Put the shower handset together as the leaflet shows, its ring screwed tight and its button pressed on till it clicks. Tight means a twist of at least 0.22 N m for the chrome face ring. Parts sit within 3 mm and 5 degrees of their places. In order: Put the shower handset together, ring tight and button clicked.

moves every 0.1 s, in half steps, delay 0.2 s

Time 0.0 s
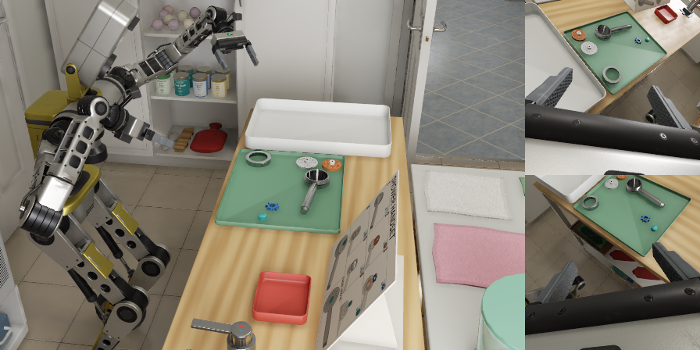C531 R430704630562563547566491425110e369717558 L481702754542557429417492445110e407719809

hold
R500496500 L500496500
R500482500e500482500 L500482500e500482500
R500468500e498466499 L500468500e500466500
R500456500e509462501 L500454500e507462497
R500456500e511462502 L500454500e508464495
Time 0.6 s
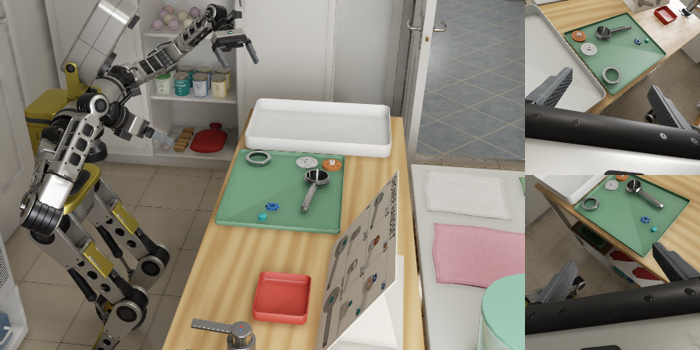C531 R430701630562563547566491425110e369716558 L481699754542557429417492445110e407718809

R500454500e506458502 L501456498e504460498
R500456500e500456500 L500458500e500456500
R500458500e498456499 L500458500e497456501
R500460500e500458500 L500458500e500458500
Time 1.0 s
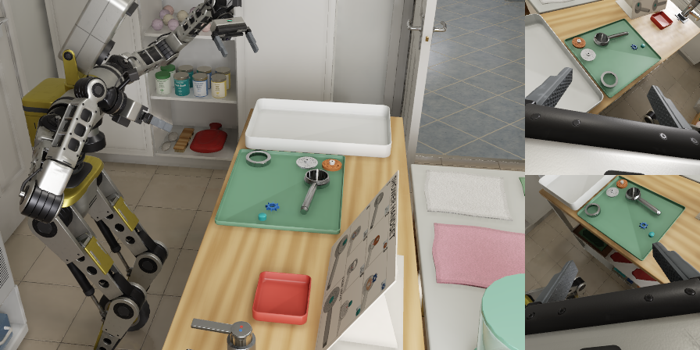C531 R429691630562563547566491425110e371707558 L481689754542557429417492445110e409709808

R500462500e498462499 L500462500e500462500
R500472500e489466498 L500472500e493464503
R500486500e485476497 L500486500e488472504
hold
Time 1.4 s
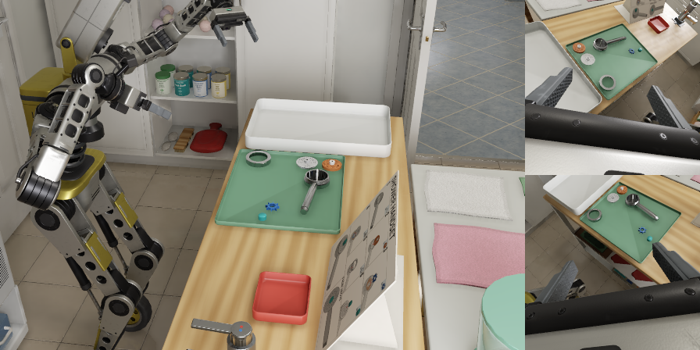C531 R430682630562563547566491425110e371697558 L481681754542557429417492445110e409700809

hold
hold
hold
hold
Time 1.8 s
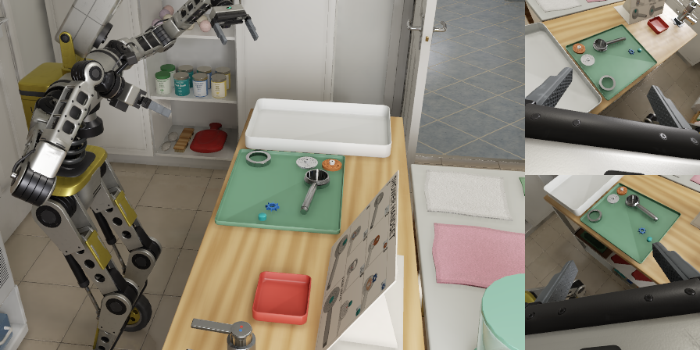C531 R430681630562563547565491425110e369694558 L481680754542557429417492445110e407697809

B506500492
B519500476
B533499459
L508504495 B543498446
R502502497 L505502496 B548497440
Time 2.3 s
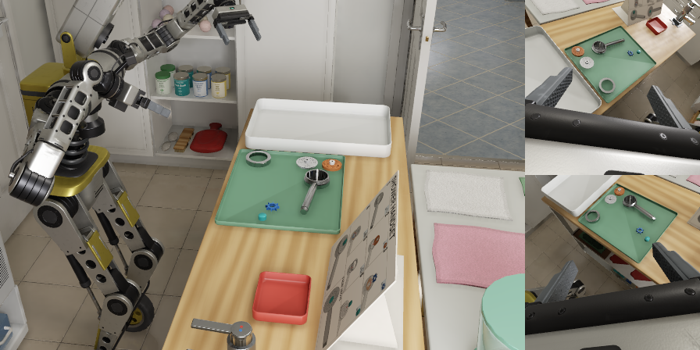C531 R430681628564563545563491423110e368694557 L486679750540556428415492447110e414697807

B546497442
B539498451
B527499466
B512500484
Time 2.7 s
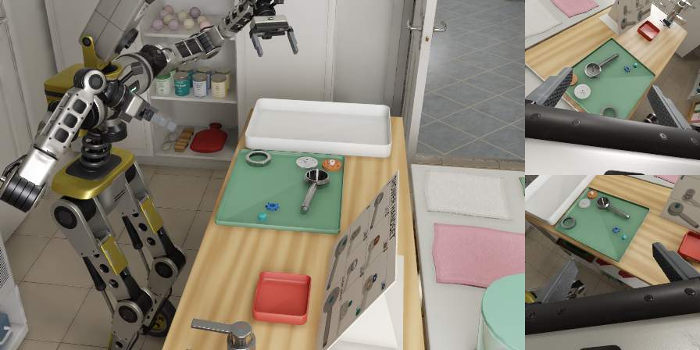C531 R439681610570563533549491413110e364694551 L515680720526557422408492463110e453697789

R498498503 L494498506
hold
L499498502
hold
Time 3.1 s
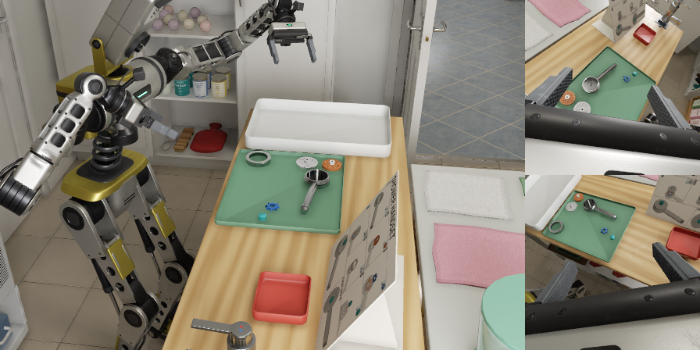C531 R441681603572563529543492410110e362694549 L523680708521557421405492469110e467697781

R500500500
hold
hold
hold
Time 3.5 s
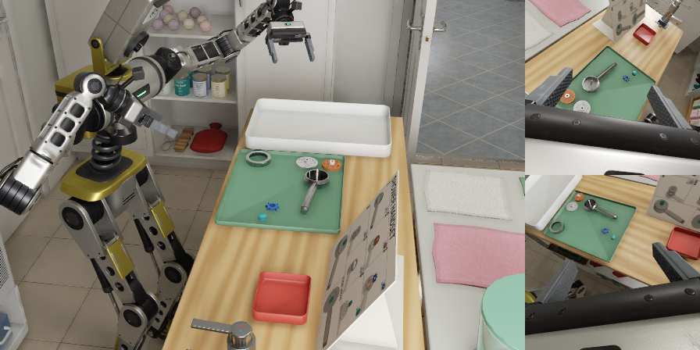C531 R440681603572563529543491410110e362694550 L523680709521557421405492469110e466697782

L506508499502496501460
L511518498503490502460
L517532496507482504460
L525544495508476505475
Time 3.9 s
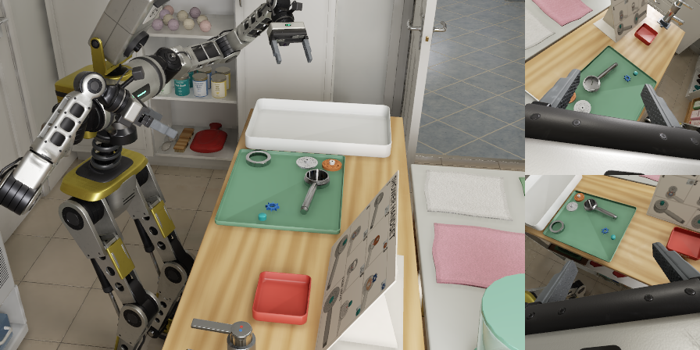C531 R440681603572563529543491410110e363694550 L524681709523558421406492466074e466697782

L532554494509472508500
L535560494511468509500
L535560494511466509500
L532558494509468508500
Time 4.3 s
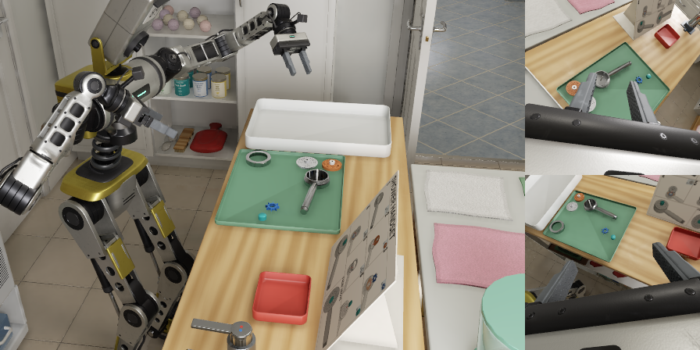C531 R440681603572563529543491410110e363694550 L530691708534564431415489449045e464696783

L532560494510468506500
L532560494512468508500
L532558494511468509500
L532560494511466509500
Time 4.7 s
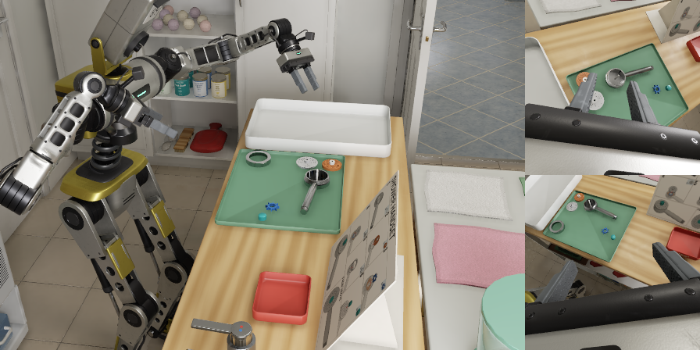C531 R440681603572563529543491410110e363694550 L537705706545571446431489428045e466699781

L532560494512466508500
L531560496512468508500
L531560496512468508500
L528560497511468509500
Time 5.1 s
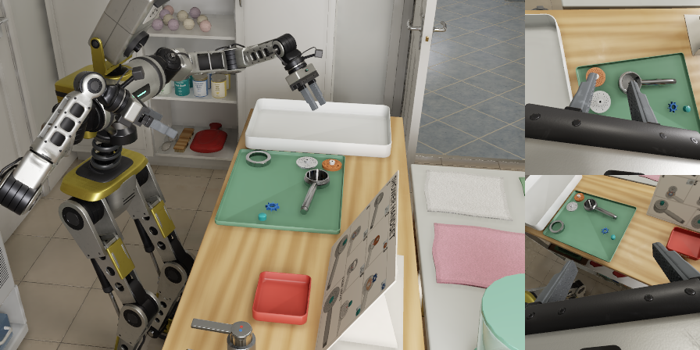C531 R440681603572563529543491410110e363694550 L544718705551578465452492413045e472705775

L525560497511468509500
L525562497510468506500
L524570496508476505500
L524580496507484504500
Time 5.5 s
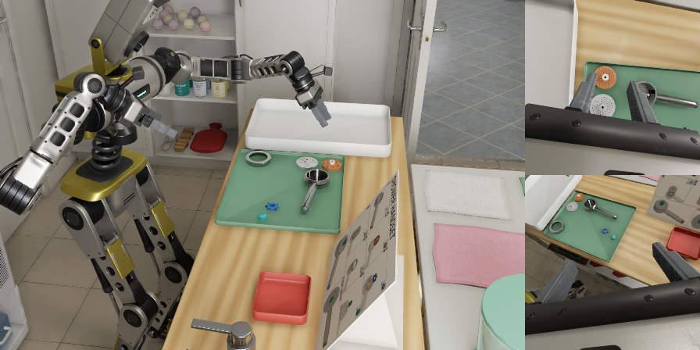C531 R440681603572563529543491410110e363694550 L551731704552584484475497403045e478711766

L522586495
L519580496
L512560496
L506538499
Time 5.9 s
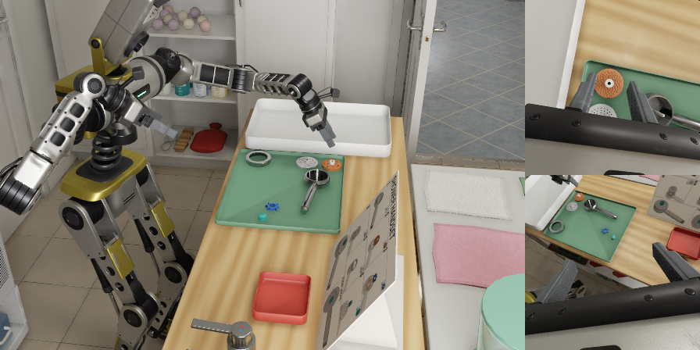C531 R440681603572563529543491410110e363694550 L556749704551586493486500401045e480717759

L503516499
hold
hold
L500500500
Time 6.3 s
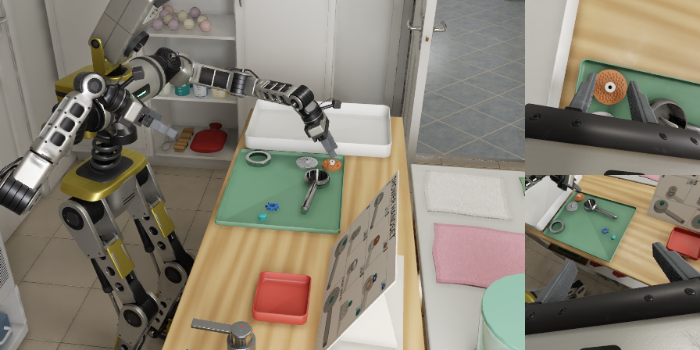C531 R440681603572563529543491410110e363694550 L557756703551586493485500401045e479720758

hold
L500506500
L500516500
L498526499
L498536499
L499534497
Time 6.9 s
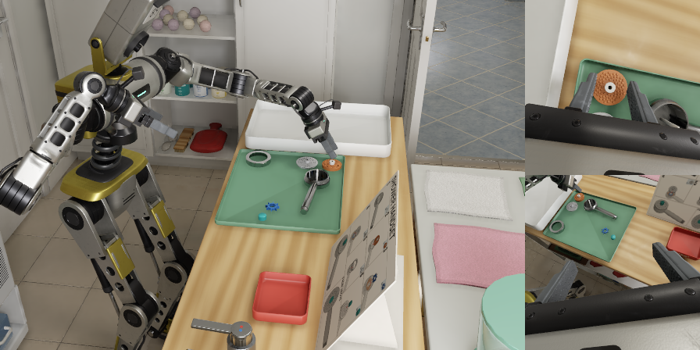C531 R440681603572563529543491410110e363694550 L557758703551586493485500401045e479720758

L500524500
L500512500
L500504500
hold
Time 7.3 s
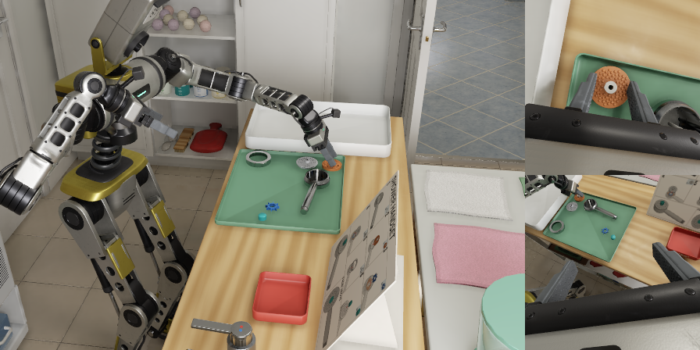C531 R440681603572563529543491410110e363694550 L557765703551586493485500401045e478722758

L500500500500500500460
L500500500500500500460
L500500500500500500460
hold
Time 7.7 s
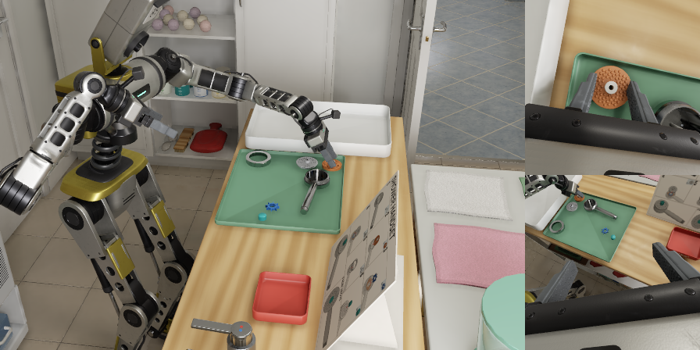C531 R440681603572563529543491410110e363694550 L557765703551586493485500401040e478723757

L500498500
L500486500
L500470500
L499442497500510500500
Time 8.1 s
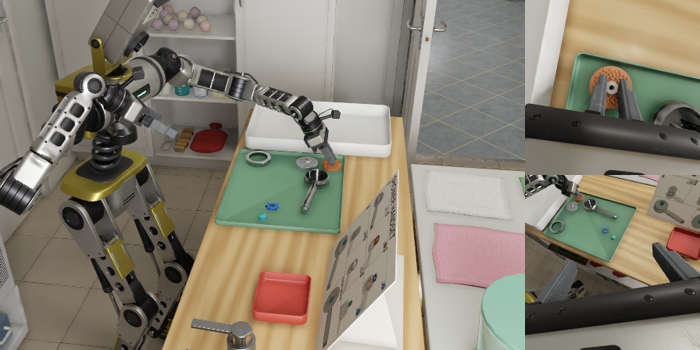C531 R440681603572563529543491410110e363694550 L557765703551586493485500401017e478723757

L496422495500520500500
L479428477500524500500
L464450460500522500500
L465478461500518500500
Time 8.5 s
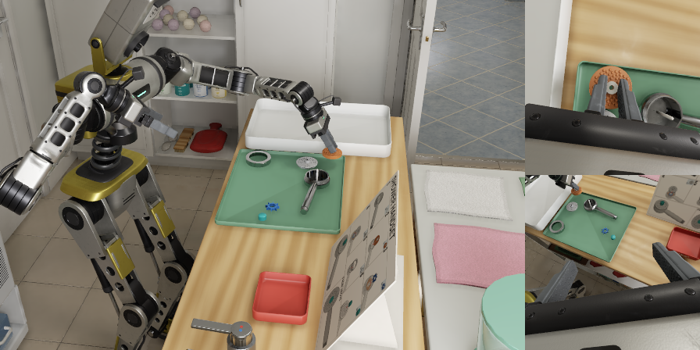C531 R440681603572563529543491410110e363694550 L556751702550586488476500403017e479718759

L475496472499512502500
L488504485
L496502495
hold
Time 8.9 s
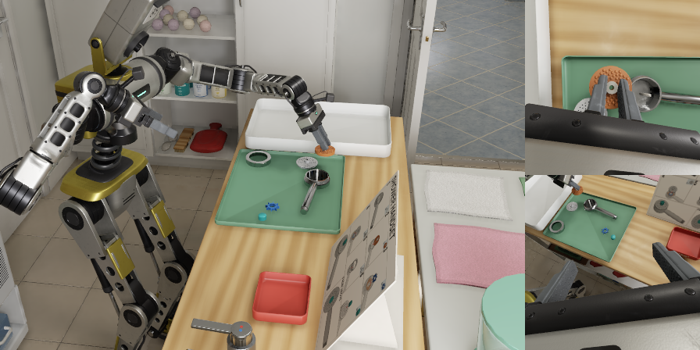C531 R440681603572563529543491410110e363694550 L550747694548586482464500407017e480717759

hold
L497500491
L492500476
L485498457
L479498444
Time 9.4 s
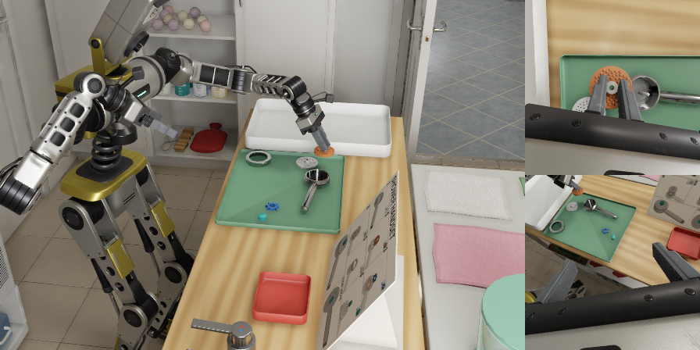C531 R440681603572563529543491410110e363694550 L549747694548586482465500406017e480717759

L477500440
L478504445
L486514463
L491526480
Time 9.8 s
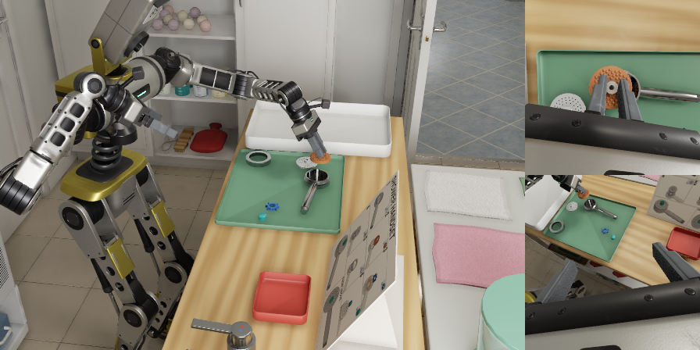C531 R440681603572563529543491410110e363694550 L545747682548586482465500406017e482720752

L495532492
L499536497
L500536500
L500536500
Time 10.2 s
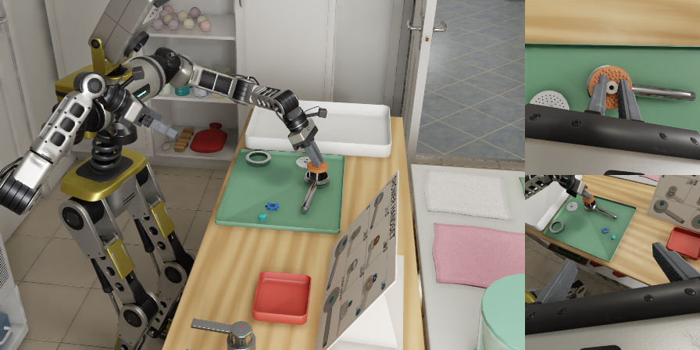C531 R440681603572563529543491410110e363694550 L543752677548586482465500406017e483723748

L500534500
L500534500
L500526500
L500516500
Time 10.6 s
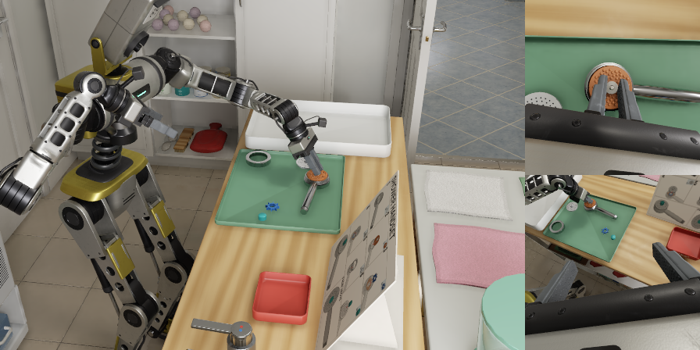C531 R440681603572563529543491410110e363694550 L543760677548586482465500406017e481725748

L500508500
hold
hold
L500500500500500500510
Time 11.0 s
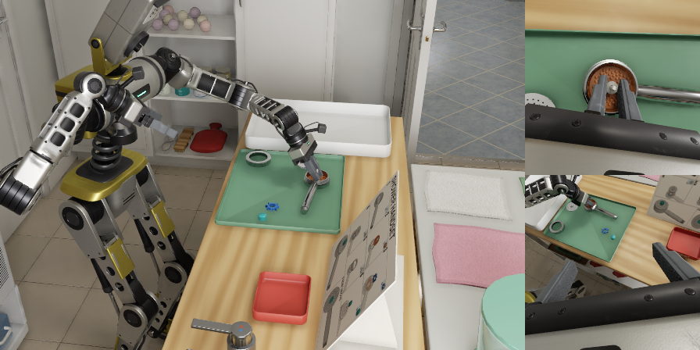C531 R440681603572563529543491410110e363694550 L543764677548586482465500406017e480727748

L500500500500500500509
hold
hold
L500494500
L500484500
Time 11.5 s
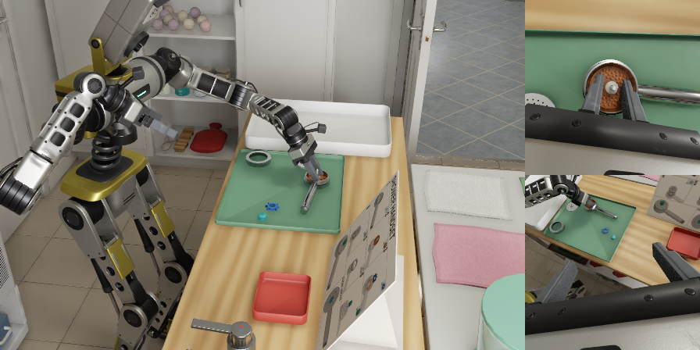C531 R440681603572563529543491410110e363694550 L543764677548586482465500406026e480727748

L500462500
L497438501502502504500
L487430491505504510500
L471438474509508515500
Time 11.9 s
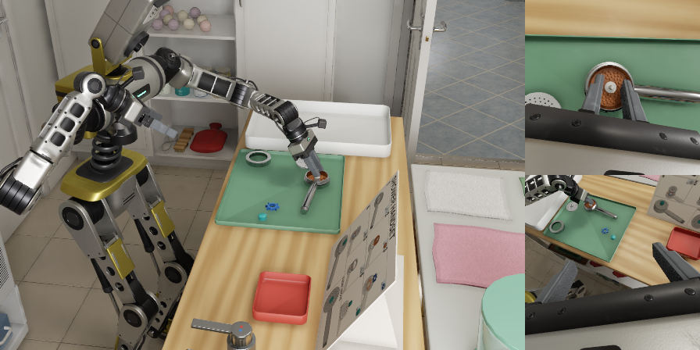C531 R440681603572563529543491410110e363694550 L543758677548586482464500407026e481725748

L451460454510510518526
L436486440510508521500
L429504433510508521500
L427512432510508521500
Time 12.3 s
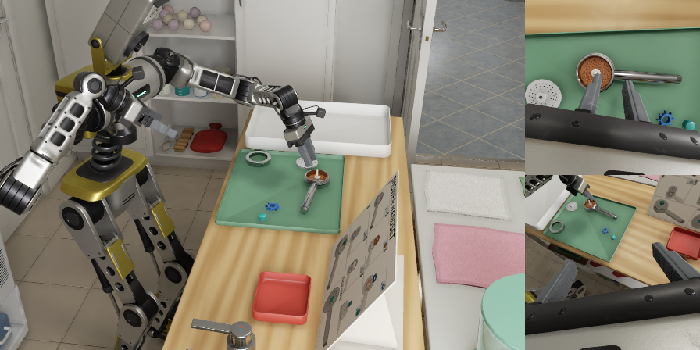C531 R440681603572563529543491410110e363694550 L535747669536592485459501409047e486720741

L427518432510508521500e508496436
L429528433510510521500e505496437
L436536440509508520500
L443542449508508517500
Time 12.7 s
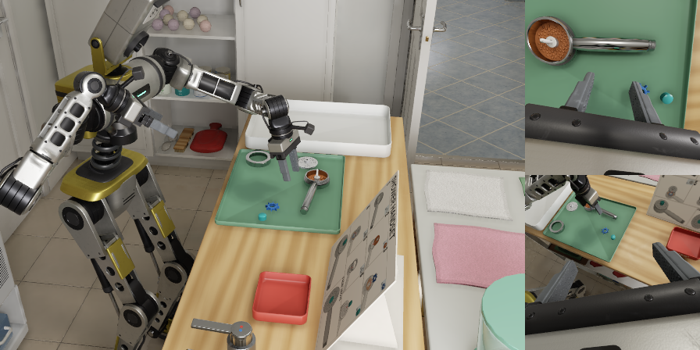C531 R440681603572563529543491410110e363694550 L519750654520597491453501412052e489720727

L457538460507506514500e494500461
L471528474505504510500e501492477
L487514487e502494489
L495506497
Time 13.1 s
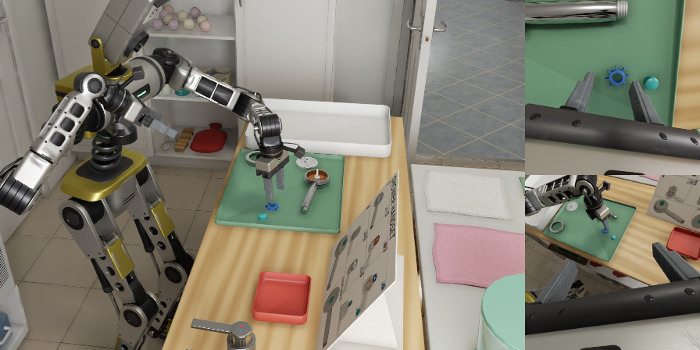C531 R440681603572563529543491410110e363694550 L508758644508600496448501414052e488721715

L498500499
hold
hold
L500510500
L500522500
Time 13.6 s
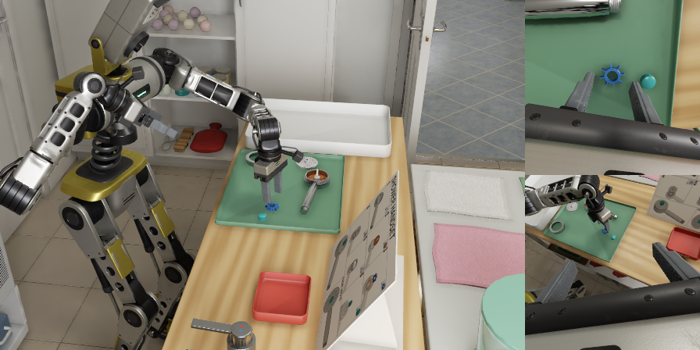C531 R440681603572563529543491410110e363694550 L506760643506600496448500415052e488720714

L499532502
L497536501
L500528500
L500518500
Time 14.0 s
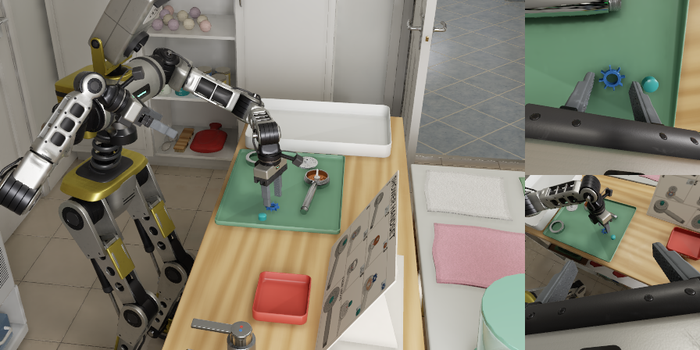C531 R440681603572563529543491410110e363694550 L506764643506600496448500415052e487722714

L500510500
hold
hold
L500498500500502500460
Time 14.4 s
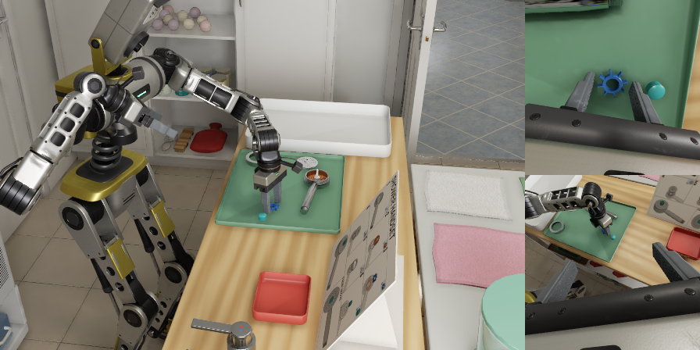C531 R440681603572563529543491410110e363694550 L506768643506600496448500415052e486724714

L500498500500502500460
L500500500500500500460
L500500500500500500490
L500498500500500500490
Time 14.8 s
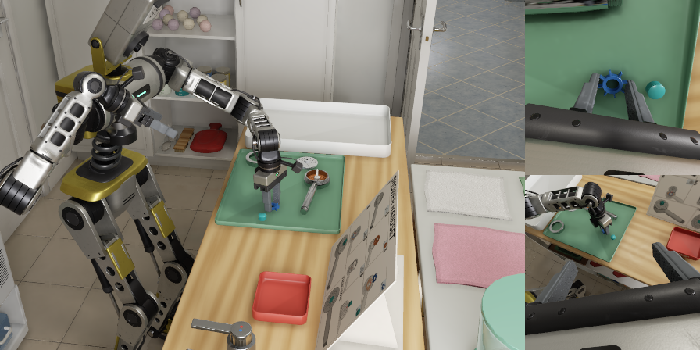C531 R440681603572563529543491410110e363694550 L506768643506600496447500415038e486724714

L500488500500500500490
L500472500
L500448500500496500500
L504430505502492501500e517462499
L524436525502492501500e522452517
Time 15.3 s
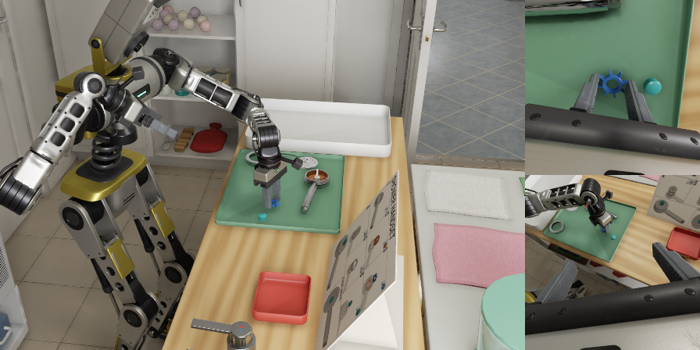C531 R440681603572563529543491410110e363694550 L506764643506600496448500415038e487723714

L548454547499490502500
L564478563499490502500
L571496567500490500500
L572504570501490498500
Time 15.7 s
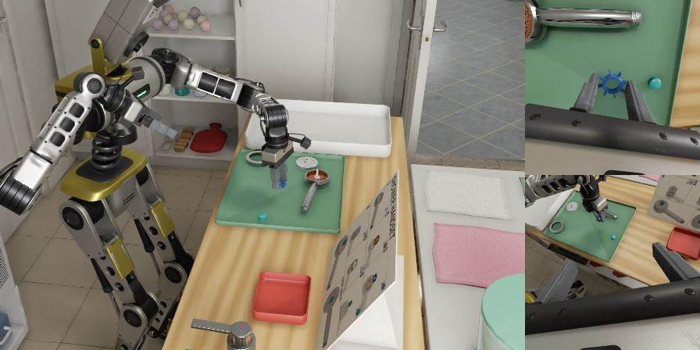C531 R440681603572563529543491410110e363694550 L513752650506600496454499411038e491714718

L570504569500490500500
L568502565500490500500
L560502558500492500500
L542502541501494498500
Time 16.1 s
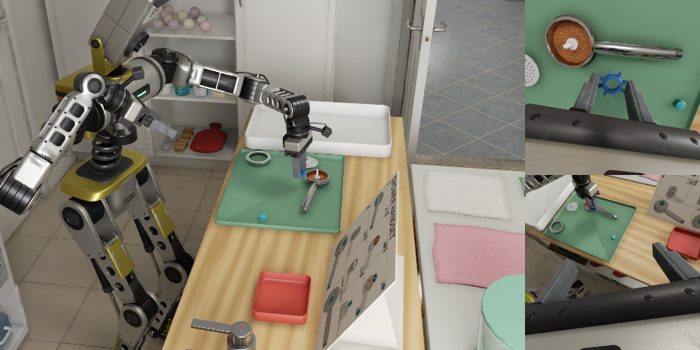C531 R440681603572563529543491410110e363694550 L529752665506600497461500408038e492712728

L526502526
L511500512
hold
L500500500
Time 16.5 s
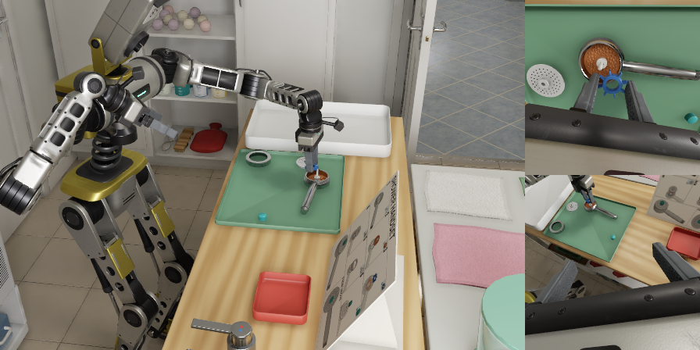C531 R440681603572563529543491410110e363694550 L537753674507600498464500407038e492710732

hold
L502500501
L508500505
L517502511498500499500
L519510515497500493500
L516520515496500488500
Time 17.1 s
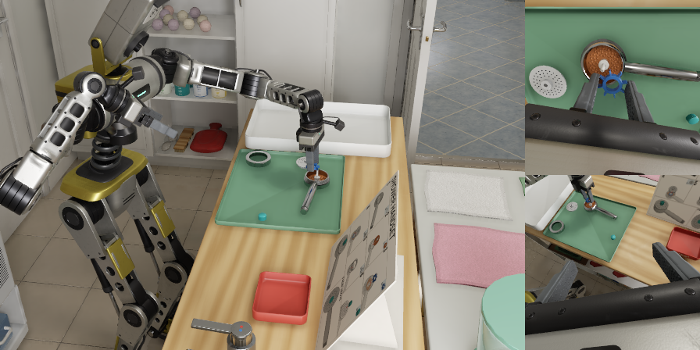C531 R440681603572563529543491410110e363694550 L538753674507600498464500407038e492710733

L508526510493500481500
L501530506491500477500
L499526502491500480500
L497520501494500484500
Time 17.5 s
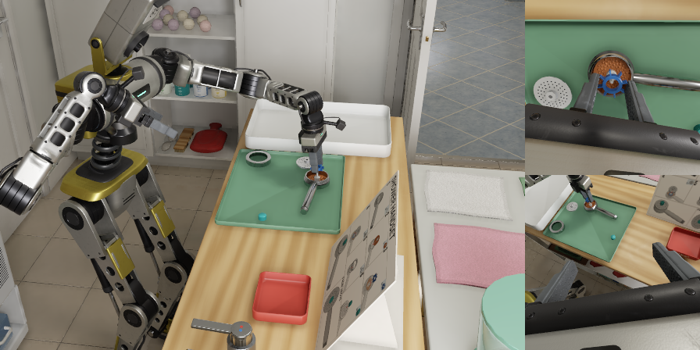C531 R440681603572563529543491410110e363694550 L541756677515599494464500407038e490712738

L498514499
L500512500
L500510500498500499500
L500508500
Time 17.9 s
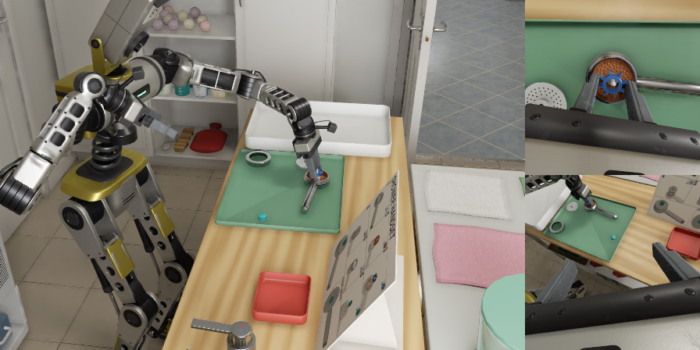C531 R440681603572563529543491410110e363694550 L541761677527596490464500407038e488715744

L503504499500500500500
L504502498
L505502496501500503500
L506500499502500504500
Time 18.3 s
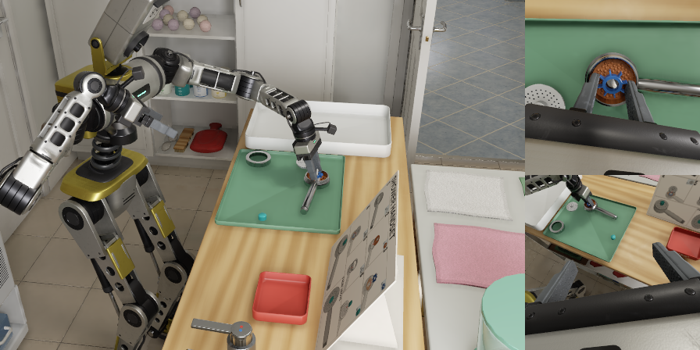C531 R440681603572563529543491410110e363694550 L541763677527596489464500407038e487716744

L504500500506500513500
L503502499508500522500
L501504498510500525500
L498506499509500523500
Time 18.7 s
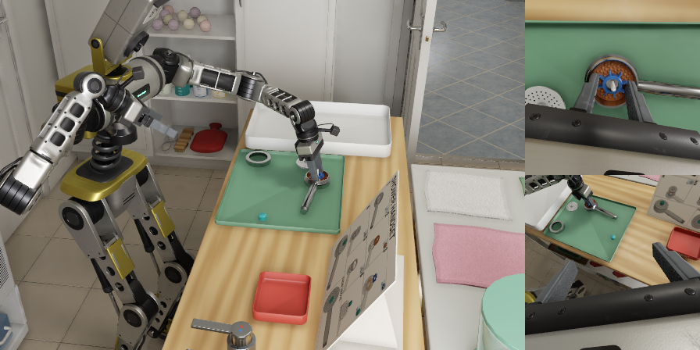C531 R440681603572563529543491410110e363694550 L542763677522597491464500407038e488715741

L498508499506500513500
L498508499
L499506502
hold
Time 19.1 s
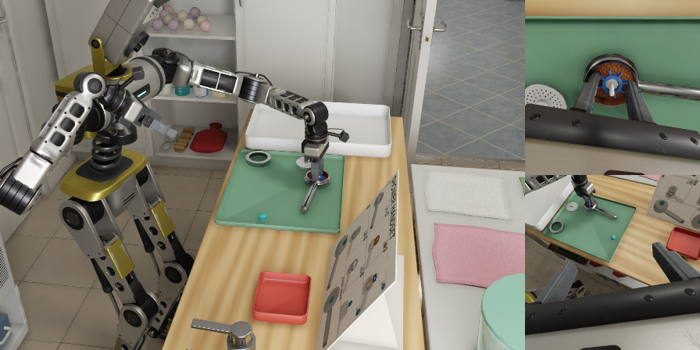C531 R440681603572563529543491410110e363694550 L542764677507600497464500407038e491713732

hold
hold
L500500500500500500510
L500500500500500500504
L500494500
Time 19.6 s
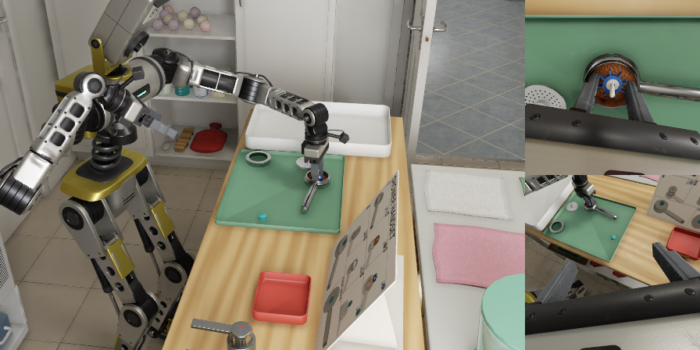C531 R440681603572563529543491410110e363694550 L542765677507600497464500407038e491714732

L500484500
L500470500
L500458500
L501446503499496494500
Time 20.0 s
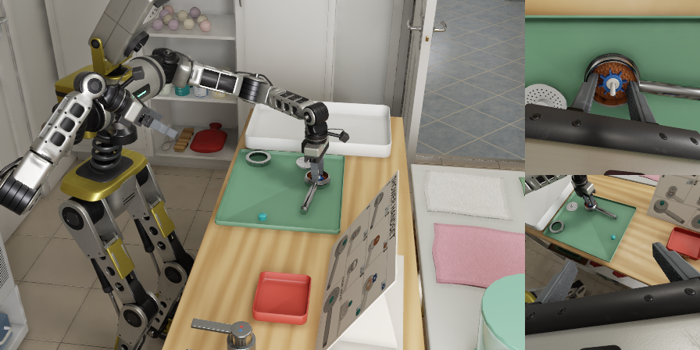C531 R440681603572563529543491410110e363694550 L542763677507600497464500407042e491713733

L501434506496492488500
L499442528494490480503
L492468561495486475500
L486496584493484474500
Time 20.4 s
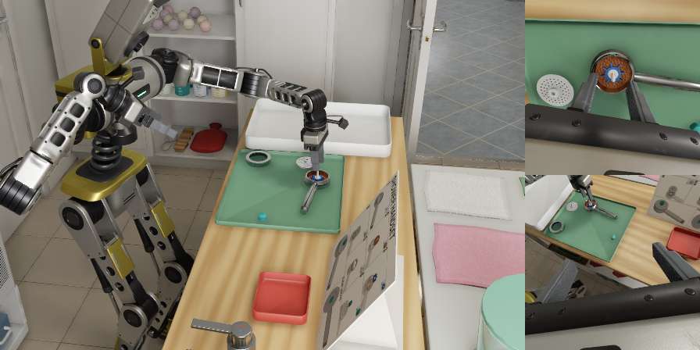C531 R440681603572563529543491410110e363694550 L542752677511599496467500406042e492709735

L485514590493486474500
L485526583493486477500
L486538570492488478500
L491538551495490482500
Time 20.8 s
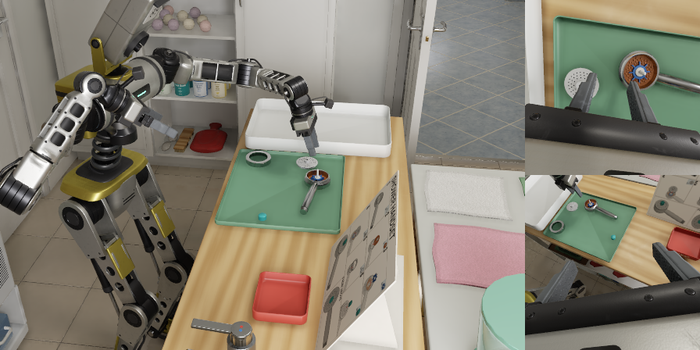C531 R440681604572563529543491410110e363694550 L539749694532595494478501403045e484709757

L494528532498494489500
L497516515499496494500
L501506506499498497500
L500502500
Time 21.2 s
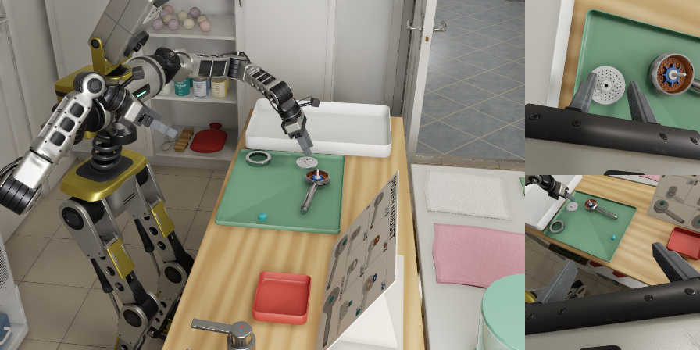C531 R440681603572563529543491410110e363694550 L537756706545589493485500401045e475708771

hold
hold
L500510500
L499522502
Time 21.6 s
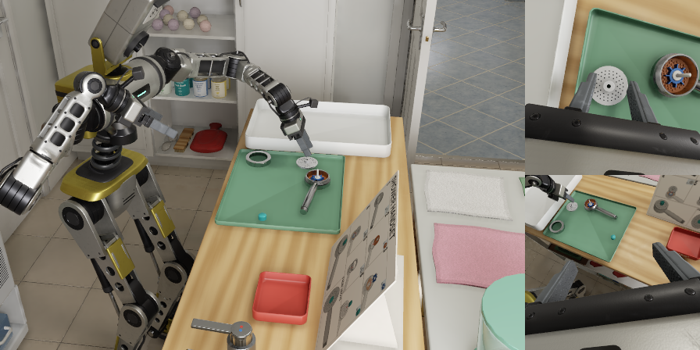C531 R440681603572563529543491410110e363694550 L537757706546589493486500401045e474708772

L499532502
L501536503
L500528500
L500518500
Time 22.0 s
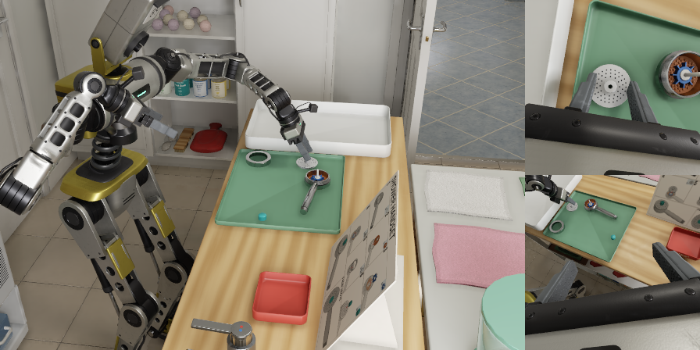C531 R440681603572563529543491410110e363694550 L537762707546589493486500401045e474709772

hold
L500502500
hold
L500500500500500500460
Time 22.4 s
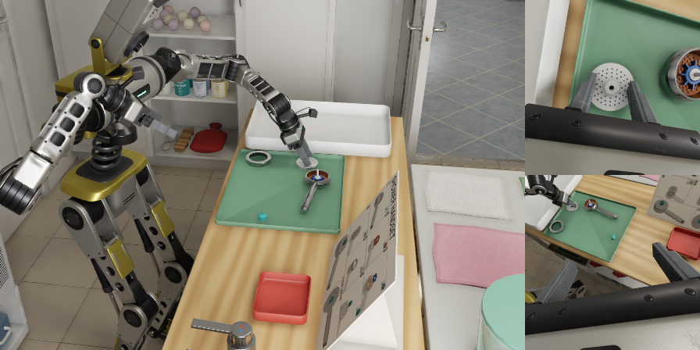C531 R440681603572563529543491410110e363694550 L537766707546589493486500401045e473711771

L500500500500500500460
L500500500500500500466
hold
L500494500
L500486500
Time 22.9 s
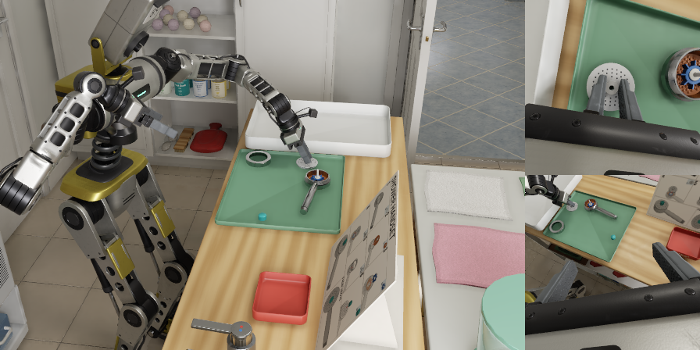C531 R440681603572563529543491410110e363694550 L537766707546589493486500401019e473711771

L500470500500504500500
L501450498500510500500
L503434492500514500500
L505428482500518500500
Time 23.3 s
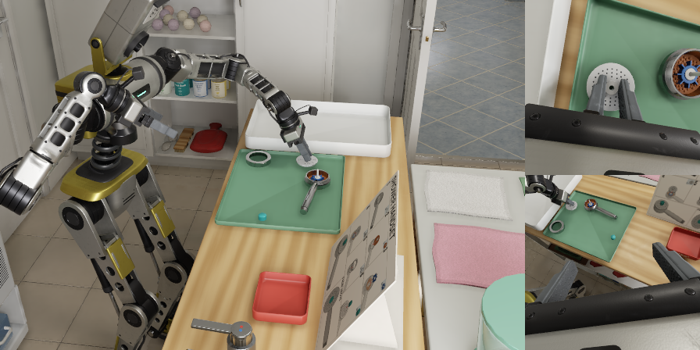C531 R440681603572563529543491410110e363694550 L537762707546589493485500401019e474710772

L508442465500520500500
L512472448500518500500
L514494449500514500500
L509502463500510500500
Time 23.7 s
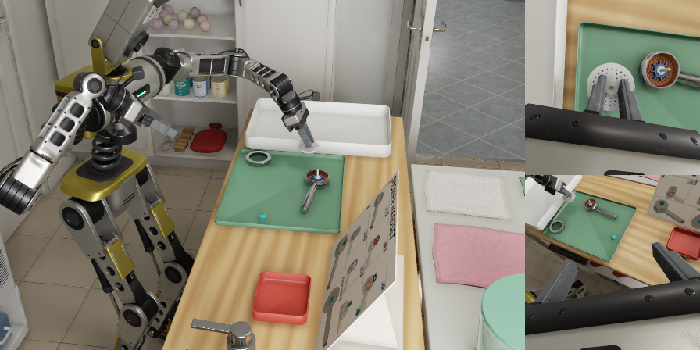C531 R440681603572563529543491410110e363694550 L538748702544589487472500404019e476706771

L506502480
L503500492
hold
hold
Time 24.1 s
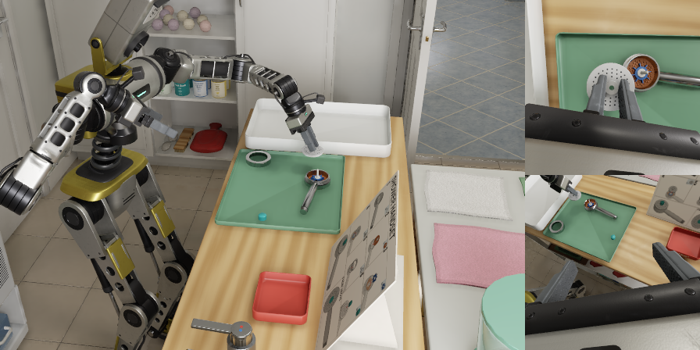C531 R440681603572563529543491410110e363694550 L540748694543589483464500407019e480709764

L501500491
L503500476
L507500459
L508500446
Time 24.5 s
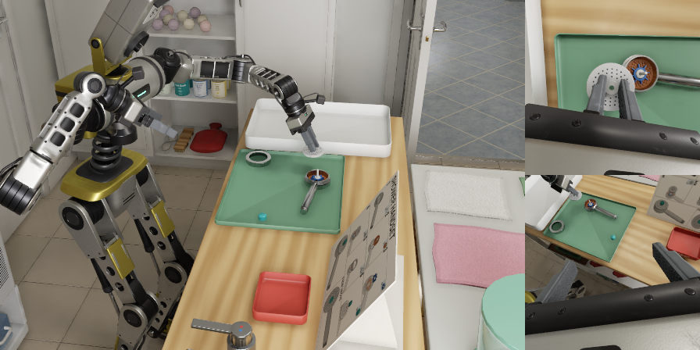C531 R440681604572563529543491410110e363694550 L540748693543589483465500407019e480709764

L510500440
L511502443
L507512459
L504524479
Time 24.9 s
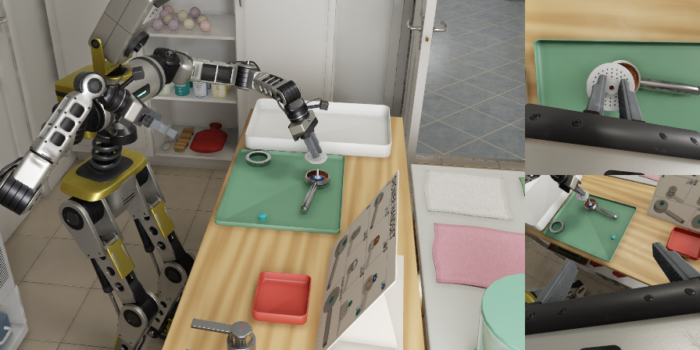C531 R440681603572563529543491410110e363694550 L542748682543589484465500406019e485712754

L503530492
L499534497
L498534499
L500530500
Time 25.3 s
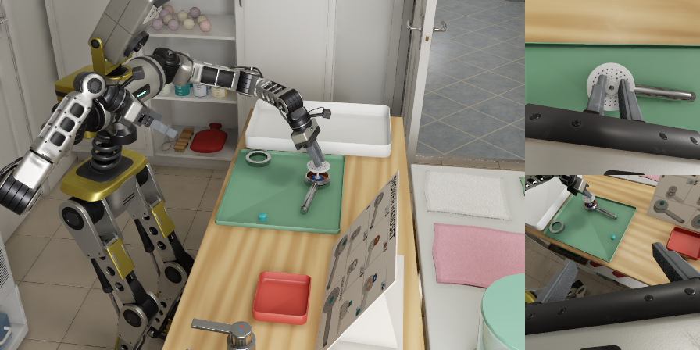C531 R440681603572563529543491410110e363694550 L544752676543589484465500406019e486714748

L500532500
L501518498
L500506500
L500502500
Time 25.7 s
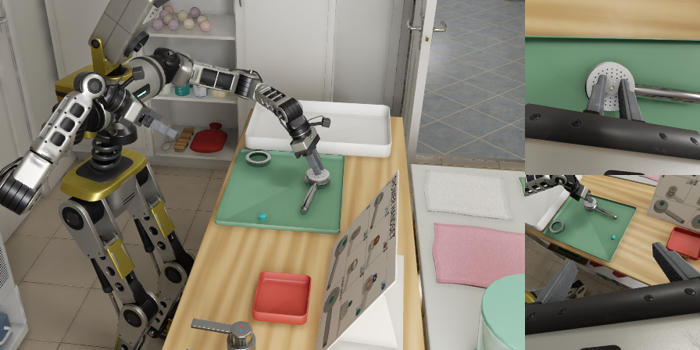C531 R441681603572563529543491410110e363694550 L543759676543589483465500406019e485717748

hold
hold
R511504502500502500460 L500500500500500500512
R526510505501502503460 L500498500
R545522512501504506460 L502488501
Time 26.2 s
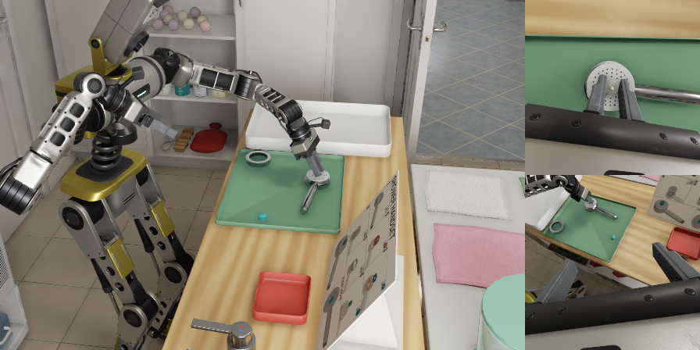C531 R441681603572563528543491410109e363694550 L543760676543589483465500406019e485717748

R561532520500508507460 L502472501
R571540526499510509460 L499456502500488504500
R575548531499510509471 L495448504498478511500
R573556535500510507500 L480456516497472515500
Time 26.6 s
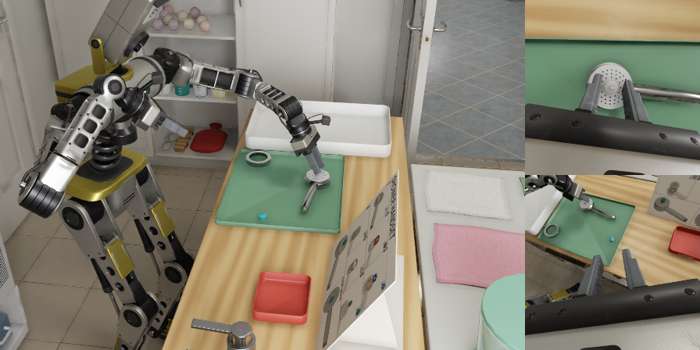C531 R452687607570566526539493408016e376696549 L543756676543589484466500406031e485716748

R568558539500510507500 L463468528497468515540
R568558539499510509500 L452484538497466515540
R569558537499512509500 L447498542497466515540
R570558535501512510500 L444506543497466515528
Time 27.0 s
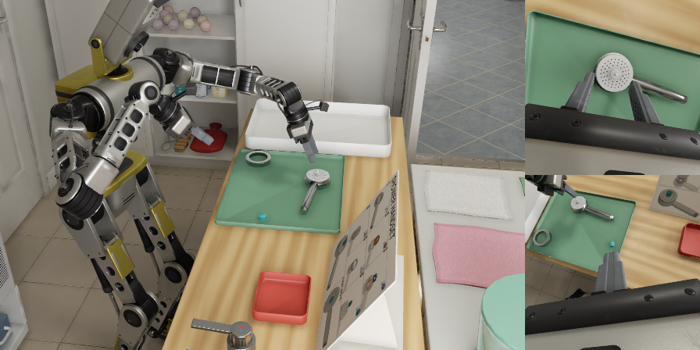C531 R467699615567571520533496406000e395700553 L538747681537593491488495401067e487713748

R573554535501510510500 L444506543497466515500
R574552533499510509500 L444506543497468515500
R575552534500510507500 L444506543497468515500
R575554534502510508500 L442508542497466515500
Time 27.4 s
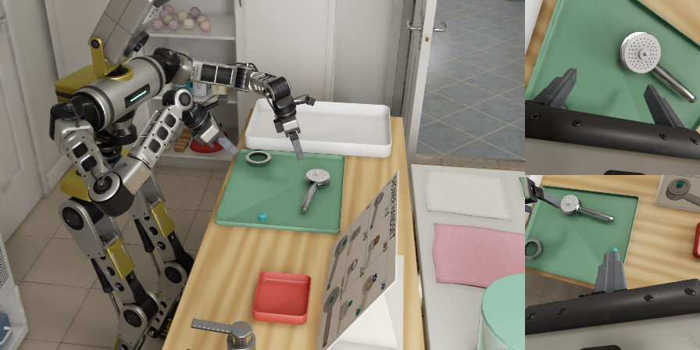C531 R483711623563576515526497403000e411704562 L525747690528596497515493401099e484713755

R575554531501510510500 L442510542497466515500
R575554531499512509500 L445516541497468515500
R574554533500512507500 L445520541496468517500
R572558532502510508500 L446522539496468517500
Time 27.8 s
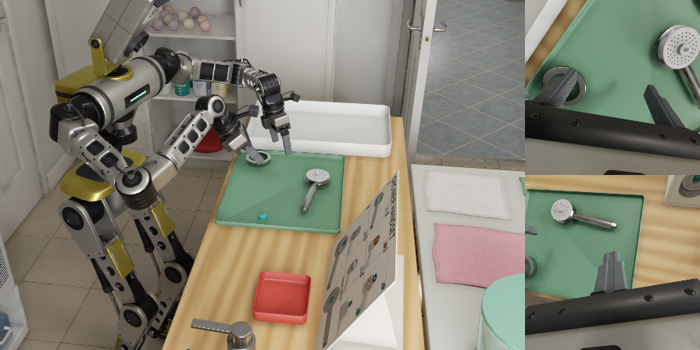C531 R500723631558581510518499402000e424707573 L513749699518598501540493409099e479713763

R567564529502510508500 L447524538497468515500
R559572523501508506500 L452526534499468513500
R550578518501504503500 L457526530497472512500
R538582510 L470520521498480511500
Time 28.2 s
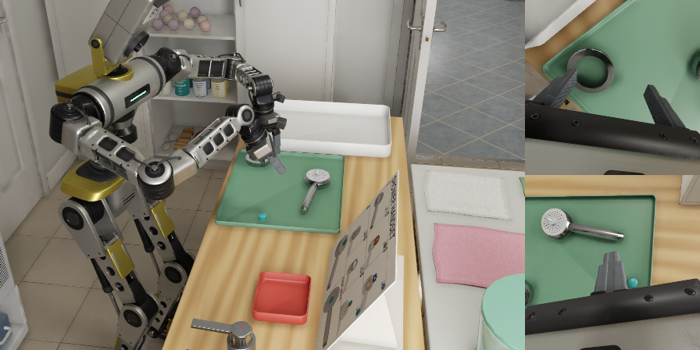C531 R515737638553584506511500401000e434709586 L501754708506600501562497421099e472711773

R527576506500502500500 L481514514498488506500
R516558501 L491506506
R507536500
R503518499
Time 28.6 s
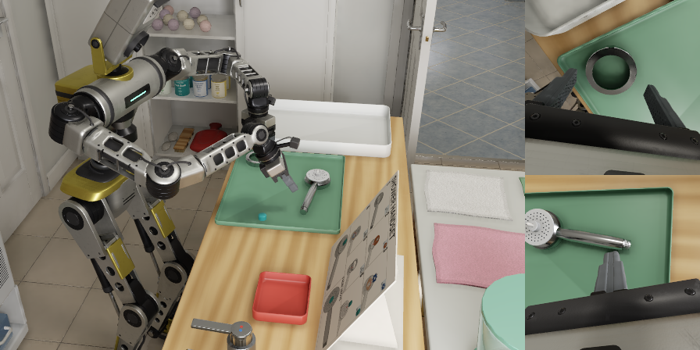C531 R523753640552585504509499400000e436714595 L495758712500600500572500431099e468707778

hold
hold
hold
L500512500
L500522500
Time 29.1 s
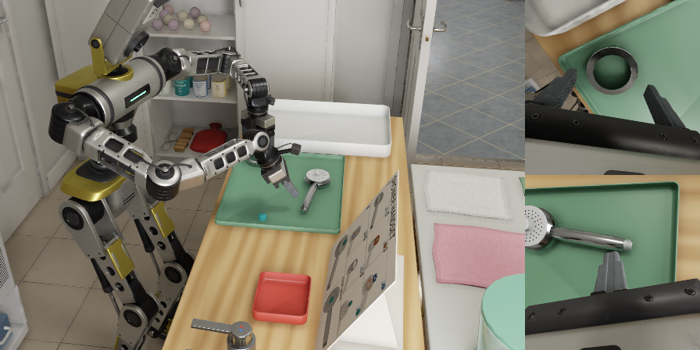C531 R523756640553585504509500400000e436716596 L495758712500600500572500431099e467707779

L501532503
L501536503500498500500
L500530500
L500518500
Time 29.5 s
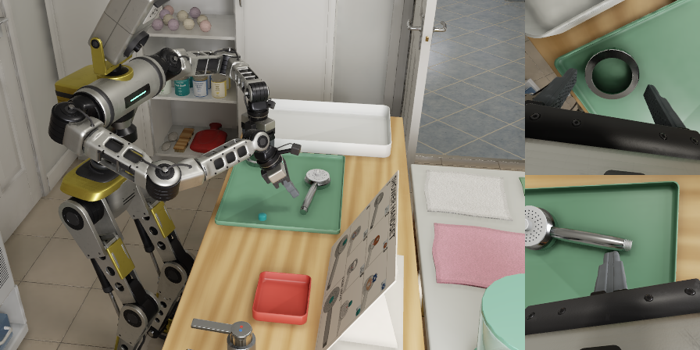C531 R523756640553585505509500400000e436716596 L495763712500600500572500430099e467708779

L500508500
hold
hold
L500500500500500500460
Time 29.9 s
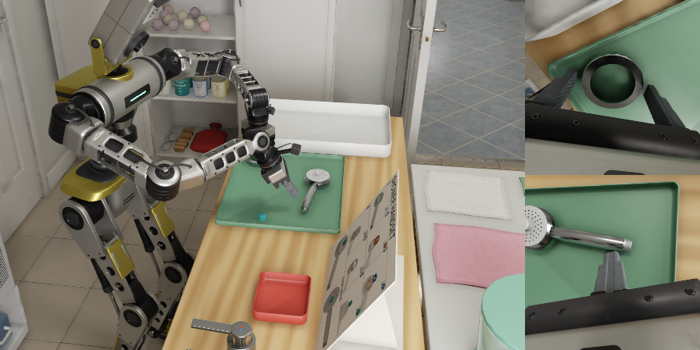C531 R523756640553585505509500400000e436716596 L495767712500600500572500431099e466709778

L500500500500500500460
L500500500500500500460
L500500500500500500490
L500498500500500500490
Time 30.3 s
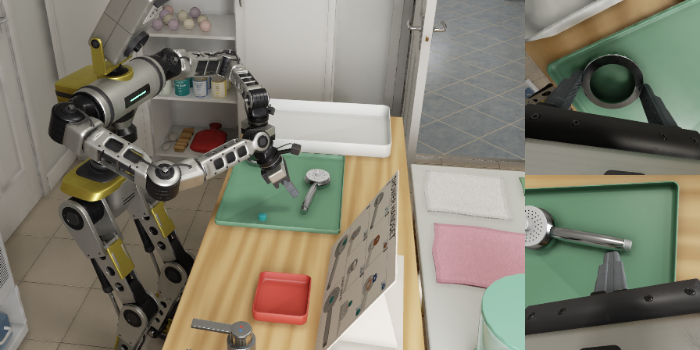C531 R523756640553585505509500400000e436716596 L495767712500600500573500431083e466709778

L500486500500494500490
L501468498500484500500
L503442499500474500500
L508422495500468500500
L530424476500466500500
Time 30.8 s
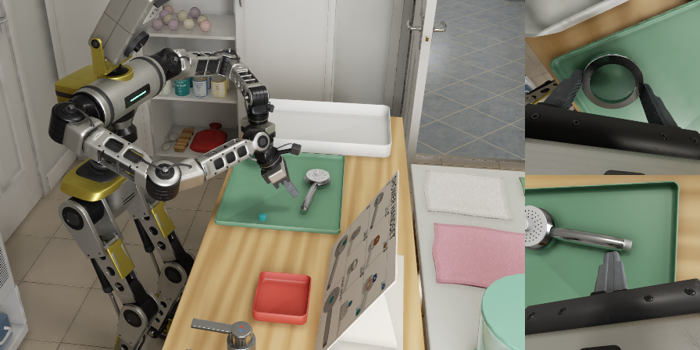C531 R523756640553585505509500400000e436716596 L495764712500600500576500435083e467709779

L554442456501466503500e553526436
L572470444501464503500e560516425
L580492438500464500500e557500425
L584502435499466497500e551500421
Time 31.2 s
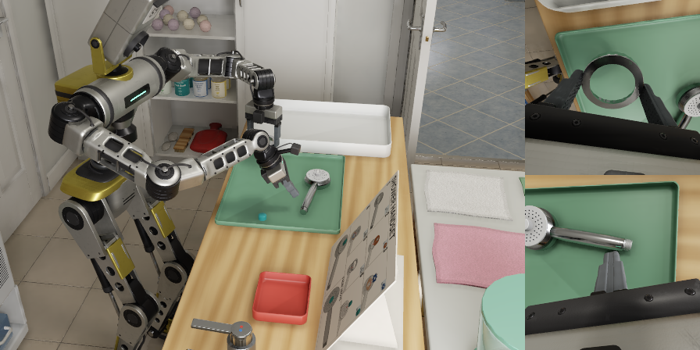C531 R523756640553585504509500400000e436716596 L502748707499600500590500457083e474710771

L587504435499466497500
L586504436501464498500
L583504437501464498500
L579504439499466497500
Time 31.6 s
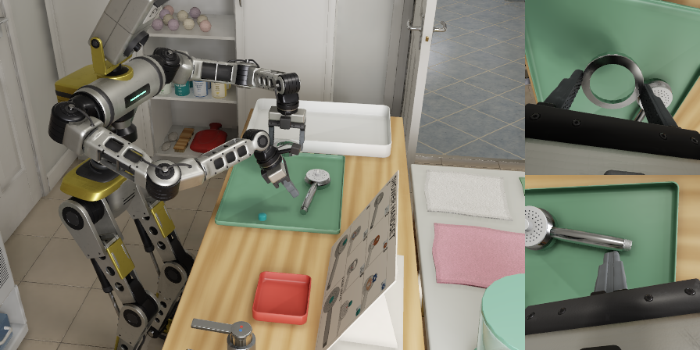C531 R523756640553585504509500400000e436716596 L520747693499600500598501483083e485711753

L573506445499466497500
L555504459499468497500
L533504474499476497500
L516504489499486497500
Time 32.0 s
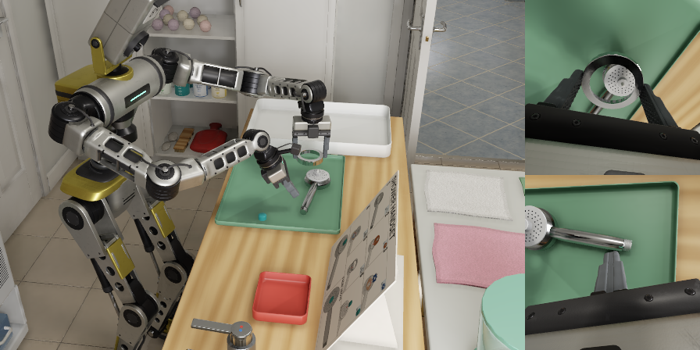C531 R523756640553585504509500400000e436716596 L537748680499600500600501510083e492709733

hold
hold
hold
L499508502499500497500
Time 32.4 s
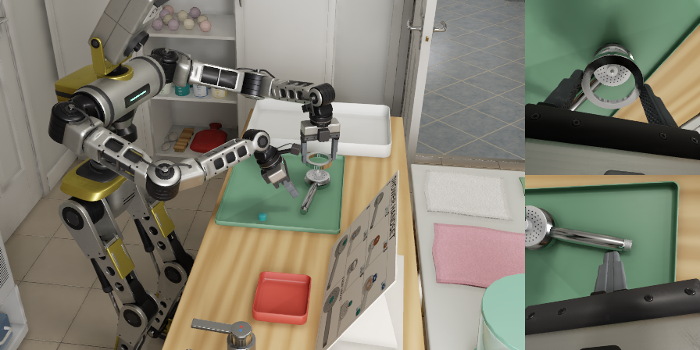C531 R523756640553585505509500400000e436716596 L542748677500600500598500522083e493708727

L499518502499500494500
L497526501497500491500
L497530501493500488500
L496530502494500487500
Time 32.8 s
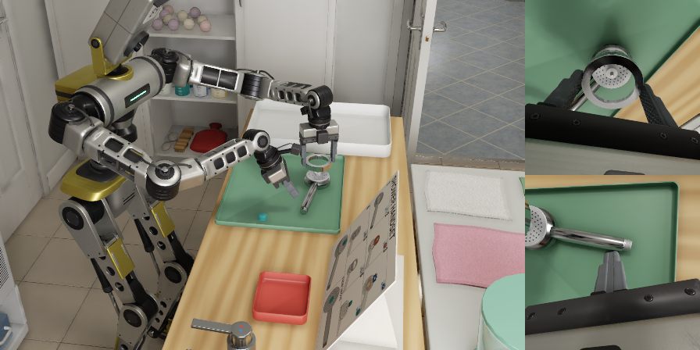C531 R523756640553585505509500400000e436716596 L542751677503600499598497522083e492709729

L496528502496500488500
L497522501497500493500
L500516500
L503508499
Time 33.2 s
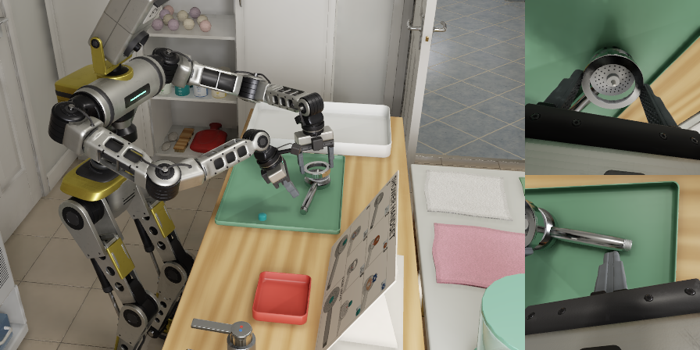C531 R523756640553585505509500400000e436716596 L541757677512599495597489522083e490714735

R500502500 L504502498
R499510502 L504500498
R497522501 L506502499502500504500
R499530502 L504504498503500509500
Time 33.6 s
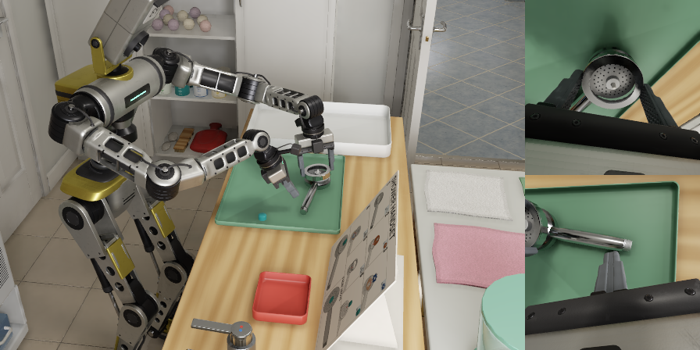C531 R523757640553585505509500400000e436716596 L541759677512599495597489522083e490715735

R500534500 L501504498506500513500
R502532501 L502506501506500513500
R503528499 L500506500504500512500
R506518499 L500506500503500507500
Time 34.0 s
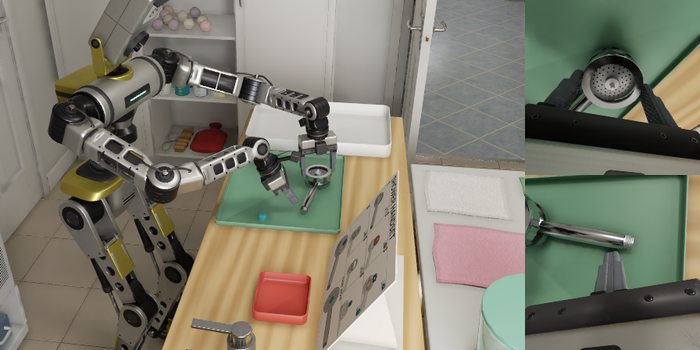C531 R523763640553585504509500400000e435719597 L542760677504600498597496522083e491714731

R507508497 L500506500
R506502499
hold
hold
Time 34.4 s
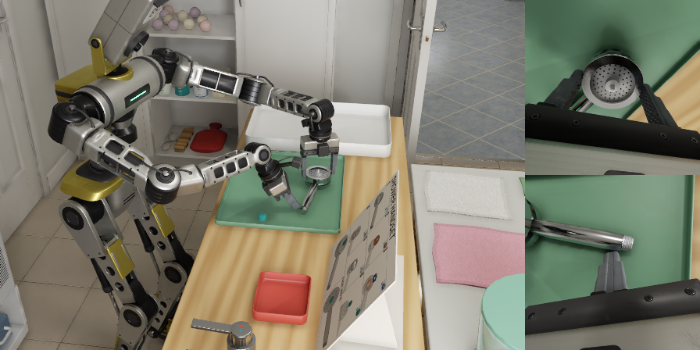C531 R524767640553585505509500400000e435720598 L542761677500600500598500522083e491713728

hold
L500502500500532500500
L500502500500566500500
L500502500500586500500
L500502500500598500500
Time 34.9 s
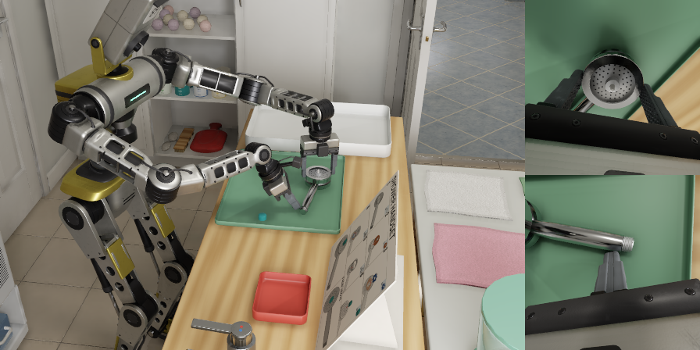C531 R525767640553585505509500400000e435720598 L542761677500600500599500512083e491713728

L500502500500604500500
L500502500500606500500
L500502500500606500500
L500502500500606500500
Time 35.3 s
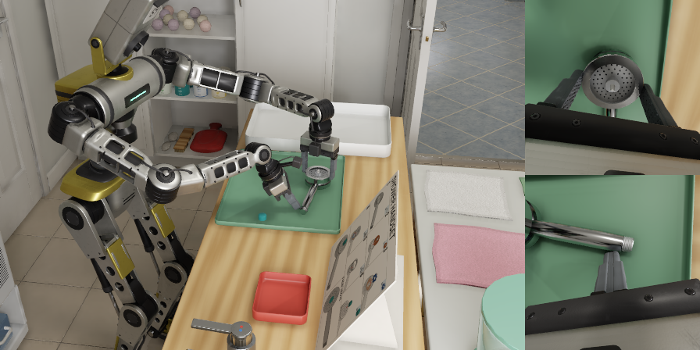C531 R524767640553585505509500400000e435720598 L542761677500600500583500444083e492711728

L500502500500606500500
L500502500500606500500
L500502500500606500500
L500502500500604500500
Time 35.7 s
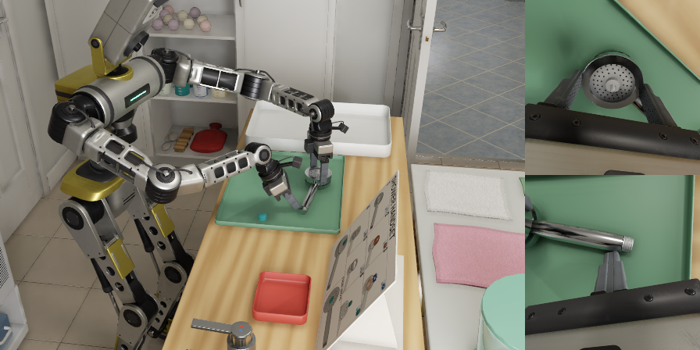C531 R524767640553585505509500400000e435720598 L542761677500600500516500401083e492709729

L500502500500604500500
L500502500500606500500
L500502500500606500500
L500502500500606500500
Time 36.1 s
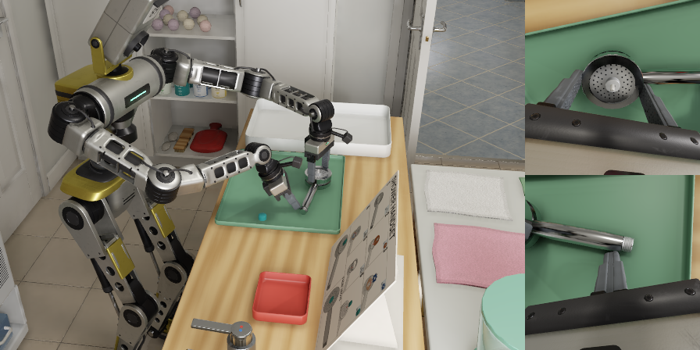C531 R525767640553585505509500400000e435720598 L542761677500600500440500420083e493707729

L500502500500606500500
L500502500500606500500
L500502500500606500500
L500502500500604500500
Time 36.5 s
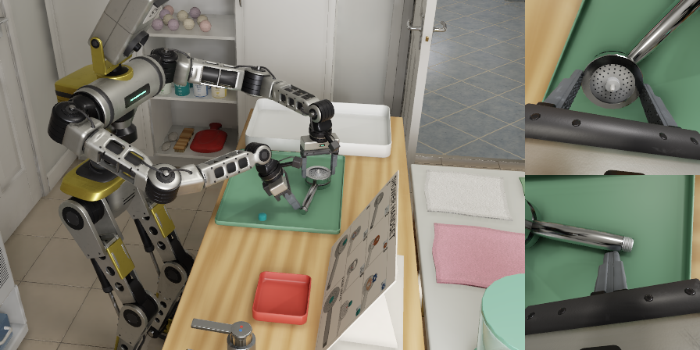C531 R524767640553585505509500400000e435720598 L542761677500600500401500489083e493705730

L500502500500604500500
L500502500500606500500
L500502500500606500500
L500502500500606500500
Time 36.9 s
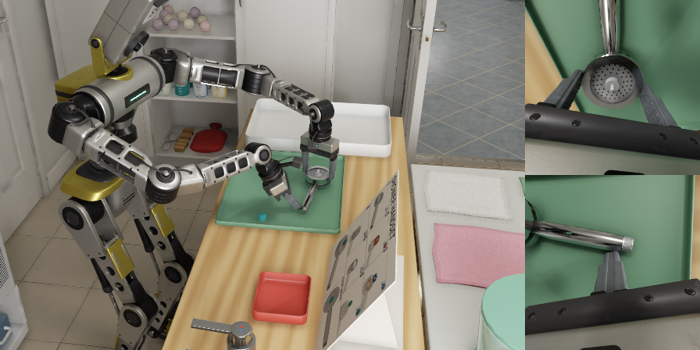C531 R524767640553585505509500400000e435720598 L542761677500600500423500564083e493704730

L500502500500606500500
L500502500500604500500
L500502500500592500500
L500502500500574500513
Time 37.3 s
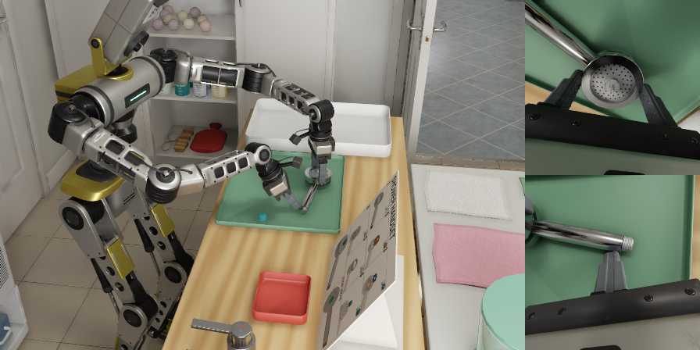C531 R524767640553585505509500400000e435720598 L542761677500600500493500600083e494703730

L500502500500544500500
hold
hold
L500500500500494500500
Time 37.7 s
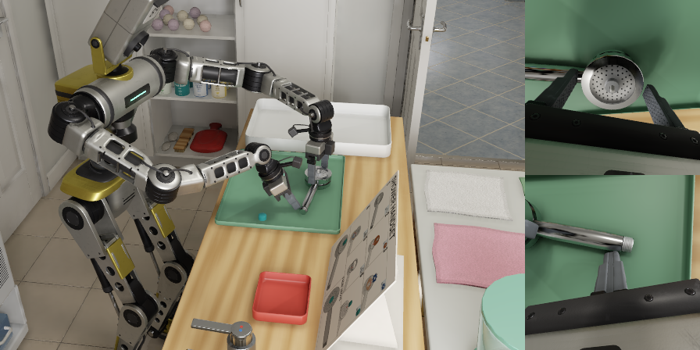C531 R525767640553585505509500400000e435720598 L542762677500600500546500589096e494702730

L500500500500468500500
L500500500500436500500
L500498500500412500500
L500498500500398500500
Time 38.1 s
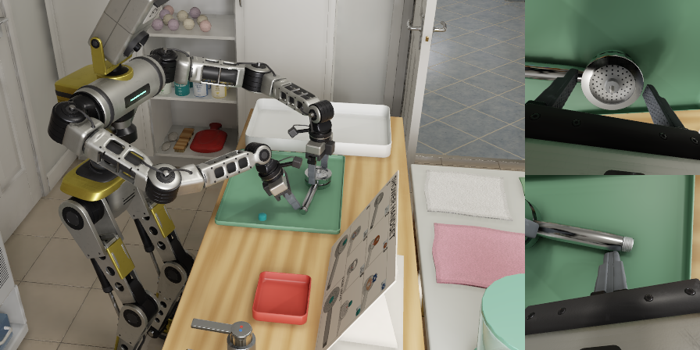C531 R525767640553585505509500400000e435720598 L542762677500600500537500593096e494703730

L500500500500394500500
L500500500500392500500
L500500500500392500500
L500500500500392500500
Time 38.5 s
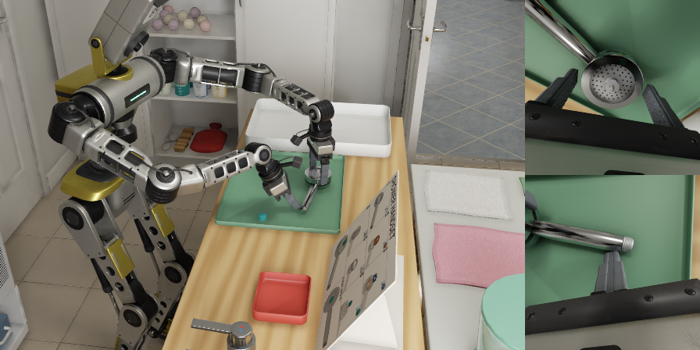C531 R525767640553585505509500400000e435720598 L542762677500600500466500594096e494703730

L500500500500392500500e498512499
L500500500500392500500
L498500499500392500500
L500498500500392500500
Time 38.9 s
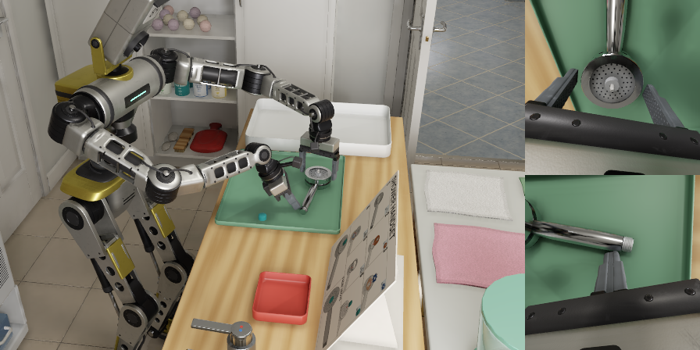C531 R524767640553585505509500400000e435720598 L542762677500600500407500538096e493705730

L501500498500392500500
L501500498500390500500
L500500500500390500500
L499500502501392498500
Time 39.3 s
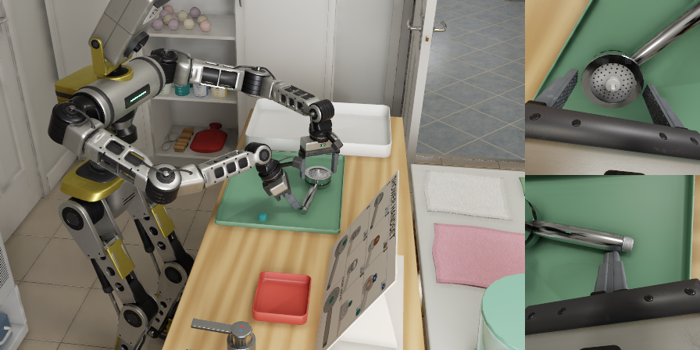C531 R525767640553585505509500400000e435720598 L542761677500600500409500457096e493706730

L499500502502392501500
L500498500500392500500
L500500500500392500500
L500500500500392500500
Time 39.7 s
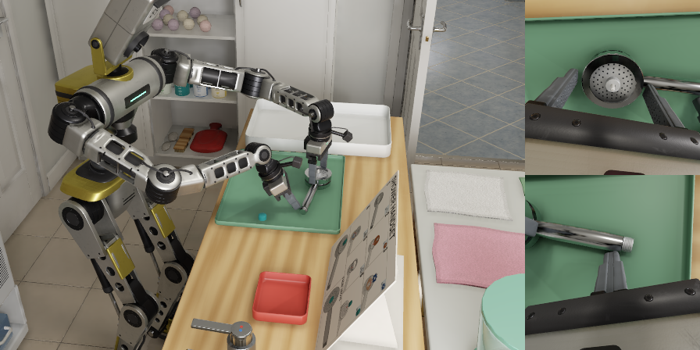C531 R525767640553585505509500400000e435720598 L542761677500600500471500404096e493708729

L500500500500392500500
L500500500500392500500
L500500500502392501500
L500498500502392501500
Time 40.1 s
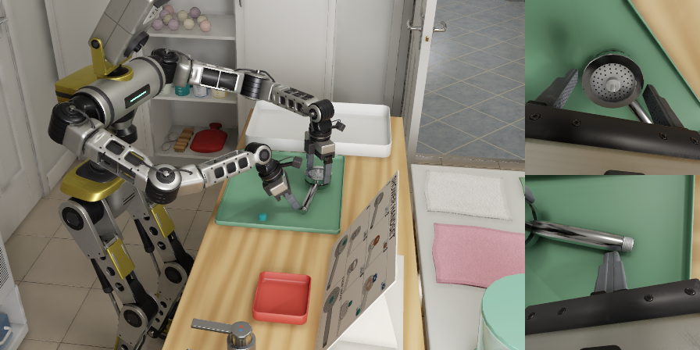C531 R525767640553585505509500400000e435720598 L542761677500600500551500414096e492709729

L500500500500392500500e496514495
L500500500500394500500
L500500500500406500500
L500500500500424500500
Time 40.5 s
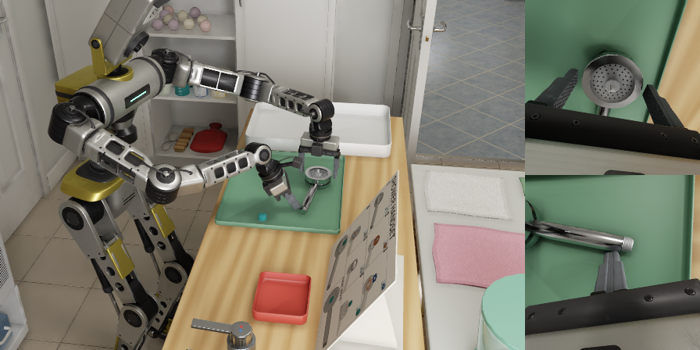C531 R525767640553585505509500400000e435720598 L542761677500600500598500479096e492711728

L500500500500456500500
L500500500500484500500
hold
L500500500500502500460
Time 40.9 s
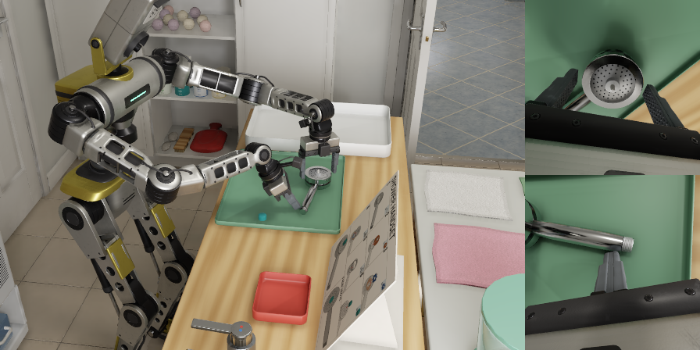C531 R525767640553585505509500400000e435720598 L542761677500600500594500534096e491713728

L500500500500502500460
L500500500500500500460
L500500500500500500490
L500500500500500500490
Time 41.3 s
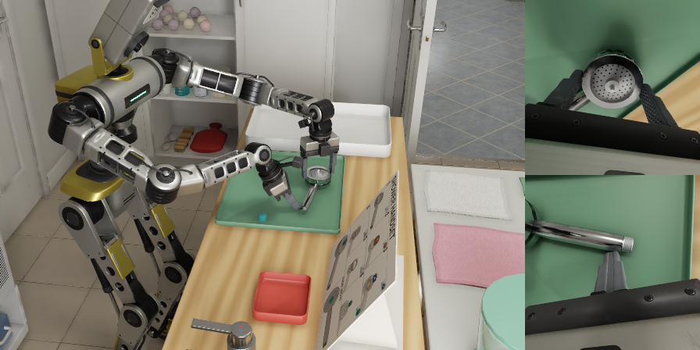C531 R525767640553585505509500400000e435720598 L542761677500600500594500535083e491713728

L500500500500500500490
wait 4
L500500500500532500500
L500500500500568500500
L500500500500590500500
L500500500500600500500
L500500500500606500500
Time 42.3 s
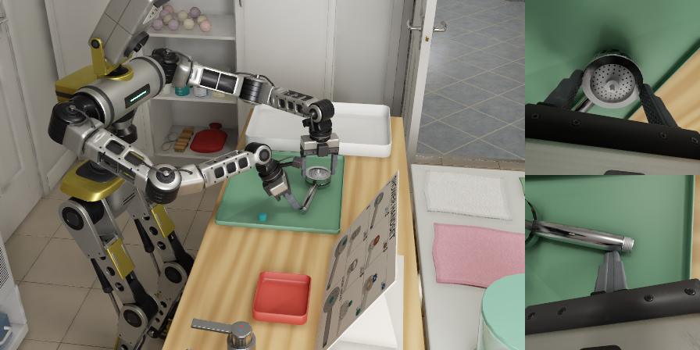C531 R525767640553585505509500400000e435720598 L542761677500600500599500511083e492712728

L498500499500608500500
L498500499500608500500
L500500500500608500500
L500500500500608500500
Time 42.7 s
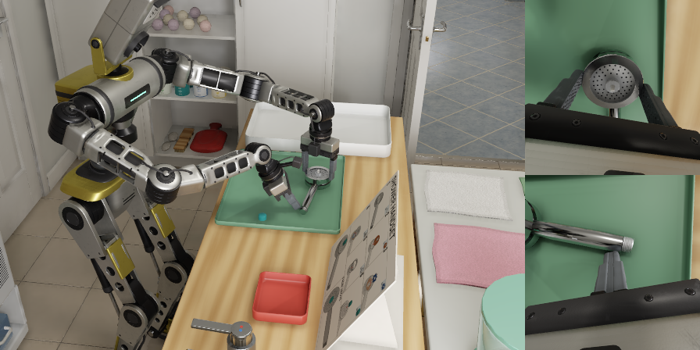C531 R525767640553585505509500400000e435720598 L542761677500600500577500437083e492710729

L500500500500608500500
L500500500500610500500
L500500500500610500500
L500500500500608500500
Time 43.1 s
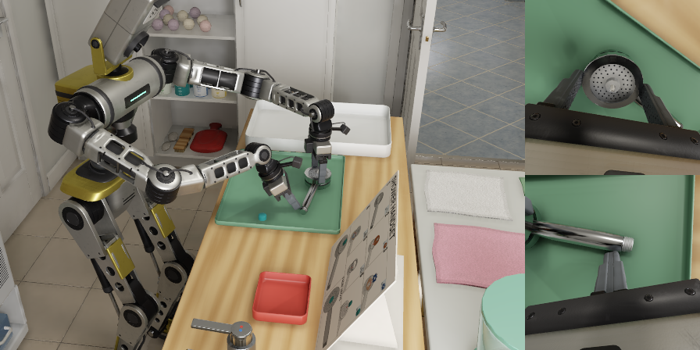C531 R525767640553585505509500400000e435720598 L542761677500600500506500400083e493708729

L500500500500608500500
L500500500500608500500
L500500500499608502500
L500500500499608502500
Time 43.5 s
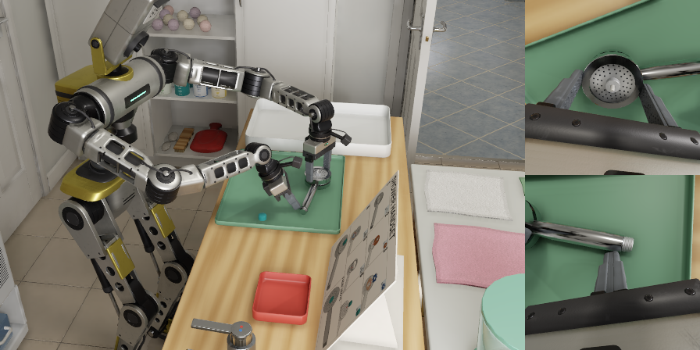C531 R525767640553585505509500400000e435720598 L542761677500600500430500429083e493706730

L500500500500608500500
L500500500500608500500
L500500500500608500500
L502500501500608500500
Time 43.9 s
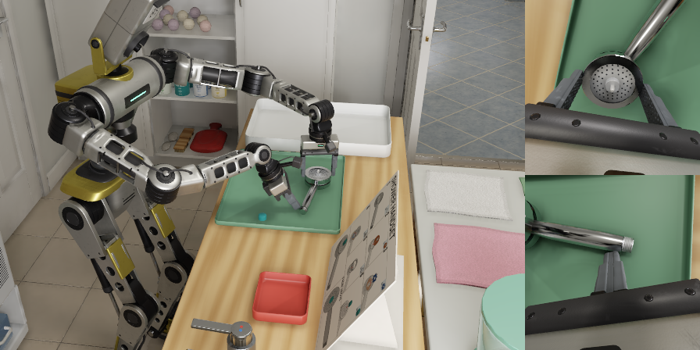C531 R524767640553585505509500400000e435720598 L542761677500600500400500504083e493705730

L502500501500608500500
L502500501500608500500
L500500500500610500500
L500500500502610501500
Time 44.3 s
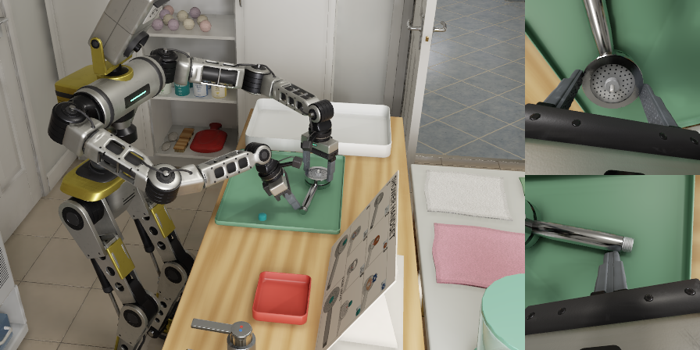C531 R524767640553585505509500400000e435720598 L542761677500600500435500576083e494704730

L500500500502606501500
L500500500500594500500
L500500500500576500513
L500500500500544500500
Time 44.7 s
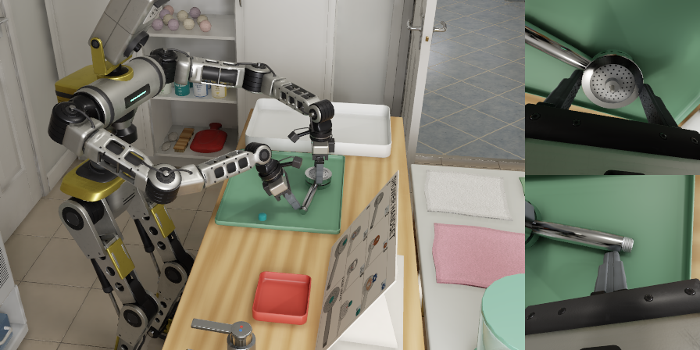C531 R525767640553585505509500400000e435720598 L542761677500600500512500599083e494703730

L500500500500516500500
hold
L500500500500494500500
L500500500500466500500
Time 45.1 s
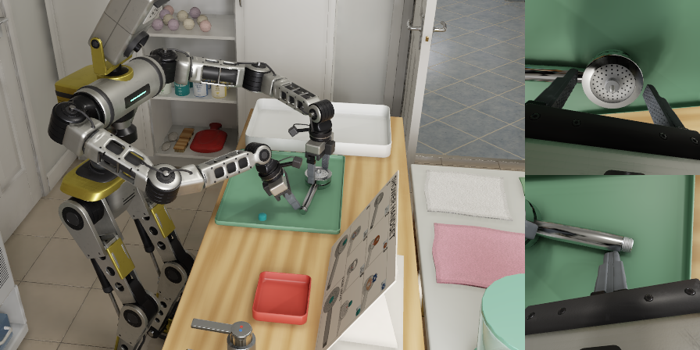C531 R525767640553585505509500400000e435720598 L542762677500600500547500588096e494702730

L500500500500436500500
L500500500502412501500
L500500500502398501500
L500500500500394500500
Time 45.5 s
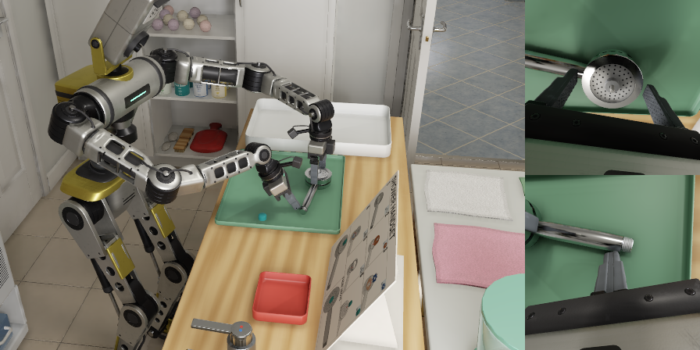C531 R525767640553585505509500400000e435720598 L542761677500600500524500597096e494703730

L500500500500392500500
L500500500500392500500
L498500499500392500500e497512501
L498500499500392500500
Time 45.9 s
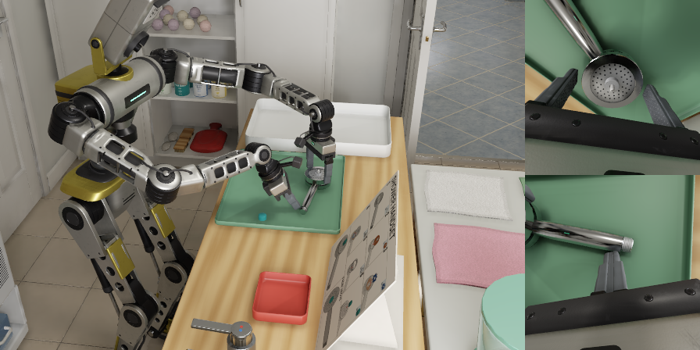C531 R525767640553585505509500400000e435720598 L542761677500600500447500585096e494703730

L500500500501392498500
L500502500501392498500
L500502500500392500500
L500500500500392500500
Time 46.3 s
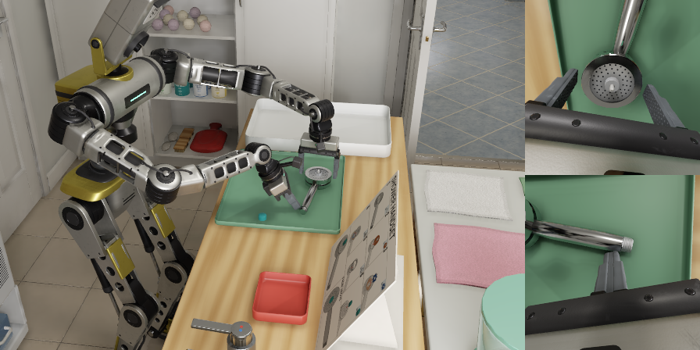C531 R525767640553585505509500400000e435720598 L542761677500600500402500518096e493705730

L500498500500390500500
L500500500500390500500
L500500500500392500500
L500500500500392500500
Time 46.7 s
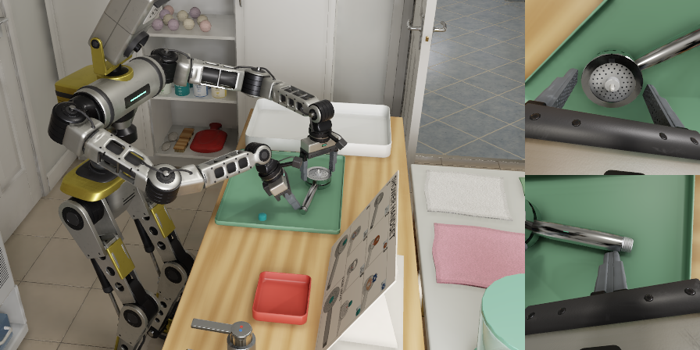C531 R525767640553585505509500400000e435720598 L542761677500600500421500439096e493707730

L500500500500392500500
L500500500500392500500
L500500500500392500500
L500500500500392500500
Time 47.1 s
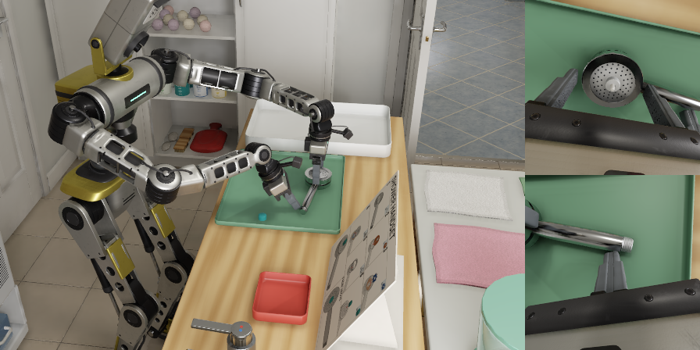C531 R525767640553585505509500400000e435720598 L542761677500600500491500400096e493708729

L500500500500392500500
L500500500502392501500
L500500500502392501500
L500500500500392500500
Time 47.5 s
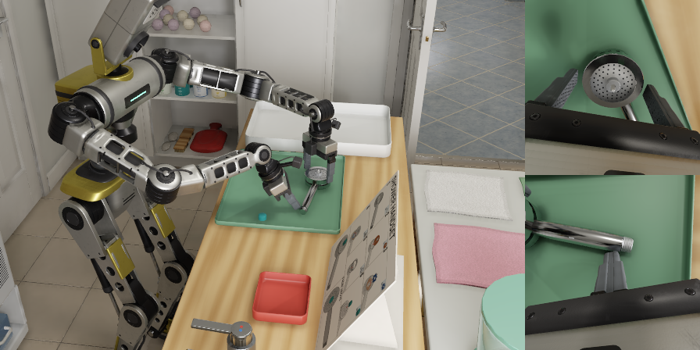C531 R525767640553585505509500400000e435720598 L542761677500600500568500426096e492710729

L500502500500394500500e496514495
L500502500500406500500
L500500500500424500500
L500500500500456500500
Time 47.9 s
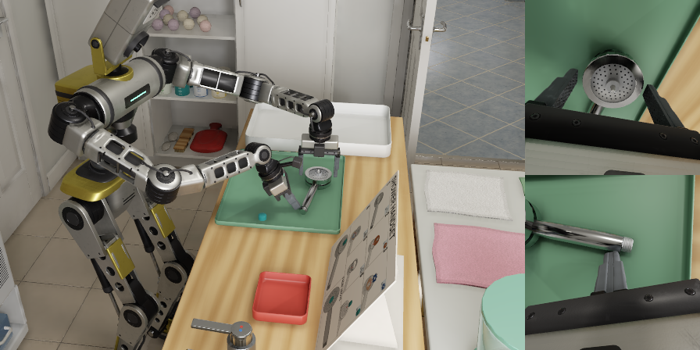C531 R525767640553585505509500400000e435720598 L542761677500600500600500499096e492712728

L500500500500484500500
hold
L500500500500502500460
L500500500500502500460
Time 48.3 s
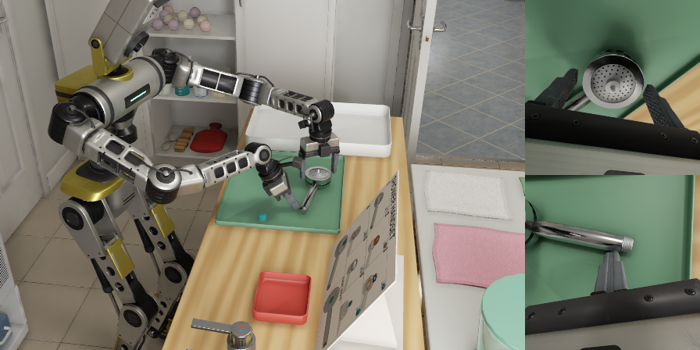C531 R525767640553585505509500400000e435720598 L542762677500600500593500536096e491713728

L500500500500500500460
L500500500500500500490
L500500500500500500490
L500500500500500500490
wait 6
L500500500500532500500
L500500500500568500500
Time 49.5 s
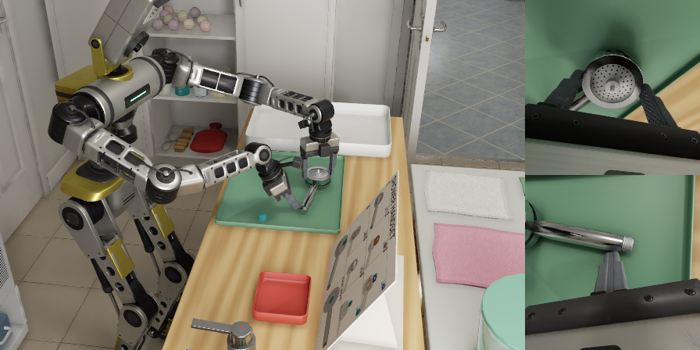C531 R525767640553585505509500400000e435720598 L542762677500600500594500535083e491713728

L500500500500590500500
L500500500500600500500
L500500500500606500500
L498500499500608500500
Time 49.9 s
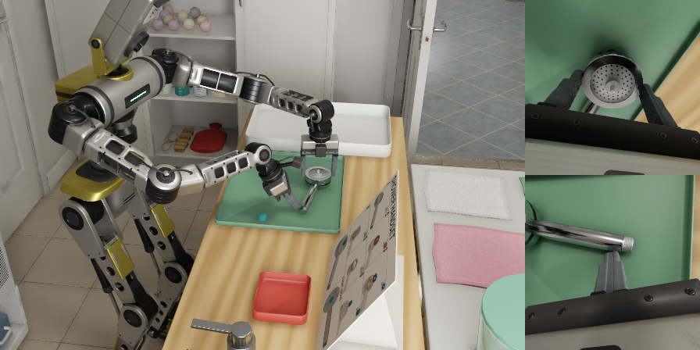C531 R525767640553585505509500400000e435720598 L542762677500600500600500493083e492712728

L498500499500608500500
L500500500500610500500
L500500500500610500500
L500500500500608500500
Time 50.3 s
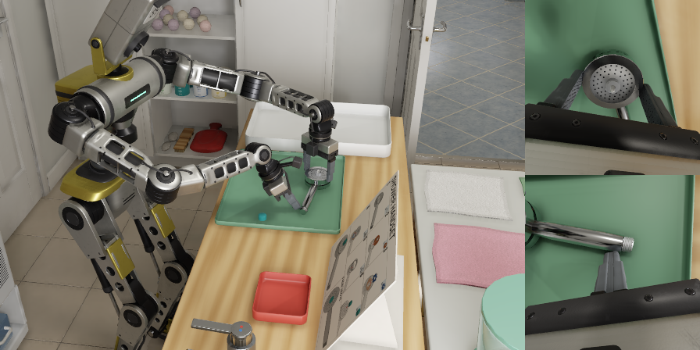C531 R525767640553585505509500400000e435720598 L542762677500600500563500422083e492710729

L500500500500608500500
L500500500500608500500
L500500500500608500500
L500500500500608500500
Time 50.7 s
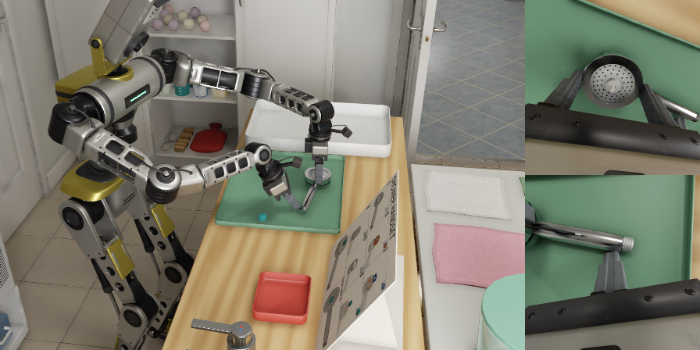C531 R525767640553585505509500400000e435720598 L542762677500600500484500401083e493708729

L500500500500608500500
L500500500500608500500
L500500500500608500500
L500500500500608500500
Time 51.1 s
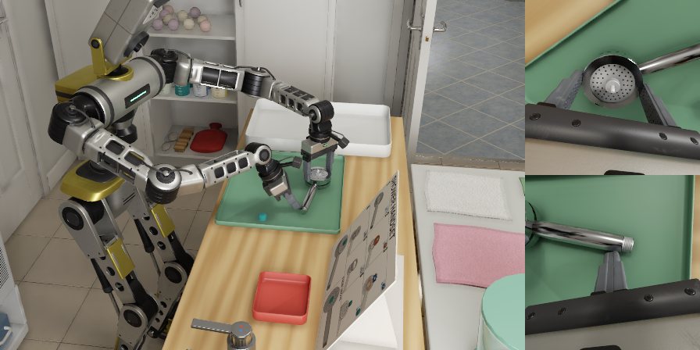C531 R525767640553585505509500400000e435720598 L542762677500600500417500445083e493706730

L500500500500608500500
L500500500500610500500
L502500501500610500500
L502500501500608500500
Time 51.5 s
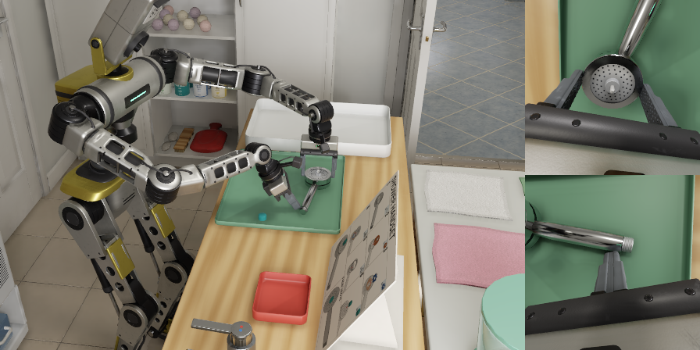C531 R525767640553585505509500400000e435720598 L542762677500600500403500524083e493705730

L502500501500608500500
L500500500500608500500
L500500500500608500500
L500500500500606500500
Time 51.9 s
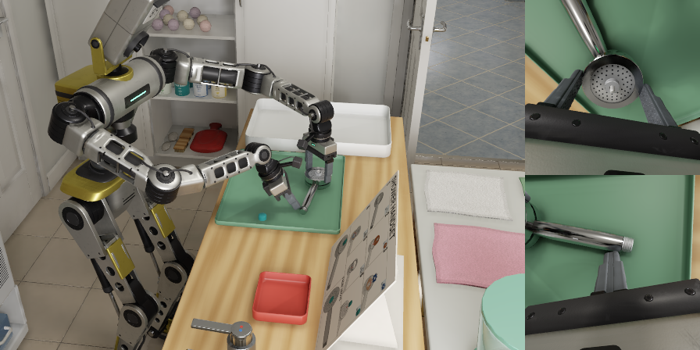C531 R524767640553585505509500400000e435720598 L542762677500600500453500588083e494704730

L500500500500594500500
L500500500500578500514
L500500500500546500500
hold
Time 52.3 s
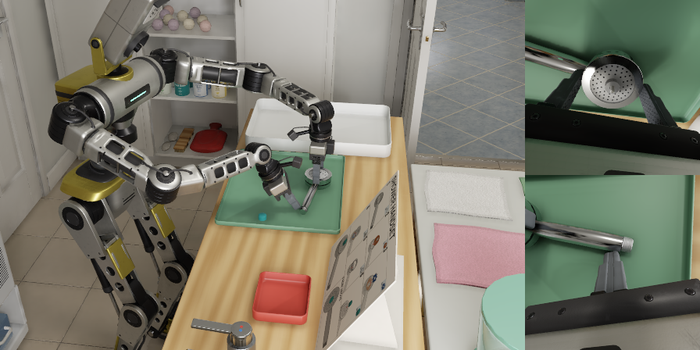C531 R525767640553585505509500400000e435720598 L542762677500600500528500596083e494703730

hold
L500500500500494500500
L500500500500468500500
L500500500500440500500
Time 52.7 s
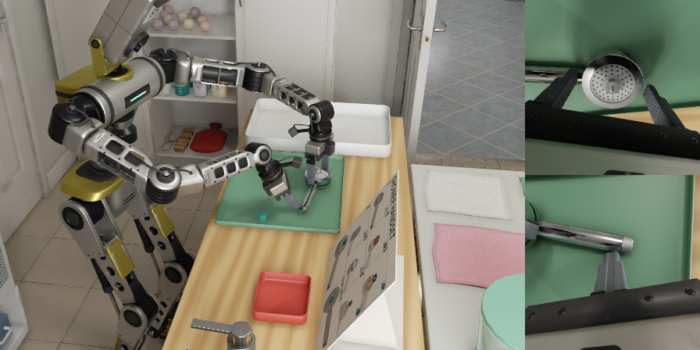C531 R525767640553585505509500400000e435720598 L542762677500600500547500588097e494702730

L500500500500416500500
L500500500500402500500
L498500499500398500500
L500500500500396500500
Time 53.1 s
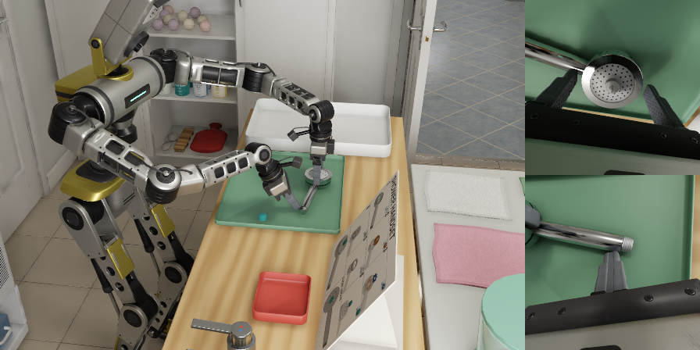C531 R525767640553585505509500400000e435720598 L542762677500600500507500600097e494703730

L500500500500396500500
L500500500502396501500
L500500500500396500500e498514496
L500500500500396500500
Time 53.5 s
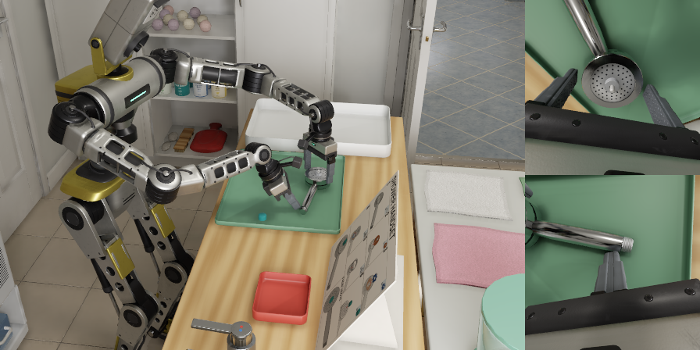C531 R525767640553585505509500400000e435720598 L542762677500600500434500575097e494704730

L500502500500398500500
L500500500500398500500
L500500500500396500500
L500500500500396500500
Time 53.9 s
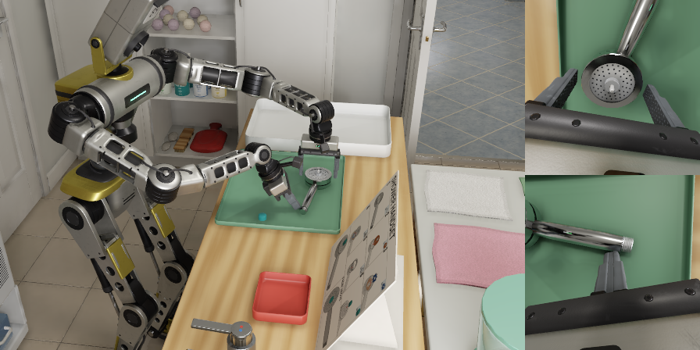C531 R525767640553585505509500400000e435720598 L542762677500600500400500506097e493706730

L500500500500396500500
L500500500500396500500
L500500500500396500500
L500500500501396498500
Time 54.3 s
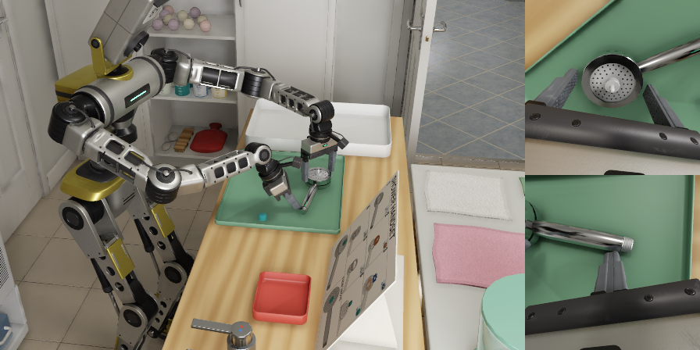C531 R525767640553585505509500400000e435720598 L542762677500600500426500433097e493707730

L500500500502398501500
L500500500500398500500
L500502500500396500500
L500500500500396500500
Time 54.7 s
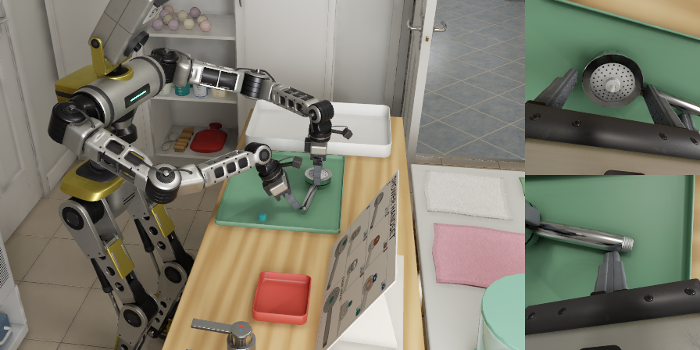C531 R525767640553585505509500400000e435720598 L542762677500600500495500400097e492708729

L500500500500396500500
L500500500500396500500
L500500500500396500500
L498500499500400500500
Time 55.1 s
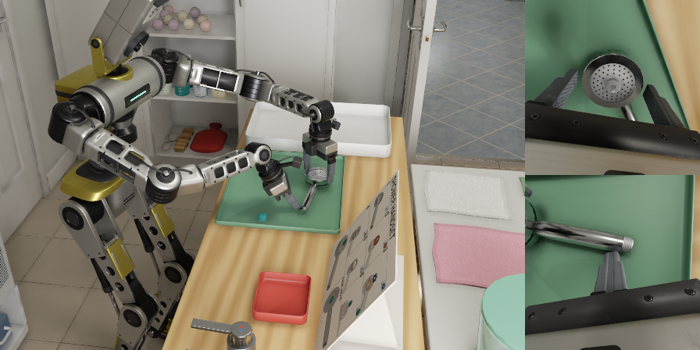C531 R525767640553585505509500400000e435720598 L542762677500600500568500427097e492710729

L498500499502410501500
L500500500502426501500
L500500500500458500500
L500500500500486500500
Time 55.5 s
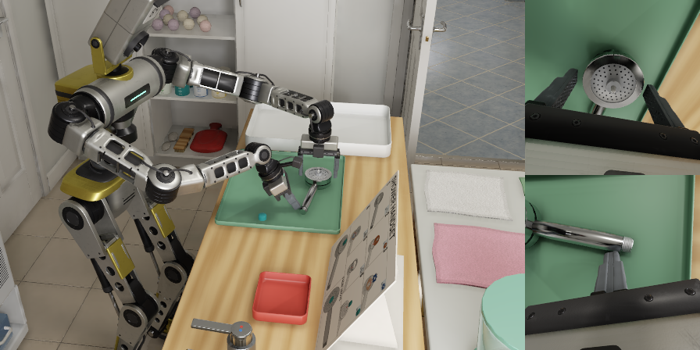C531 R525767640553585505509500400000e435720598 L542762677500600500600500493097e492712728

L502500501
L502500501500500500460
L500500500500502500460
L500500500500502500460
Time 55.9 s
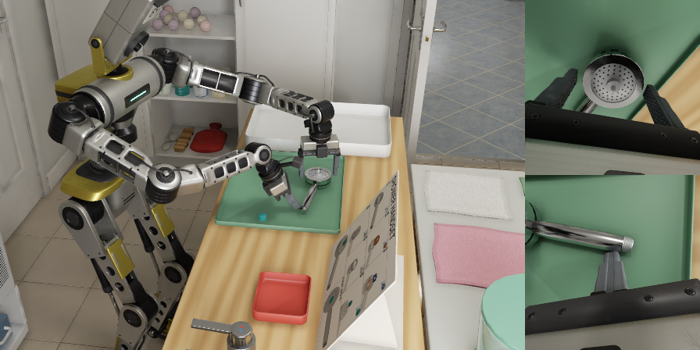C531 R525767640553585505509500400000e435720598 L542762677500600500599500513097e491712728

L500500500500500500490
L500500500500500500490
L500500500500500500490
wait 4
L500500500500532500500
L500500500500566500500
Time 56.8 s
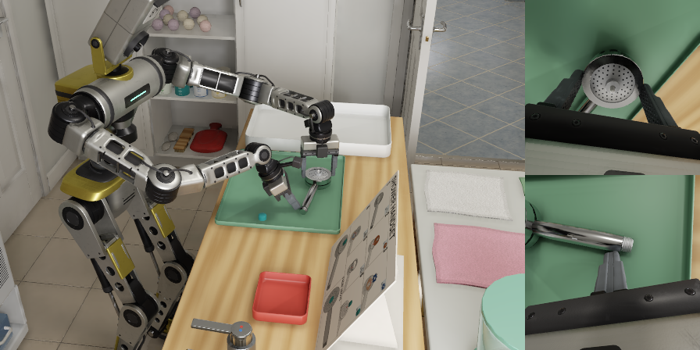C531 R525767640553585505509500400000e435720598 L542762677500600500599500512083e492712728

L500500500500588500500
L500500500500600500500
L500500500500606500500
L498500499500608500500
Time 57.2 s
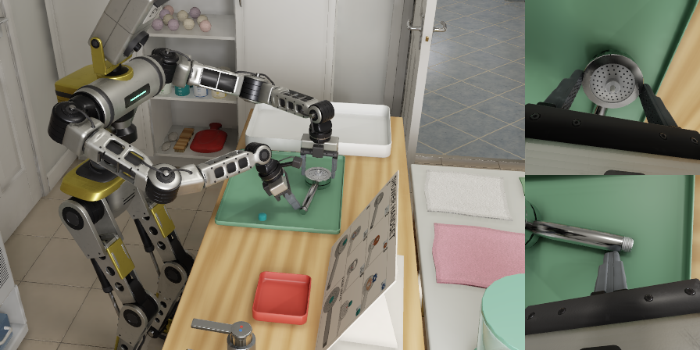C531 R525767640553585505509500400000e435720598 L542762677500600500595500470083e492711728

L498500499499608502500
L498500499499608502500
L500500500500606500500
L500500500500606500500
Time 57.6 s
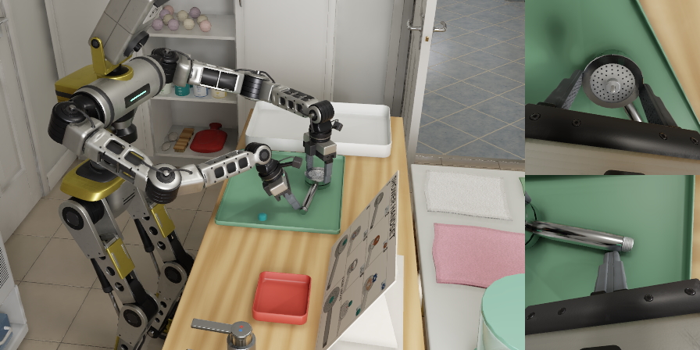C531 R525767640553585505509500400000e435720598 L542762677500600500543500410083e492709729

L500500500500608500500
L500500500500608500500
L500500500500608500500
L500500500500606500500
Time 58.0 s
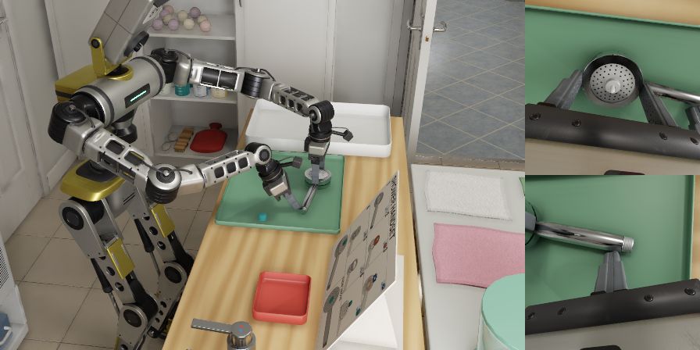C531 R525767640553585505509500400000e435720598 L542762677500600500463500407083e493707729

L500500500499594502500
L500500500499576502500
L498500499500546500500
hold
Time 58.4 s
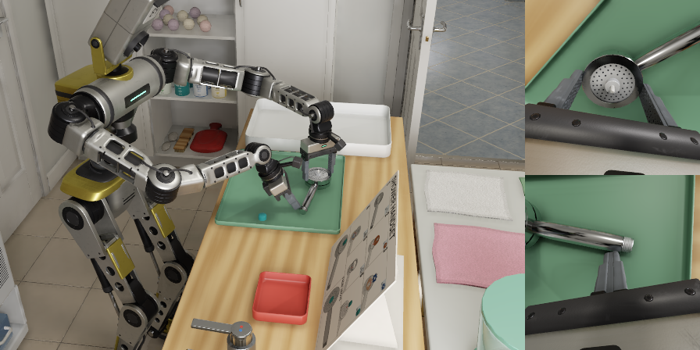C531 R524767640553585505509500400000e435720598 L542762677500600500409500459083e493706730

L494500498501510503500
hold
hold
L494500498501508503513
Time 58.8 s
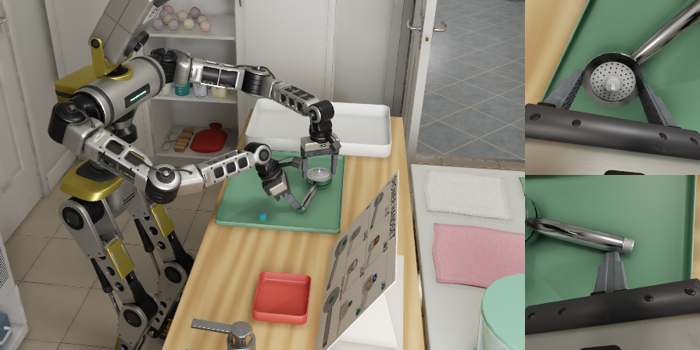C531 R524767640552585505509500400000e435720598 L543762677501600500403501475083e493705730

hold
hold
hold
R498498499 L500498500500500500500
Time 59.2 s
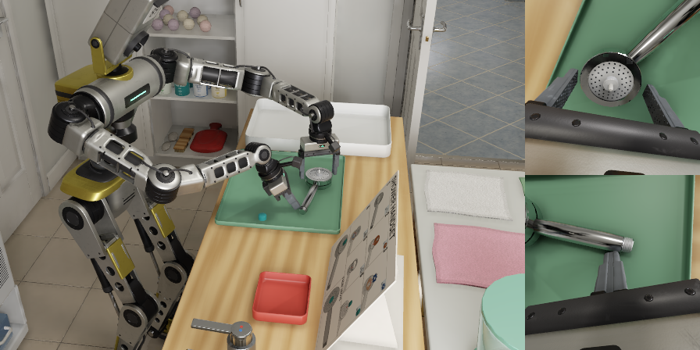C531 R524767640553585505509500400000e435720598 L542762677500600500403500478096e493705730

R498488496 L501488498
R494472494 L500474500498500499500
R493448488501502498500 L499450497495496497500
R491426480500506500500 L495434492491490496500
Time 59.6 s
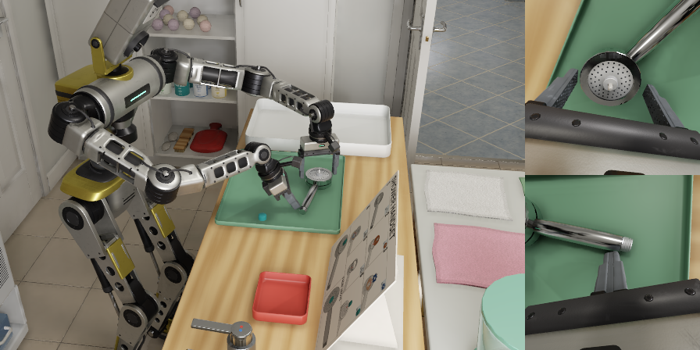C531 R524766640553585504509500400000e435720598 L542761677500600500402500478096e493705730

R484414469500510500500 L474444469487486494500
R475418458502512501540 L451468443484482492460
R460434441500512500540 L438488430482482491460
R444450431500512500534 L434498425483482494460e495526497
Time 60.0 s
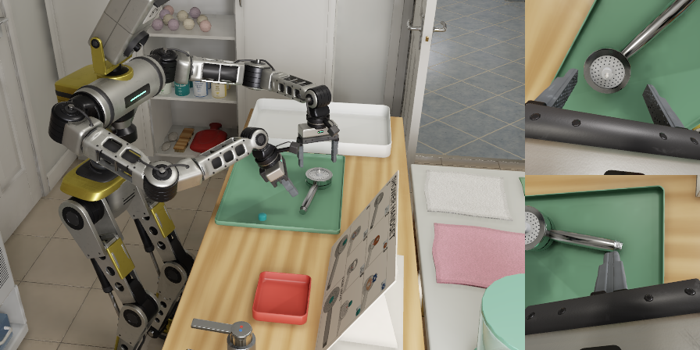C531 R522751635553585502505500400000e435714592 L540749674503600494404502472096e494702734

R438460427499514502500 L434502425483482494479
R439466425499514502500 L434504425482482491500
R440476426502512501500 L435508427482482491500
R446486432502512501500 L435516427481482493500
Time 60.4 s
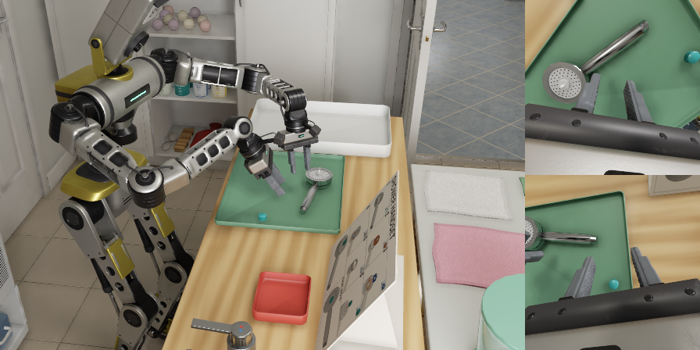C531 R511738621553584497495500400052e427710578 L526748657512598482409503458036e493706733

R461496449499508502500 L437524428483482494500
R476500468499504502500 L440530431484484492500
R488502485 L446534437484484492500
L452534448484486495500
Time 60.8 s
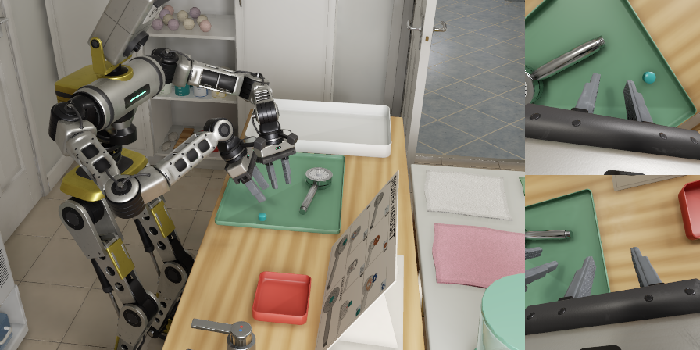C531 R500734607553585493487500401052e417710568 L511751641521593471416502446036e492712728

L466528464489490495500
L481518478493494496500
L490508489
hold
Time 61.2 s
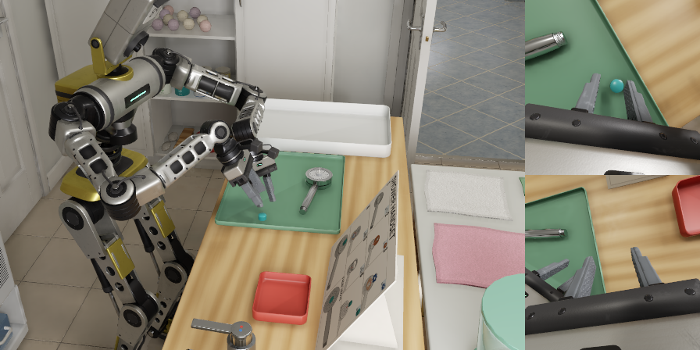C531 R498735605553585493486500401052e415710566 L501758629529589464422500437036e489719721

hold
L502500501
hold
hold
L500510500
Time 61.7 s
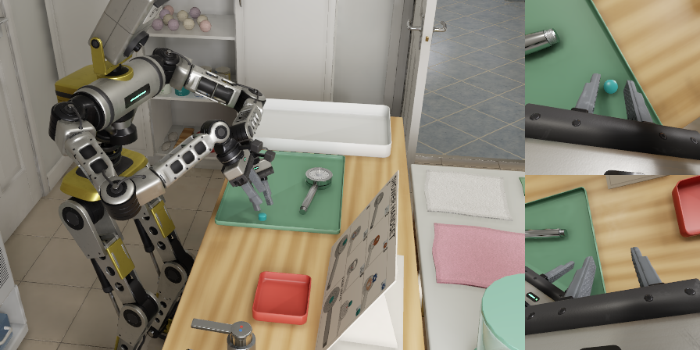C531 R498735605552585493486500401052e415710566 L500759628531588463423500436036e489720720

L500522500
L498532499
L498536499
L497530501
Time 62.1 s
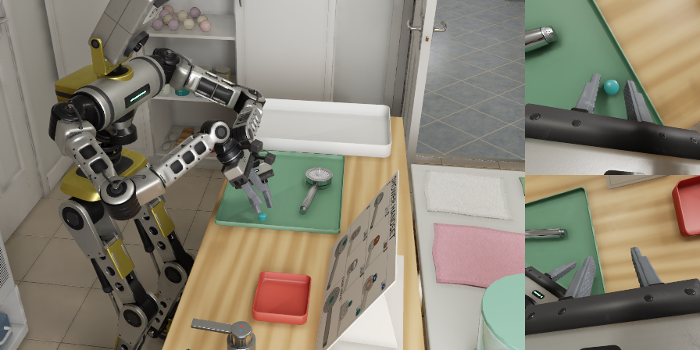C531 R498735605553585493486500401052e415710566 L500762628531588463423500436036e488721720

L500518500
L500508500
hold
hold
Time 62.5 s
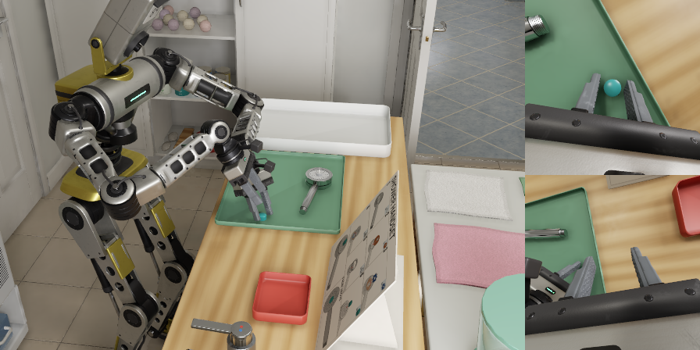C531 R498735605553585493486500401052e415710566 L500768628531588463423500436036e487723720

L500500500500498500464
hold
hold
hold
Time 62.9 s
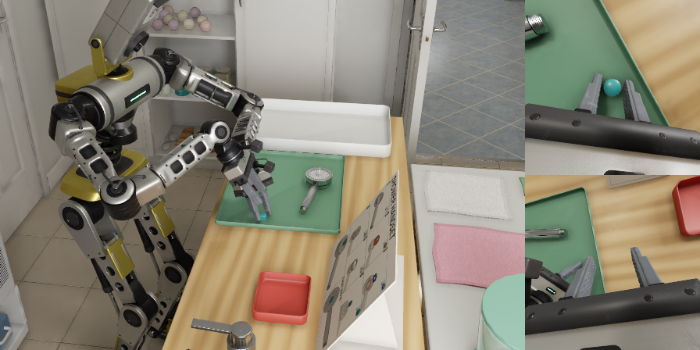C531 R498735605553585493486500401052e415710566 L500768628531588463423500436023e487724720

L500498500
L500488500
L500474500
L502450501500496500500
L506430506500490500500
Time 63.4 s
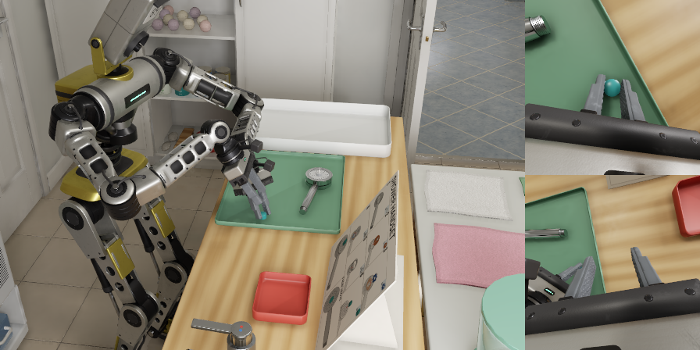C531 R498735605553585493486500401052e415710566 L500766628531588463423500436023e487723720

L521432523500486500500
L543448544500484500500
L557472560499484502500
L564492570500482500500
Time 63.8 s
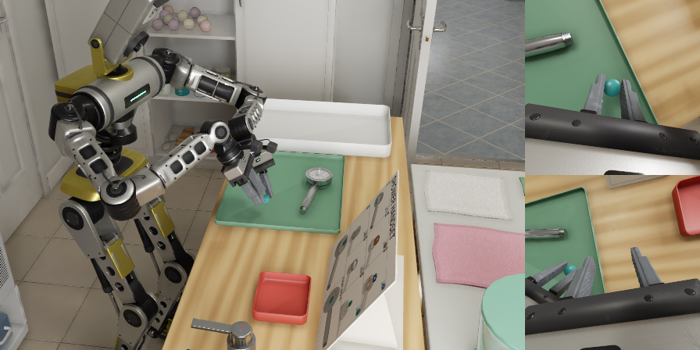C531 R498735605553585493486500401052e415710566 L503752632534588466429500430023e489718720

L567502574500482500500
L568504575500484500500
L570504573500484500500
L568504575503484499500
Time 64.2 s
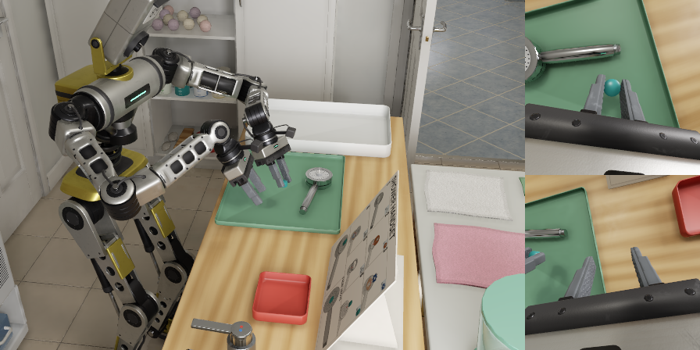C531 R498735605553585493486500401052e415710566 L517750647538588470439499421023e490715733

L568502575501484498500
L565502573500484500500
L561502568500484500500
L555502559500486500500
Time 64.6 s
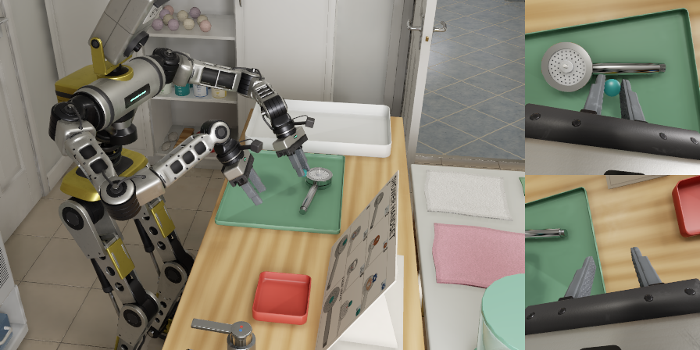C531 R498735605553585493486500401052e415710566 L532751664541588475449500414023e488713744

L541500543500490500500
L525500528500494500500
L511500512
hold
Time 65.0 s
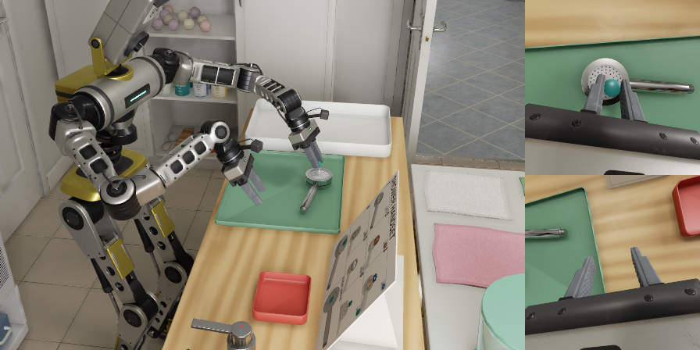C531 R498735605553585493486500401052e415710566 L543751675543588479457500410023e486711750

hold
L503506499
L507512497
L504520498
L501522498
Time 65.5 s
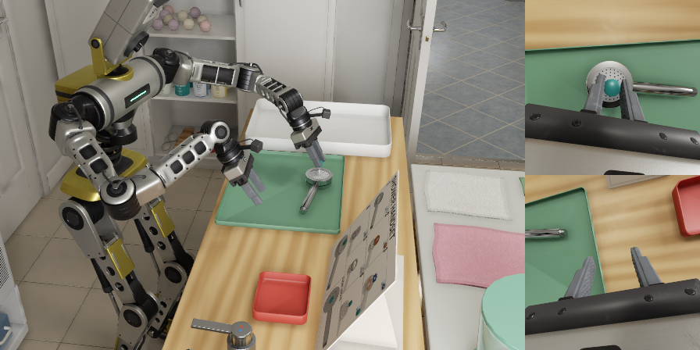C531 R498735605553585493486500401052e415710566 L544752676543588479457500410023e486711751

L501520498
L500516500
L500518500
L500516500
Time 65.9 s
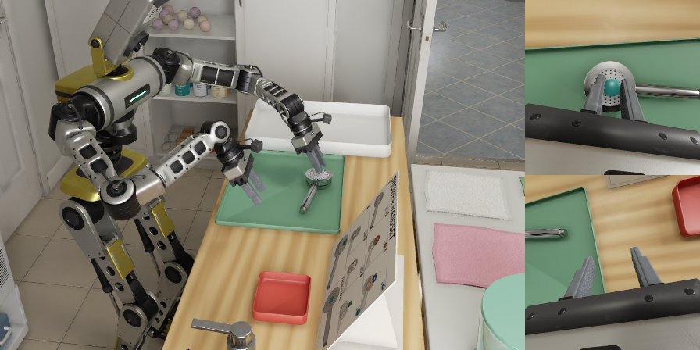C531 R498734605553585493486500401052e415710566 L544756676543588479457500410023e486713750

L500518500
L500522500
hold
L502520501
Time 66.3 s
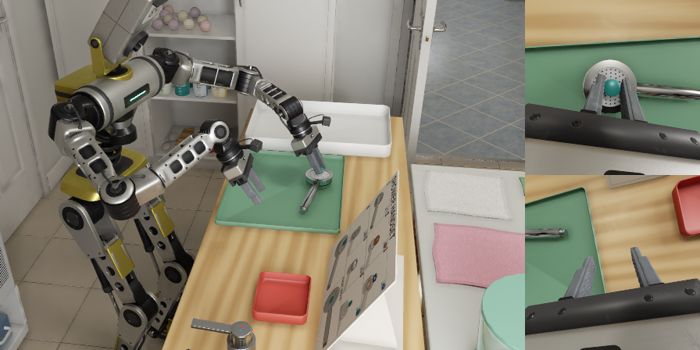C531 R498734605553585493486500401052e415710566 L544757676544587479457500410023e486714750

L502514501
L502506501
R503500499 L502496501
L502490501e504488500
L500488500
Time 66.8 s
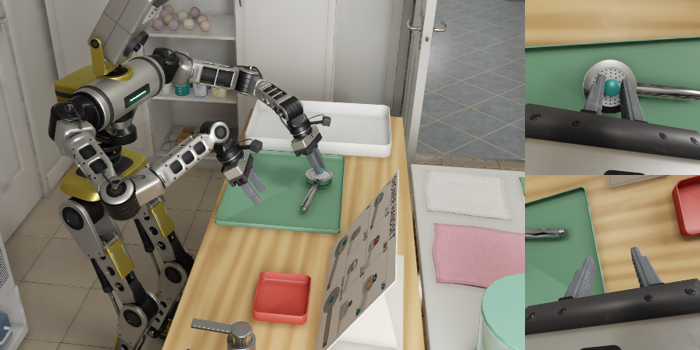C531 R498735605553585493486500401052e415710566 L544757676544588479457500410023e486714750

hold
hold
hold
L500500500
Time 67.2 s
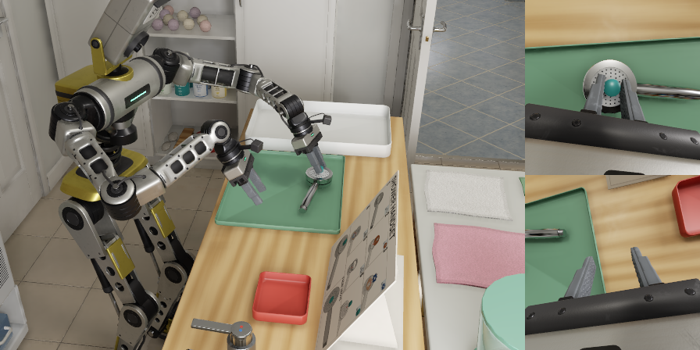C531 R498734605553585493486500401052e415710566 L544756676543588480457500410023e486712750

L500504500
L500506500
L500504500500500500528
hold
hold
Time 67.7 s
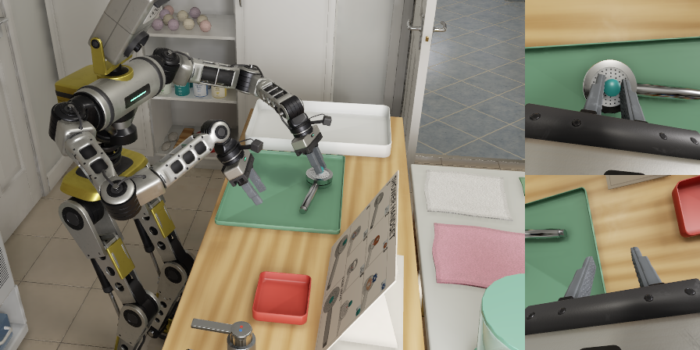C531 R498735605553585493486500401052e415710566 L545757676543588480457500410023e486713750

hold
L500500500
L500492500
L498478499
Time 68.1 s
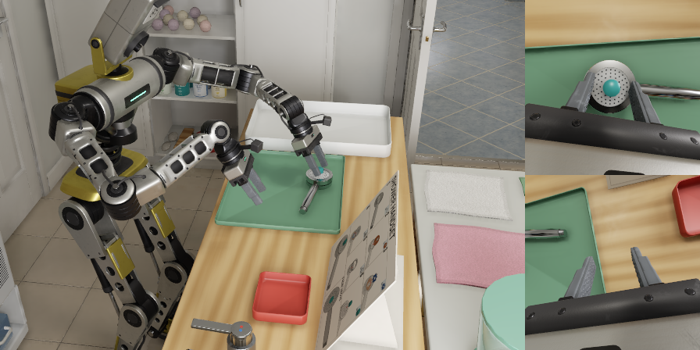C531 R498735605553585493486500401052e415710566 L545757676543588480457500410051e486713750

L494458501
L490442505500500500529
L474434512
L458436518
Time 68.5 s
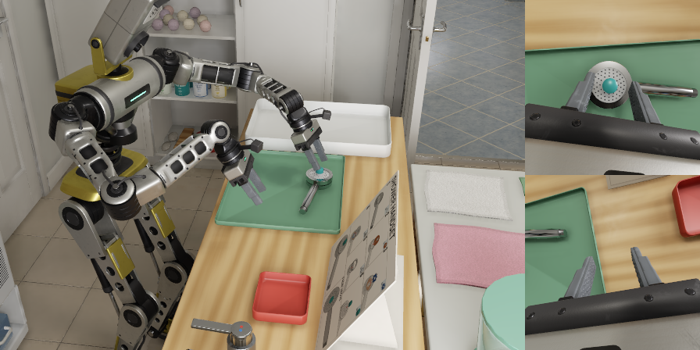C531 R498735605552585493486500401052e415710566 L544750676543588480457500410052e487711751

L449444520
L453454517
L465470513
L478484508
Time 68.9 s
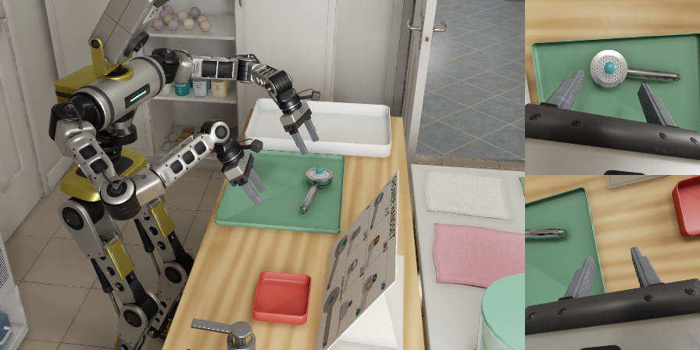C531 R498735605553585493486500401052e415710566 L534737680544588479457500410080e486706756

L491494503
hold
L500500500
hold
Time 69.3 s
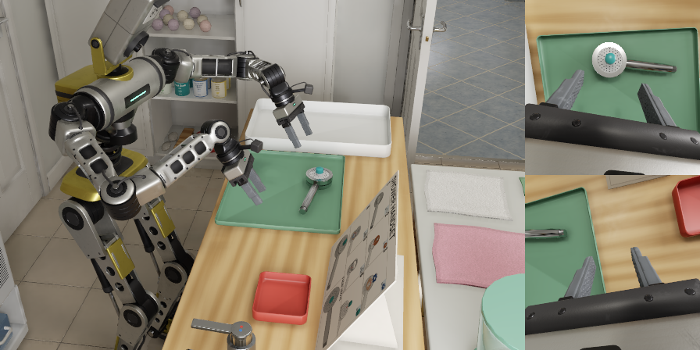C531 R498735605553585493486500401052e415710566 L530733681543588479457500410080e485704759

hold
hold
hold
hold
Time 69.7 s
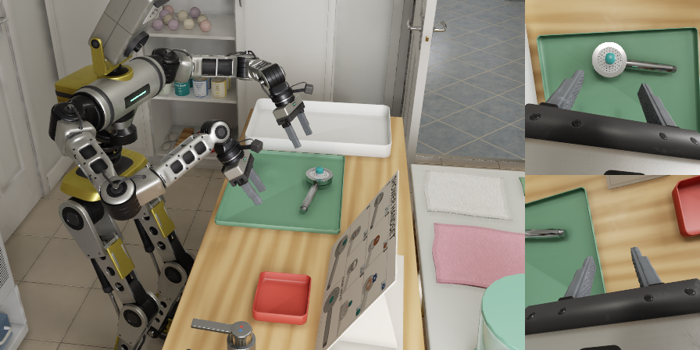C531 R498735605553585493486500401052e415710566 L530733681543588480457500410080e485704759

hold
hold
hold
hold
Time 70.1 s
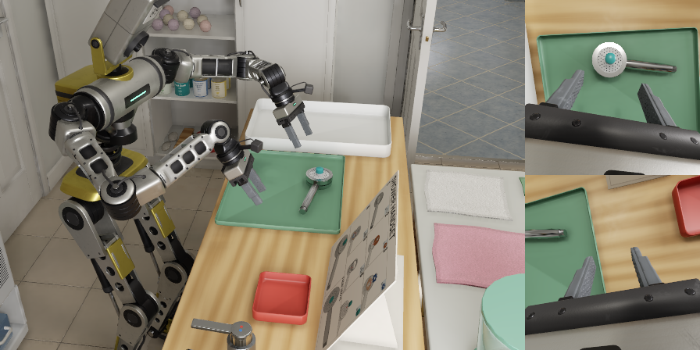C531 R498735605553585493486500401052e415710566 L530733681543588480457500410080e485704759

done
